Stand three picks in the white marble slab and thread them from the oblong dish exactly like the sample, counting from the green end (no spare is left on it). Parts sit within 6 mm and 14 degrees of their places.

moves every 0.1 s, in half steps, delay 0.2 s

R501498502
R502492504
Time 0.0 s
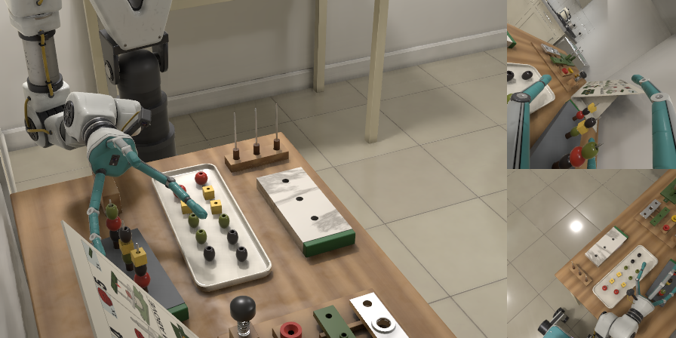C534 R455662465546507412421459455175t500404700i583548700m417548700e382699598

R502476504e497482499
R502456504e497464499
R500438504e497448497
R500428504e497442493
R501430502e498442494
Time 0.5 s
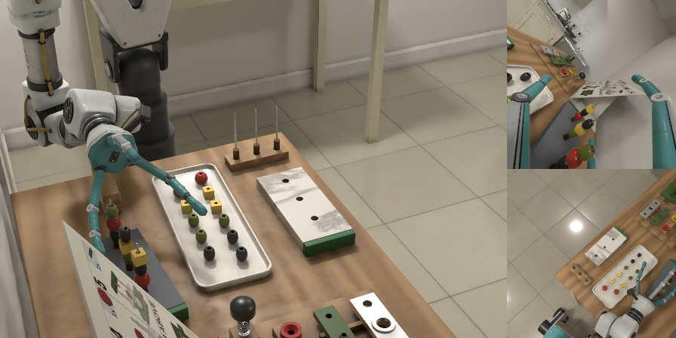C534 R455659465546507412421459455175t500404700i583548700m417548700e382697598

R501434502e498440494
R501438502e497440497
R501442502e496440502
R501454502e497440508
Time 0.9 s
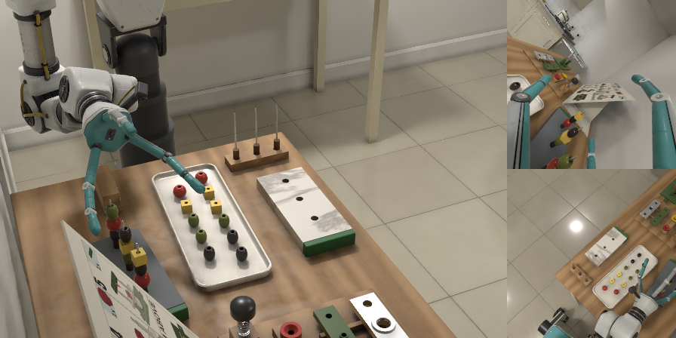C534 R455649465546507412421459455175t500404700i583548700m417548700e383688597

Re497456508
hold
hold
hold
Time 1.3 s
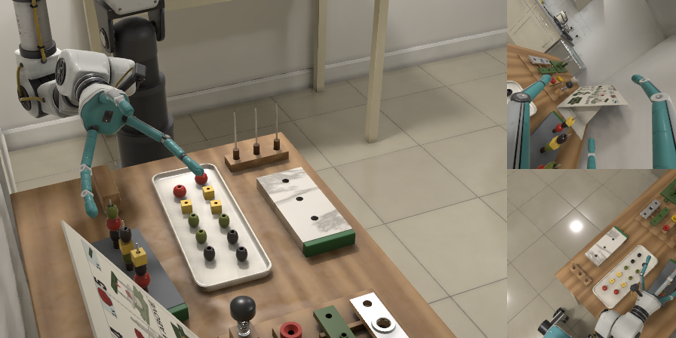C534 R455641465546507412421459455175t500404700i583548700m417548700e382679598

hold
hold
B500504497
B499512492
B499522485
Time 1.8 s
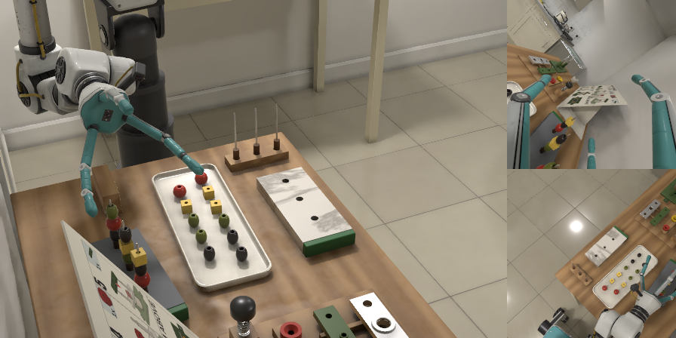C534 R455641465546507412421459455175t500404700i583548700m417548700e382678598

B499532479
B498542473
B498549468
B498555463
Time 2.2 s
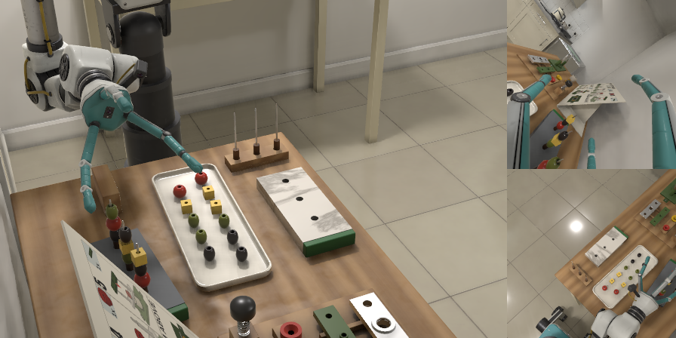C534 R454641467544507410419459458175t500404700i583548700m417548700e389678605

B498561459
B498565456
B498569453
B499571452
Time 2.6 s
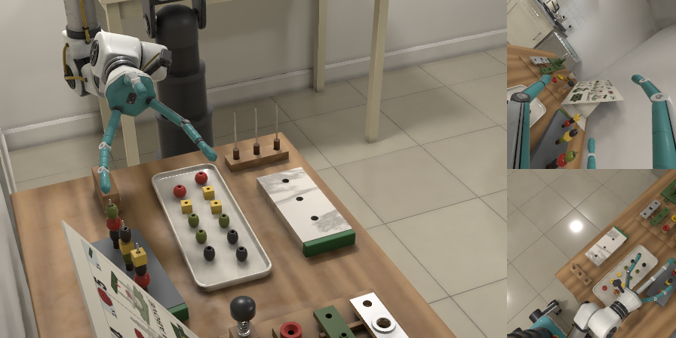C534 R459641478533507406415459467175t500404700i583548700m417548700e407678621

B499572452
B498571452
B498569453
B498565456
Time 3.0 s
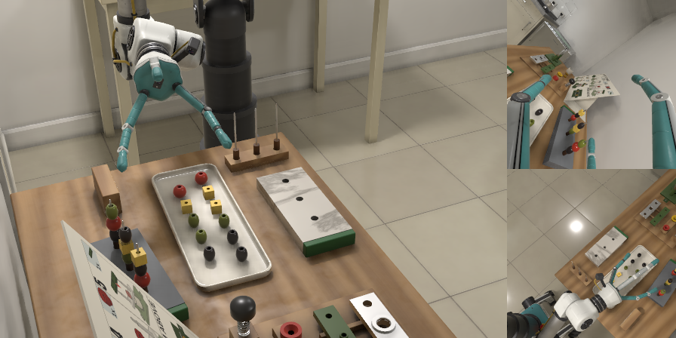C534 R464641489520507402411459479175t500404700i583548700m417548700e432678638

B499560459
B498554463
B498547468
B498539474
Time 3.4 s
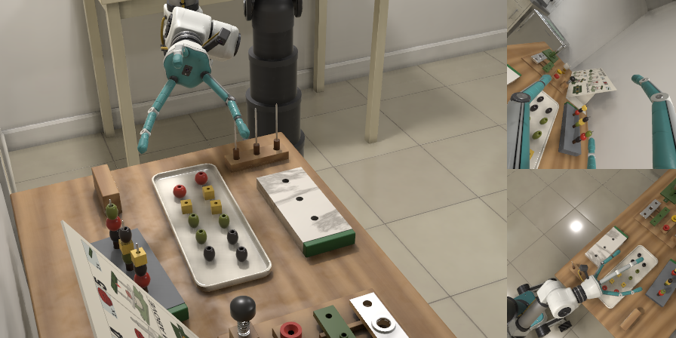C534 R471641500507507400409459491175t500404700i583548700m417548700e457678651

B499531480
B499522486
R496498502 B500512492
hold
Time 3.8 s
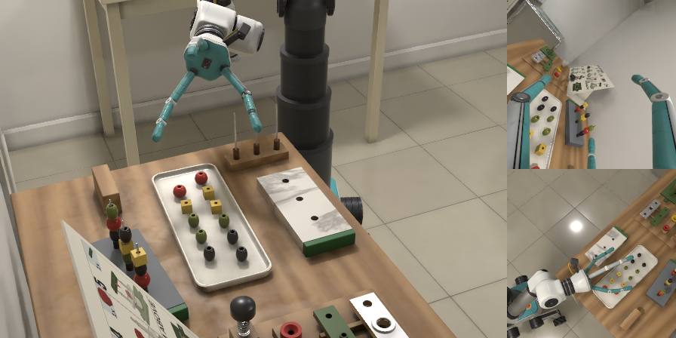C534 R475641505500507400409459498175t500404700i583548700m417548700e473678658

hold
hold
hold
hold
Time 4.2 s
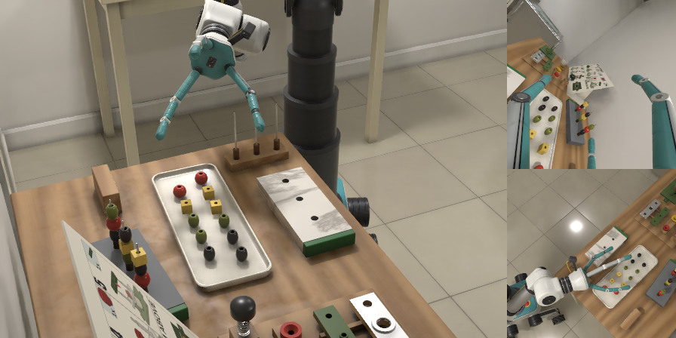C534 R476641506497507400409459499175t500404700i583548700m417548700e476678659

hold
R508492503505498507500t500503500i498499500m502499500
R509488505513496514500t500508500i493496500m507496500
R511482504520492522500t500512500i490494500m510494500
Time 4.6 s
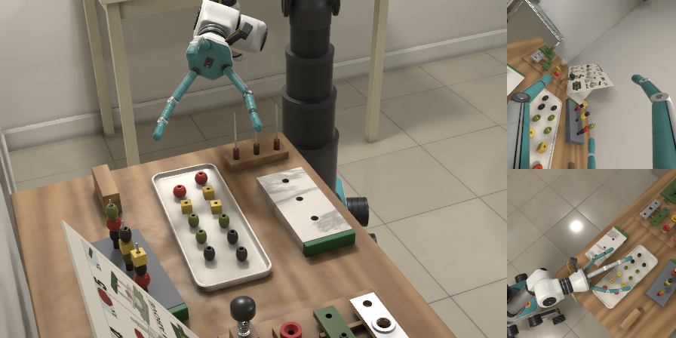C534 R475641506497507400409459499175t500404700i583548700m417548700e476678658

R512480503525490528500t500511500i490494500m510494500
R512478503529488531500t500511500i491494500m509494500
R513478505531488532500t500511500i491494500m509494500
R515478504531488532500t500511500i491495500m509495500
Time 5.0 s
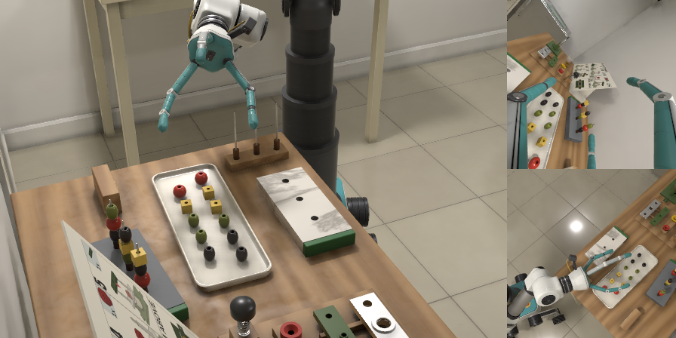C534 R477640507499514401412453494159t500414700i574543700m426543700e468677654

R515476504532488534500t500511500i490495500m510495500
R515478504532488534500t500511500i490495500m510495500
R515476504532488534500t500511500i490495500m510495500e446462395
R515476504531488532500t500511500i490494500m510494500e456458393
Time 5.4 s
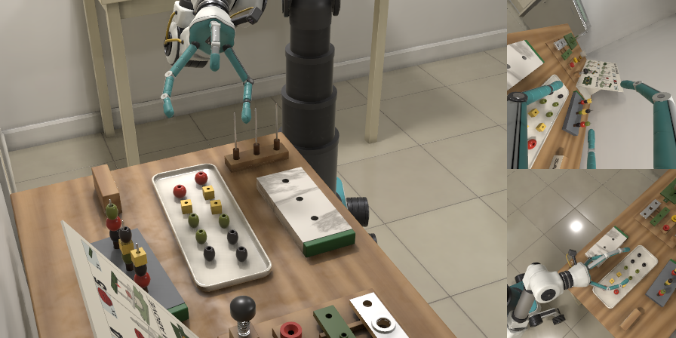C534 R478638507501529404422440481131t500429700i563536700m437536700e456674640

R515476504531488532500t500511500i490494500m510494500
R513478505528490529500t500511500i490494500m510494500
R513482505524490527500t500512500i490494500m510494500
R509486505t500512500i490494500m510494500
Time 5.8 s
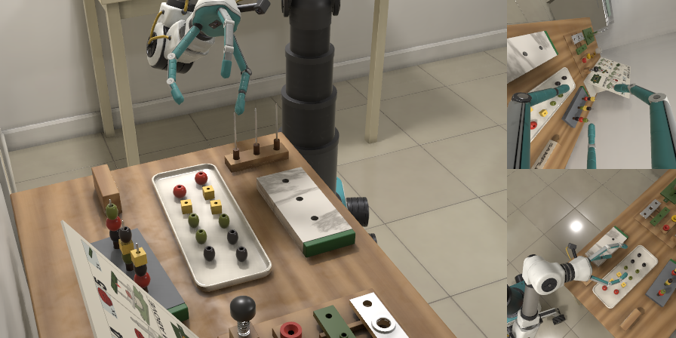C534 R480636508500545411436431466102t500443700i550529700m450529700e449669624

R506492504510496509500t500512500i490494500m510494500
Rt500512500i490494500m510494500
Rt500512500i489494500m511494500
Rt500513500i489494500m511494500
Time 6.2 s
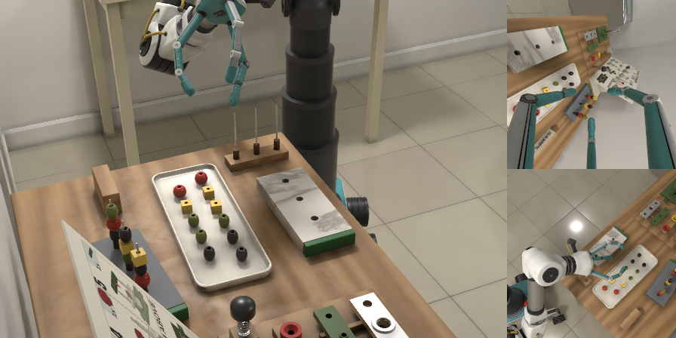C534 R482634508498555416447428454073t500459700i537522700m463522700e448664614

Rt500513500i489494500m511494500
Rt500506500i490494500m510494500
Rt500505500i495497500m505497500
R503496503t500503499i498499499m502499499
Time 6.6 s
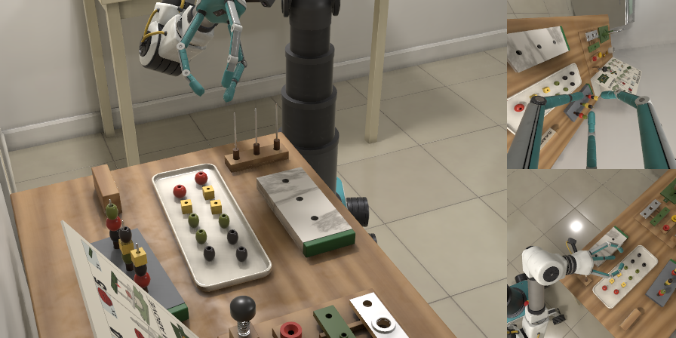C534 R482634509498556417448429453038t500477700i523513700m477513700e448664613

R503494503t500508498i494496498m506496498
Rt500501500i498499500m502499500
R503496503
Ri502501501m498501501
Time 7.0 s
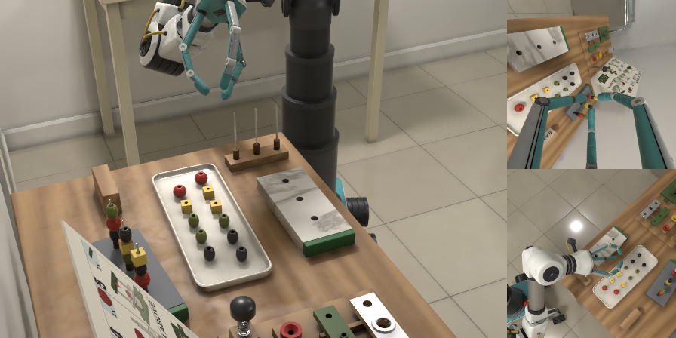C534 R482634509498556417448429453023t500483699i516510699m484510699e448664613

hold
Rt500499500
hold
R505496502
R509496501500496504500
R521492498499490509500
R534488494500480515500
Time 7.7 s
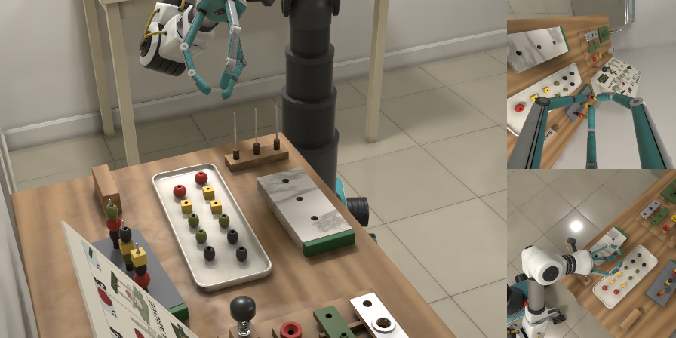C534 R482634509498556417448429453023t500482700i515509700m485509700e448664612

R553482491498470520500
R568476491499458529500e487476464
R583476490498448536500e486470456
R597472493497438545500e482462449
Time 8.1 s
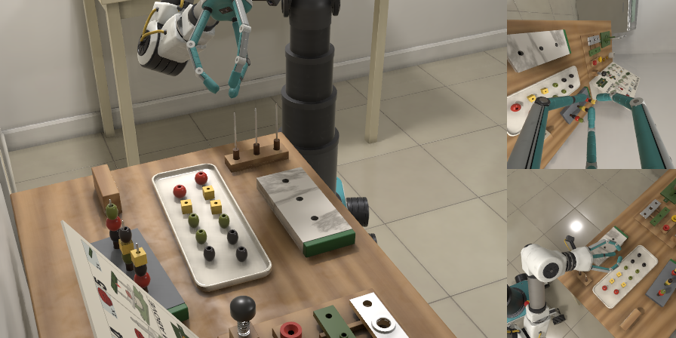C534 R486632508501556417457426449023t500482700i515509700m484509700e448662610

R608474497496430552500e478454444
R616474502493422560500e476444439
R619478510492416567500e474438435
R620484516490410572500
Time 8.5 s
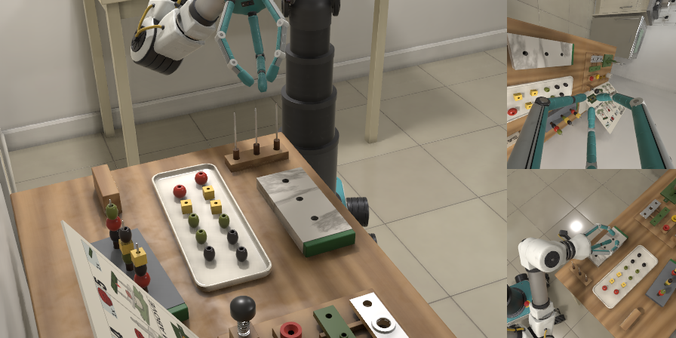C534 R501629506514557419491419442023t500482700i515509700m484509700e446657602

R615492525489404576500
R610500533488400579500
R598510541488396584500e463404435
R583520547487394586500e463398440
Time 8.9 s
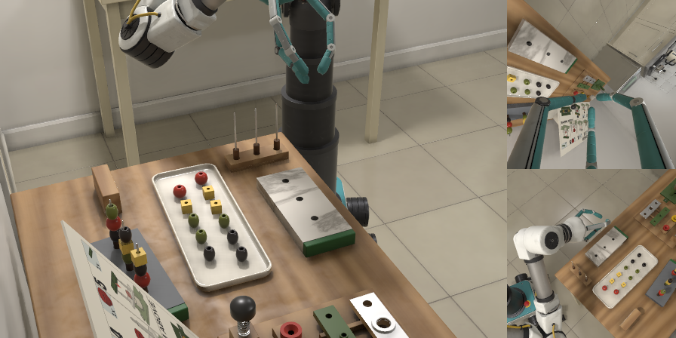C534 R521627508528561426547424455023t500482700i516509700m484509700e443646591

R565528550487392586500e459390446
R546536552489390585500e460388452
R527540554492392582500e460386458
R508544553495392580500e461382465
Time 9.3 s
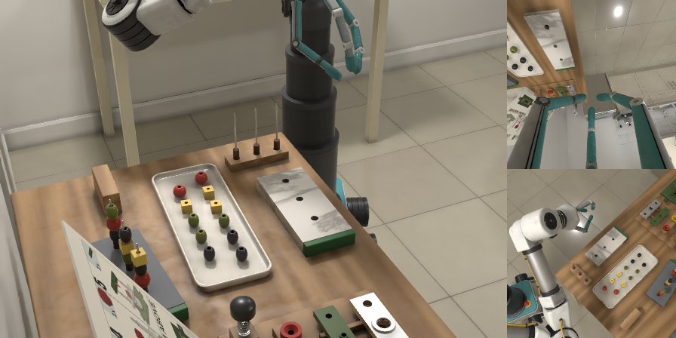C534 R535630516536571439589455500023t500482700i516509700m484509700e438631580

R488546553498396577500e460380472
R472544551502398571500e461382480
R456542549506404565500e459384490
R444536548510408559500e463390496
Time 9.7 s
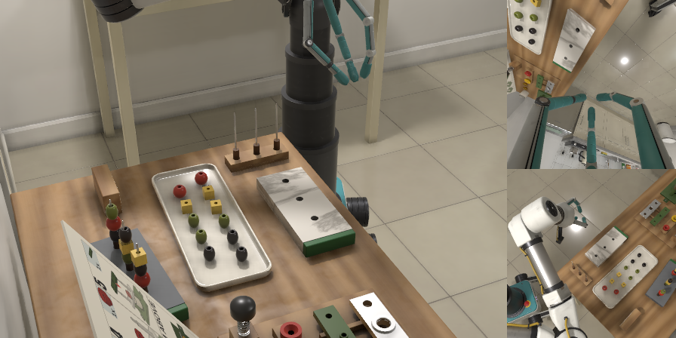C534 R538638525531584456584497554023t500482700i516509700m484509700e433613574

R436530545514414553500e464394502
R434524544515422546500e468402507
R432518540518428538500e472408512
R434512539519434533500e473418514
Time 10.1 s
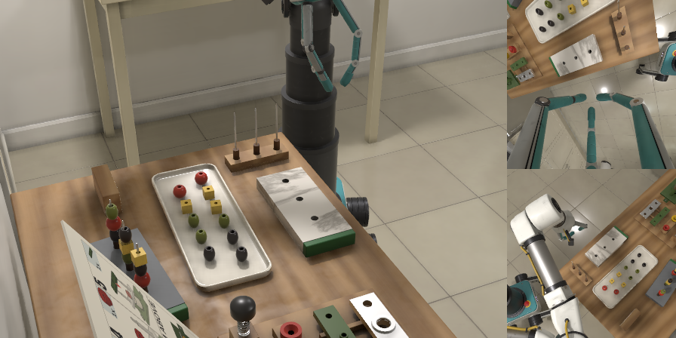C534 R530645532521593470549516585023t500482700i516509700m484509700e428595572

R435508537520442526500e475426517
R441504534518448523500
R447500529518456516500e479442518
R455498528516464513500e482446519
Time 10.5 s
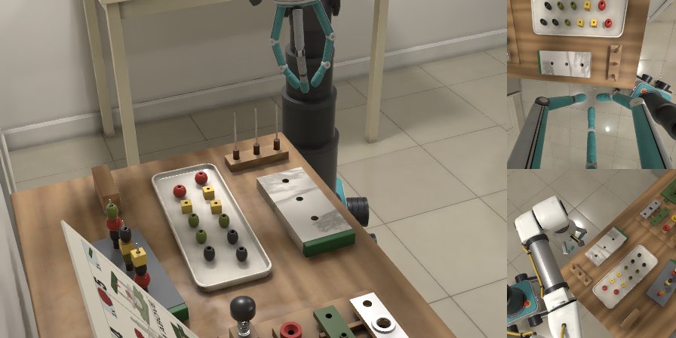C534 R517649540508599486505513599023t500482700i516509700m484509700e424581574

R464496522513470510500e484448518
R474496520511478506500e487466514
R480496515509484505500e490478511
hold
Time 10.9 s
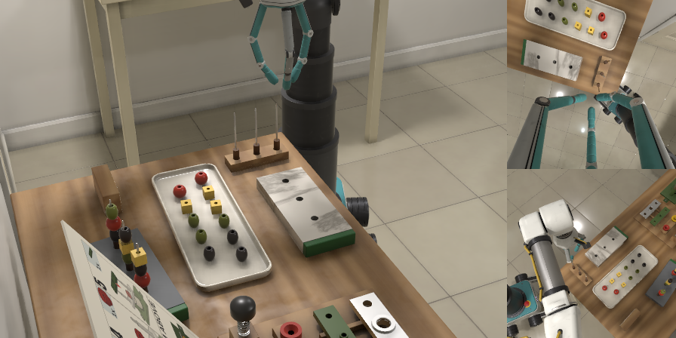C534 R510649544502600495485505599023t500482700i516509700m484509700e421573576

hold
hold
hold
hold
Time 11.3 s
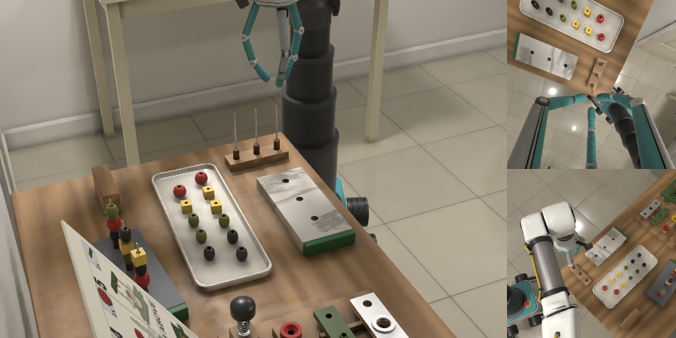C534 R506649547500600500476500597023t500482700i516509700m484509700e420570577

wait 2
R503512503
R502530504
R502560504500498500500
R503584501
R503602503
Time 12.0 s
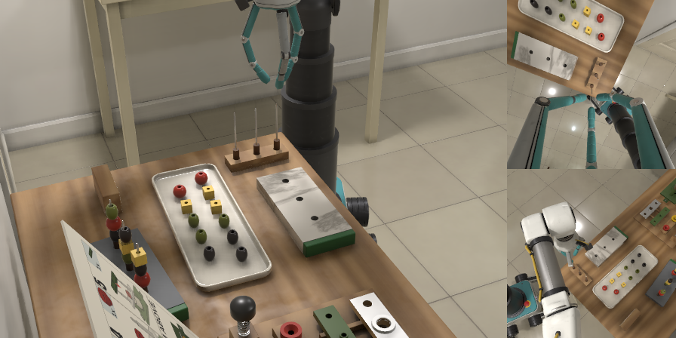C534 R506650547500600500476500597023t500482700i516509700m484509700e420571577

R503608503e501558497
R502610504e505554496
R502606504e502556499
R502592504e504548498
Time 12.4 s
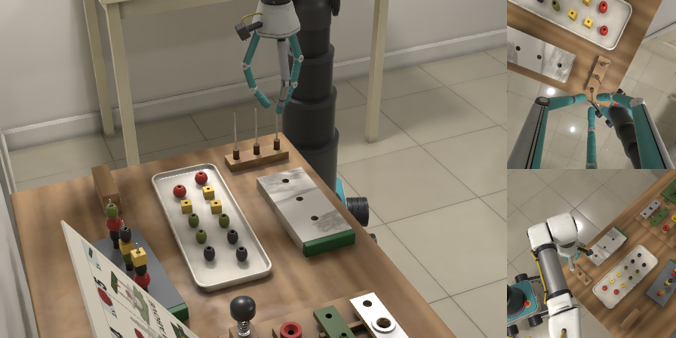C534 R506665547500600501475499597023t500482700i516509700m484509700e421579576

R501568502e501540502
R501542502
hold
hold
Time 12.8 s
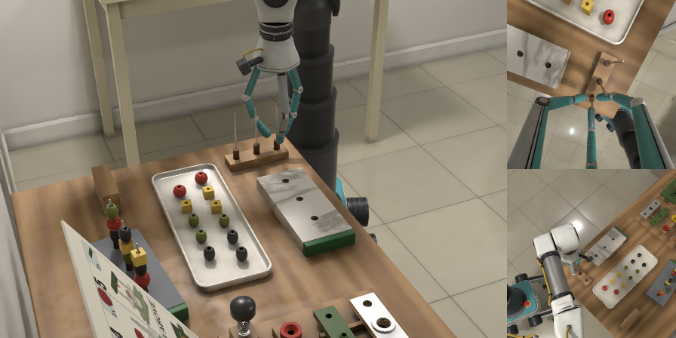C534 R506680547500600501475499597023t500482700i516509700m484509700e422586575

hold
hold
hold
Rt500505500i496498500m504498500
hold
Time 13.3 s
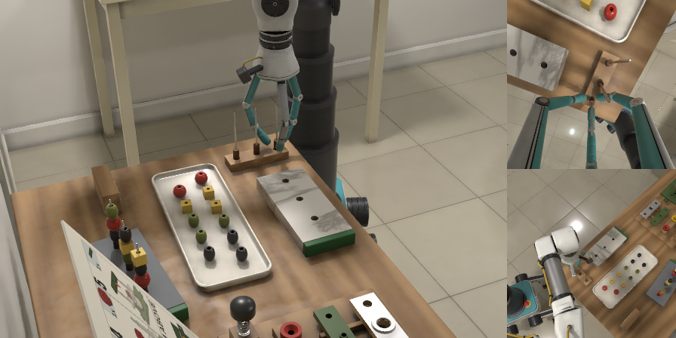C534 R506683547500600500475500597023t500482700i516509700m484509700e422588575

Rt500505500i496497500m504498500
Rt500505500i496497500m504497500
Rt500505500i496497500m504497500
Rt500505500i495498500m504497500
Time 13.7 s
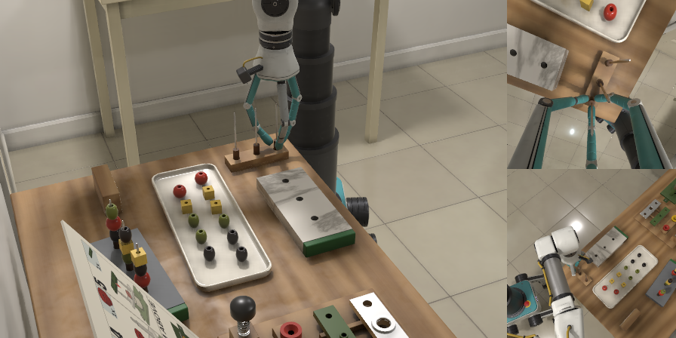C534 R506683547500600500475500597013t500487700i511506700m488507700e422588575

Rt500502499i497499499m503498499
Rt500506497i492495496m509495496
R503492501t500507497i491494496m510495496
R503482501i491495496m509495496
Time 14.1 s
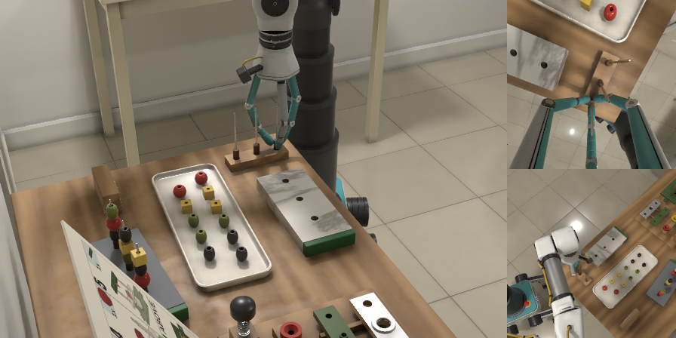C534 R506683547500600500475500597009t500490700i510505700m490506700e422588575

R503462501t500506498
R502438504
R504416498
R506398489
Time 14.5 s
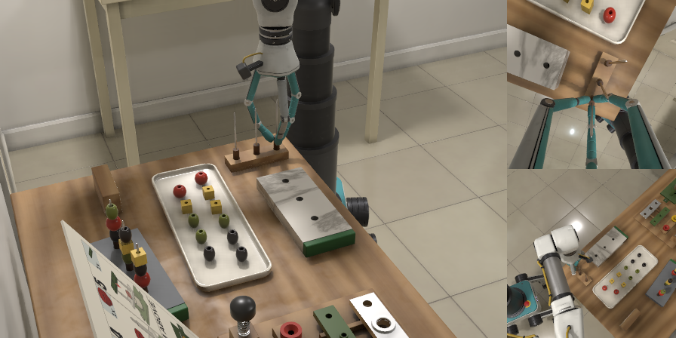C534 R506680547500600500475500597008t500491699i509505699m491505699e422587575

R512404462
R522432425e532460478
R530468393
R537498373
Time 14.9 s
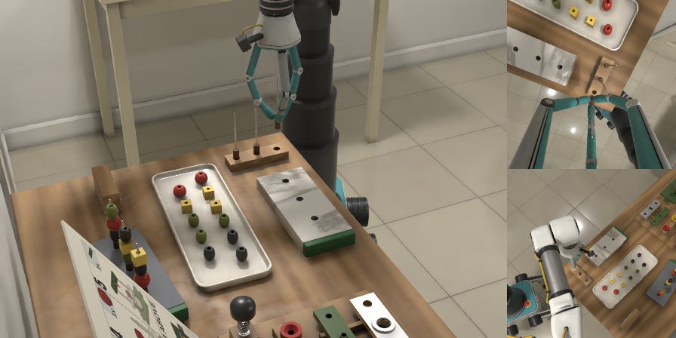C534 R507666544500600500475500597008t500490699i509505699m491505699e421580575

R537514364
R537524362
R537526362
R537528362e597522456
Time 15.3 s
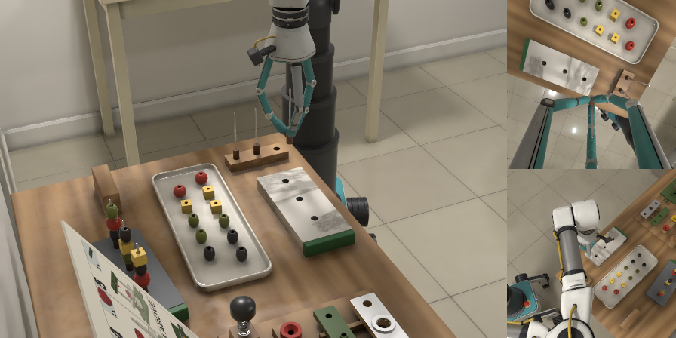C534 R512665524500600501475499597008t500490699i509505699m491505699e431578569

R536528367e604524458
R534526372e608524462
R529526394e595524472
R520526426
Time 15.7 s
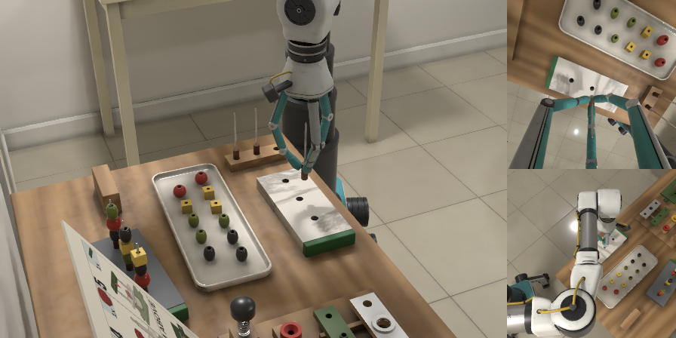C534 R518670502500600502475498597008t500490699i509505699m491505699e447582561

R513526460
R506524482
R502518495
hold
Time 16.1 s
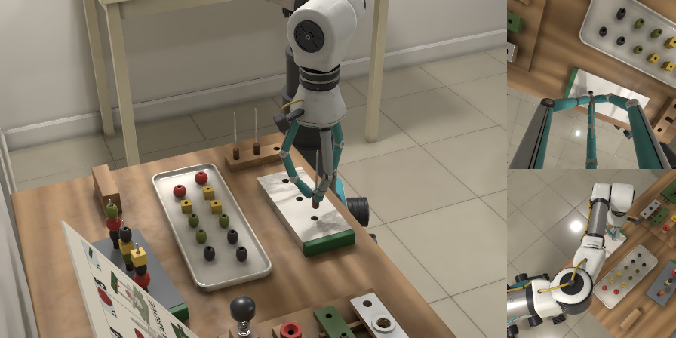C534 R521674491500600501475499597008t500490699i509505699m491505699e460585558

R501506502
R501502502498500501500
hold
hold
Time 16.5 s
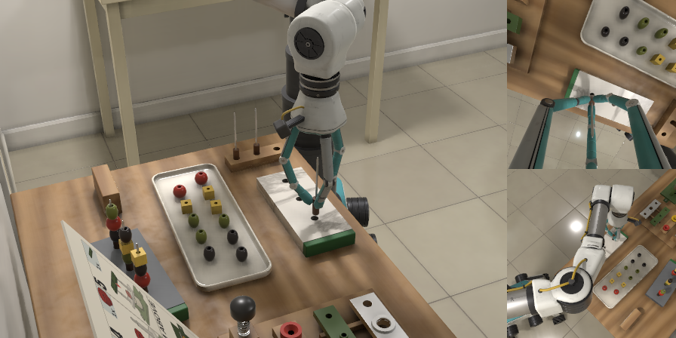C534 R521676489500600500475500597008t500490699i509505699m491505699e461587558

R503498503
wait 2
R502500504
R502504504
R499508503
R501510502
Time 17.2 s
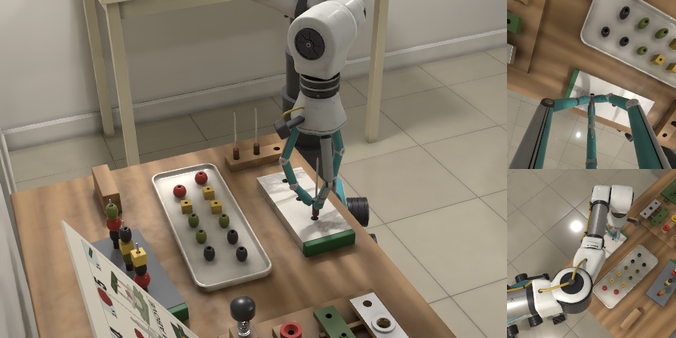C534 R521677489500600500475500597008t500490699i509505699m491505699e461587558

R501510502
R502508504
R502508504
R501508502
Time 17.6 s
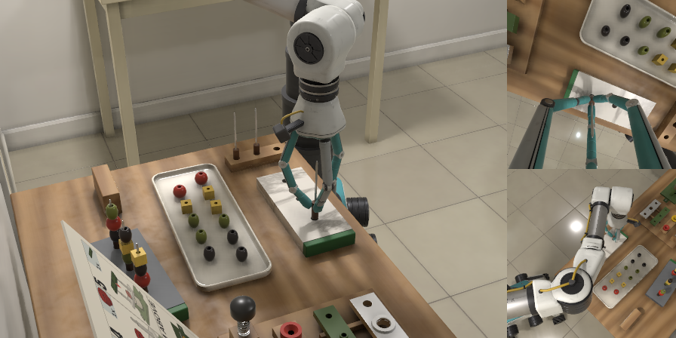C534 R521678489500600500475500597008t500490699i509505699m491505699e461588558

R501510502
R503512501
R503512501
R501512502
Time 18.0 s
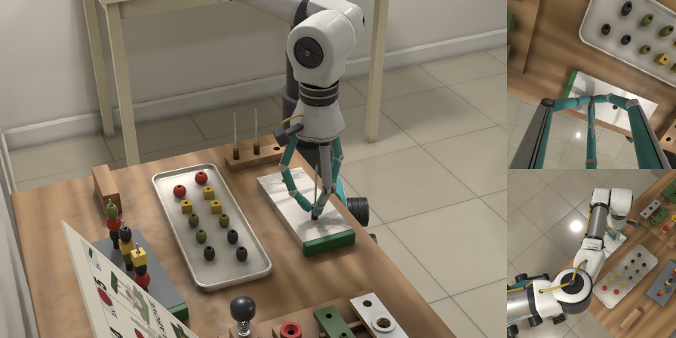C534 R521680490500600500475500597008t500490699i509505699m491505699e461589558

R501510502
hold
hold
hold
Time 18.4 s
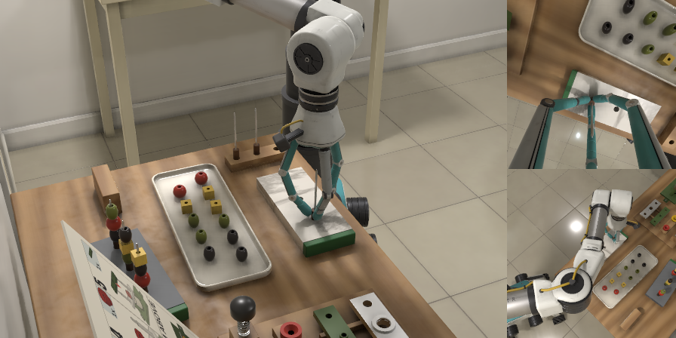C534 R521682489500600500475500597008t500490699i509505699m491505699e461590558

hold
Rt500503499i495498498m505497498
Rt500499500i500500501m500500501
Ri501500500m499500500
Rt500498500i501501500m499501500
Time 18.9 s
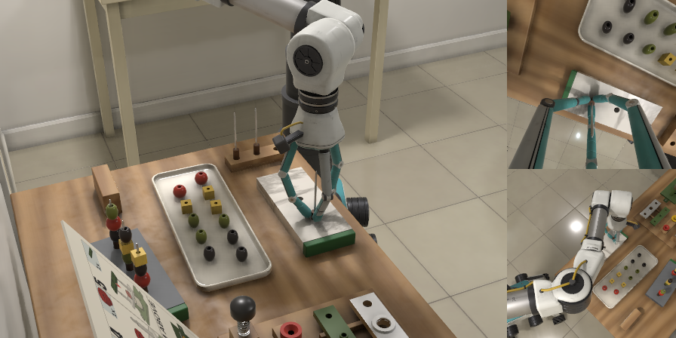C534 R521683489500600500475500597008t500490699i509505699m491505699e461591558

Rt500498500i502501499m498501499
Rt500497500i502501500m498502500
Rt500495500i505503500m495503500
Rt500495500m496502500
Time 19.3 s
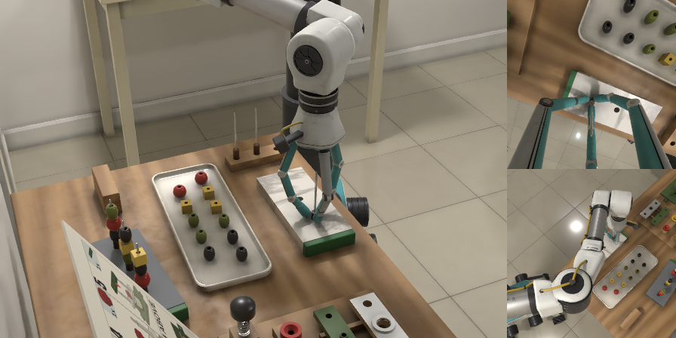C534 R521683489500600500475500597013t500488699i511506699m488507700e461591558

hold
hold
R503488503
R503472503
R503442503
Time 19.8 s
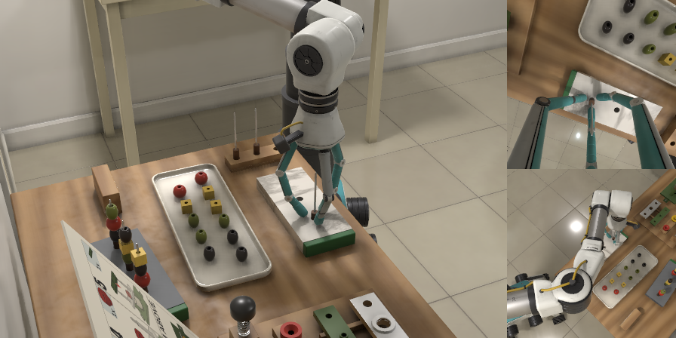C534 R521683489500600500475500597023t500482699i516509700m484509700e461591558

R501406502e491450499
R496380511e479438502
R490366526e466428506
R478380555500502500500e439436515
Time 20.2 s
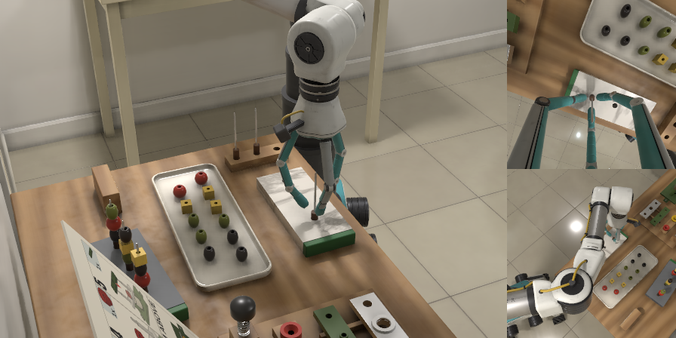C534 R521678489500600500475500597023t500482699i516509700m484509700e460587558

R464410587500504500500e412448527
R451444615500506500500e391468540
R443472631503508501500e383480548
R440486639503508501500e385488556
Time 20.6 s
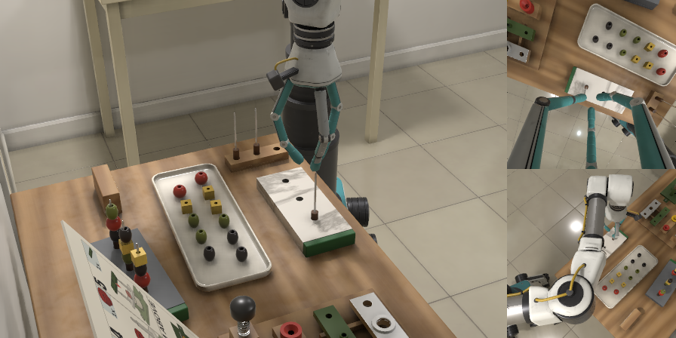C534 R519659494500600499475501597023t500482699i516509700m484509700e451576560

R441494641503508501500e389492561
R441498641503508501500e391496566
R441500641e400500567
R445500630502506499500
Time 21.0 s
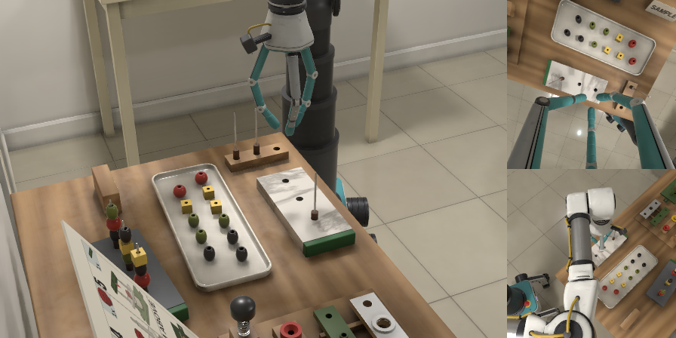C534 R508654516500600499480501598023t500482699i516509700m484509700e433573568

R453500614502506499500
R465504587
R481506552
R491506525
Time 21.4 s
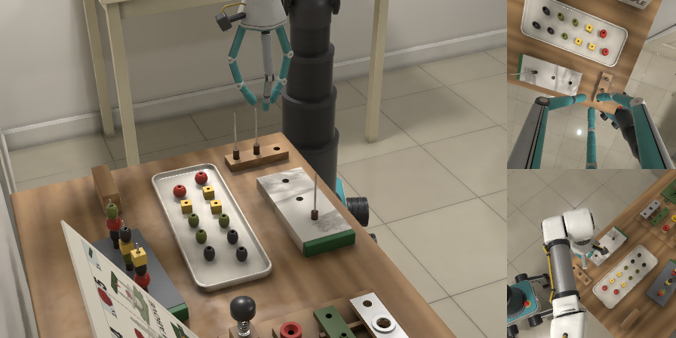C534 R499654536500600499483501599023t500482699i516509700m484509700e418573579

hold
R502502504
hold
hold
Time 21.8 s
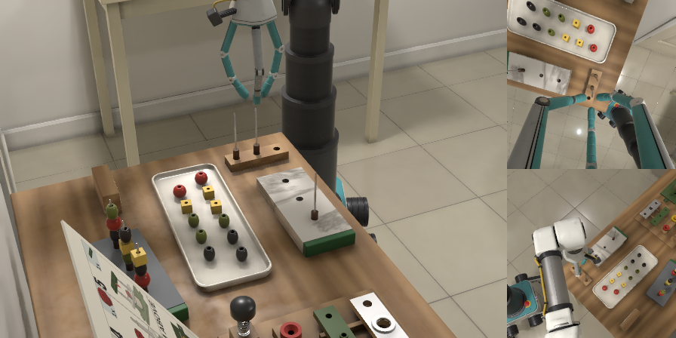C534 R496655543500600499484501599023t500482699i516509700m484509700e414574582

hold
R503514503
R503532503
R503564503
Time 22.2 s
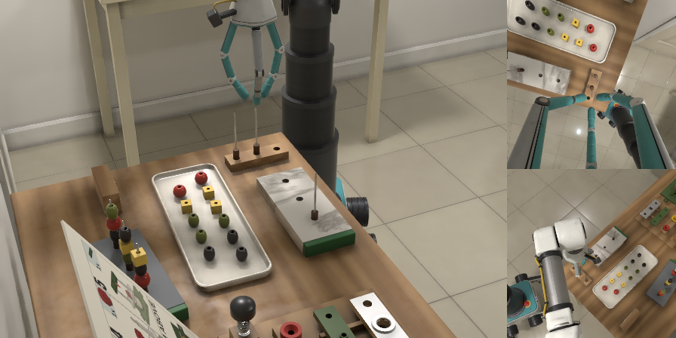C534 R496656543500600500484500599023t500482699i516509700m484509700e414574582

R501590502501500502500
R502608504
R502612504
R502596504e504544498
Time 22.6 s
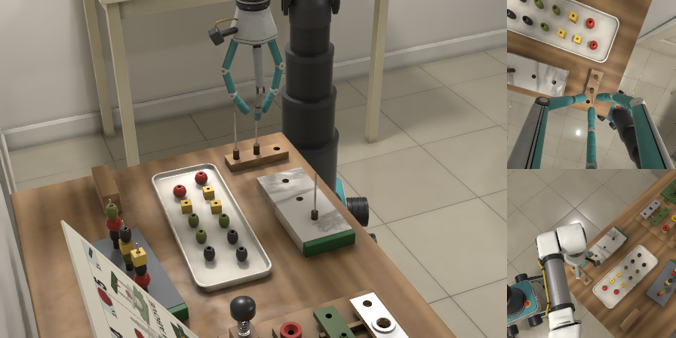C534 R496666543500600500484500599023t500482699i516509700m484509700e414579581

R502574504
R502544504
hold
R503506501
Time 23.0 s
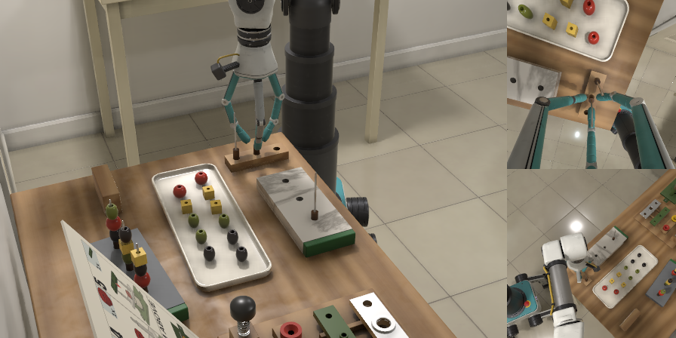C534 R496680543499600501484499599023t500482699i516509700m484509700e416586580

hold
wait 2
Rt500502500i497499500m503499500
Rt500505500i495498500m505498500
hold
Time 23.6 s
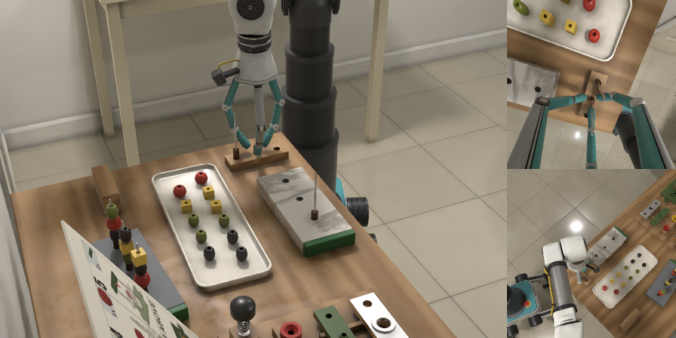C534 R496683543500600500484500599023t500482699i516509700m484509700e416588580

Rt500505500i496497500m504497500
Rt500505500i496497500m504497500
Rt500505500i496497500m504497500
Rt500501499i498499499m502499499
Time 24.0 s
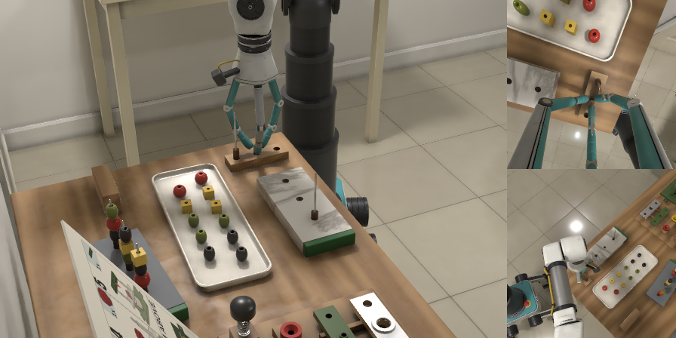C534 R496683543500600500484500599013t500487699i511506700m489507700e416588580

Rt500504498i493496497m507496497
R501496502t500506497i490495495m510495495
R502488504i491495496m509495496
R502474504
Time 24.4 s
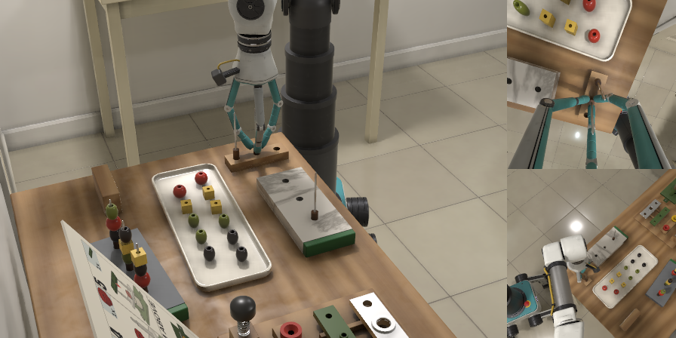C534 R496683543500600500484500599009t500489699i510505700m490505700e416588580

R503450501
R507428495
R517412473500504500500
R527408447500506500500
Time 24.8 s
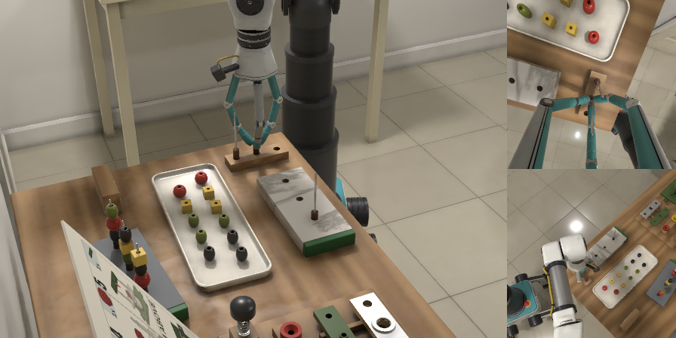C534 R496680543500600500484500599008t500490699i509505699m491505699e415586580

R542430415500510500500
R554462392500510500500e570480446
R562498380501512502500
R562520375501512502500
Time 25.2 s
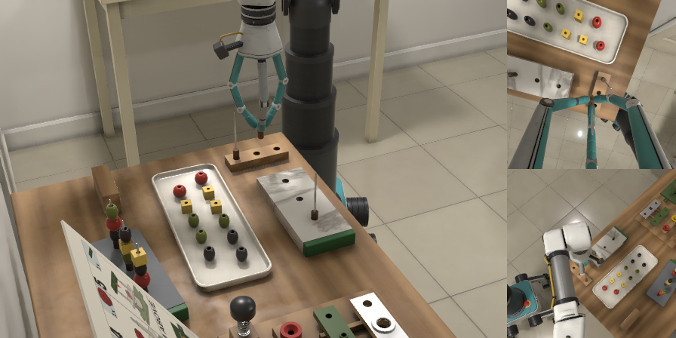C534 R499667536500600500487500599008t500490699i509505699m491505699e419580577

R561532378500512500500
R558538386498512501500
R546538409497510499500
R533536434
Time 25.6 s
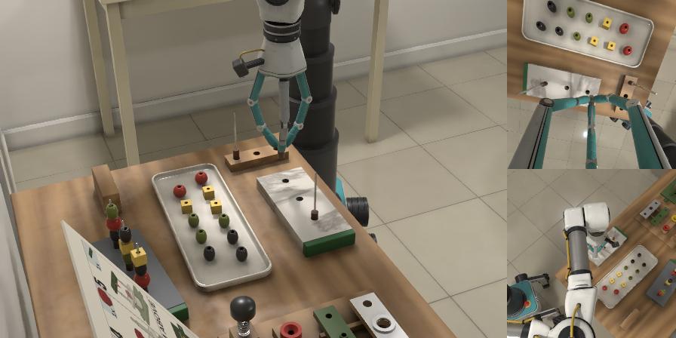C534 R509668517499600501493499600008t500490699i509505699m491505699e434581567

R519530463497504499500
R510522483e515510496
R505514496
R503508501
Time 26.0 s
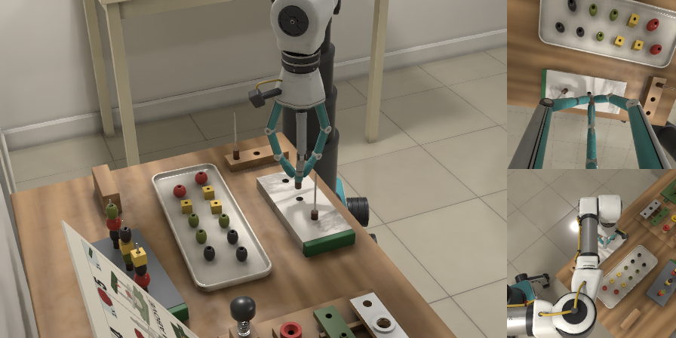C534 R515674504500600501498499600008t500490699i509505699m491505699e446585562

R502504504498500501500
hold
hold
R503498501
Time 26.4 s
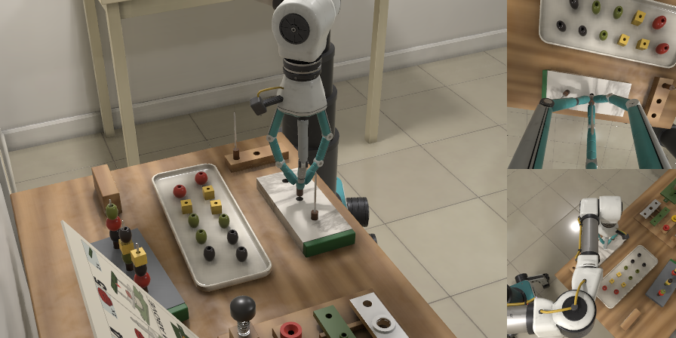C534 R515676503500600501498499600008t500490699i509505699m491505699e446586562

R503498501
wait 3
R502502504
R502506504
R502508504
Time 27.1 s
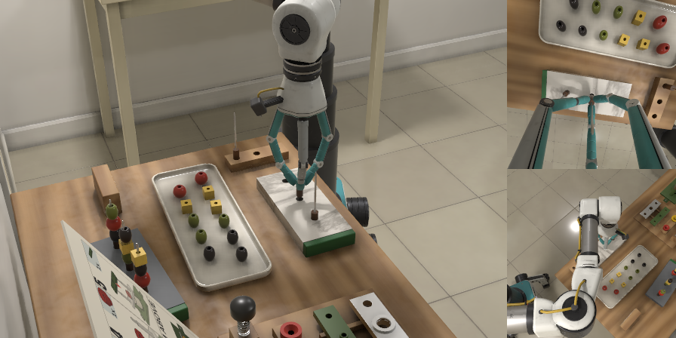C534 R515677503500600500498500600008t500490699i509505699m491505699e446586562

R502508504
R502508504
R503508503
R503510501
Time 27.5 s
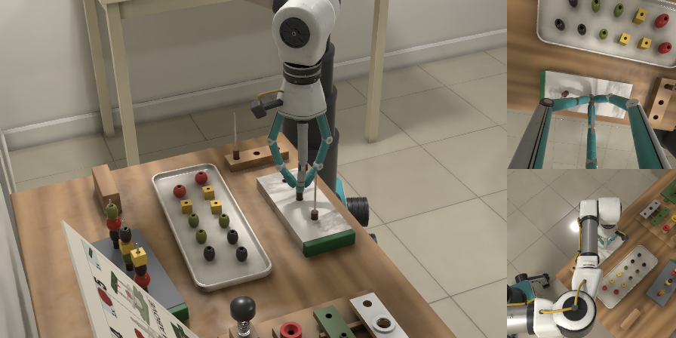C534 R515678504500600500498500600008t500490699i509505699m491505699e446587562

R503510501
R501512502
R502512504
R502512504
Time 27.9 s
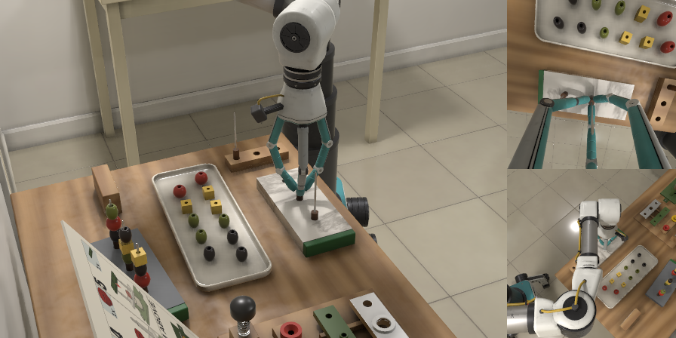C534 R515680503500600500498500600008t500490699i509505699m491505699e447588562

R503512503
R503508501
hold
hold
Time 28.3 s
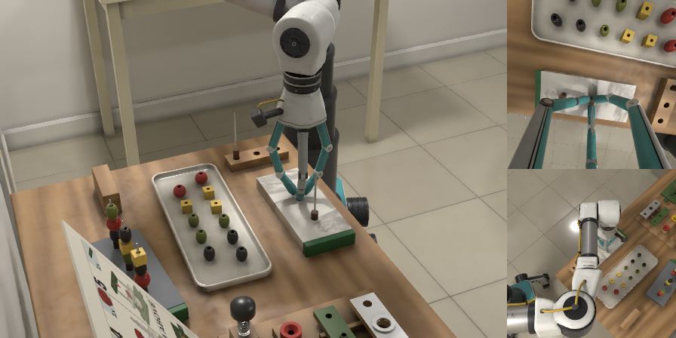C534 R515682504500600500498500600008t500490699i509505699m491505699e447589562

hold
Rt500504499i494496498m506496498
Rt500501499i498499499m502499499
Rt500499500i501500500m499500500
Rt500499500i501501500m499501500
Rt500498500i501501500m498501500
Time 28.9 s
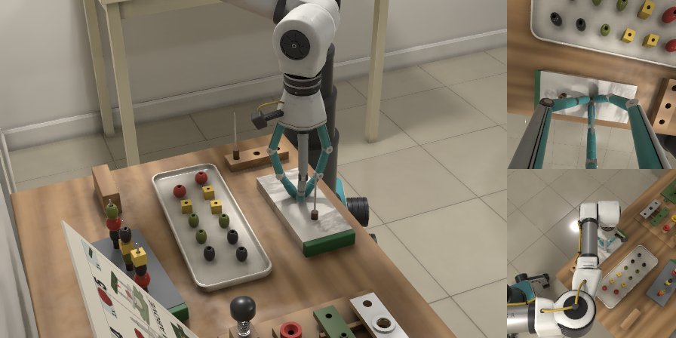C534 R515683504500600500498500600008t500489699i509505699m491505699e447589562

Rt500498500i502501500m498501500
Rt500495500i504503500m496503500
Ri504503500
Ri503502500m497502500
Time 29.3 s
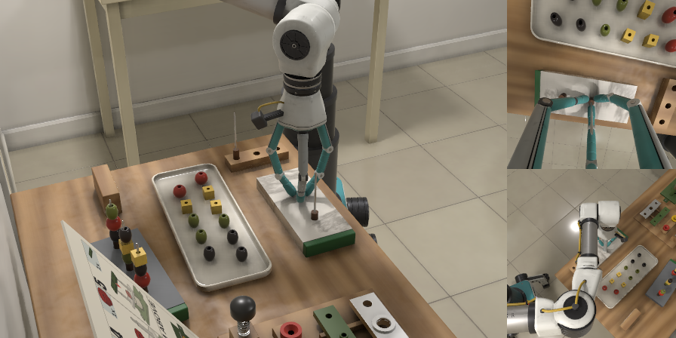C534 R515683504500600500498500600012t500487699i511506699m489506699e447589562

Rt500498500
R502496504t500499501
R502482504
R501462502
R503426501
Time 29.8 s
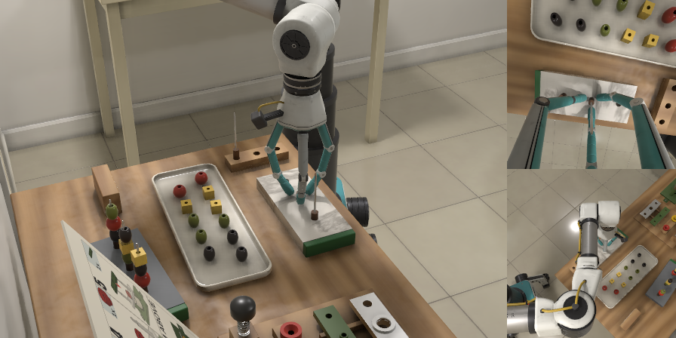C534 R515683504500600500498500600022t500482699i515509699m485509699e447589562

R500396504e489448500
R492378517e472436510
R476378534e454432520
R455402563500498500500
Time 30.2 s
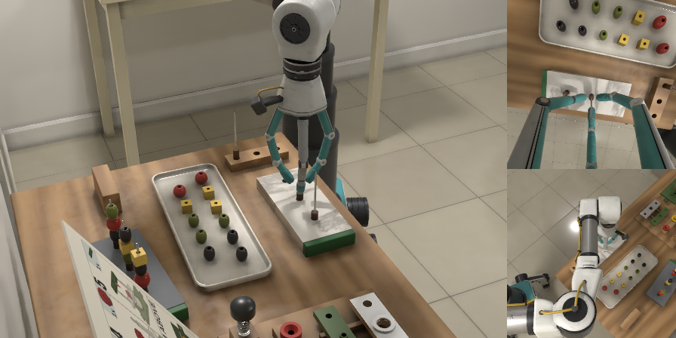C534 R515676503500600500498500600023t500482700i515509699m485509699e446585562

R435432587
R421464606502496499500
R413478611502496499500
R413486616502494499500
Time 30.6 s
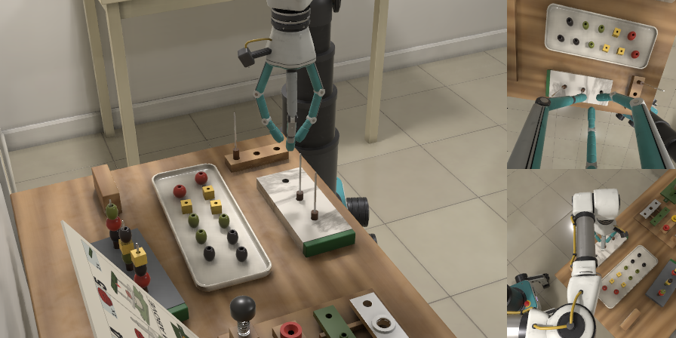C534 R509658511500600499498501600023t500482700i515509699m485509699e436576566

R414488613
R424490602503496501500e409496578
R438494583e427498568
R461500556503498501500e454498546
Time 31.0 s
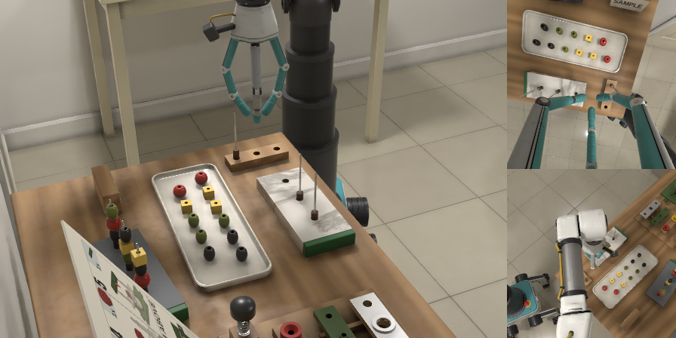C534 R495655528500600499495501600023t500482700i515509699m485509699e418575578

R480502530
R495504513
hold
hold
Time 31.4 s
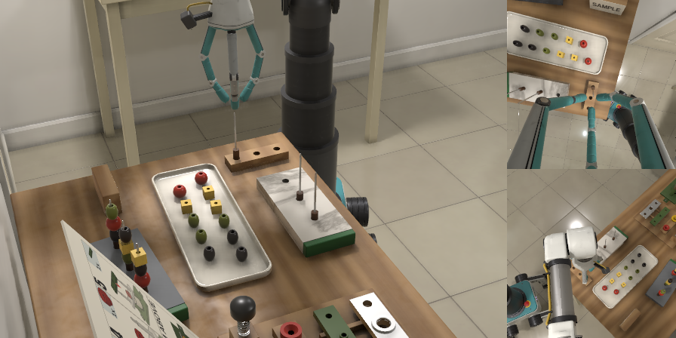C534 R487655539500600500494500600023t500482700i515509699m485509699e409575587

hold
hold
R503514501
R503534501
R502564504
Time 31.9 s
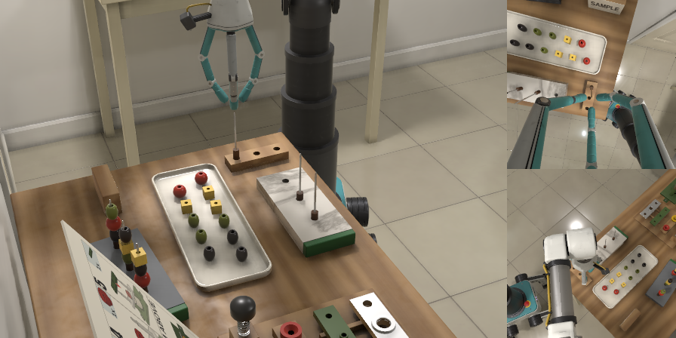C534 R486656539500600500494500600023t500482700i515509699m485509699e409575587

R502590504
R502606504
R502612504e507550495
R501596502
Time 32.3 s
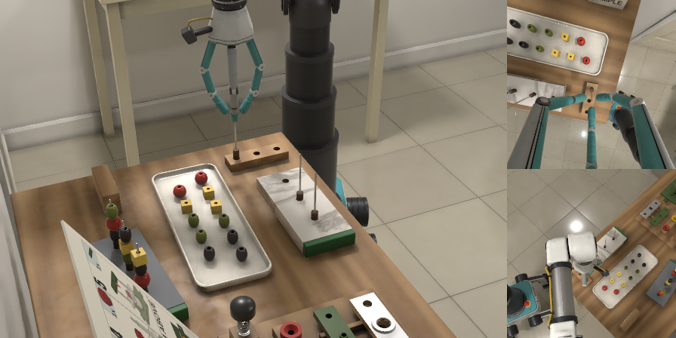C534 R486662539500600500494500600023t500482700i515509699m485509699e409579586

R501574502
R502544504
hold
hold
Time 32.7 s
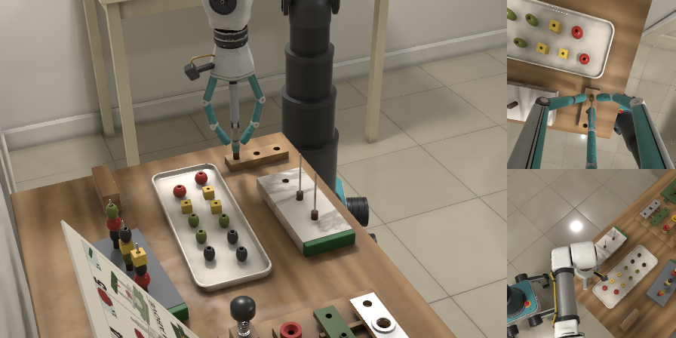C534 R486680539500600501494499600023t500482700i515509699m485509699e410586585

hold
hold
hold
R503498501t500506500i496497500m504498500
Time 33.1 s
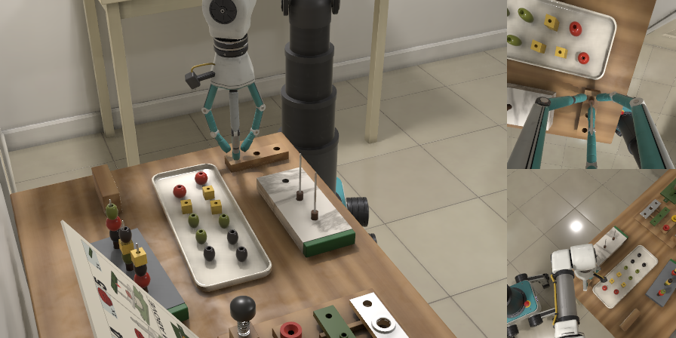C534 R486683539500600500494500600023t500482700i515509699m485509699e411587585

hold
Rt500506500i496498500m504498500
Rt500506500i496498500m504497500
Rt500506500i496498500m504497500
Rt500502500i496498500m504497500
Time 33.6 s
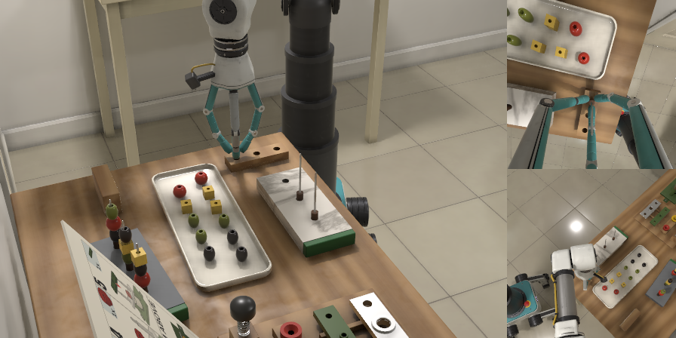C534 R486683539500600500494500600012t500489700i511506699m489507699e411587585

Rt500504498i496497498m504497498
Rt500508497i491495496m509495496
R501494502t500508497
R501484502
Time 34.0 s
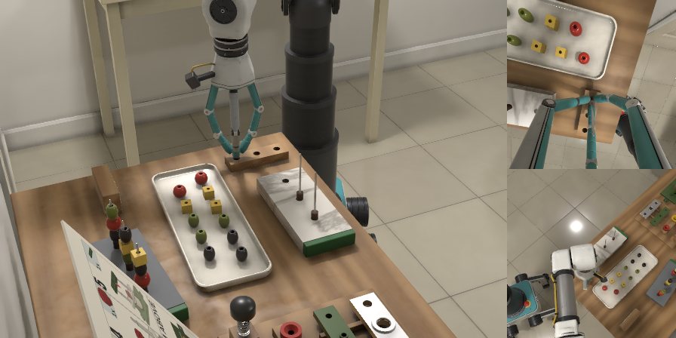C534 R486683539500600500494500600009t500491700i510506700m490506700e411587585

R503470501
R504460500
R519456488
R540458466
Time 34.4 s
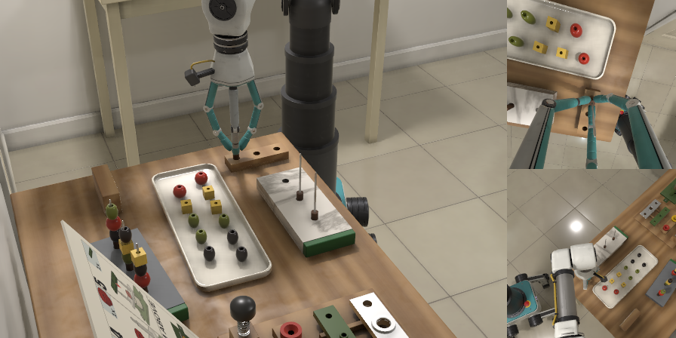C534 R486680539500600500494500600008t500492700i509506699m490506699e410587585

R563466445
R581476426
R593482417500502500500e587496430
R594486414e594496431
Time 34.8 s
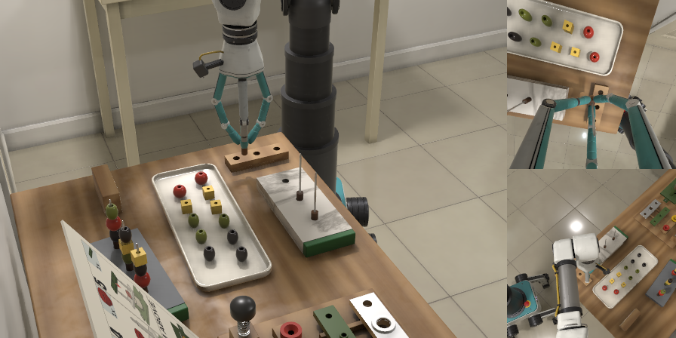C534 R491675535500600500494500600008t500492700i509506699m490506699e414584581

R581494426e583500445
R563504445498502501500e567502458
R540512467e542510476
R520516485
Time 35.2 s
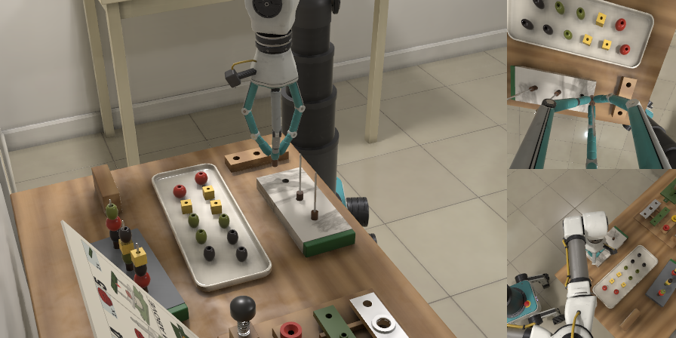C534 R506673521500600501495499600008t500492700i509506699m490506699e429584570

R508514494
hold
R503506501
hold
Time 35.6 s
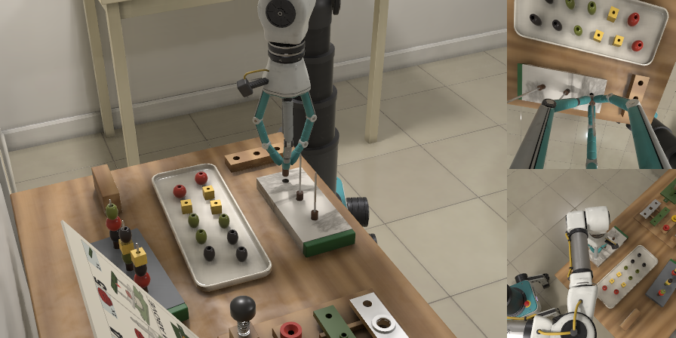C534 R509676517500600500495500600008t500492700i509506699m490506699e434585567

hold
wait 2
R502500504
R502504504
R501508502
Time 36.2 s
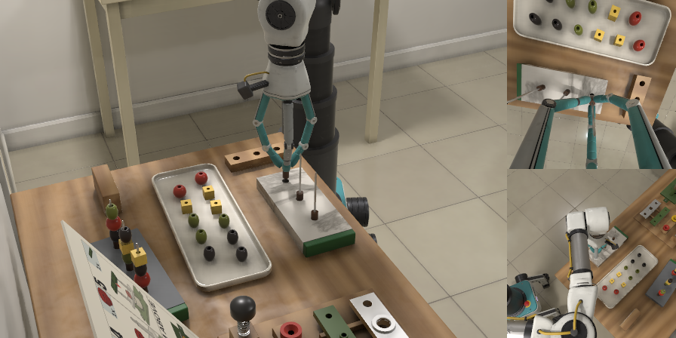C534 R509676517500600500495500600008t500492700i509506699m490506699e435586567

R501510502
R501510502
R503508501
R503508501
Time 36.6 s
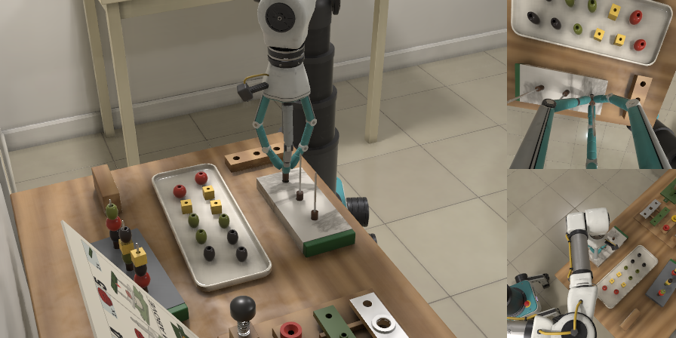C534 R509678517500600500495500600008t500492700i509506699m490506699e435586567

R503510501
R501512502
R501512502
R503512501
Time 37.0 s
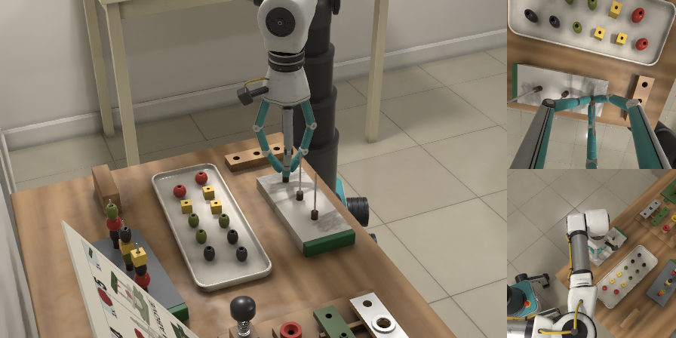C534 R509679517500600500495500600008t500492700i509506699m490506699e435587567

R503512501
R503510501
hold
hold
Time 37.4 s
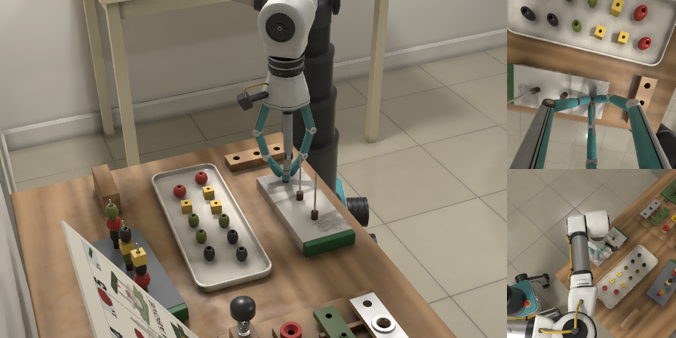C534 R509681517500600500495500600008t500492700i509506699m490506699e435588567

hold
hold
Rt500503499i496498498m505497498
Rt500500501i500500501m500500501
Rt500499500i501500500m499500500
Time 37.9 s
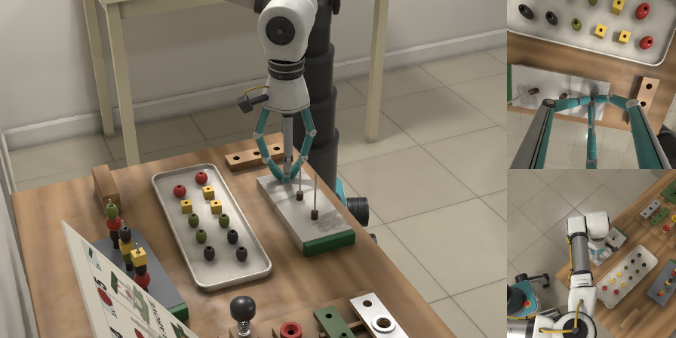C534 R509683517500600500495500600008t500492700i509506699m490506699e435589567

Rt500498500i501501500m498501500
Rt500498499i502501499m498501499
Rt500497500m498502500
Rt500491500i507504500m493504500
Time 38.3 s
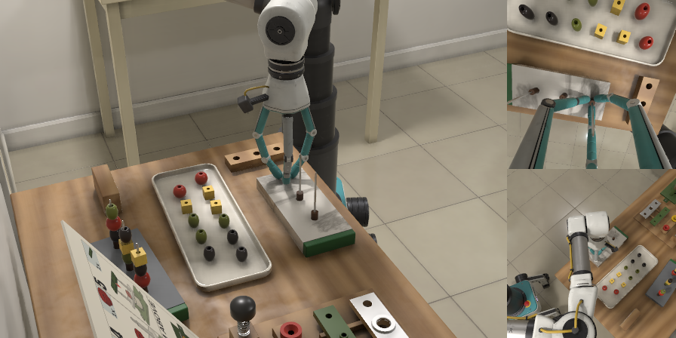C534 R509683517500600500495500600012t500490700i511507700m489507700e435589567

Rt500489500i508504500m492504500
Ri506503500m495502500
Rm498501500
hold
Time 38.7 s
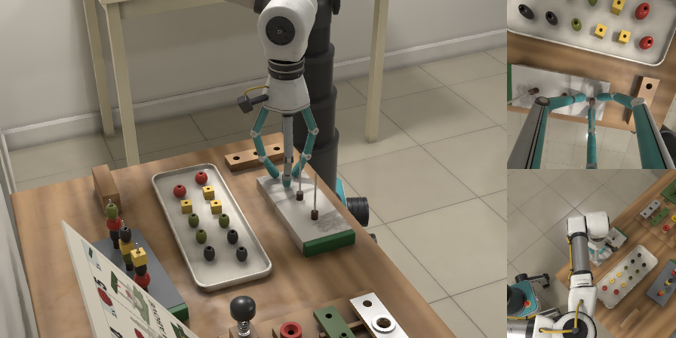C534 R509683517500600500495500600029t500479700i518510699m482511700e435589567

hold
R502488504
R502472504
R503442503
R503406501e492450501
R495382504498500501500
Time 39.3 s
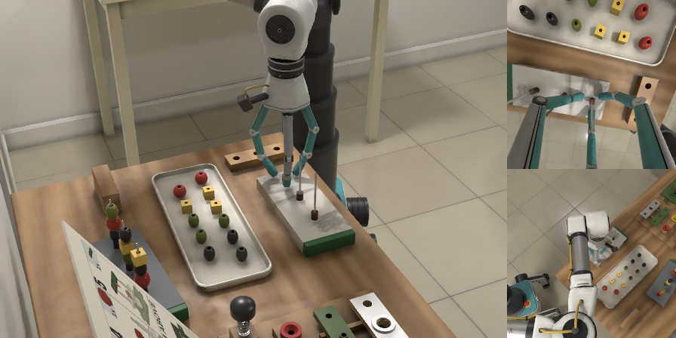C534 R509682517500600500495500600032t500477700i519511699m481511700e435588567

R485374506494502501500
R461402515485504500500
R431454521472506501500
R402506529461508501500
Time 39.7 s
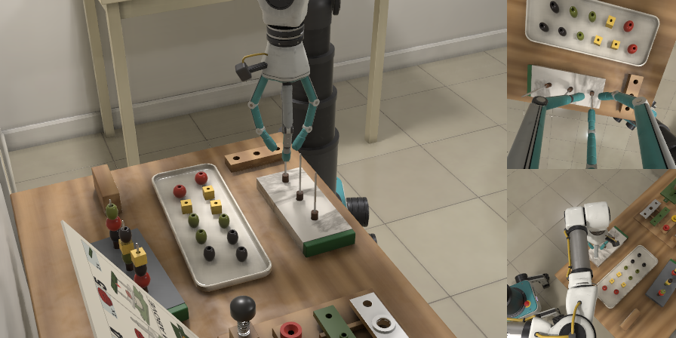C534 R509666517500600499496501600032t500477700i519511699m481511700e432580568

R384544534455510502500
R378562539452510501500
R378570539450510500500
R386568538452508501500e396556632
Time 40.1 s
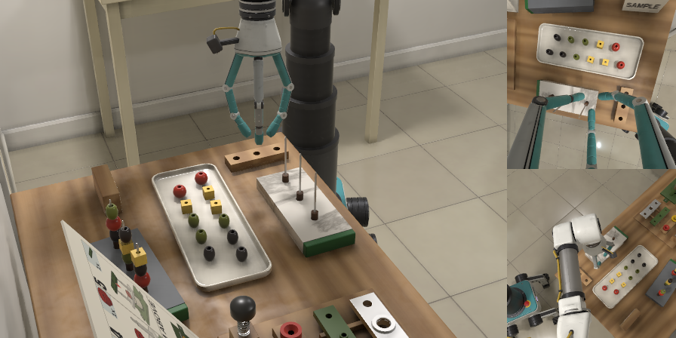C534 R495663519499598481499519598032t500477700i519511699m481511700e417580579

R401562534459508500500e418544618
R429548526468506501500e442532592
R460532517
R482518510
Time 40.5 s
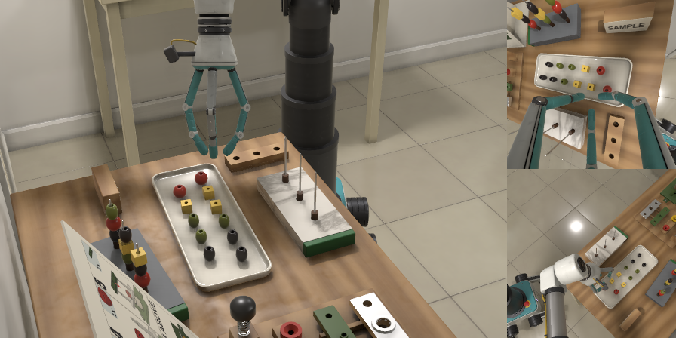C534 R478672522498591460504541591032t500477700i519511699m481511700e400589598

R495508504
hold
hold
hold
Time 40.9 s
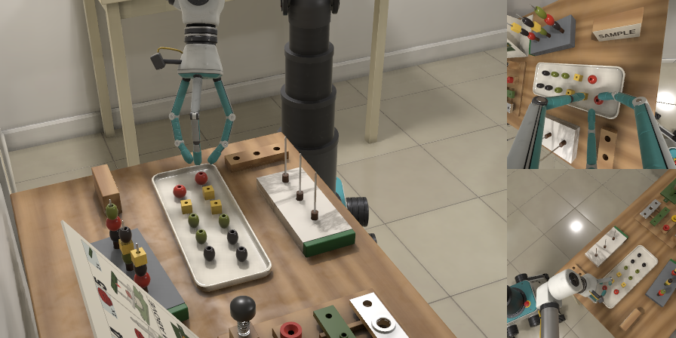C534 R471678524497586450506550586032t500477700i519511699m481511700e397592604

R503516501
R503534501
R503548503
R503550503
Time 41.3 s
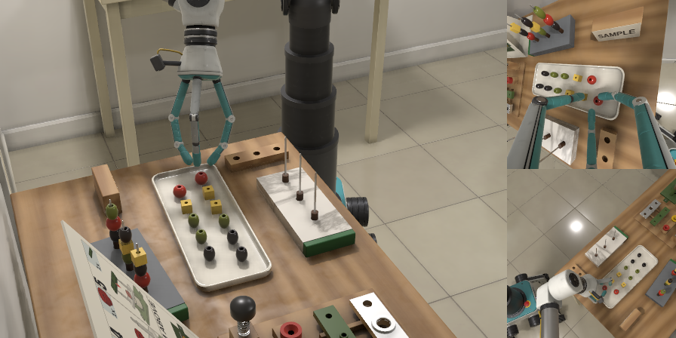C534 R470679524496586450506550586032t500477700i519511699m481511700e397592604

R502536504
hold
hold
R503500501
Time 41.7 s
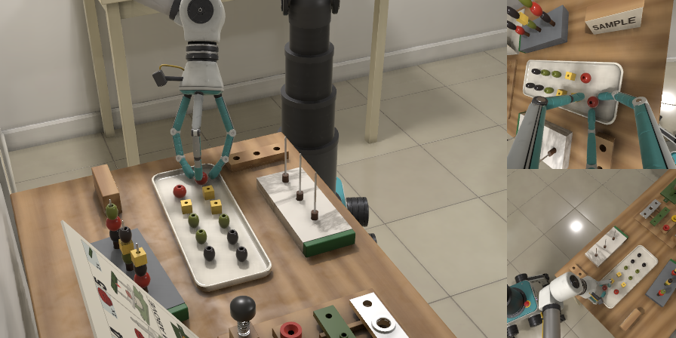C534 R470686524496587450506550586032t500477700i519511699m481511700e398595603

hold
hold
Rt500506500i496498500m504497500
hold
Rt500506500i496498500m505497500
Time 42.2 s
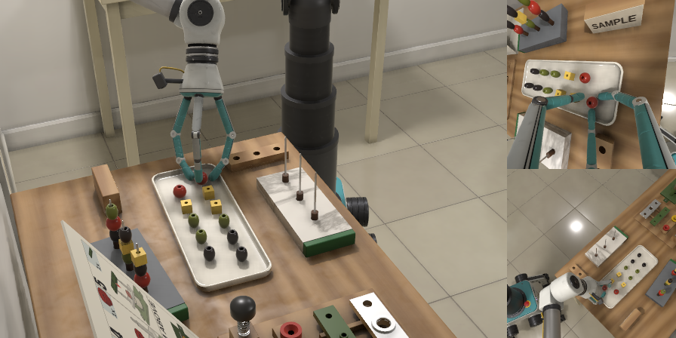C534 R470687524496586450506550586032t500478700i519511699m481511700e398596603

Rt500506500i496498500m505497500
Rt500506500i496498500m505497500
Rt500503499i497498499m503498499
Rt500504498i494496498m506497497
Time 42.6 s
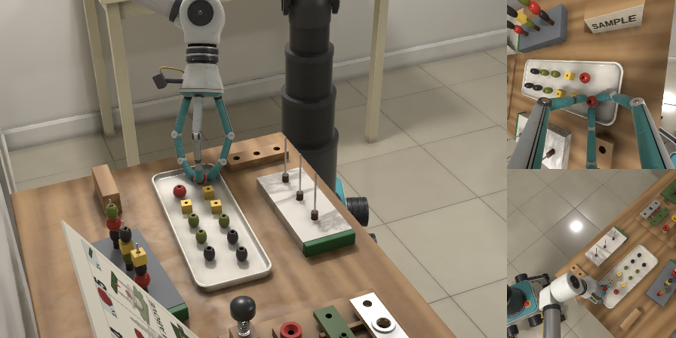C534 R470687524496586450506550586021t500485700i515509700m486508700e398596603

hold
R501488502i495497498
R503472501
R511444495500498500500
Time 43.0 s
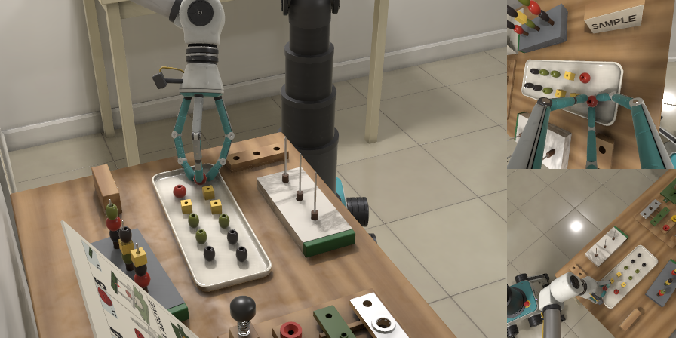C534 R470687524496586450506550586019t500485700i515508700m487508699e398596603

R530414483
R553398466500494500500
R579398451500492500500
R597412437500492500500e552462419
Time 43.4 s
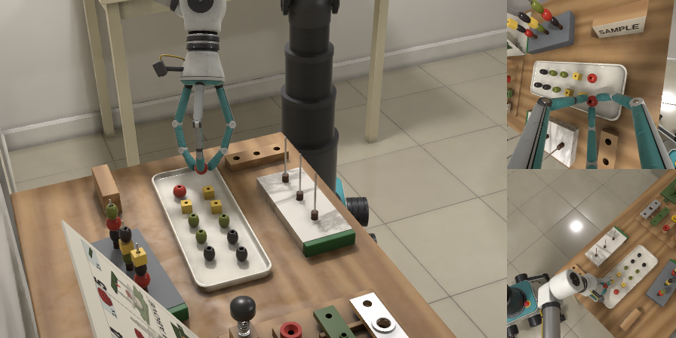C534 R472678523497586450505550586019t500485700i515508699m487508699e398594603

R611426428500490500500
R619438423500490500500
R623448421500490500500i494498498m504497499
R625454420500490500500
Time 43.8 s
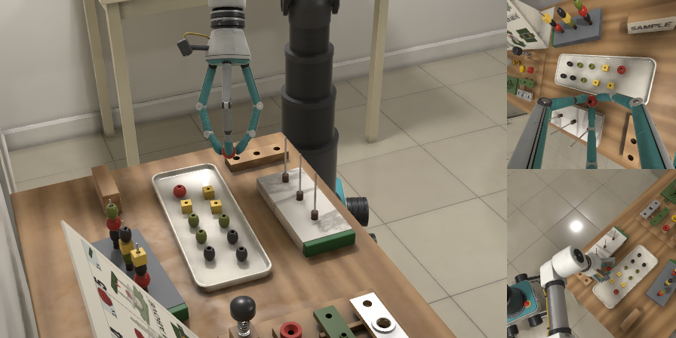C534 R485666514499586450502550586019t500485700i515508699m487508699e405588591

R624456419498488501500
R619462423498488501500
R611466428498490501500
R587476445500492500500
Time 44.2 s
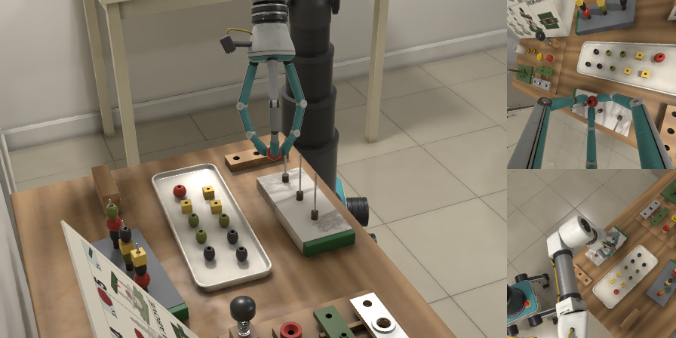C534 R506658500502587450496550586019t500485699i514509699m486508700e421585576

R557484465
R530492483
R513496494
hold
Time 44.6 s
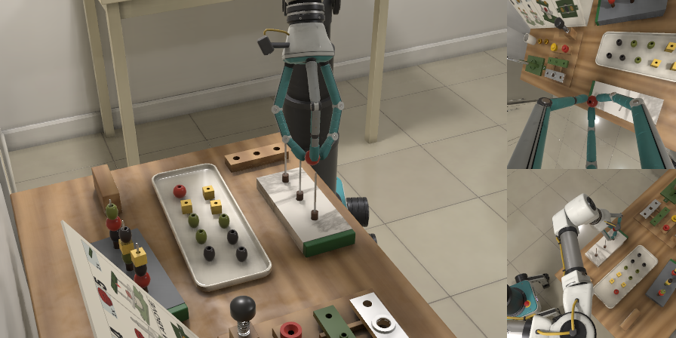C534 R520655491504587450492550586019t500485699i514509699m486508700e434583567

hold
hold
R503508501
R504516500
R504524500i495496498m506497498e504508498
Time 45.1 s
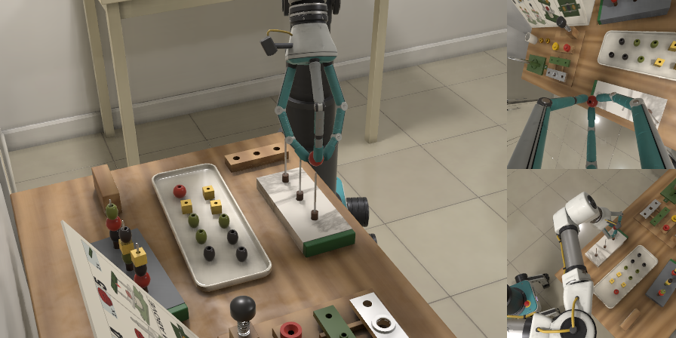C534 R521655490504587450492550586019t500485699i514509699m486508700e436583566

R504526500
R503530503
R503538503
R501550502
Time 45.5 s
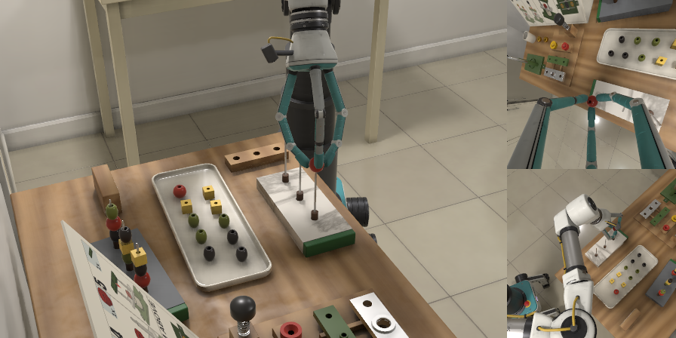C534 R521658490504587450492550586019t500485699i515509699m486508700e436584566

R501562502
R501568502
R502568504
R502562504
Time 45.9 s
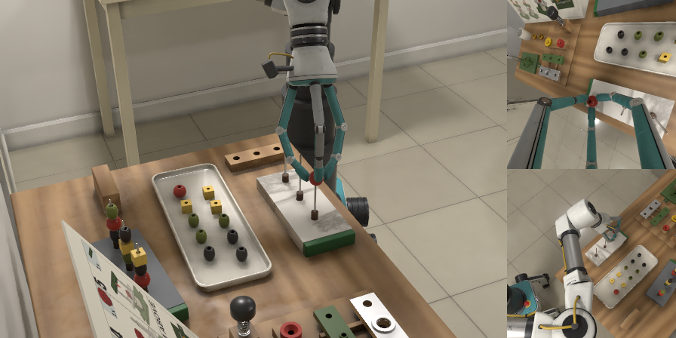C534 R521664490504587450492550586019t500485699i515508699m486508699e437588566

R503550503
R503532503
hold
hold
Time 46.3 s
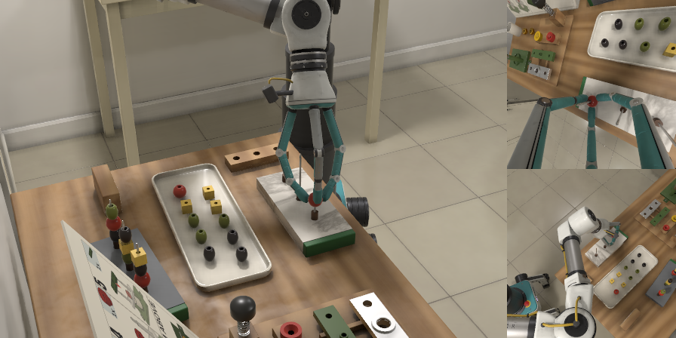C534 R521676490504587450492550586019t500485699i515508699m486508699e438594566

hold
hold
hold
Rt500503499i496498499m504498499
Rt500501500i499499500m501499500
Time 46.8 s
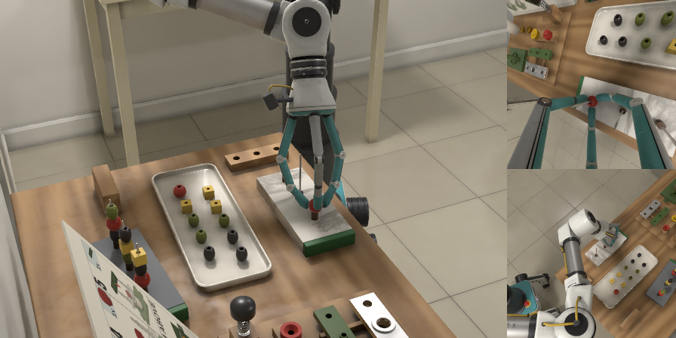C534 R521678490504587450492550586019t500485699i515508699m486508699e438595566

Rt500499500i501500500m499500500
Ri501501500m499501500
Rt500498500i502501500m498501500
Rt500497500i502501500m498501500
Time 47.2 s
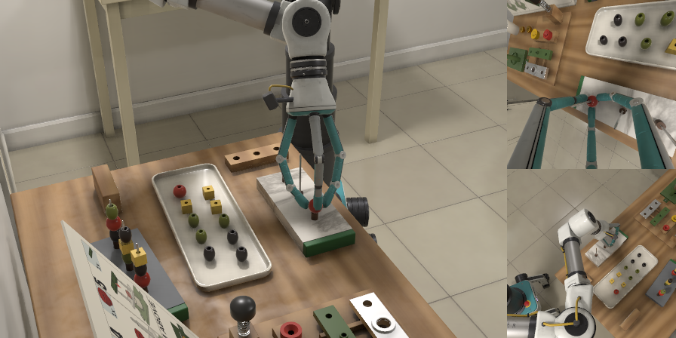C534 R521678490504587450492550586021t500484700i516509700m485509700e438595566

Rt500494500i504502500m496502500
Ri502501500
hold
hold
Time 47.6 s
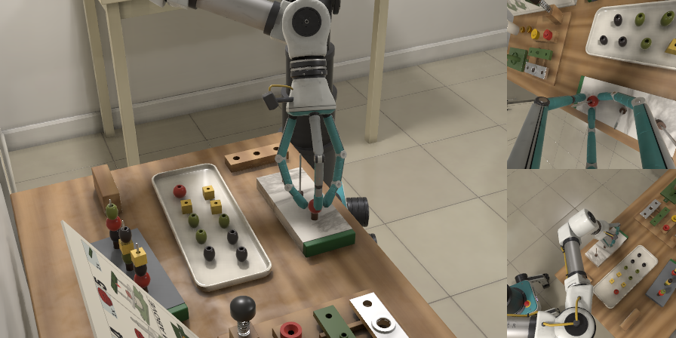C534 R521678490504587450492550586029t500479700i519511700m482510700e438595566

R501496502
R501480502
R501458502
R497420499
R488394498
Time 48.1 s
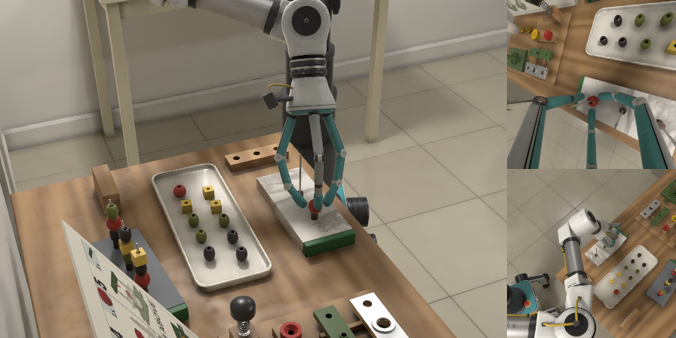C534 R521677490504587450492550586032t500478700i519511700m481511700e438595566

R465392493498502501500
R438416487496502500500e449450524
R411470481496504500500e437480536
R393522474493504499500
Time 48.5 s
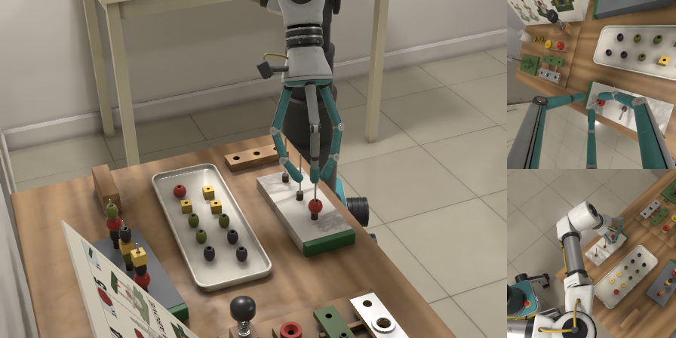C534 R518662489504586449493551586032t500478700i519511700m481511700e435588567

R384562474494504501500
R384580474494504501500
R394582476494504501500
R409578480494504501500
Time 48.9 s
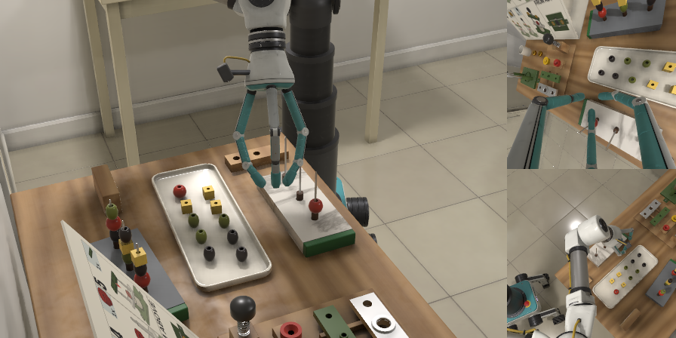C534 R502665485504585447494553584032t500478700i519511700m481511700e425587573

R438556487
R465532493
R486514497
hold
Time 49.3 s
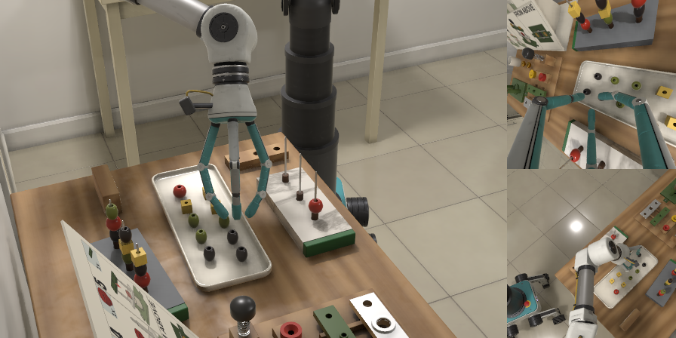C534 R488677481503583445496555583032t500478700i519511700m481511700e418593579

R501502502
R503500503
hold
hold
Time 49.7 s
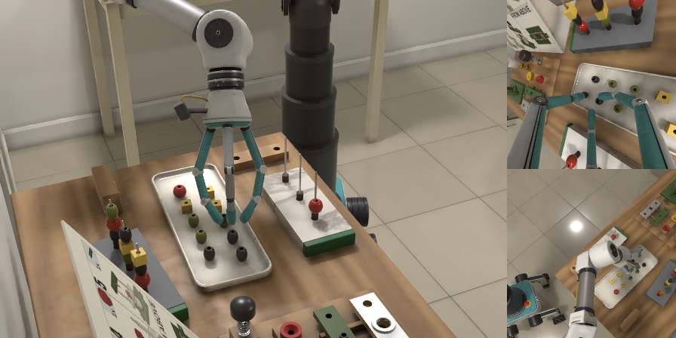C534 R486678481502583444496556583032t500478700i519511700m481511700e418594579

R503514503t500503500i497499500m503498500
R502532504t500504498i495497498m505497498
R502548504t500502500i498499500m502499500
R501550502t500503499i496498499m504498499
R501536502t500503500i496498499m504498499
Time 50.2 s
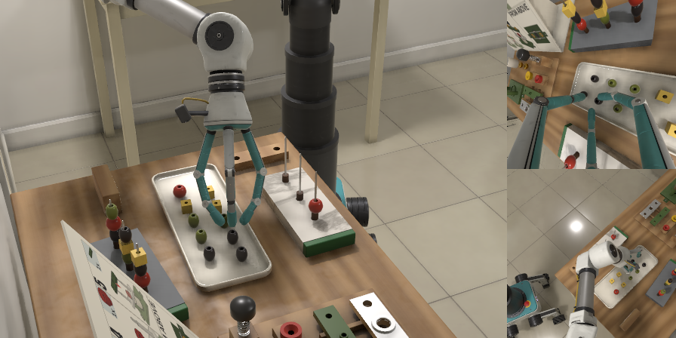C534 R486680481502583444496556583026t500480699i517510699m483510699e418595579

Rt500500501i501500500m499500500
Rt500498501
R501500502
Ri501501501
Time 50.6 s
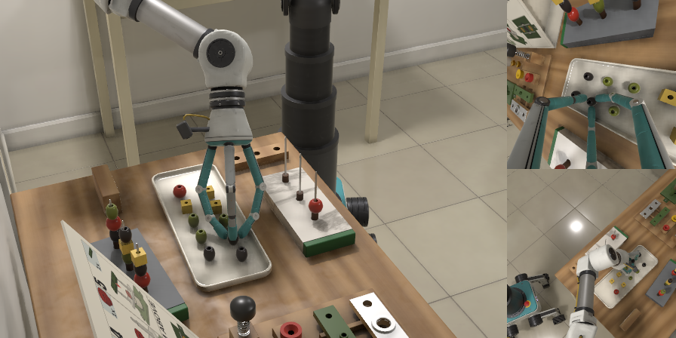C534 R486687481502583444496556583019t500483699i513508698m487508698e419599579

hold
Rt500503500i498499500m502499500
Rt500505500i496498500m504498500
Rt500505500i496497500
Rt500505500i496498500m504498500
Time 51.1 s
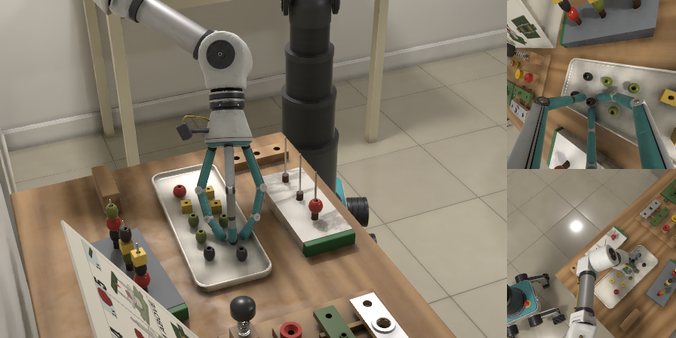C534 R486687481502583444496556583025t500481700i516509700m484509699e419599579

Rt500501500i496498500m499500500
Rt500502499i498499499m501499499
Rt500505498i495497498m506497498
hold
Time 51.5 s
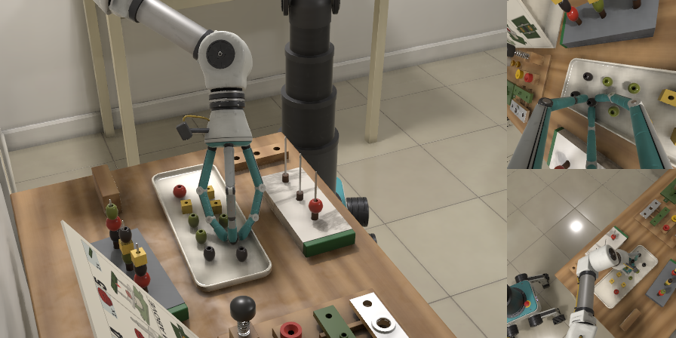C534 R486687481502583444496556583017t500485700i512507700m486508700e419599579

R502496504
R501484502
R503468503
R512440503m505496498
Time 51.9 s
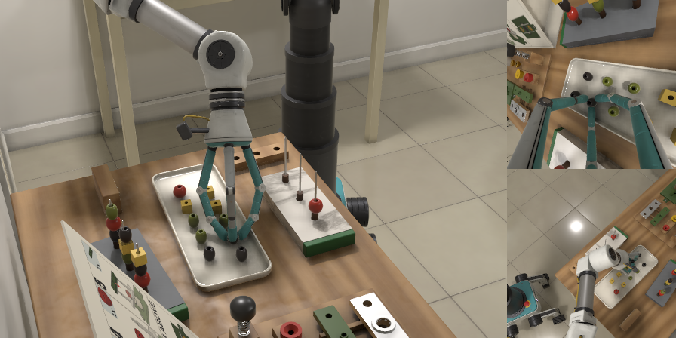C534 R486687481502583444496556583016t500487699i512507699m487508699e419599579

R525416507502498499500e497454493
R547402513504496500500
R568400517509494501500
R590410522512492502500
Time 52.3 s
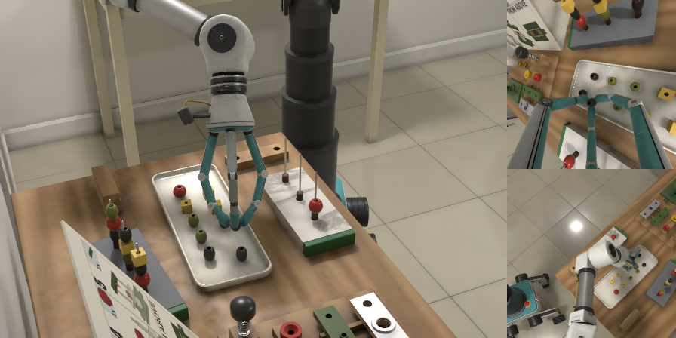C534 R488678481503583444496556583016t500487699i512507699m487508699e418596579

R602418524513492501500
R610428527514490503500
R612434528514490503500
R605442527514490503500
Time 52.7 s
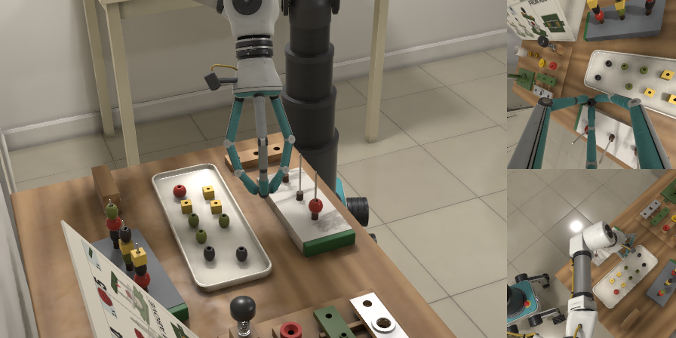C534 R501665485505586449493551586016t500487699i512507699m487508699e423587574

R592452521512492502500
R565468515509494501500
R540482511
R518492507
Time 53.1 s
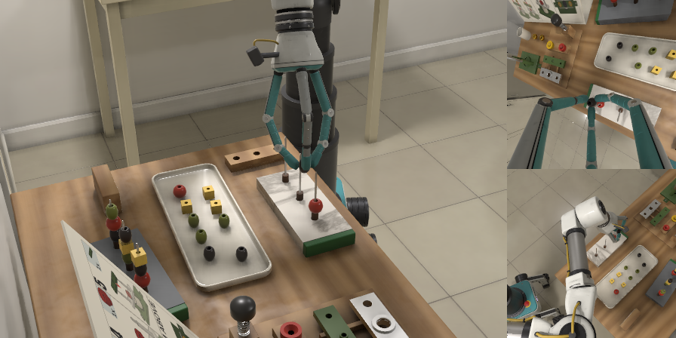C534 R517656489506589456488545589016t500487699i512507699m487508699e433582568

Re502494499
R503498503
hold
hold
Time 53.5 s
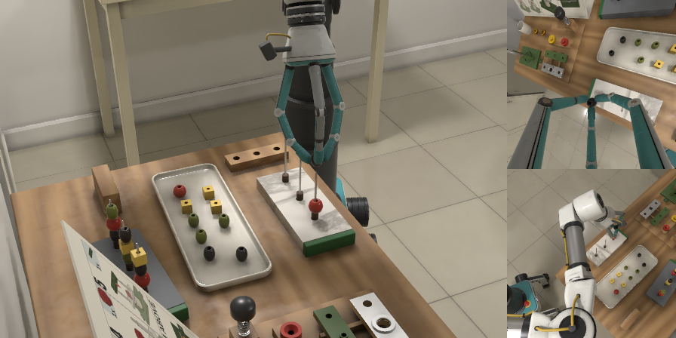C534 R520655490507590457487543589016t500487699i512507699m487508699e436580566

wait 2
R502504504496500500500
R502508504493500499500
R502516506493500499500
R502516504
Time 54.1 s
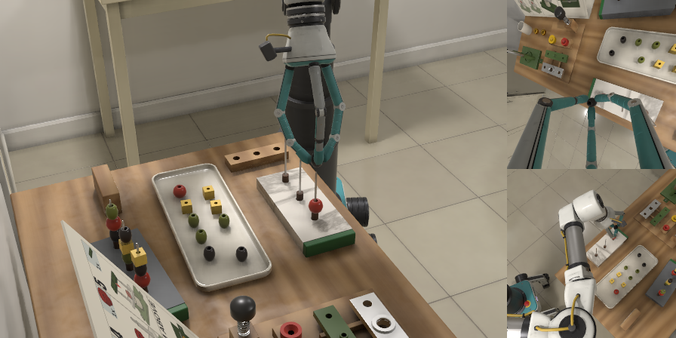C534 R521656490507590456487544589016t500487699i512507699m487508699e436580566

R502518504
R502522504498500501500
R502530504
R503542503
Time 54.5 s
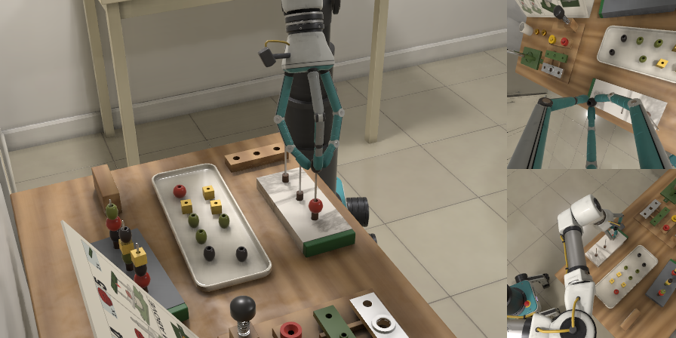C534 R520659490507589454487546588016t500487699i512507699m487508699e435582566

R503552503
R503558501
R501554502
R501544502
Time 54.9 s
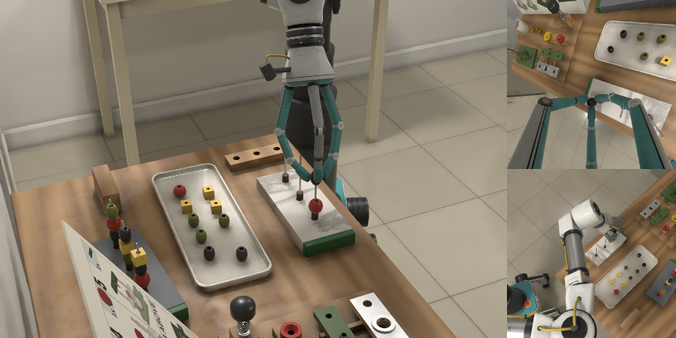C534 R520664490507588454487547588016t500487699i512507699m487508699e436585566

R502526504
hold
hold
R501500502
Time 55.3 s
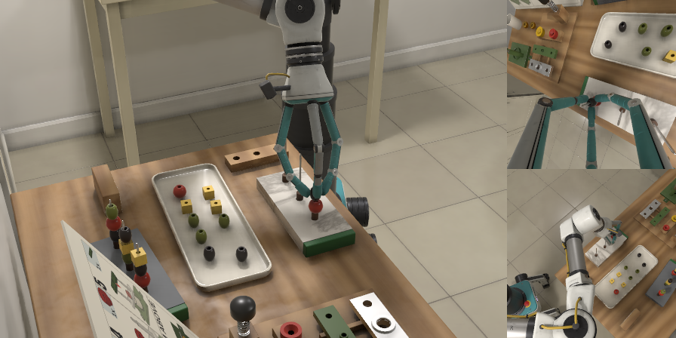C534 R520672490507588454487547588016t500487699i512507699m487508699e437590566

hold
hold
Rt500502500i496499499m505498499
Rt500501500i499500500m502499500
Rt500499500i501500500m499500500
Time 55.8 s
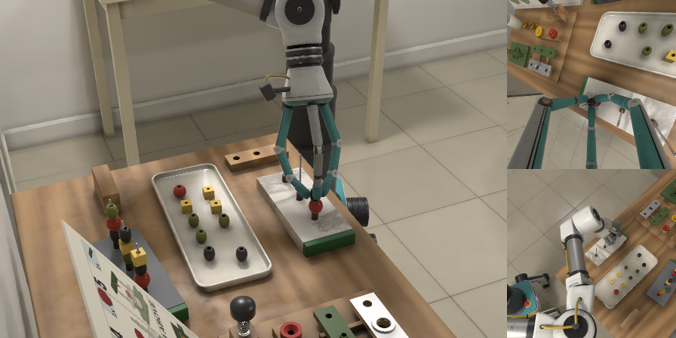C534 R520673490507588454487547587016t500487699i512507699m487508699e437590566

Ri501500500m499500500
Rt500498500i502501500m498501500
Rt500497500i502501500m498501500
Rt500495500i504503500m496502500
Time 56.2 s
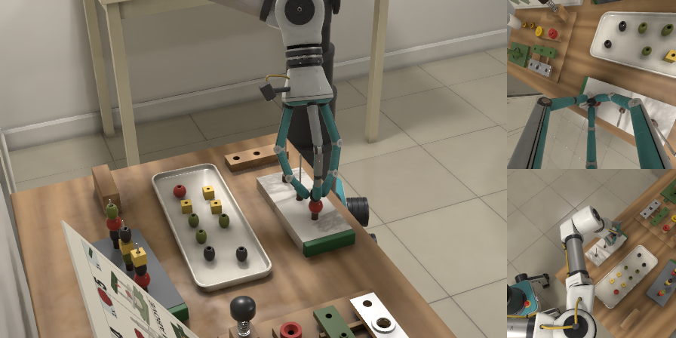C534 R520673490507588454487547587018t500485700i513507700m486508700e437590566

Ri504502500m498501500
Rt500497500m498501500
hold
R503494503
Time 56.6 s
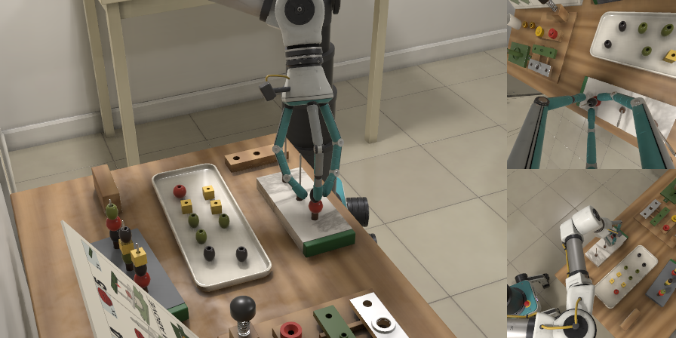C534 R520673490507588454487547587027t500480700i517510700m483510700e437590566

R503480503
R501460502
R487432506
R468416512498498501500
R431432523496498500500e430464539
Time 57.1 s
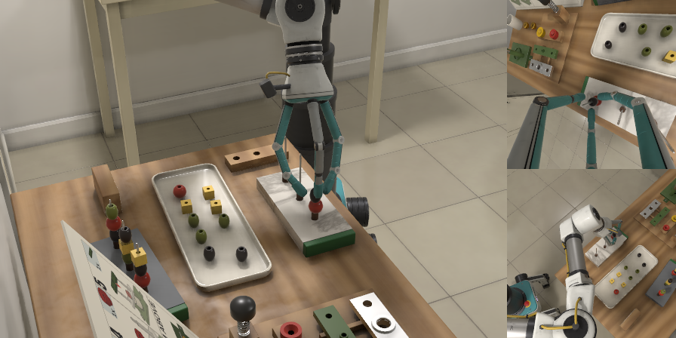C534 R520671490507588454487547587029t500479700i518510700m482510700e436589566

R399466533e402478562
R378508539495498498500e392504577
R370536541493498499500e388518589
R370556541493498499500
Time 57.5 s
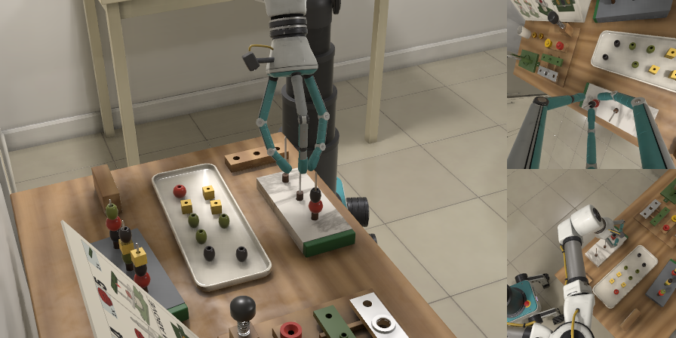C534 R512660492507588452486548587029t500479700i518510700m482510700e427584571

R373564539494498501500
R389568535496498500500
R409566531496498500500
R440550522
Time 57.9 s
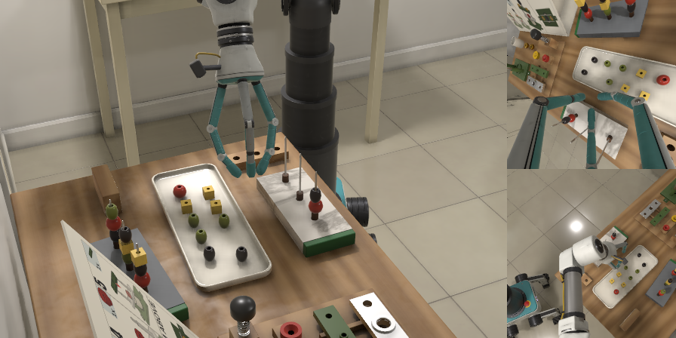C534 R494666497509586450486551585029t500479700i518510700m482510700e411587585

R469532513
R489514505
R499508503
R501502502
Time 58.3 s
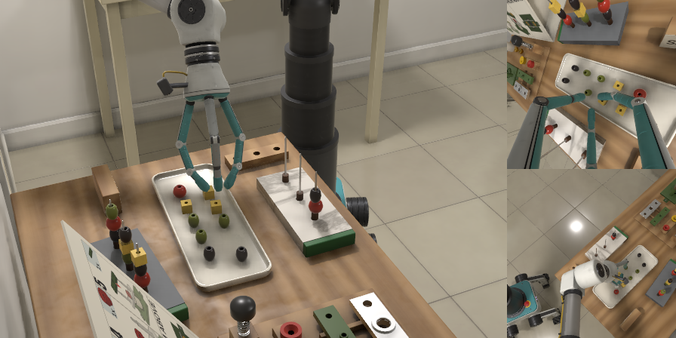C534 R479676501510585448485553584029t500479700i518510700m482510700e403591594

hold
hold
R503514503
R503532503
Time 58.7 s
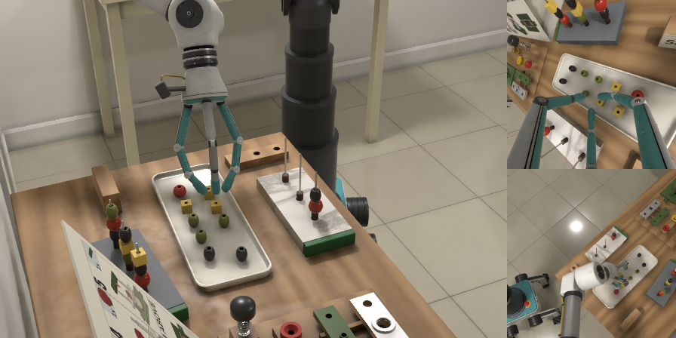C534 R478678501509585448485553584029t500479700i518510700m482510700e403592594

R503548503
R501550502
R501536502
hold
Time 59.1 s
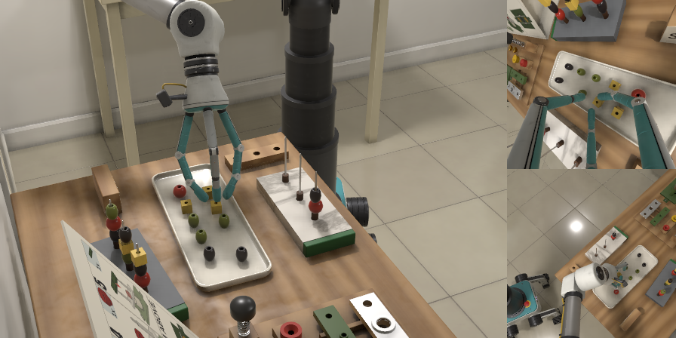C534 R479683502509585448485553584029t500479700i518510700m482510700e404593594

hold
hold
hold
Ri495497501m505497501
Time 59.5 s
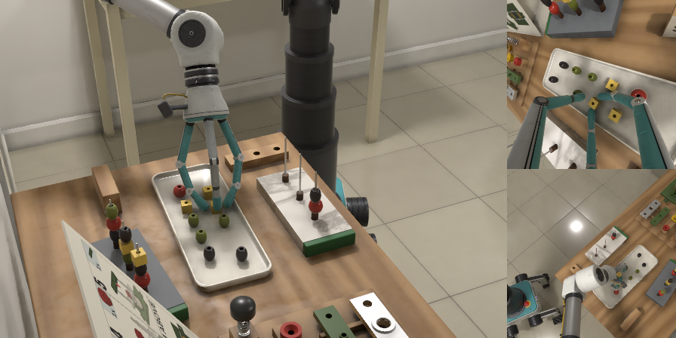C534 R479686502509585448485553584029t500479700i518510700m482510700e404596594

Ri496498501m504498501
Ri495497501m505497501
Ri493497500m506497500
Ri493497499m507497499
Ri492497498m508497498
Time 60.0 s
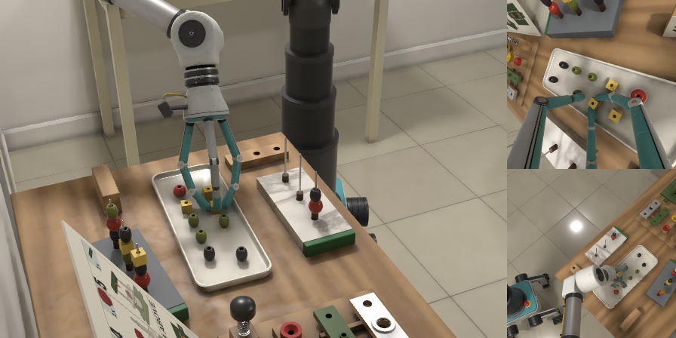C534 R479686502509585448485553584024t500479700i515508701m485508701e404596594

Rm508498498
hold
hold
R503482501i492499498
R504464500
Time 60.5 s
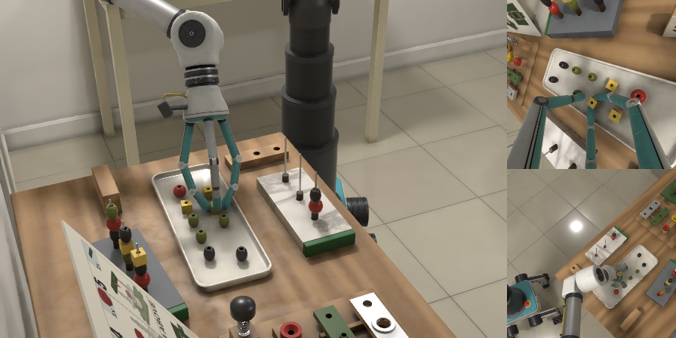C534 R479686501509585448485553584021t500479700i514506701m487506701e404596594

R520432496
R540408492500496500500
R567400484500492500500e524454464
R590404477500490500500
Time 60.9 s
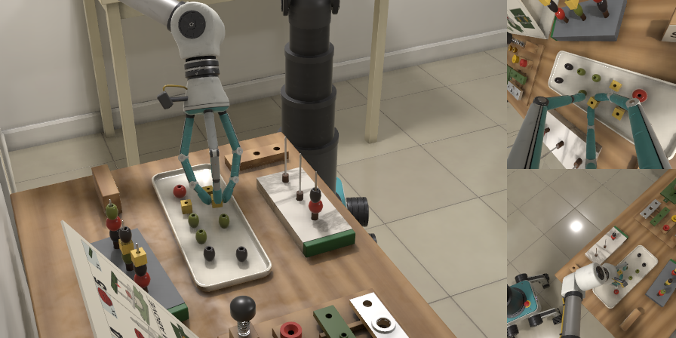C534 R480681501510585448486553583021t500479700i513506701m487506701e404594594

R609414471501488502500
R621426468501488502500
R627434465501486502500
R629440466500486500500
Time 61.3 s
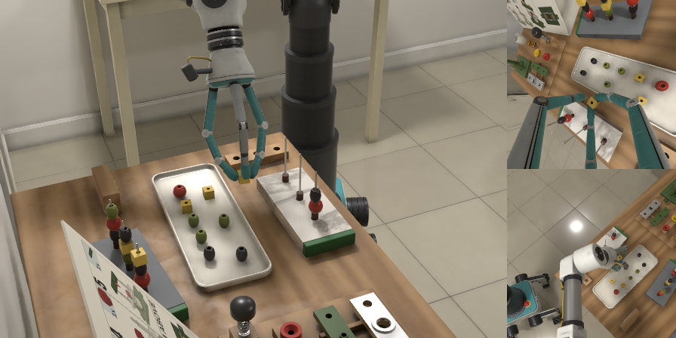C534 R493666497512585448481553583021t500479700i513506701m487506701e409588586

R621446468500488500500
R606456472500490500500
R575470481500492500500
R546484491
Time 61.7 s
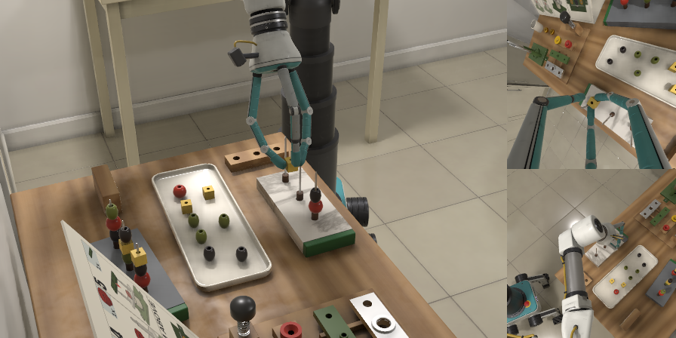C534 R513657492515585450475553581021t500479700i513506701m487506701e422583575

hold
R509496501497498499500
R505498502
hold
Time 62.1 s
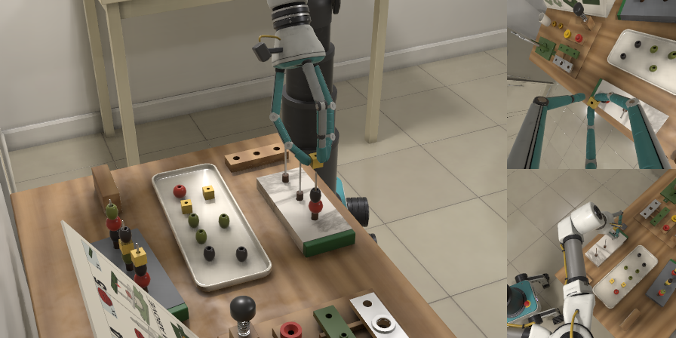C534 R521655490517585450473552581021t500479700i513506701m487506701e429582570

hold
hold
R501506502e498498501
R502514504
R502522504
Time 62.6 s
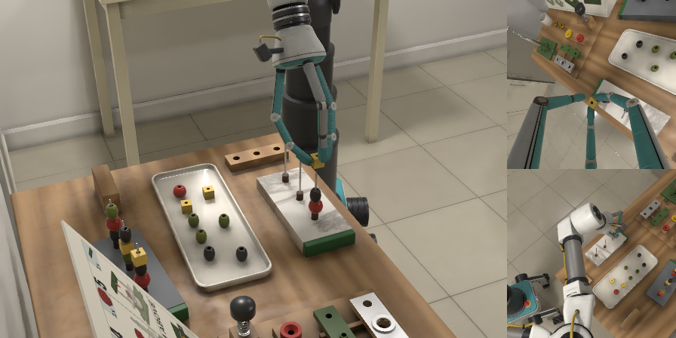C534 R521655490517585450472553580021t500479700i513506701m487506701e429582570

R502526504
R501532502
R503540501
R503542501
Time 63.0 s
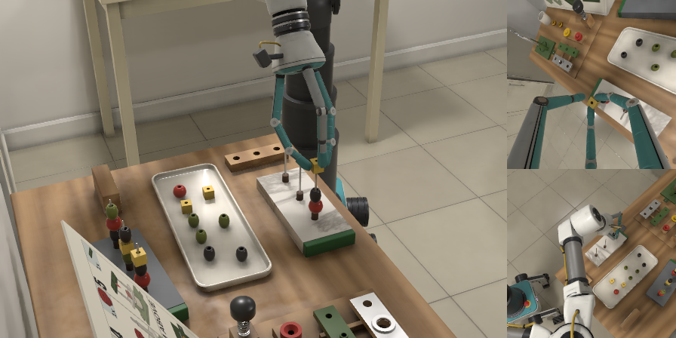C534 R521658490517585450472553580021t500479700i513506701m487506701e429583570

R503540501
R501528502
hold
hold
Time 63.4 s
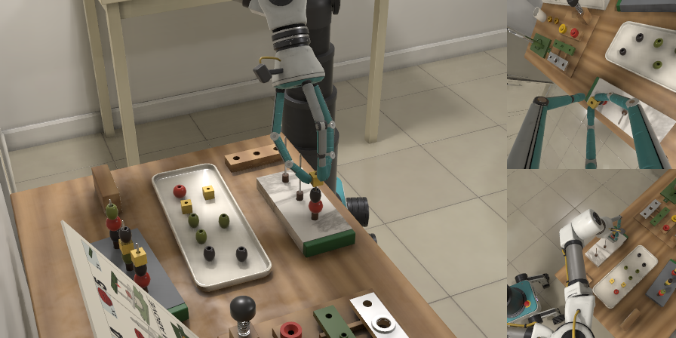C534 R521664489517585450472553580021t500479700i513506701m487506701e430587570

hold
R503498503
hold
Ri494499499m506499499
Ri498500500m502500500
R503494503i501500500m499500500
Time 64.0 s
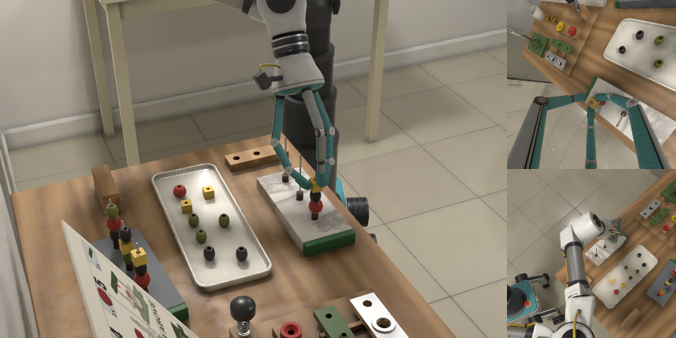C534 R521667490517585450473553580021t500479700i513506701m487506701e430588570

R501482502t500498500i501501500m499501500
R499468503t500497500i502501499m498501499
R486456504500504500500t500496500i502502499m498502499
R469456504500508500500t500496500i503502500m497502500
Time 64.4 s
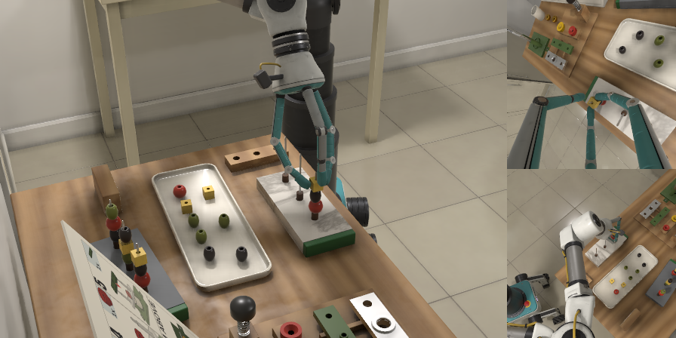C534 R521666490517585450472553580023t500479700i515506702m485507702e430588570

R436476508498516501500t500499500i505504499m495504499
R406500510498522501500t500502500i503503499m497503499
R387522511497528499500t500504500i501502499m499502499
R377538512497530499500t500504500i499500499m501500499
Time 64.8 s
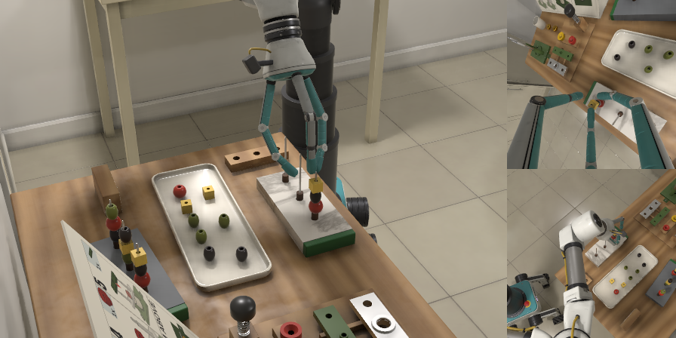C534 R516660490516584449475554581031t500474700i518509701m482509701e426585572

R378550511497530499500
R383558511498528501500e448526551
R404566511498524501500e461528541
R427568507498518501500
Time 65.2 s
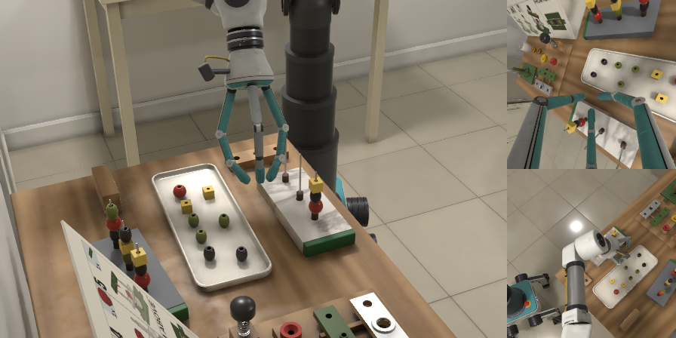C534 R497665491508584446488555583030t500479700i519510700m481511700e416588580

R455554506498512501500
R477534503
R493516503
hold
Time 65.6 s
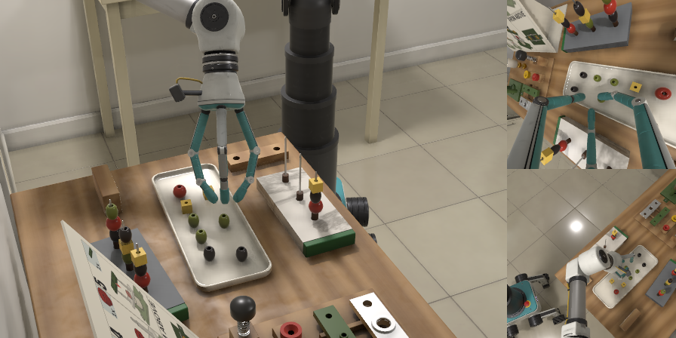C534 R483676492502583445498555583029t500479700i518510699m482510699e411593585

hold
hold
hold
R503516503t500502500i498499500m502499500
R503534503t500505499i495497499m505497499
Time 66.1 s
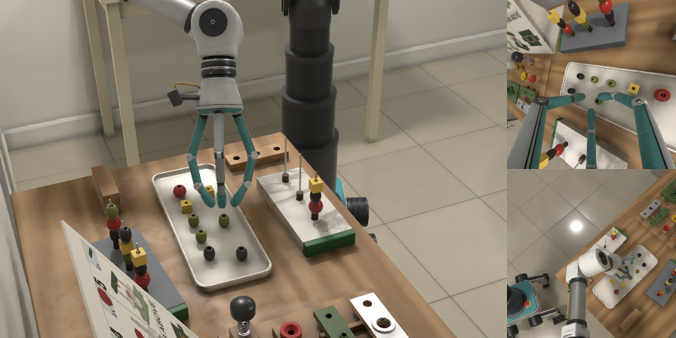C534 R482678492501583444499556583029t500479700i518510699m482510699e411594585

R503548501t500501500i498499500m502499500
R501550502
R501536502
hold
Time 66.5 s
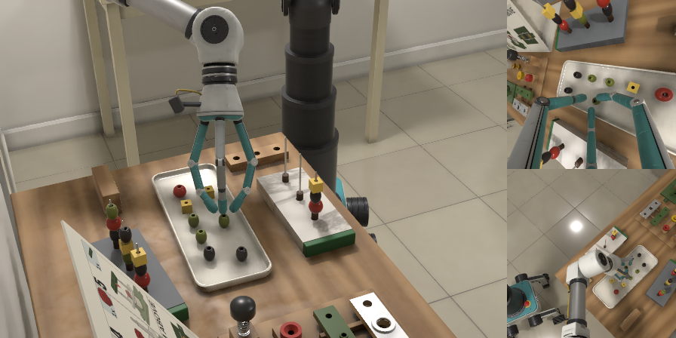C534 R482682492501583444499556583022t500483699i515508699m485509699e412596585

hold
hold
hold
hold
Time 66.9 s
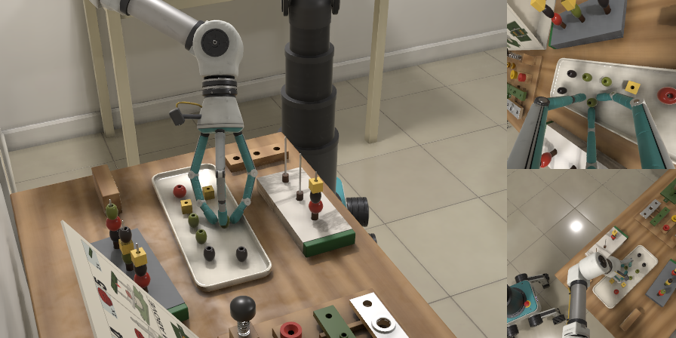C534 R482687492501583444499556583024t500481700i516509699m484509699e413598585

Rt500505500i496498500m504498500
hold
Rt500505500i496498500m504498500
Rt500501500i499500500m504498500
Rt500504498i495497498m505497498
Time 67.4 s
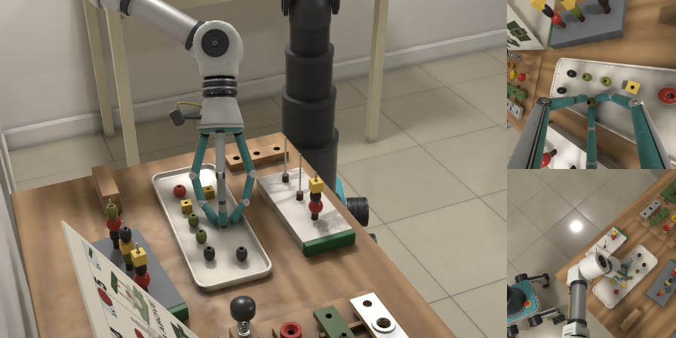C534 R482687492501583444499556583018t500485700i513507700m487508700e413598585

Rt500505498i494497498
R503490501
R503478501t500504499
R506454504
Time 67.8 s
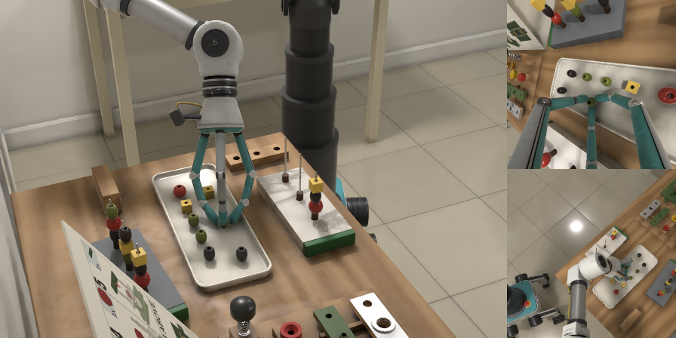C534 R482687492501583444499556583016t500486699i513507699m488507699e413598585

R511426506i496496498m505497498
R526404510501498502500
R549394518503494501500
R572398526504492500500e518448475
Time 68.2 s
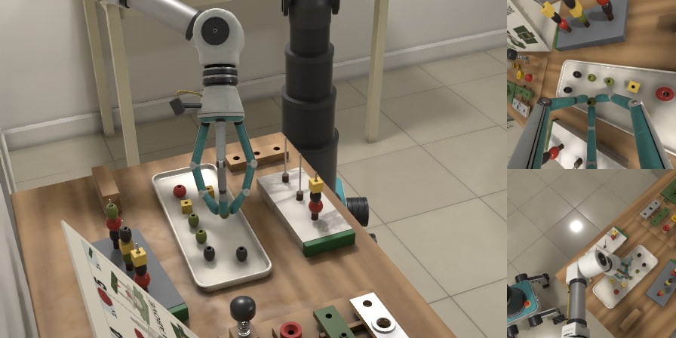C534 R483682492501583444499556583016t500486699i512507699m487507699e412596585

R590412531507492501500
R601424537507492501500
R611434540507490501500
R609444540507490501500
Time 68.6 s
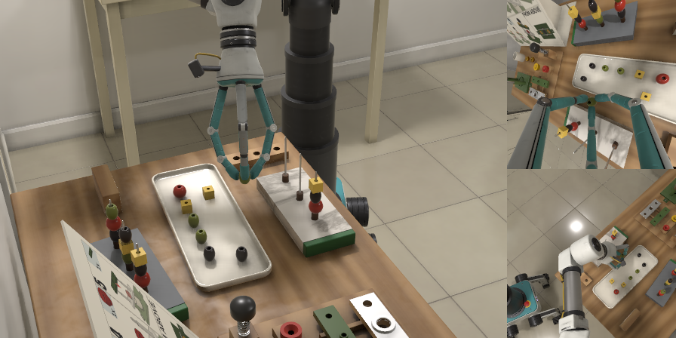C534 R494665496503584446495554584016t500486699i513507699m488507699e414589582

R598454536507490501500
R578466530
R552478519504496500500
R529490512i495498498
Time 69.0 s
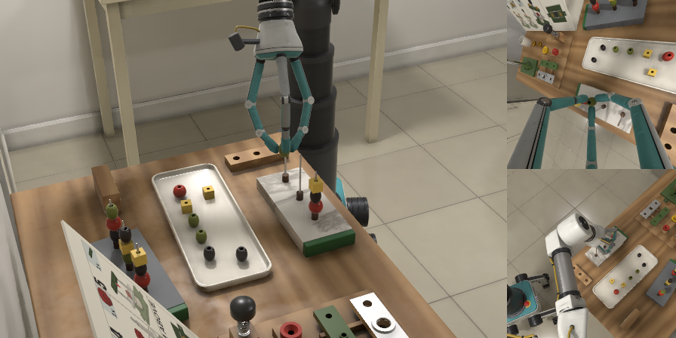C534 R508658501505586449491551585016t500486699i513507699m488507699e422584575

R514498507502498499500
hold
hold
hold
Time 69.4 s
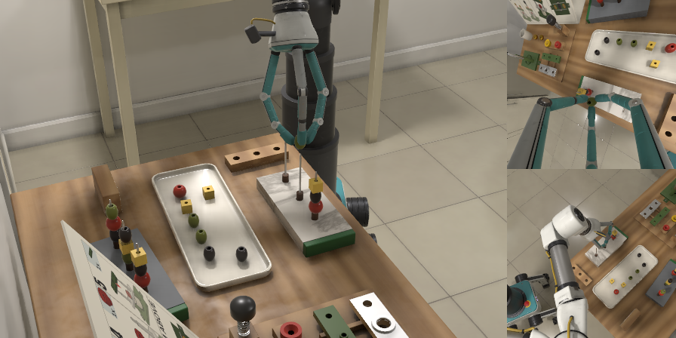C534 R515655504506587451489549586016t500486699i512507699m488507699e426583572

R503506503
R503514503
R502522504
R502526504
R502532504
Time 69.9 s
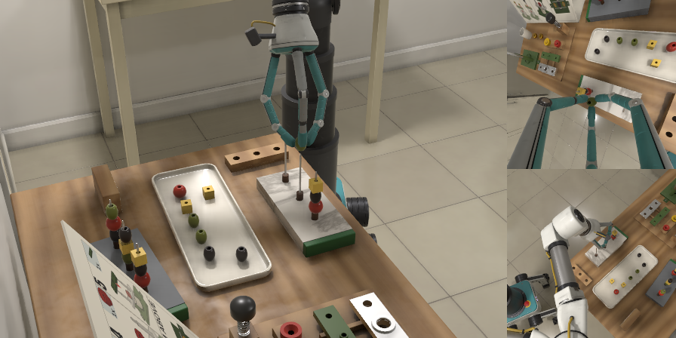C534 R515656504506587451489549586016t500486699i512507699m488507699e426583572

R502540504
R502552504
R503560503e503530501
R503566501e506530499
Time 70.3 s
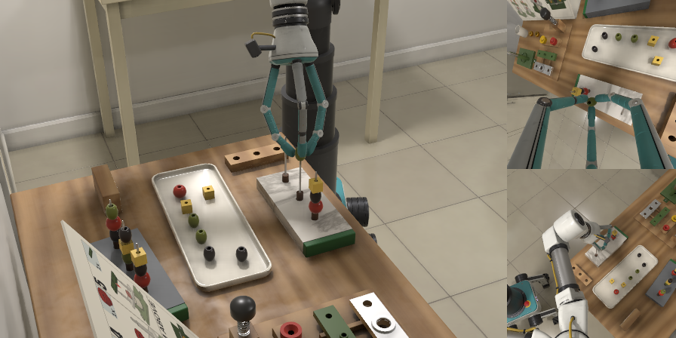C534 R515662504506587451489549586016t500486699i512507699m488507699e426586572

R503568501
R501560502
R502550504i496496498
R502530504
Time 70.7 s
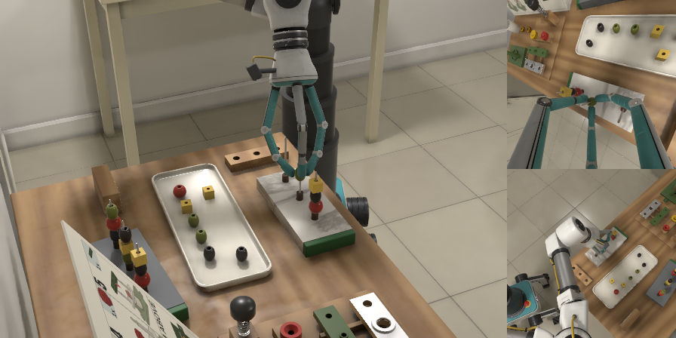C534 R515672504506587451489549586016t500486699i512507699m488507699e427591572

R503516503
hold
hold
hold
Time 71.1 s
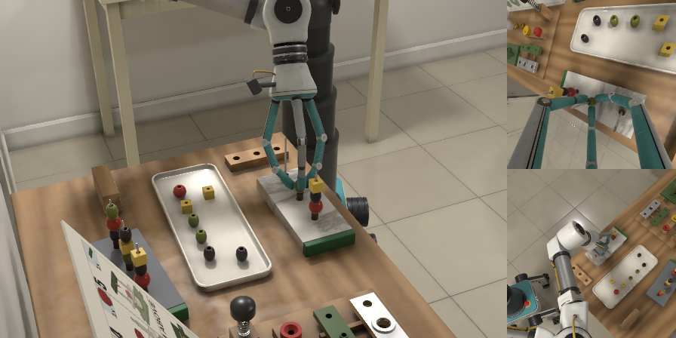C534 R515678504506587451489549586016t500486699i513507699m488507699e428594572

hold
Rt500502499i498499499m502498499
Rt500501500i500500501m500500501
Rt500499500i501500500m499501500
Rt500498500i501501500m499501500
Rt500497500i502501499m498501499
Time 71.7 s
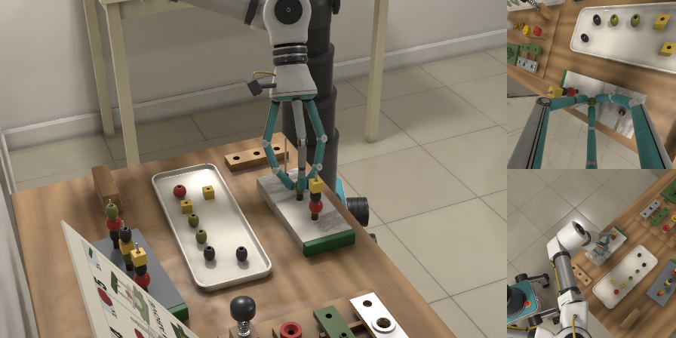C534 R515679504506587451489549586017t500485699i513507699m487508699e428595572

Rt500497500i503501500m497501500
Rt500497500i503502500m496502500
Rt500497500
R501486502
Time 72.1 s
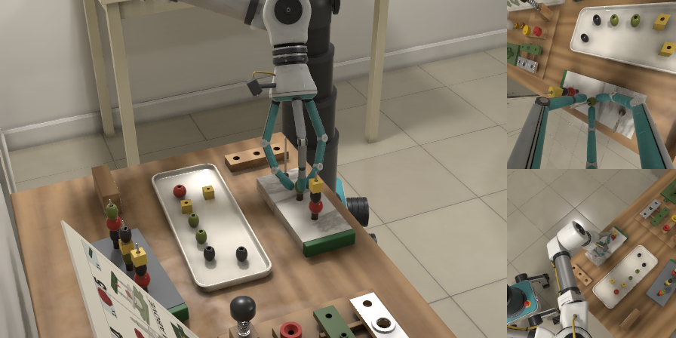C534 R515679504506587451489549586022t500482699i516508699m485509699e428595572

R501470502
R497438503
R489402505
R463392509501496502500
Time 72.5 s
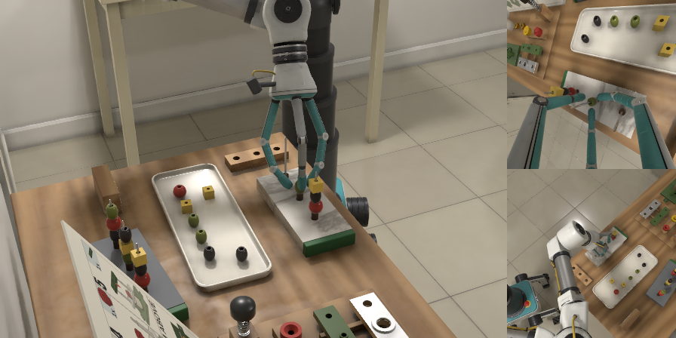C534 R515677504506587451489549586028t500479699i517510699m482510699e427594572

R425406517503494501500
R391448525504490500500
R368492528504490500500
R363530531504488500500
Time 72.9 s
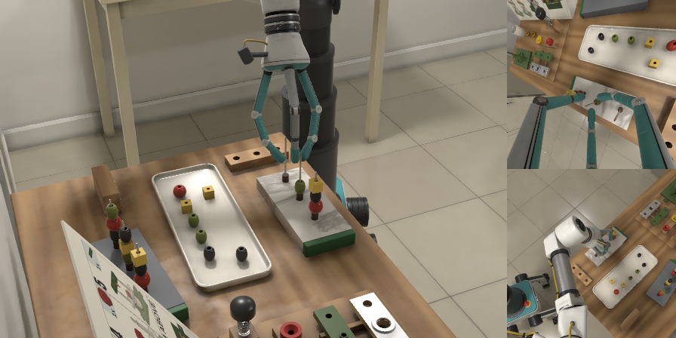C534 R510663505507587451488549586028t500479699i517510699m482510699e422586575

R363554531505488502500
R377568527503488503500e428514592
R399578524503490501500
R429570517
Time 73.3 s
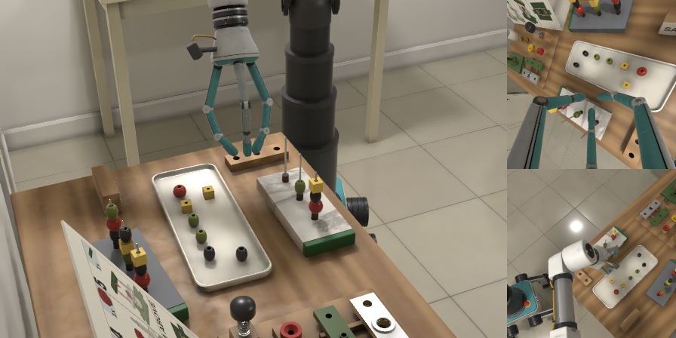C534 R492663509509588453483548586028t500479699i517510699m482510699e406585590

R459550511
R481528506
hold
R501504502501500502500
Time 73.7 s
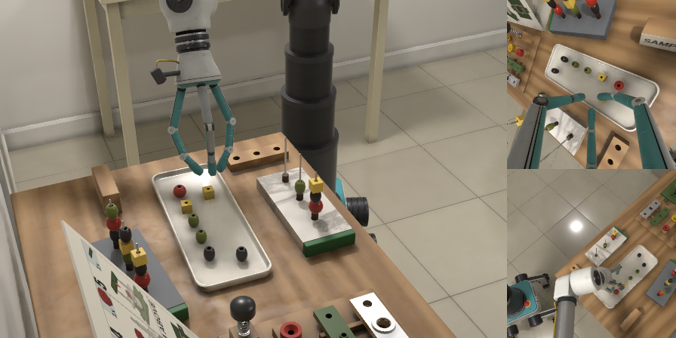C534 R476676512512589455478546586028t500479699i517510699m482510699e399588600

hold
hold
hold
R502514504
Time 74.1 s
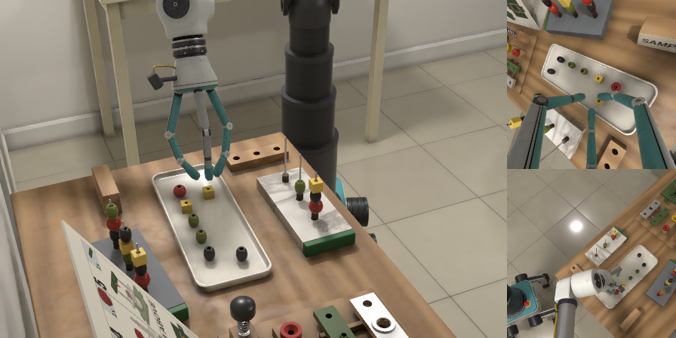C534 R475678512511589456478546586028t500479699i517510699m482510699e399589600

R502532504
R502548504
R503550501
R503538503
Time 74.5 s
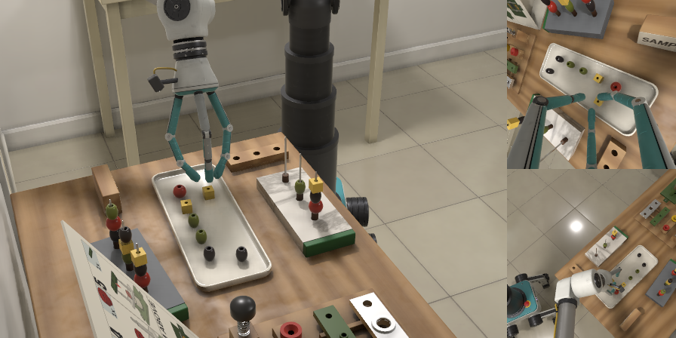C534 R475680512511589456478545586028t500479699i517510699m482510699e399589600

hold
hold
hold
hold
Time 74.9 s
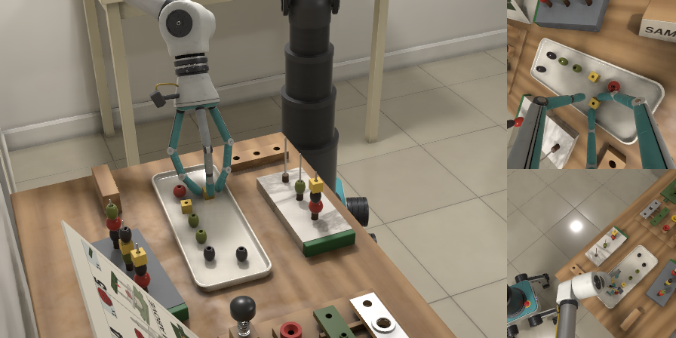C534 R475686512511589456478545586028t500479699i517510699m482510699e400593599

Ri496498501m504498501
hold
Ri496498501m504498501
Ri495497500m505497500
Ri496498501m505497500
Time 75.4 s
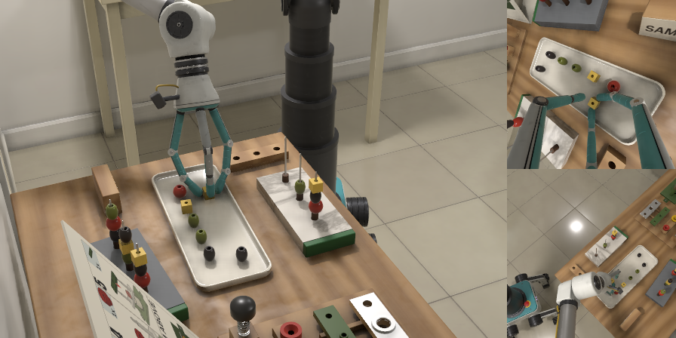C534 R475687512511589456478546586024t500479699i515509700m485509700e400593599

Ri496498501m505497500
Ri494499500m506498500
Ri492499499m507498499
hold
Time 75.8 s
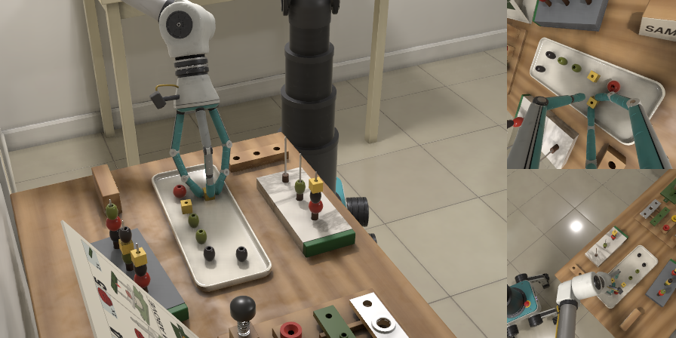C534 R475687512511589456478546586022t500479699i514507702m486507701e400593599

hold
R503482501
R504464500
R518434497
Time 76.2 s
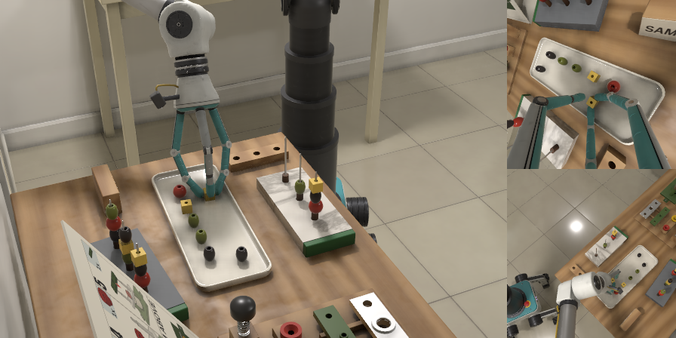C534 R475687512511589456478546586021t500479699i513506702m486506702e400593599

R534412494
R562400488500498500500e520458465
R586402483
R606414478
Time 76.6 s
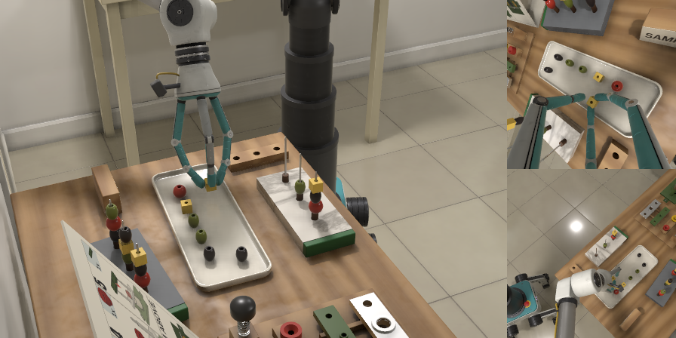C534 R476679512511589456478546586021t500479699i513506702m486506702e400590599

R619424477503496501500
R626432474
R626438474
R619446477500498500500
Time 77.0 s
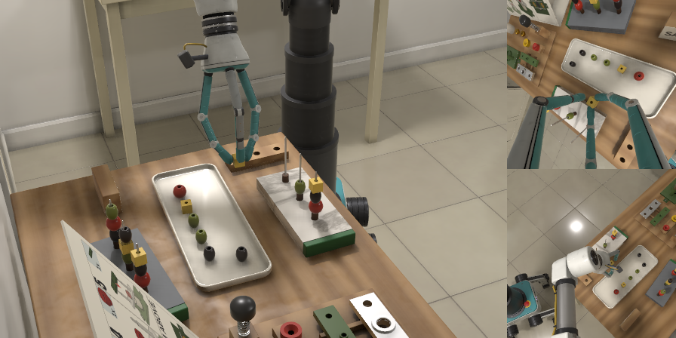C534 R489666509512589456477546586021t500479699i513506702m486506702e407584589

R604456479
R575470487500498500500
R544482492
R521492498
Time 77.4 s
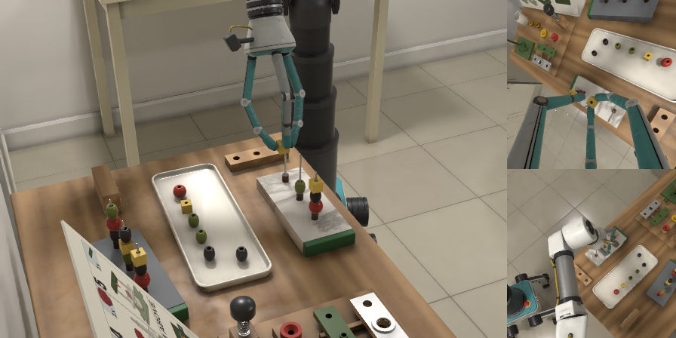C534 R510657504512589457476545586021t500479699i513506702m486506702e420580576

R509496501
hold
hold
hold
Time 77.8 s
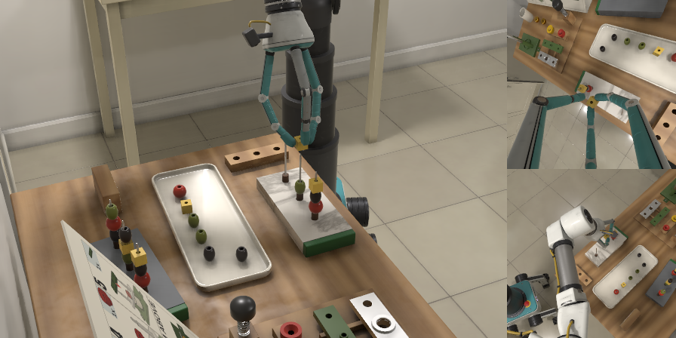C534 R515655503512590457475545586021t500479699i513506702m486506702e424580573

R502506504498498501500
R500514504e492504506
R500522504498498501500
R500526504
R502532504
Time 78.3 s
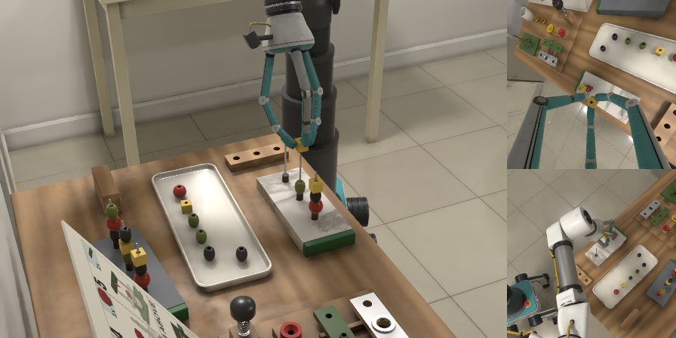C534 R515656503512589457475545586021t500479699i513506702m486506702e424580573

R502540504
R503552503
R503560503
R503558503
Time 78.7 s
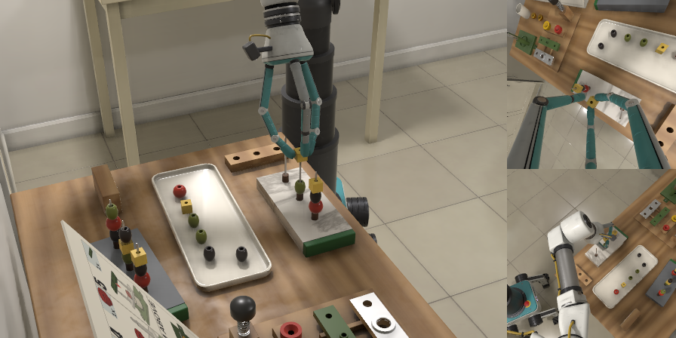C534 R515662504512589456474545585021t500479699i513506702m486506702e424582573

R503548501
R501530502
hold
hold
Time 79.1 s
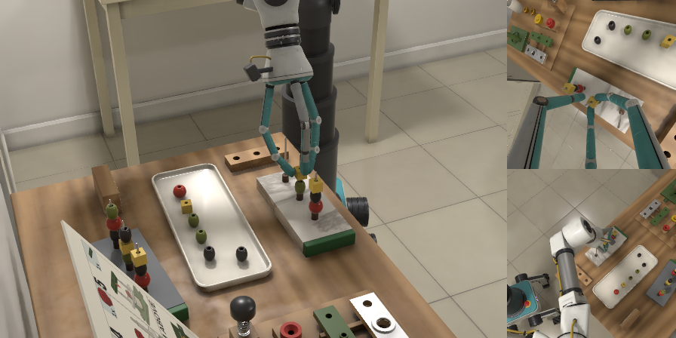C534 R515671504512589457474545585021t500479699i513506702m486506702e425588573

hold
hold
Ri495499499m505499499
R503496503i498500500m502500500
R503482503i501500500m499500500
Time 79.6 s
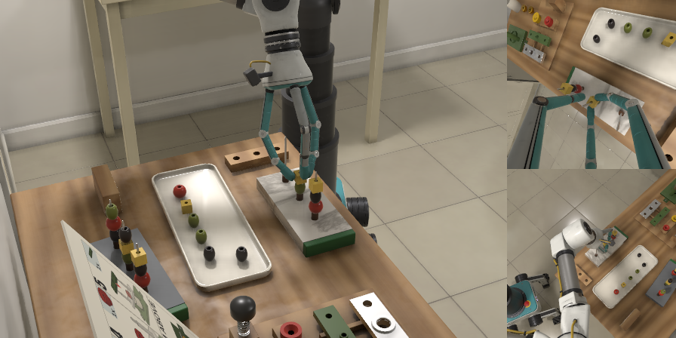C534 R515672504513589456474545585021t500479699i513506702m486506702e425589573

R503462503t500498500i501501500m499501500
R503430501t500497500i502501499m498501499
R499408498t500496500i502502499m498502499
R486414482497504499500t500496500i504503499m496503499
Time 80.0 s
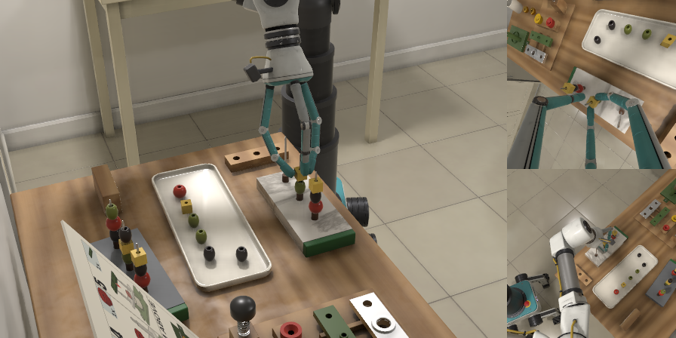C534 R515669504513589456474545585024t500478699i515507703m485507702e425588573

R472444464496508500500t500498500i506504499m495504499
R454490439493512499500t500501500i503502498m498503498e487496510
R440528421491516499500t500503500i500501498
R433554409490518498500t500504500m501500499
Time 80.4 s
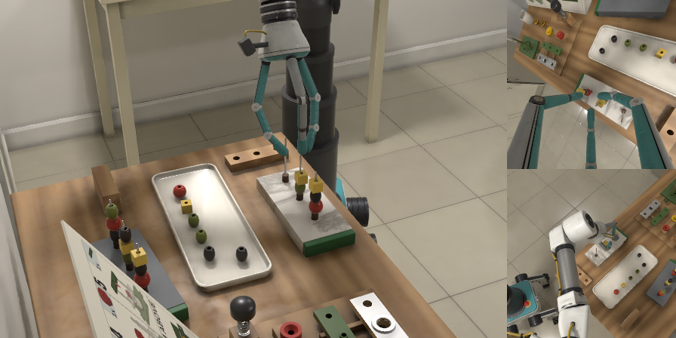C534 R513658501512589455476546585033t500474699i519510701m481510701e423582574

R429566406490520498500t500503500
R429570404488520498500t500502500m501499500
R430570408488520498500
R437564418488518498500
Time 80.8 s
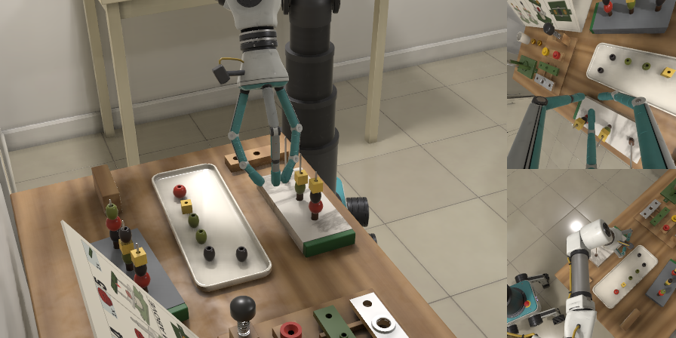C534 R502665486509586450485551585031t500478699i519511699m481511700e423585575

R447554433491514499500
R467538458
R483522477496504500500
Ri499500500
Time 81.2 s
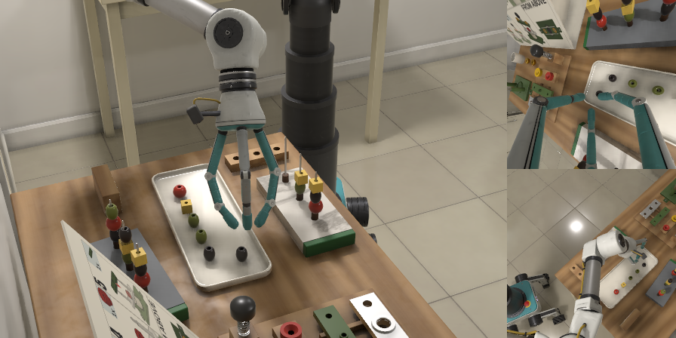C534 R492675472504584445494555583030t500479699i519511699m482510699e424592574

R500504500
hold
hold
hold
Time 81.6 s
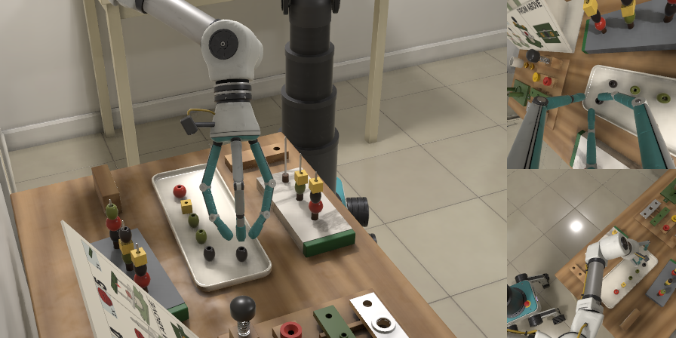C534 R490678470504583444495556583029t500479699i518511699m482510699e425594574

R501516502t500502500i499499500m502499500
R501532502t500503500i496497499m505497499
R501548502t500501500i499499500m501500500
R503550501t500503499i496498499m504498499
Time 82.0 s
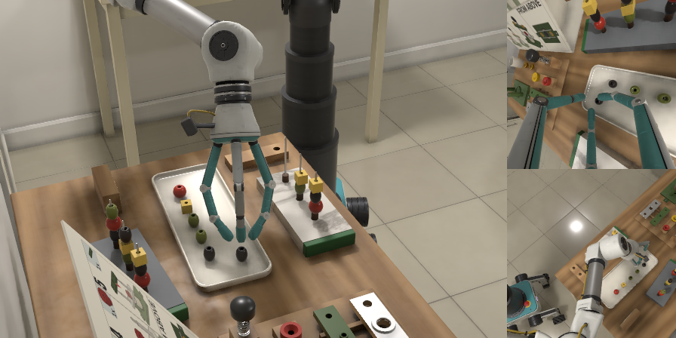C534 R490679470504583444495556583027t500480699i517510699m483510699e425595574

R501536502t500499500i501501500m498501500
hold
Rt500499501i502501501m498501501
hold
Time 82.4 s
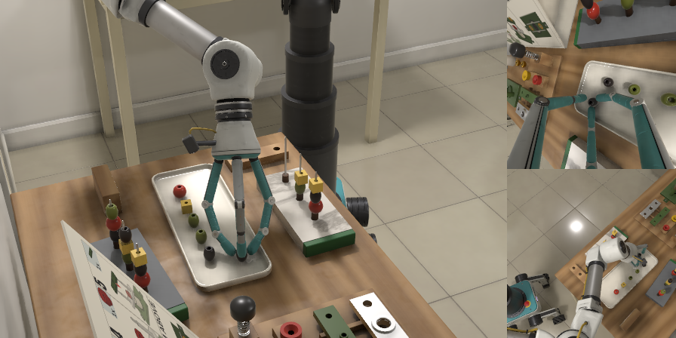C534 R490687470504583444495556583023t500482699i515509699m485509699e427599574

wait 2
Rt500503500i497498500m503499500
Rt500505500i495497500m505497500
Rt500505500
Rt500505500i495497500m505497500
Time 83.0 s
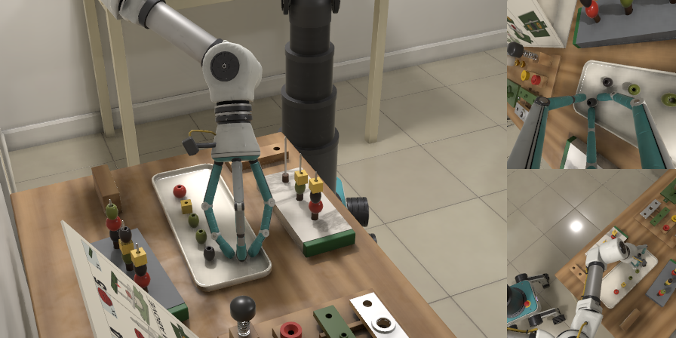C534 R490687470504583444495556583024t500482700i516509700m484509700e427599574

Rt500503499i497498499m503498499
Rt500504498i494496497m506497497
R503496503t500504498
R503484503i495497498
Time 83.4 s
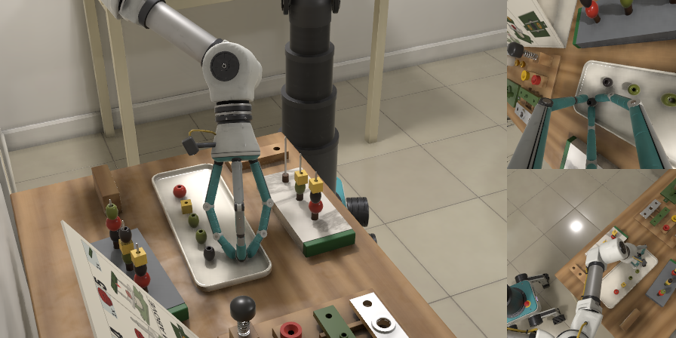C534 R490687470504583444495556583016t500486700i513507700m487507700e427599574

R504466505
R514436518
R526414535503498501500
R544406557503496501500
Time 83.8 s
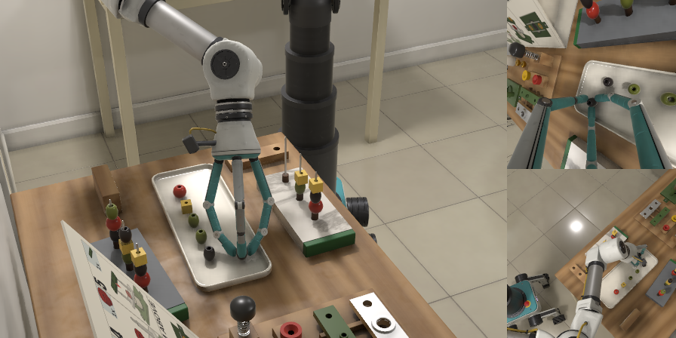C534 R490685470504583444495556583016t500486699i512507699m488507699e426599574

R557408576504494500500
R566418589505494502500
R571424596507494501500
R575430598507494501500
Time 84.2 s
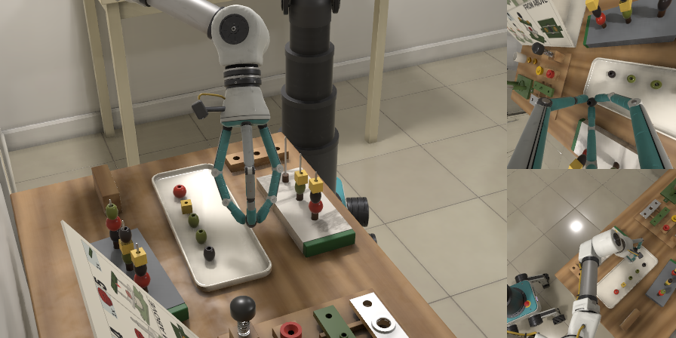C534 R496672477505583445493555583016t500486699i512507699m488507699e424592575

R576434600507492501500i494498498m505496498
R571442594e504470494
R562452582504494500500e508472492
R545468559504496500500
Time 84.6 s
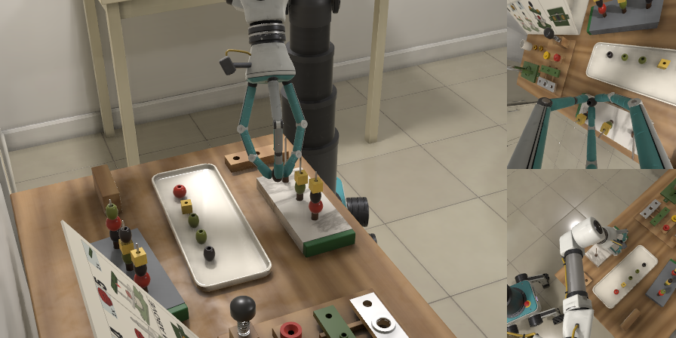C534 R505663490506585447491553584016t500486699i512507699m488507699e423587574

R527482536
R514492518
hold
R504498505
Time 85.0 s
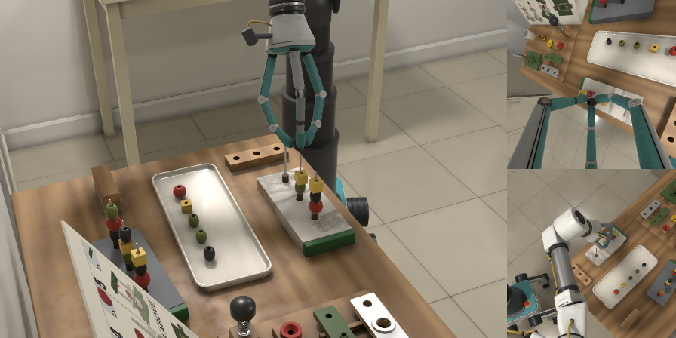C534 R514655503507586449488551585016t500486699i512507699m487507699e425584573

R503498503
hold
Rm506498499
hold
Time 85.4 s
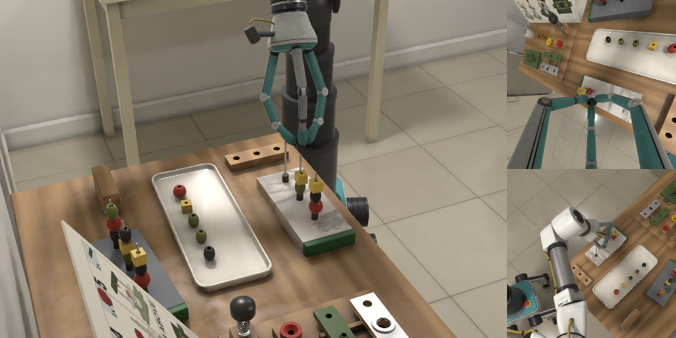C534 R515655504507586450488551585016t500486699i512507699m487507699e425584573

hold
R503506501
R503516501
R503524501
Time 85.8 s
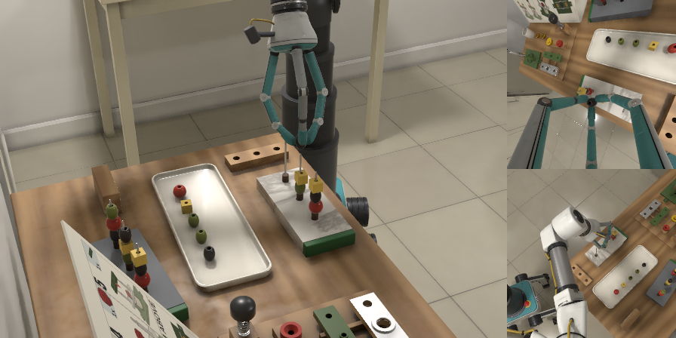C534 R515655504508586450488551585016t500486699i512507699m487507700e425584573

R501528502
R502536504
R502544504
R503548503m506496497
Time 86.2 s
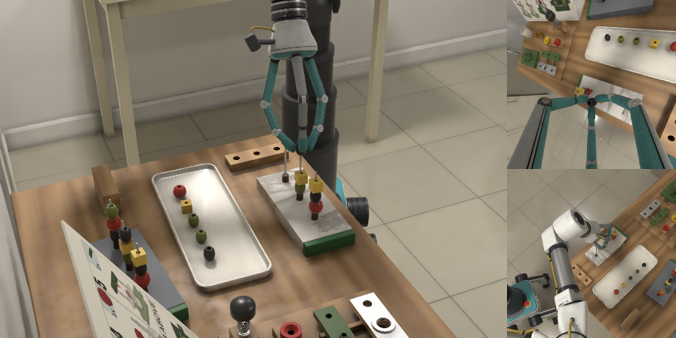C534 R515659504507586450488550585016t500486699i512507699m487507700e425585573

R503546503
R503530501
R501516502
hold
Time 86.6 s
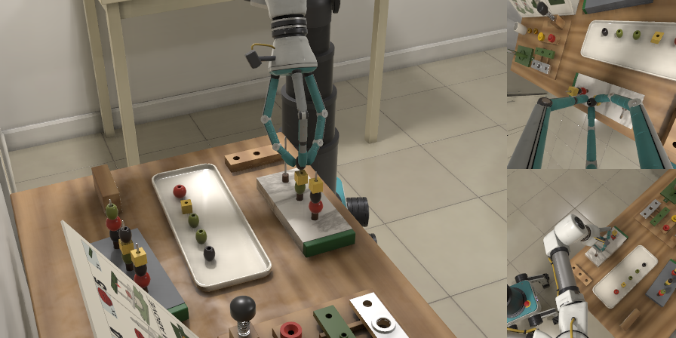C534 R515667504507586450488550585016t500486699i512507699m487507699e426590573

hold
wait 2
Rt500502499i498499499m503499499
Rt500501500i500500501m500500501
Rt500499500i501500500m499500500
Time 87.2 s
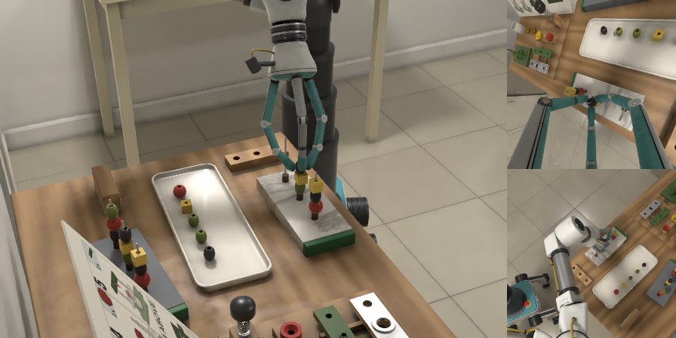C534 R515668504508586450488551585016t500486699i512507699m487507699e426591573

Rt500498500i501501500m499500500
Rt500497500i502501499m498501499
Rt500497500m498501500
Ri502501500m498501500
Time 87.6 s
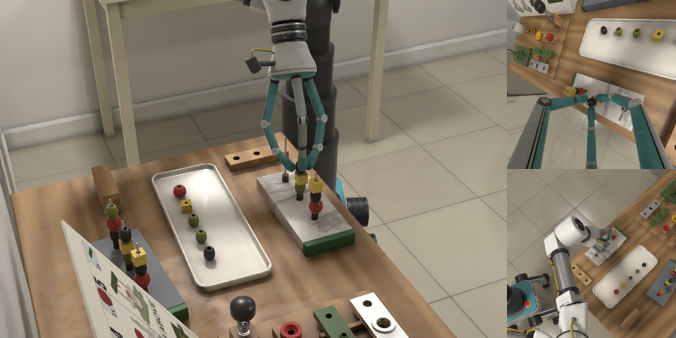C534 R515668504508586450488551585018t500485699i513508700m486508700e426591573

Ri502501500m499501500
R503490501t500499500
R503476501
R497456497
R487436490498502501500
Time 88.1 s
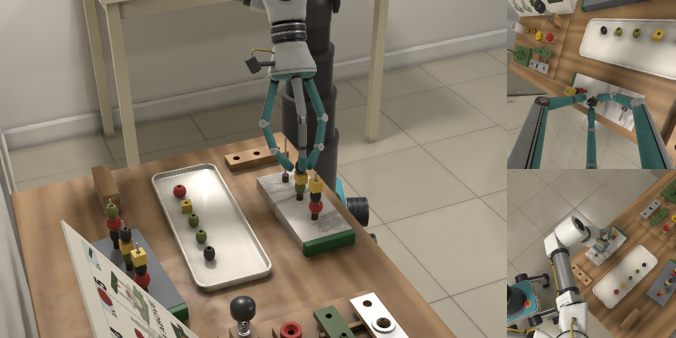C534 R515668504507586450488551585024t500482699i516510699m484509699e426591573

R467438473498504501500
R445460452498508501500
R424496435496510500500
R410524423496510500500
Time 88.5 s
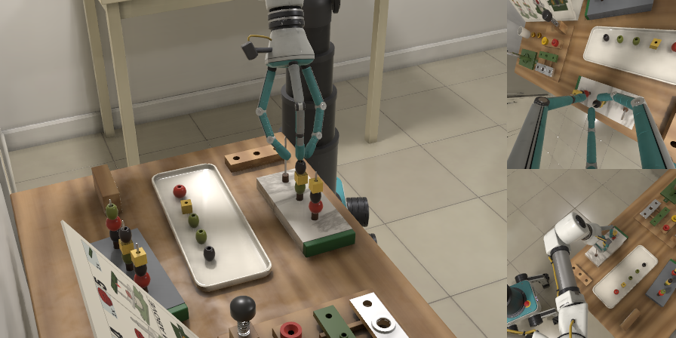C534 R513660502507586449488551585025t500481699i516510699m484509699e424587573

R407542420496510500500
R405552421496510500500
R408558422494512501500
R409560424494512501500
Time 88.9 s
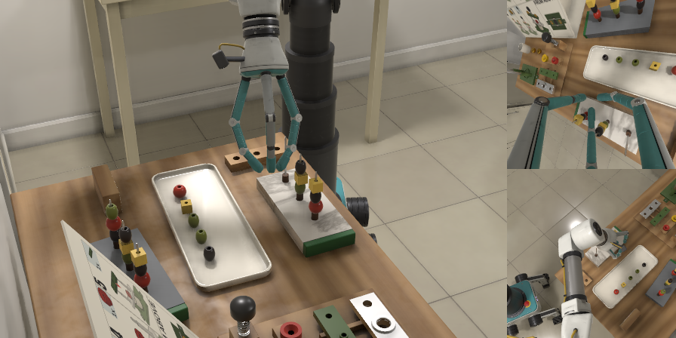C534 R502661492505585448492552585025t500481699i516510699m484509699e420587577

R415560428494510501500
R422554435494508501500
R440544452496506500500
R463528470e504510498
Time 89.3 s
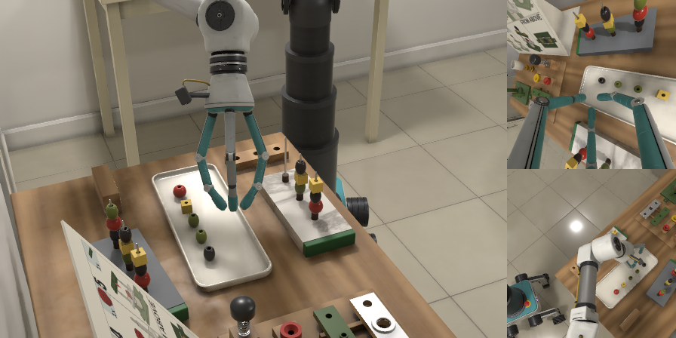C534 R487670479502584446498554584025t500481699i516510699m484509699e419592578

R483514486498504501500
R496506495
hold
R501500502
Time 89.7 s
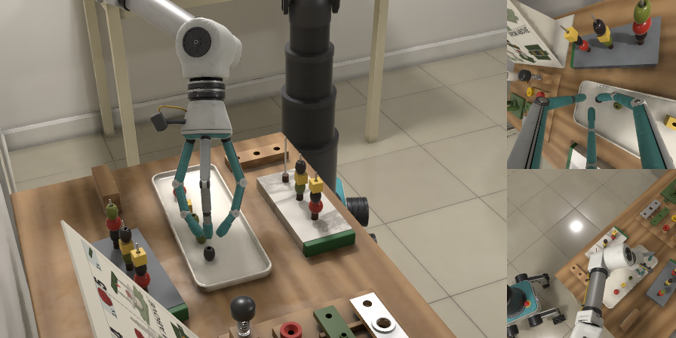C534 R478677471500583445500555583025t500481699i516510699m484509699e419594579

hold
hold
R501514502e498518501
R501532502
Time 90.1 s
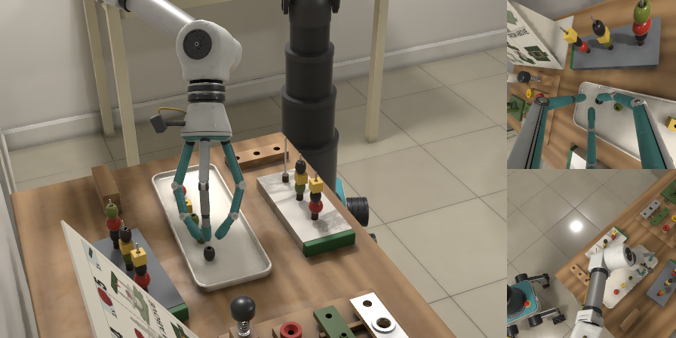C534 R477678471499583444501556583025t500481699i516510699m484509699e419594578

R499548503
R501548502
R503536503
hold
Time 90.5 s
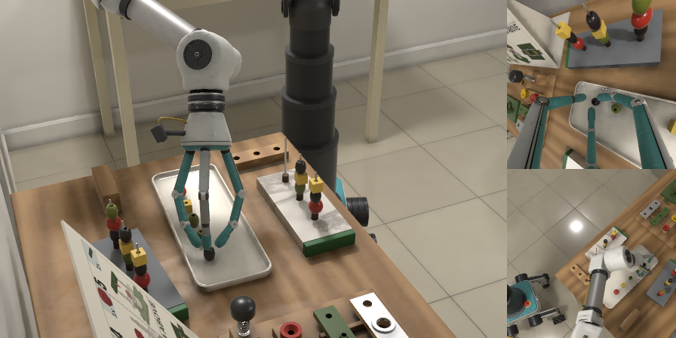C534 R477683471499583444501556583025t500481699i516510699m484509699e420597578

hold
hold
hold
Rt500502500i498499500m502499500
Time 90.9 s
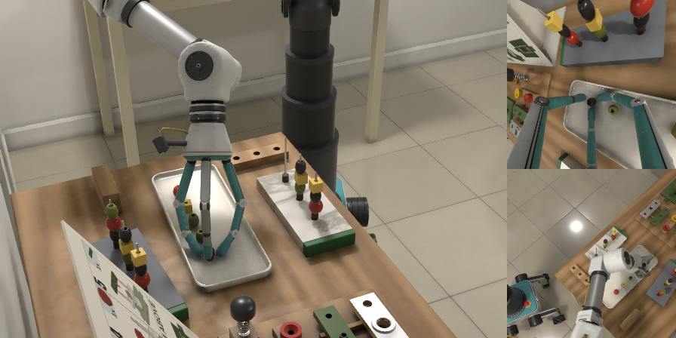C534 R477687471499583444501556583025t500481699i516510699m484509699e420600578

Rt500505500i497498500m504498500
Ri497498500
R501496502t500505500i497498500m504498500
Rt500499500i496498500m504497500
Rt500501500i500499500m501499500
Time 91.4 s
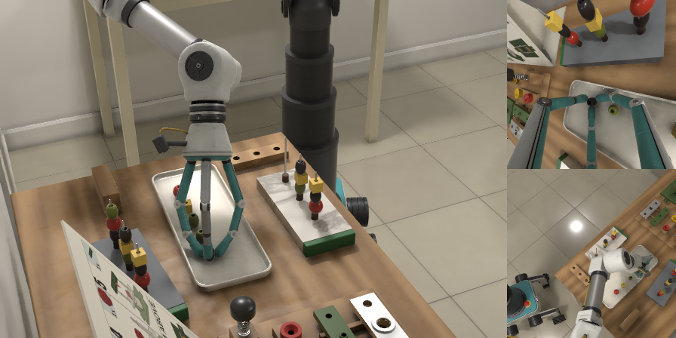C534 R477687471499583444501556583018t500485699i514508699m487508700e420600578

Rt500505498i495497498m505497497
Ri496498498m505498497
R501494502i495497498m506497498
R502482504t500504499
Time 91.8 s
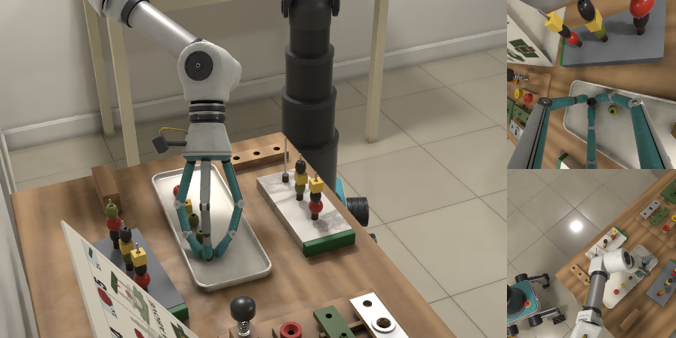C534 R477687471499583444501556583016t500486699i513507699m488507699e420600578

R505464507
R517440523500498500500
R532420545500496500500
R550414570503494501500
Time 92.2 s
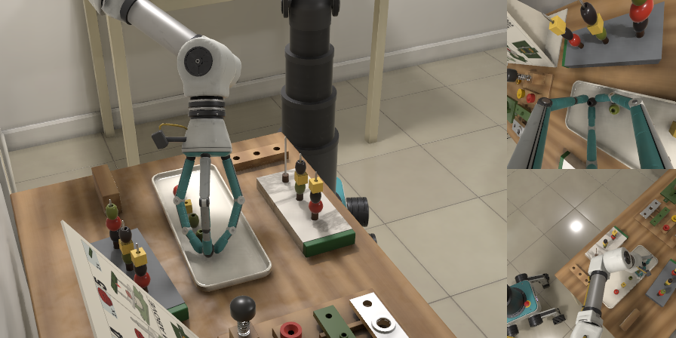C534 R477684471499583444501556583016t500486699i513507699m488508699e420599578

R561416587503492501500
R569428601504492500500
R572436606504492500500e486468508
R576442611504492500500
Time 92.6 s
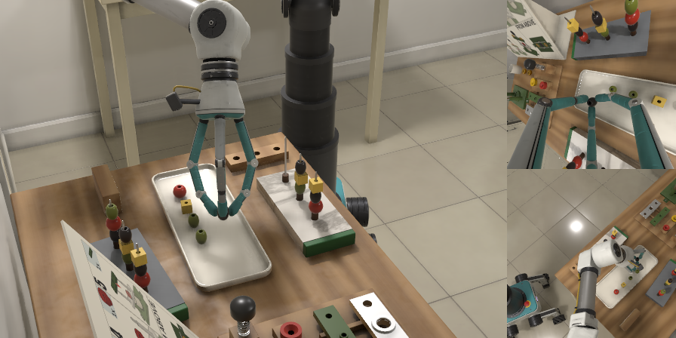C534 R483673480501583444499556583016t500486699i513507699m488508699e416594580

R576444611504492500500
R577446613504492500500i494498498m505496498
R576448611504492500500
R571456604504492500500
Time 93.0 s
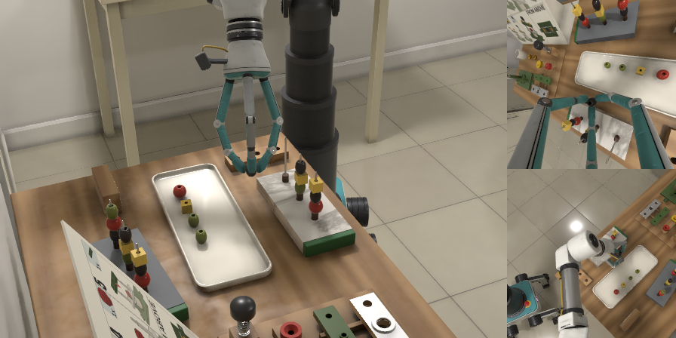C534 R496663499504584446495554584016t500487699i513507699m488508699e414590581

R563464591504494500500
R545474564504496500500
R528484540
R515494520503498501500
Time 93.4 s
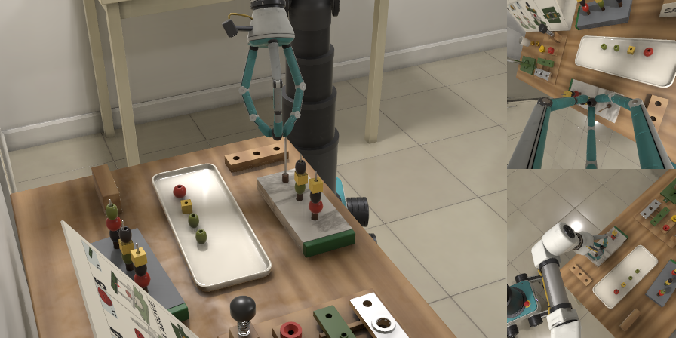C534 R507656514506585448491552585016t500487699i512508699m487507700e416587580

hold
Ri496497499m506497498
hold
hold
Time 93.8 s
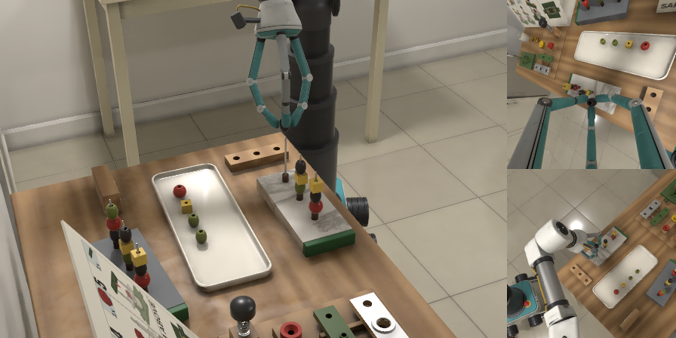C534 R509655518506586449490551585016t500487699i512508699m487507700e417587579

R503506503
R503514503
R503522503
R503526501
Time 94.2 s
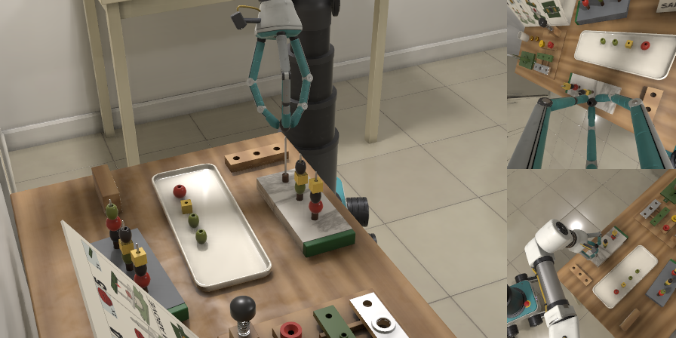C534 R509655518506586449490551585016t500487699i513508699m488507699e417587579

R503532501
R503540501
R503552501
R502562504
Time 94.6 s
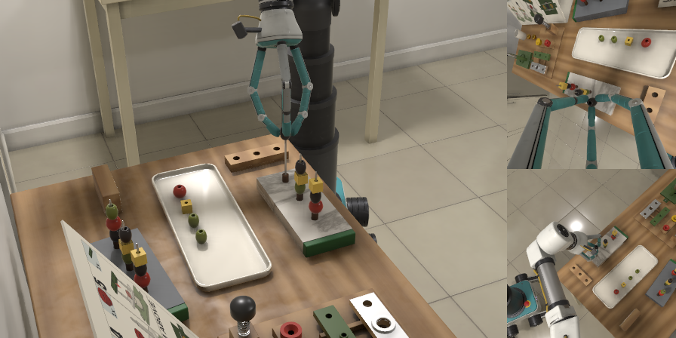C534 R509660518506586449490551585016t500487699i513508699m488507699e418589578

R502568504
R502568504e501534506
R501562502e502526504
R503548501e500522504
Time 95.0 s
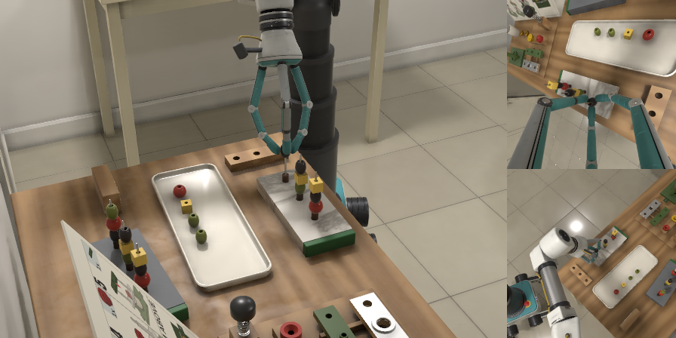C534 R509669518506586449490551585016t500487699i513508699m488507699e418594579

R501532502
hold
hold
R503500503
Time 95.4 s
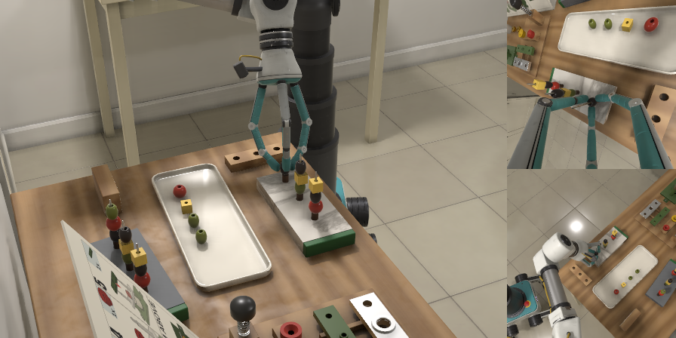C534 R509678518506586449490551585016t500487699i513508699m488507699e419598579

hold
hold
Rt500502500i497499499m503498499
Rt500499500i500500501m500500501
Ri501500500m499501500
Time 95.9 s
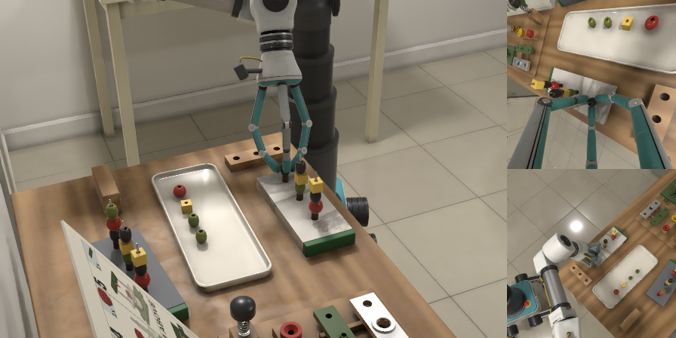C534 R509678518506586449490551585016t500487699i513508699m488507699e419599579

Rt500498500i502501500m499501500
Rt500498500i502501499m498501499
Rt500497500i503502500m497501500
Rt500494500i504502500m495503500
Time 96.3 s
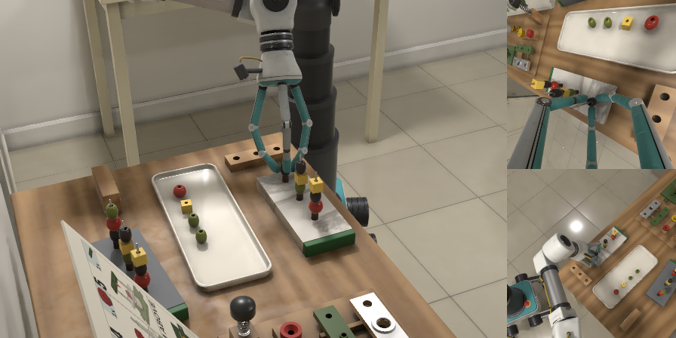C534 R509678518506586449490551585019t500485699i514508700m486508700e419599579

hold
hold
hold
R501490502
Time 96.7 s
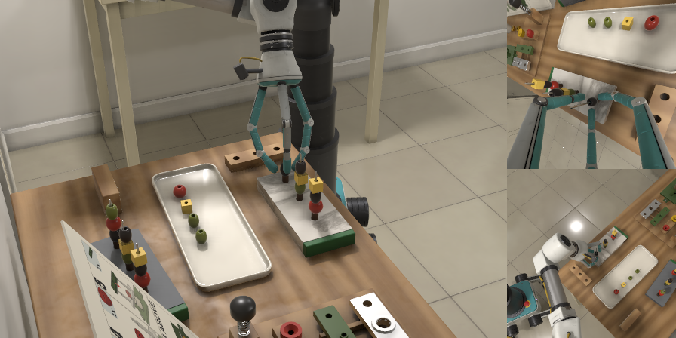C534 R509678518506586449490551585030t500478699i518511699m481511700e419599579

R501476502
R501448502
R503416501
R496394502
R486390502500502500500
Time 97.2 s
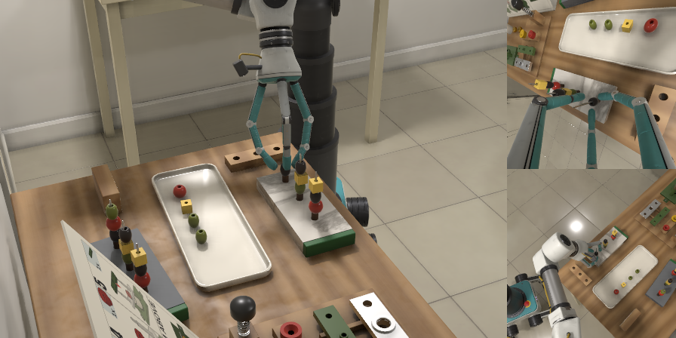C534 R509676518506586449490551585031t500478699i519511699m481511700e419597579

R461414501500506500500
R429456498500510500500
R404498493500514500500
R387532494500518500500
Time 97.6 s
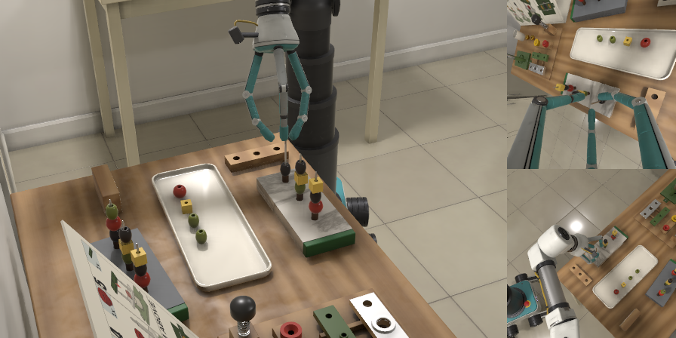C534 R507660518506586449491552585031t500478699i519511699m481511700e416589580

R382548494498518501500e436514575
R378556496499518503500e441514575
R379558493499518503500e446512573
R379560493500518500500e451514573
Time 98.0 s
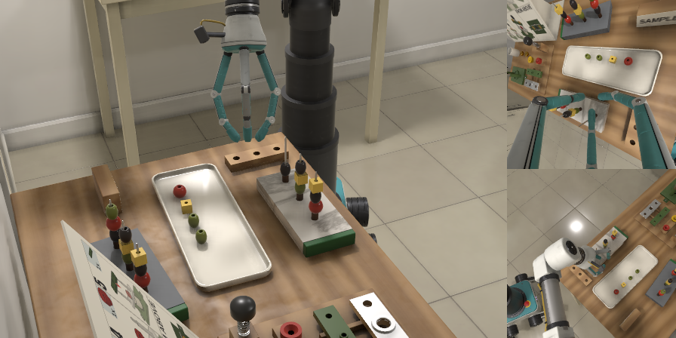C534 R490662516502586449498551586031t500478699i519511699m481511700e406590590

R388556494500516500500e459512566
R403550496500514500500
R429538498498510501500
R459526500
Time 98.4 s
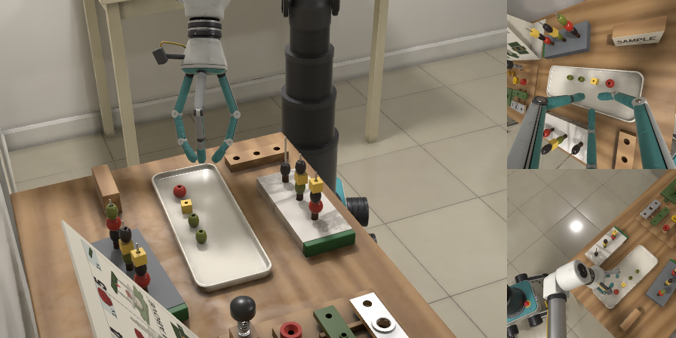C534 R473671515497586449505552586031t500478699i519511699m481511700e399592600

R482514499
R496506502500502500500
hold
hold
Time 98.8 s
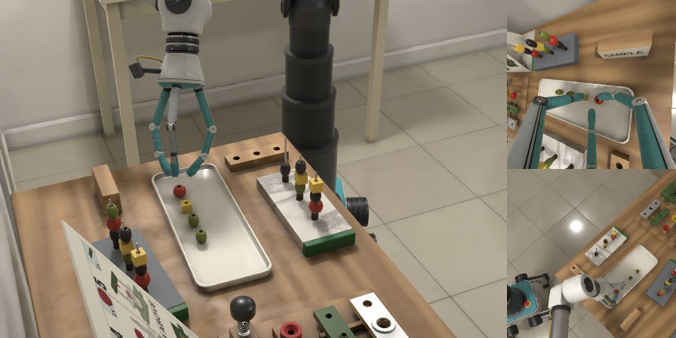C534 R462677514494585448510552585031t500478699i519511699m481511700e396593605

R503498501
R503498501
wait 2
R503514501
R503532503
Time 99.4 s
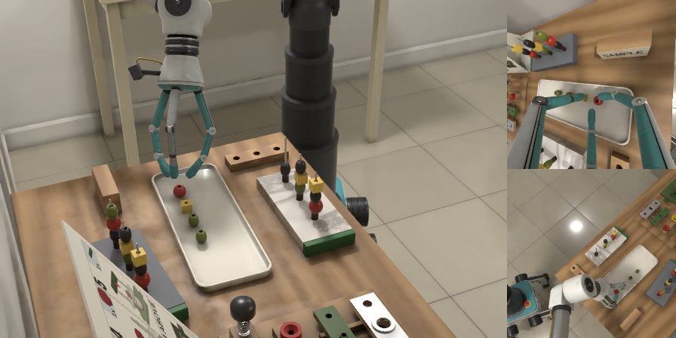C534 R461678514494586449511552585031t500478699i519511699m481511700e396593605

R503548503
R502550504
R501536502
R501520502
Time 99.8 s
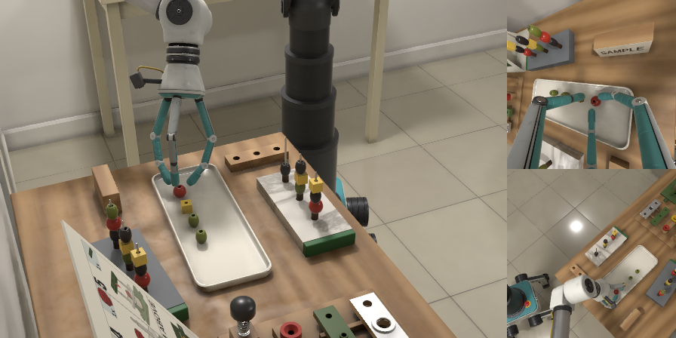C534 R461683514494586449511552585031t500478699i519511699m481511700e397595605

hold
hold
hold
Rt500502500i498499500m503498500
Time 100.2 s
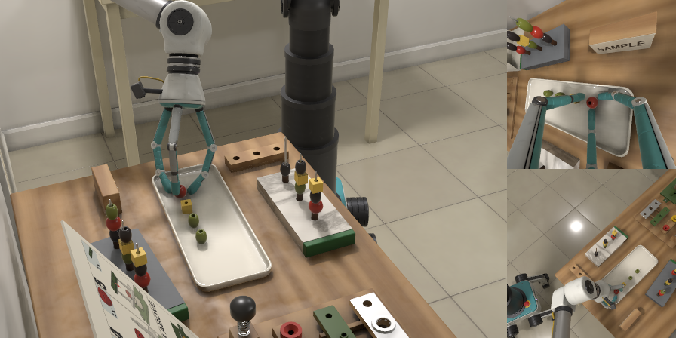C534 R461687514494586449511552585031t500478699i519511699m481511700e397597604

Rt500505500i496498500m505497500
hold
Rt500505500i496498500m505497500
Rt500505500i496497500m505497500
Rt500501500i499499500m502498499
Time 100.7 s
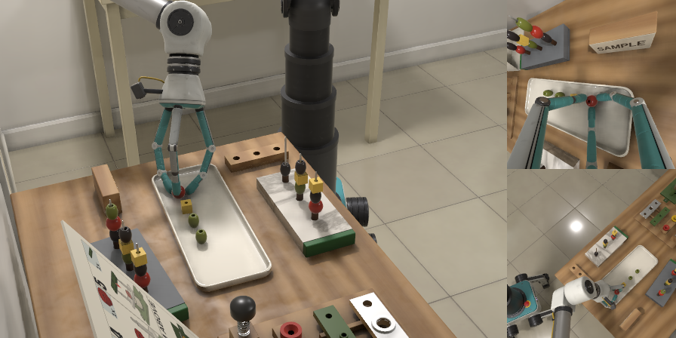C534 R461687514494586449511552585022t500483699i515509700m485509700e397597604

Rt500504498i494497497m506496497
Ri494497497
R503496501m505497498
R503480503
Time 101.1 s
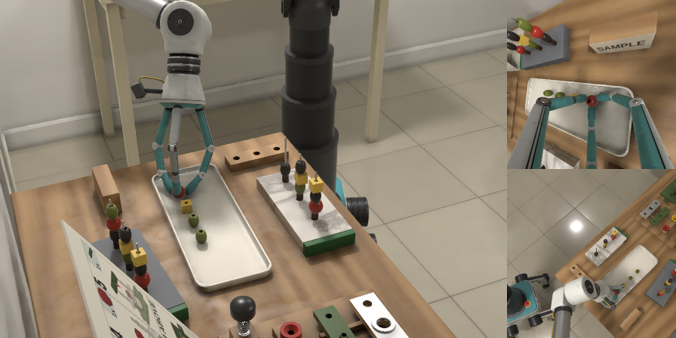C534 R461687514494586449511552585019t500484699i514508699m487508700e397597604

R508460503
R530432504498498501500
R557412506498494501500
R588406508498490501500e520470461
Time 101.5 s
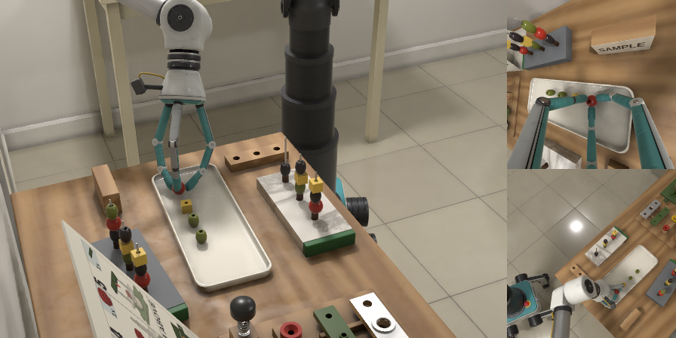C534 R462684514494586449511552585019t500484699i514508699m487508699e397596604

R611410509500488500500
R625420512500488500500
R634428514500486500500
R637434515498486501500
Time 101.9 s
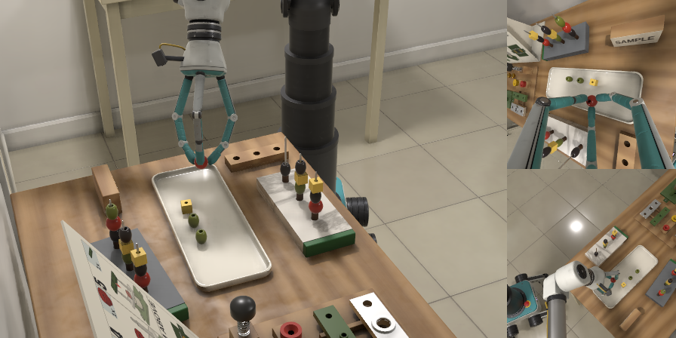C534 R473672515496585448507553585019t500484699i514508699m487508699e400592599

R637436515498486501500
R627444513498486501500
R614452512500488500500e566478435
R582468508
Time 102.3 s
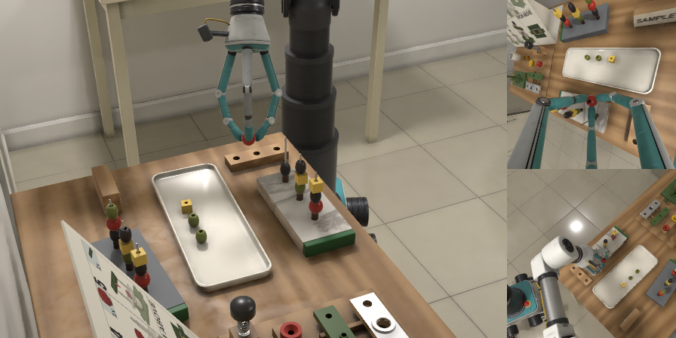C534 R496660517500585447500553585019t500484699i514508699m487508699e409590587

R551482507500494500500
hold
hold
R503498503
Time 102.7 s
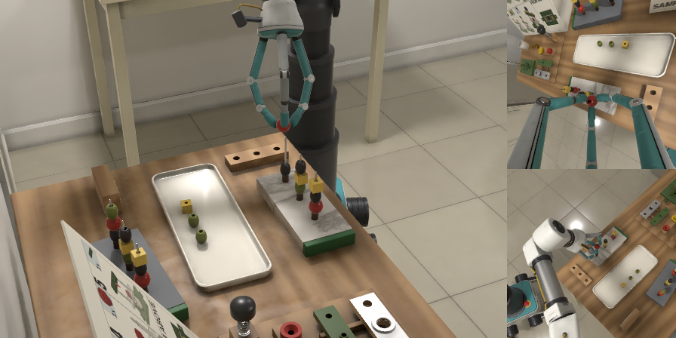C534 R509655518502585447496553585019t500484699i514508699m487508699e419587577

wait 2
R503506503
R503516503
R503524503
R503526501
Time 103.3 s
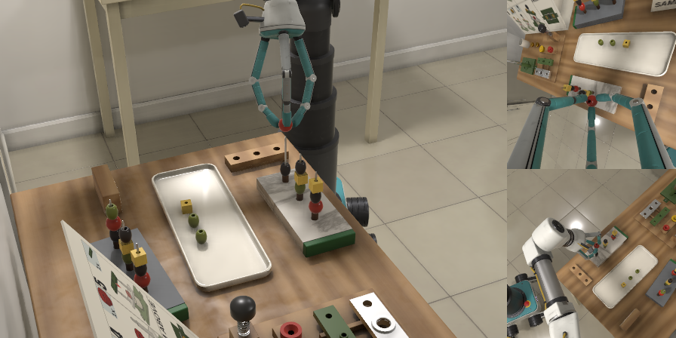C534 R509656518503585447496553585019t500484699i514508699m487508699e419587577

R503532503
R502540504
R502552504
R501560502
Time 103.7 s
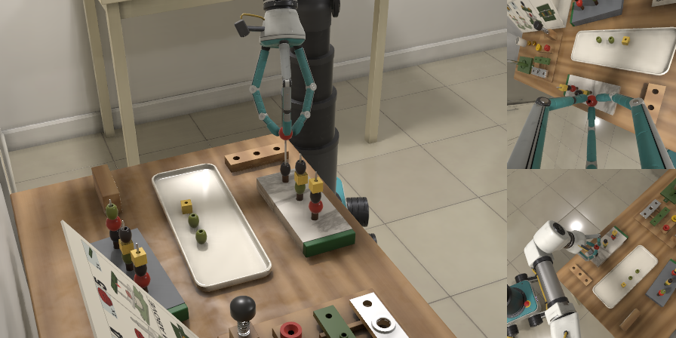C534 R510660518503585447496553585019t500484699i514508699m487508699e419590577

R501558502
R503550503
R503530503
hold
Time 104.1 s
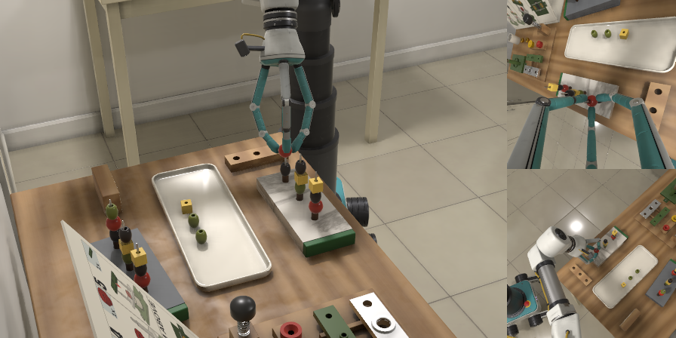C534 R509668518503585447496553585019t500484699i514508699m487508699e420595577

hold
hold
Rt500503499m506498498
hold
Rt500502500i497497499m504498499
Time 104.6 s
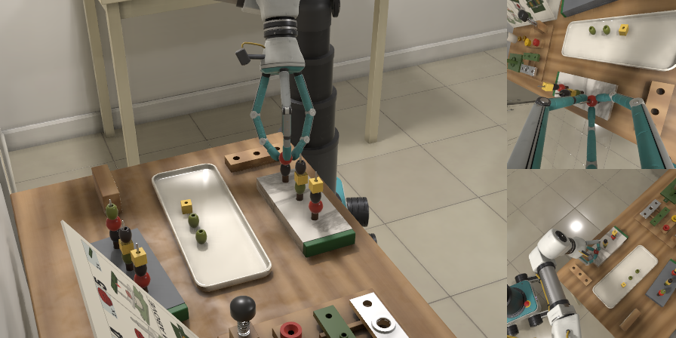C534 R510672518503585447496553585019t500484699i514508699m487508699e420597577

Rt500501500i499499500m501499500
Rt500499500i500501500m499500500
Ri501501500m498500500
Rt500498500i501501500m498501500
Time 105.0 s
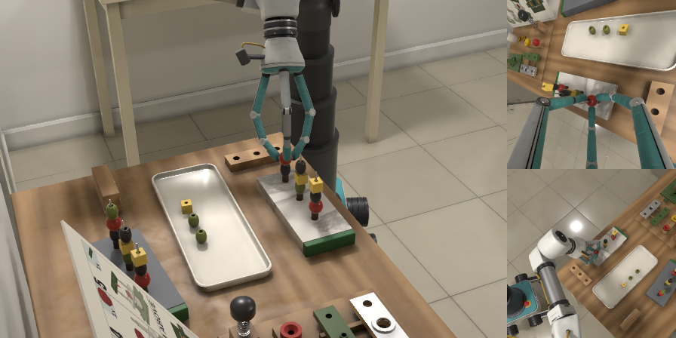C534 R510673518503585447496553585020t500483699i515508699m487508700e420597577

Rt500497500i502501500m498501500
Rt500497500i503502500m496502500
Rt500497500
hold
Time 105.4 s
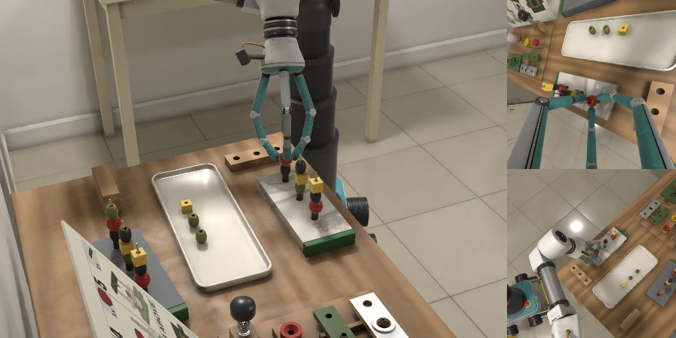C534 R510673518503585447496553585024t500481699i516509699m484509700e420597577

Rm499501500
R503496501
R503480501
R503460501
R500424500
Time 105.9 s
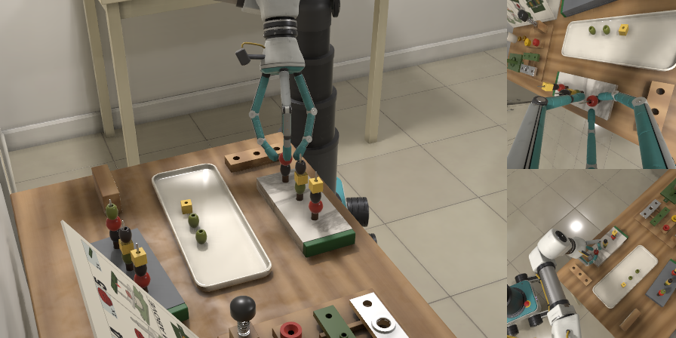C534 R510673518503585447496553585031t500478699i519511699m481511700e420597577

R492402497
R468416481498502501500
R439450463498504501500
R411496445498506501500e445488550
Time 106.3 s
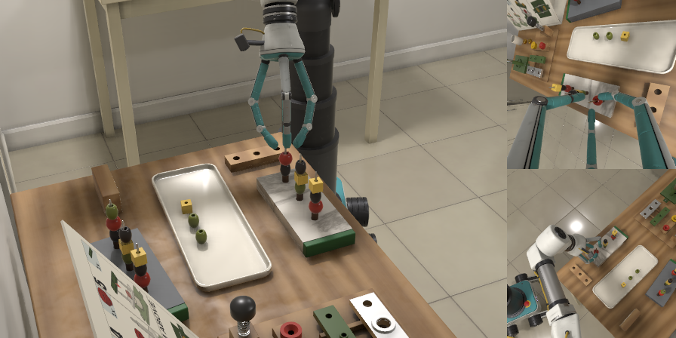C534 R509664518503585447496553585031t500478699i519511699m481511700e419592577

R393528433498506501500e445500554
R385548430498506501500e448508555
R382556427496506502500
R382558427496506500500
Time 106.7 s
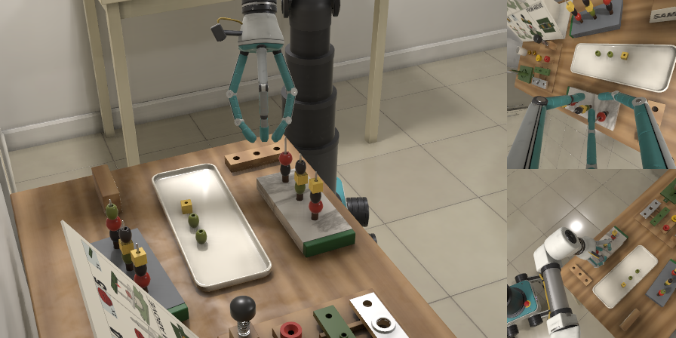C534 R500659512502584446497554584031t500478699i519511699m481511700e412589583

R385560430496506500500
R404562443
R430558458498504501500
R459544476
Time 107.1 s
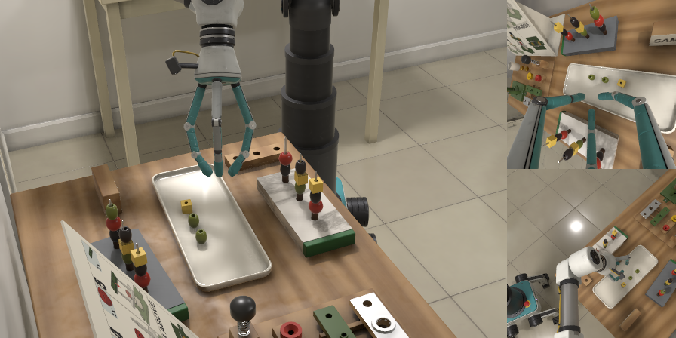C534 R479669498500584445500555584031t500478699i519511699m481511700e406591590

R482526488498502501500
R495512498
R501506502
hold
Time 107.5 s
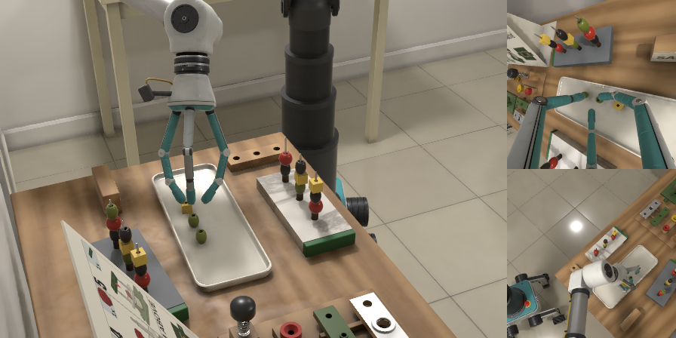C534 R470677493499583445502555583031t500478699i519511699m481511700e405594592

hold
hold
R503496501
hold
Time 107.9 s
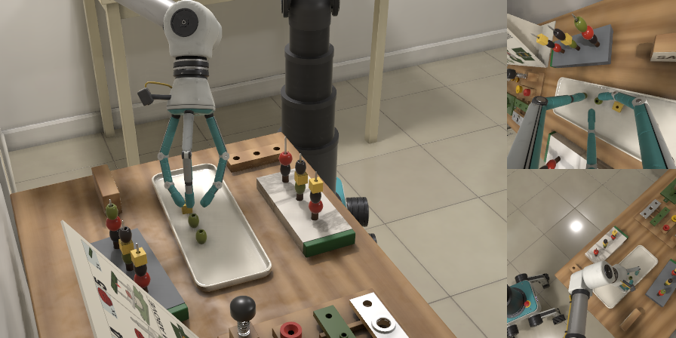C534 R469678493499583444502556583031t500478699i519511699m481511700e405595592

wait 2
R501514502t500502500i498499500m503498500
R501532502i496497499m505497499
R502548504t500504499i495497498m506496498
R503550503t500501500i499499500m502499500
R501536502i501501501m498501501
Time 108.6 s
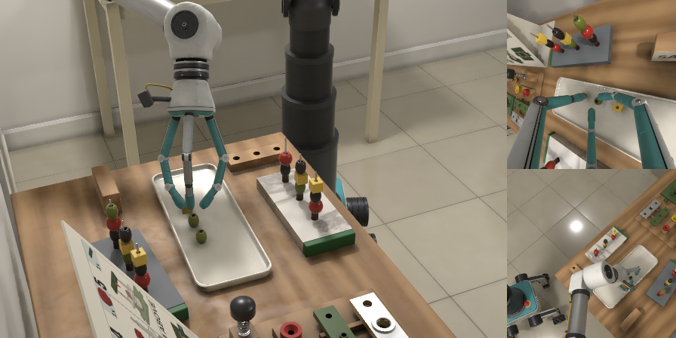C534 R469679492499583444502556583029t500479699i518511699m482510700e405596592

hold
R501506502
hold
hold
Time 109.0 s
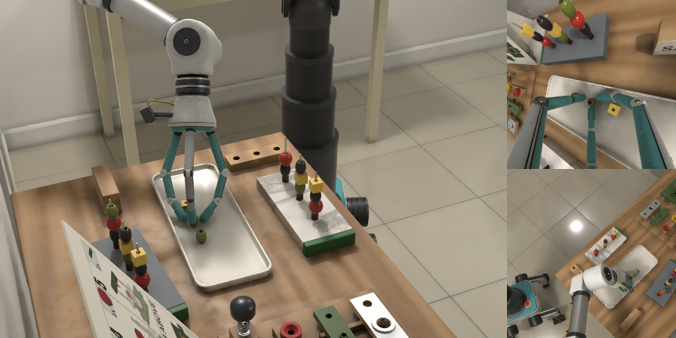C534 R469687493499583445502555583025t500481699i516510699m484509700e406599592

hold
Rt500504500i496497500m505497500
hold
Rt500504500i496497500m505497500
Rt500504500i496498500m505497500
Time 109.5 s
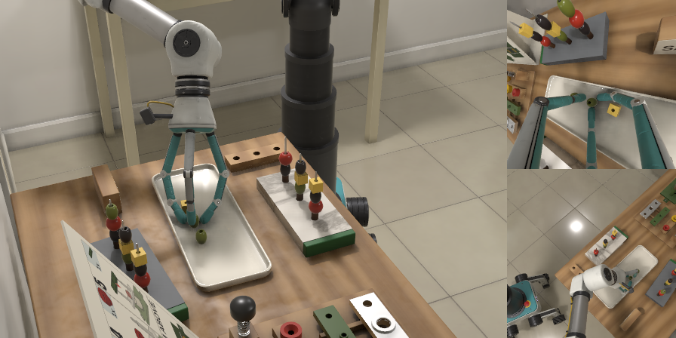C534 R469687493499583444502556583024t500482699i516509699m484509700e406599592

Rt500502500i496498499m504498499
Rt500503499i494497498m506497498
R503490501m506497497
R503474503
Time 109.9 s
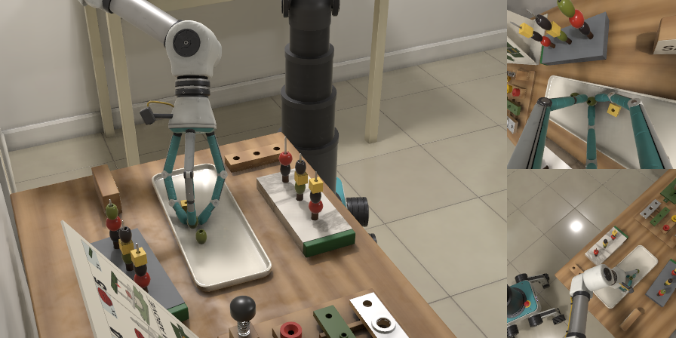C534 R469687493499583444502556583016t500485700i513507700m488507701e406599592

R515448509m505497498
R535420522500498500500e493462499
R562406539502494499500
R584406553504492500500
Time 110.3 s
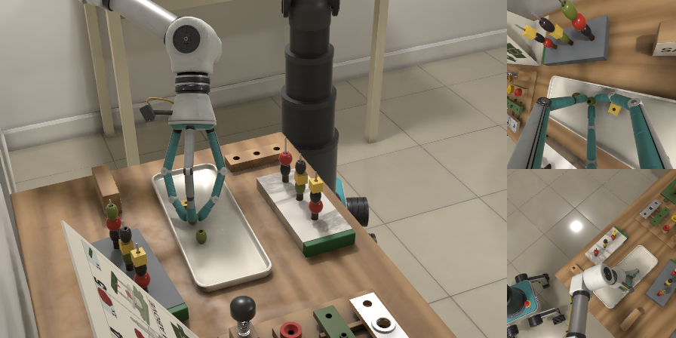C534 R469684493499583444502556583016t500485699i513507700m489506700e406598592

R599414564504490500500
R608424569505490502500
R614430573505490502500
R617434574507490501500
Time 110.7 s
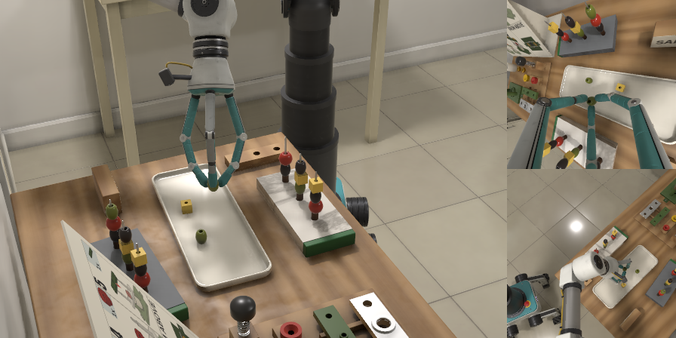C534 R480670499501584445499555584016t500485699i513507700m489506700e406592590

R613440571506490499500
R602446565504492500500
R581462552504494500500
R554474535
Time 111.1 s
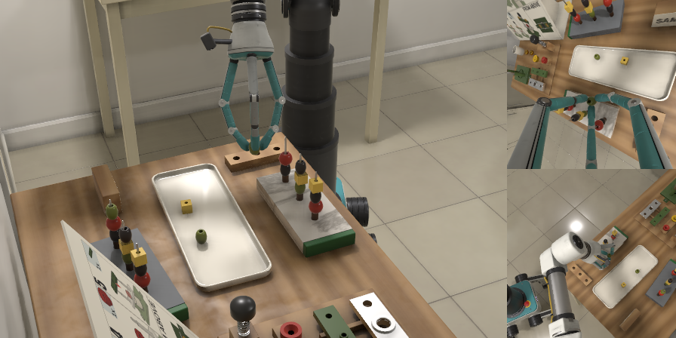C534 R498660511503585448494552585016t500485699i513507700m489506700e412589583

R530488520
hold
R507498506500498500500
hold
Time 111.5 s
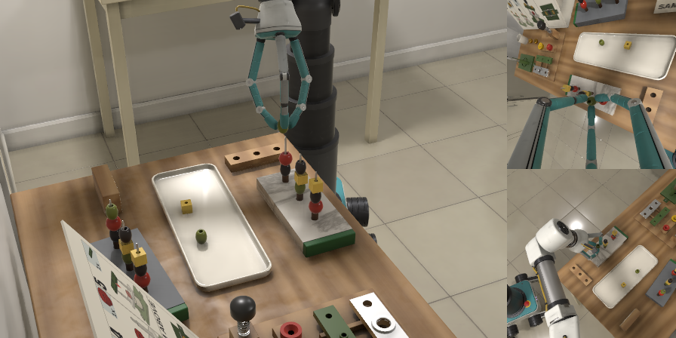C534 R509655517505586449492551586016t500485699i513507700m489506700e418587578

hold
hold
R502508504
R502516506e495504504
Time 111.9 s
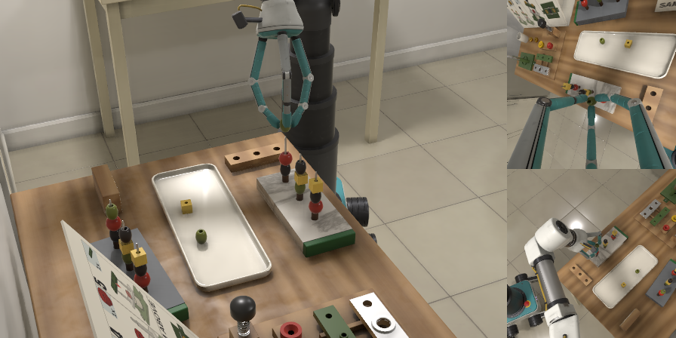C534 R509655518505586449492551586016t500485699i513507700m489506700e418587578

R502522506
R503524503
R503532503
R503540503
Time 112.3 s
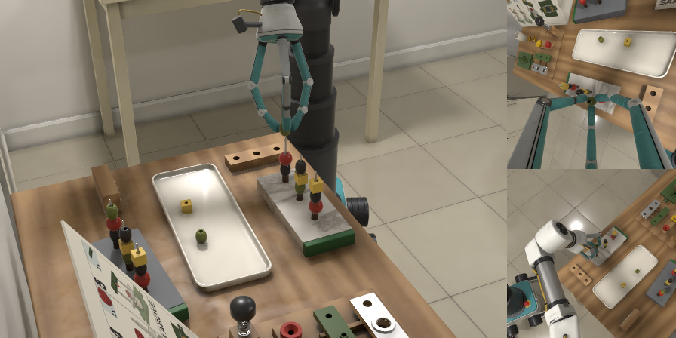C534 R509658518505586449491551586016t500485699i513507700m489506700e418587578

R503544503
R503540503
R503528501
hold
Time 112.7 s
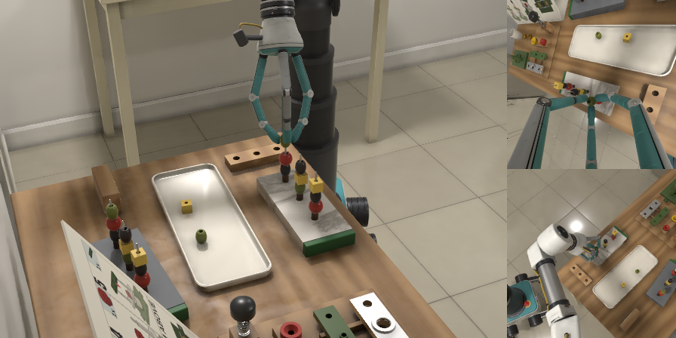C534 R509663518505586450491551586016t500485699i513507700m489506700e418591578

R501504502
Ri495496498m504498499
hold
hold
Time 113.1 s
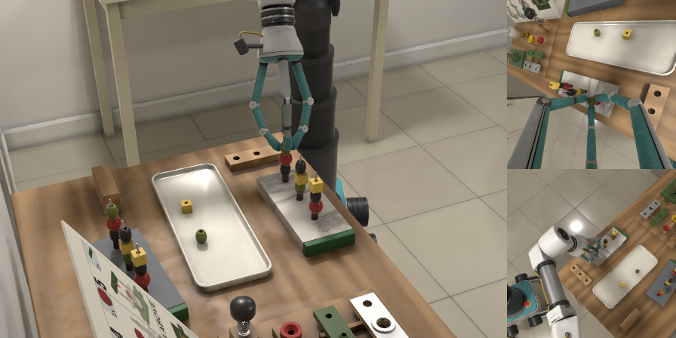C534 R510667518505586449491551586016t500485699i513507700m489506700e419593578

Rt500502499i497499499m502499499
Rt500501500i500501500m500500499
Rt500499500i501501500m499500500
Rt500498500i502501500m499501500
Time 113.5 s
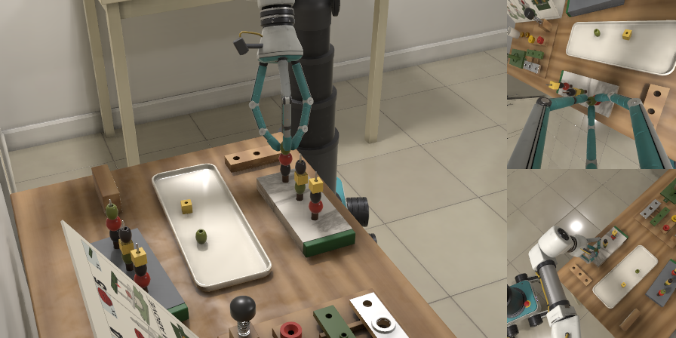C534 R509667518505586449491551586016t500485699i513506700m488506700e419593578

Rt500497500i502501500m498501500
Rt500497500i502501500m497502500
Rt500497500i504502500m495503500
Ri503502500
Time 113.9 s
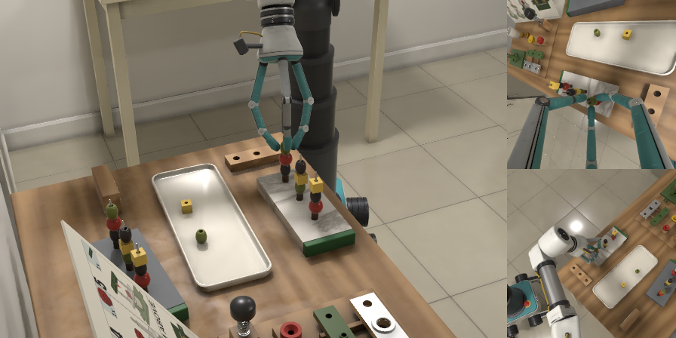C534 R509667518505586449491551586021t500482699i515508700m486508700e419593578

hold
hold
R503492503
R503482503
R503460503
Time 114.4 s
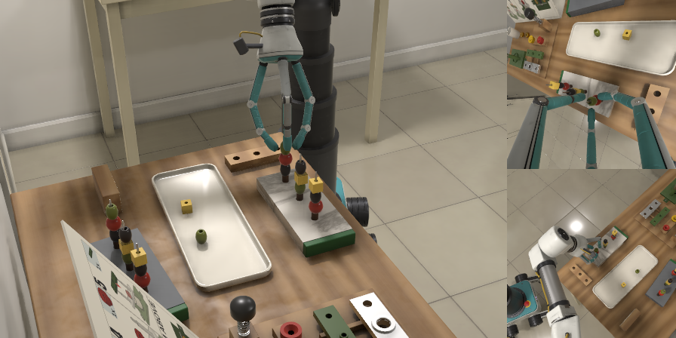C534 R509667518505586449491551586029t500480699i518510700m482510700e419593578

R502432504
R500410511
R497394523
R495396535
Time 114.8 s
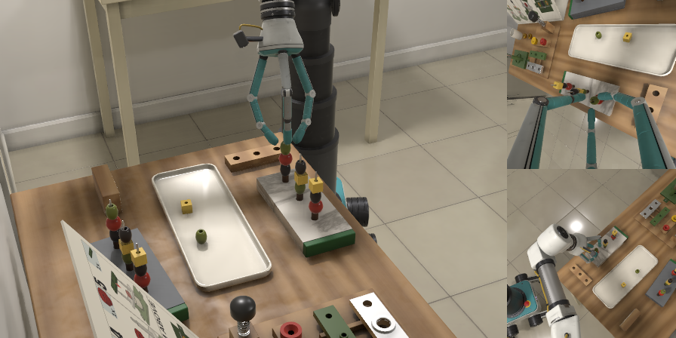C534 R510664518505586449492551586029t500480699i518510700m482510700e418590578

R494406542
R494428537e481456517
R497454528
R500474515
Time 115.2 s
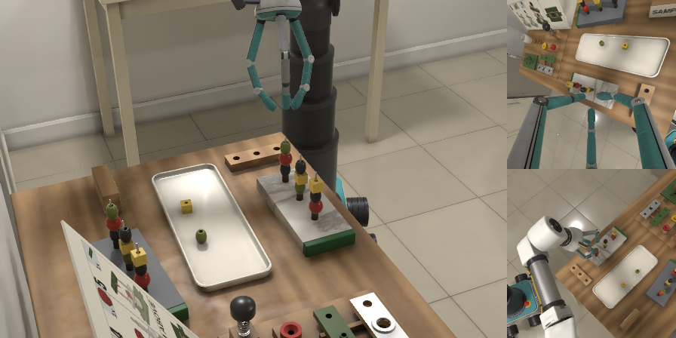C534 R509649522505586449491551585029t500480699i518510700m482510700e416582579

R501486508
hold
hold
hold
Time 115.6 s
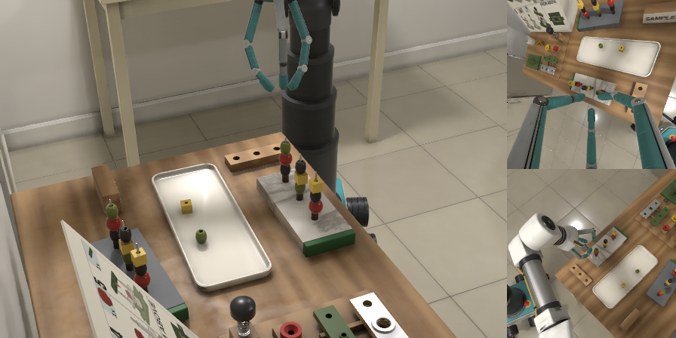C534 R508641526505586449491551586029t500480699i518510700m482510700e415578580

hold
hold
hold
hold
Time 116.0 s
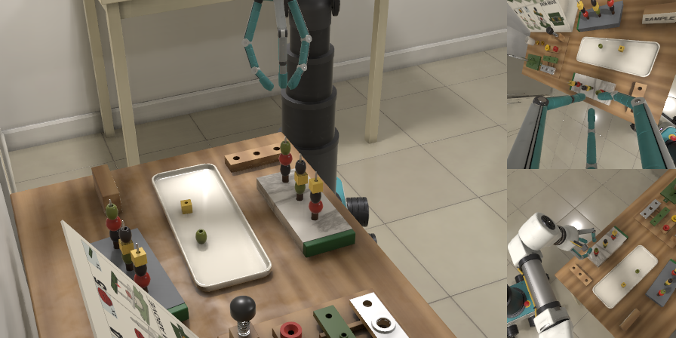C534 R508641526505586449491551586029t500480699i518510700m482510700e415578581

hold
hold
hold
hold
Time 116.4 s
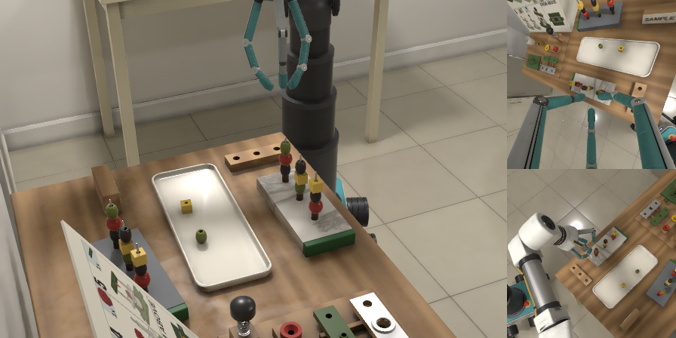C534 R508641526505586449491551586029t500480699i518510700m482510700e415578581

done
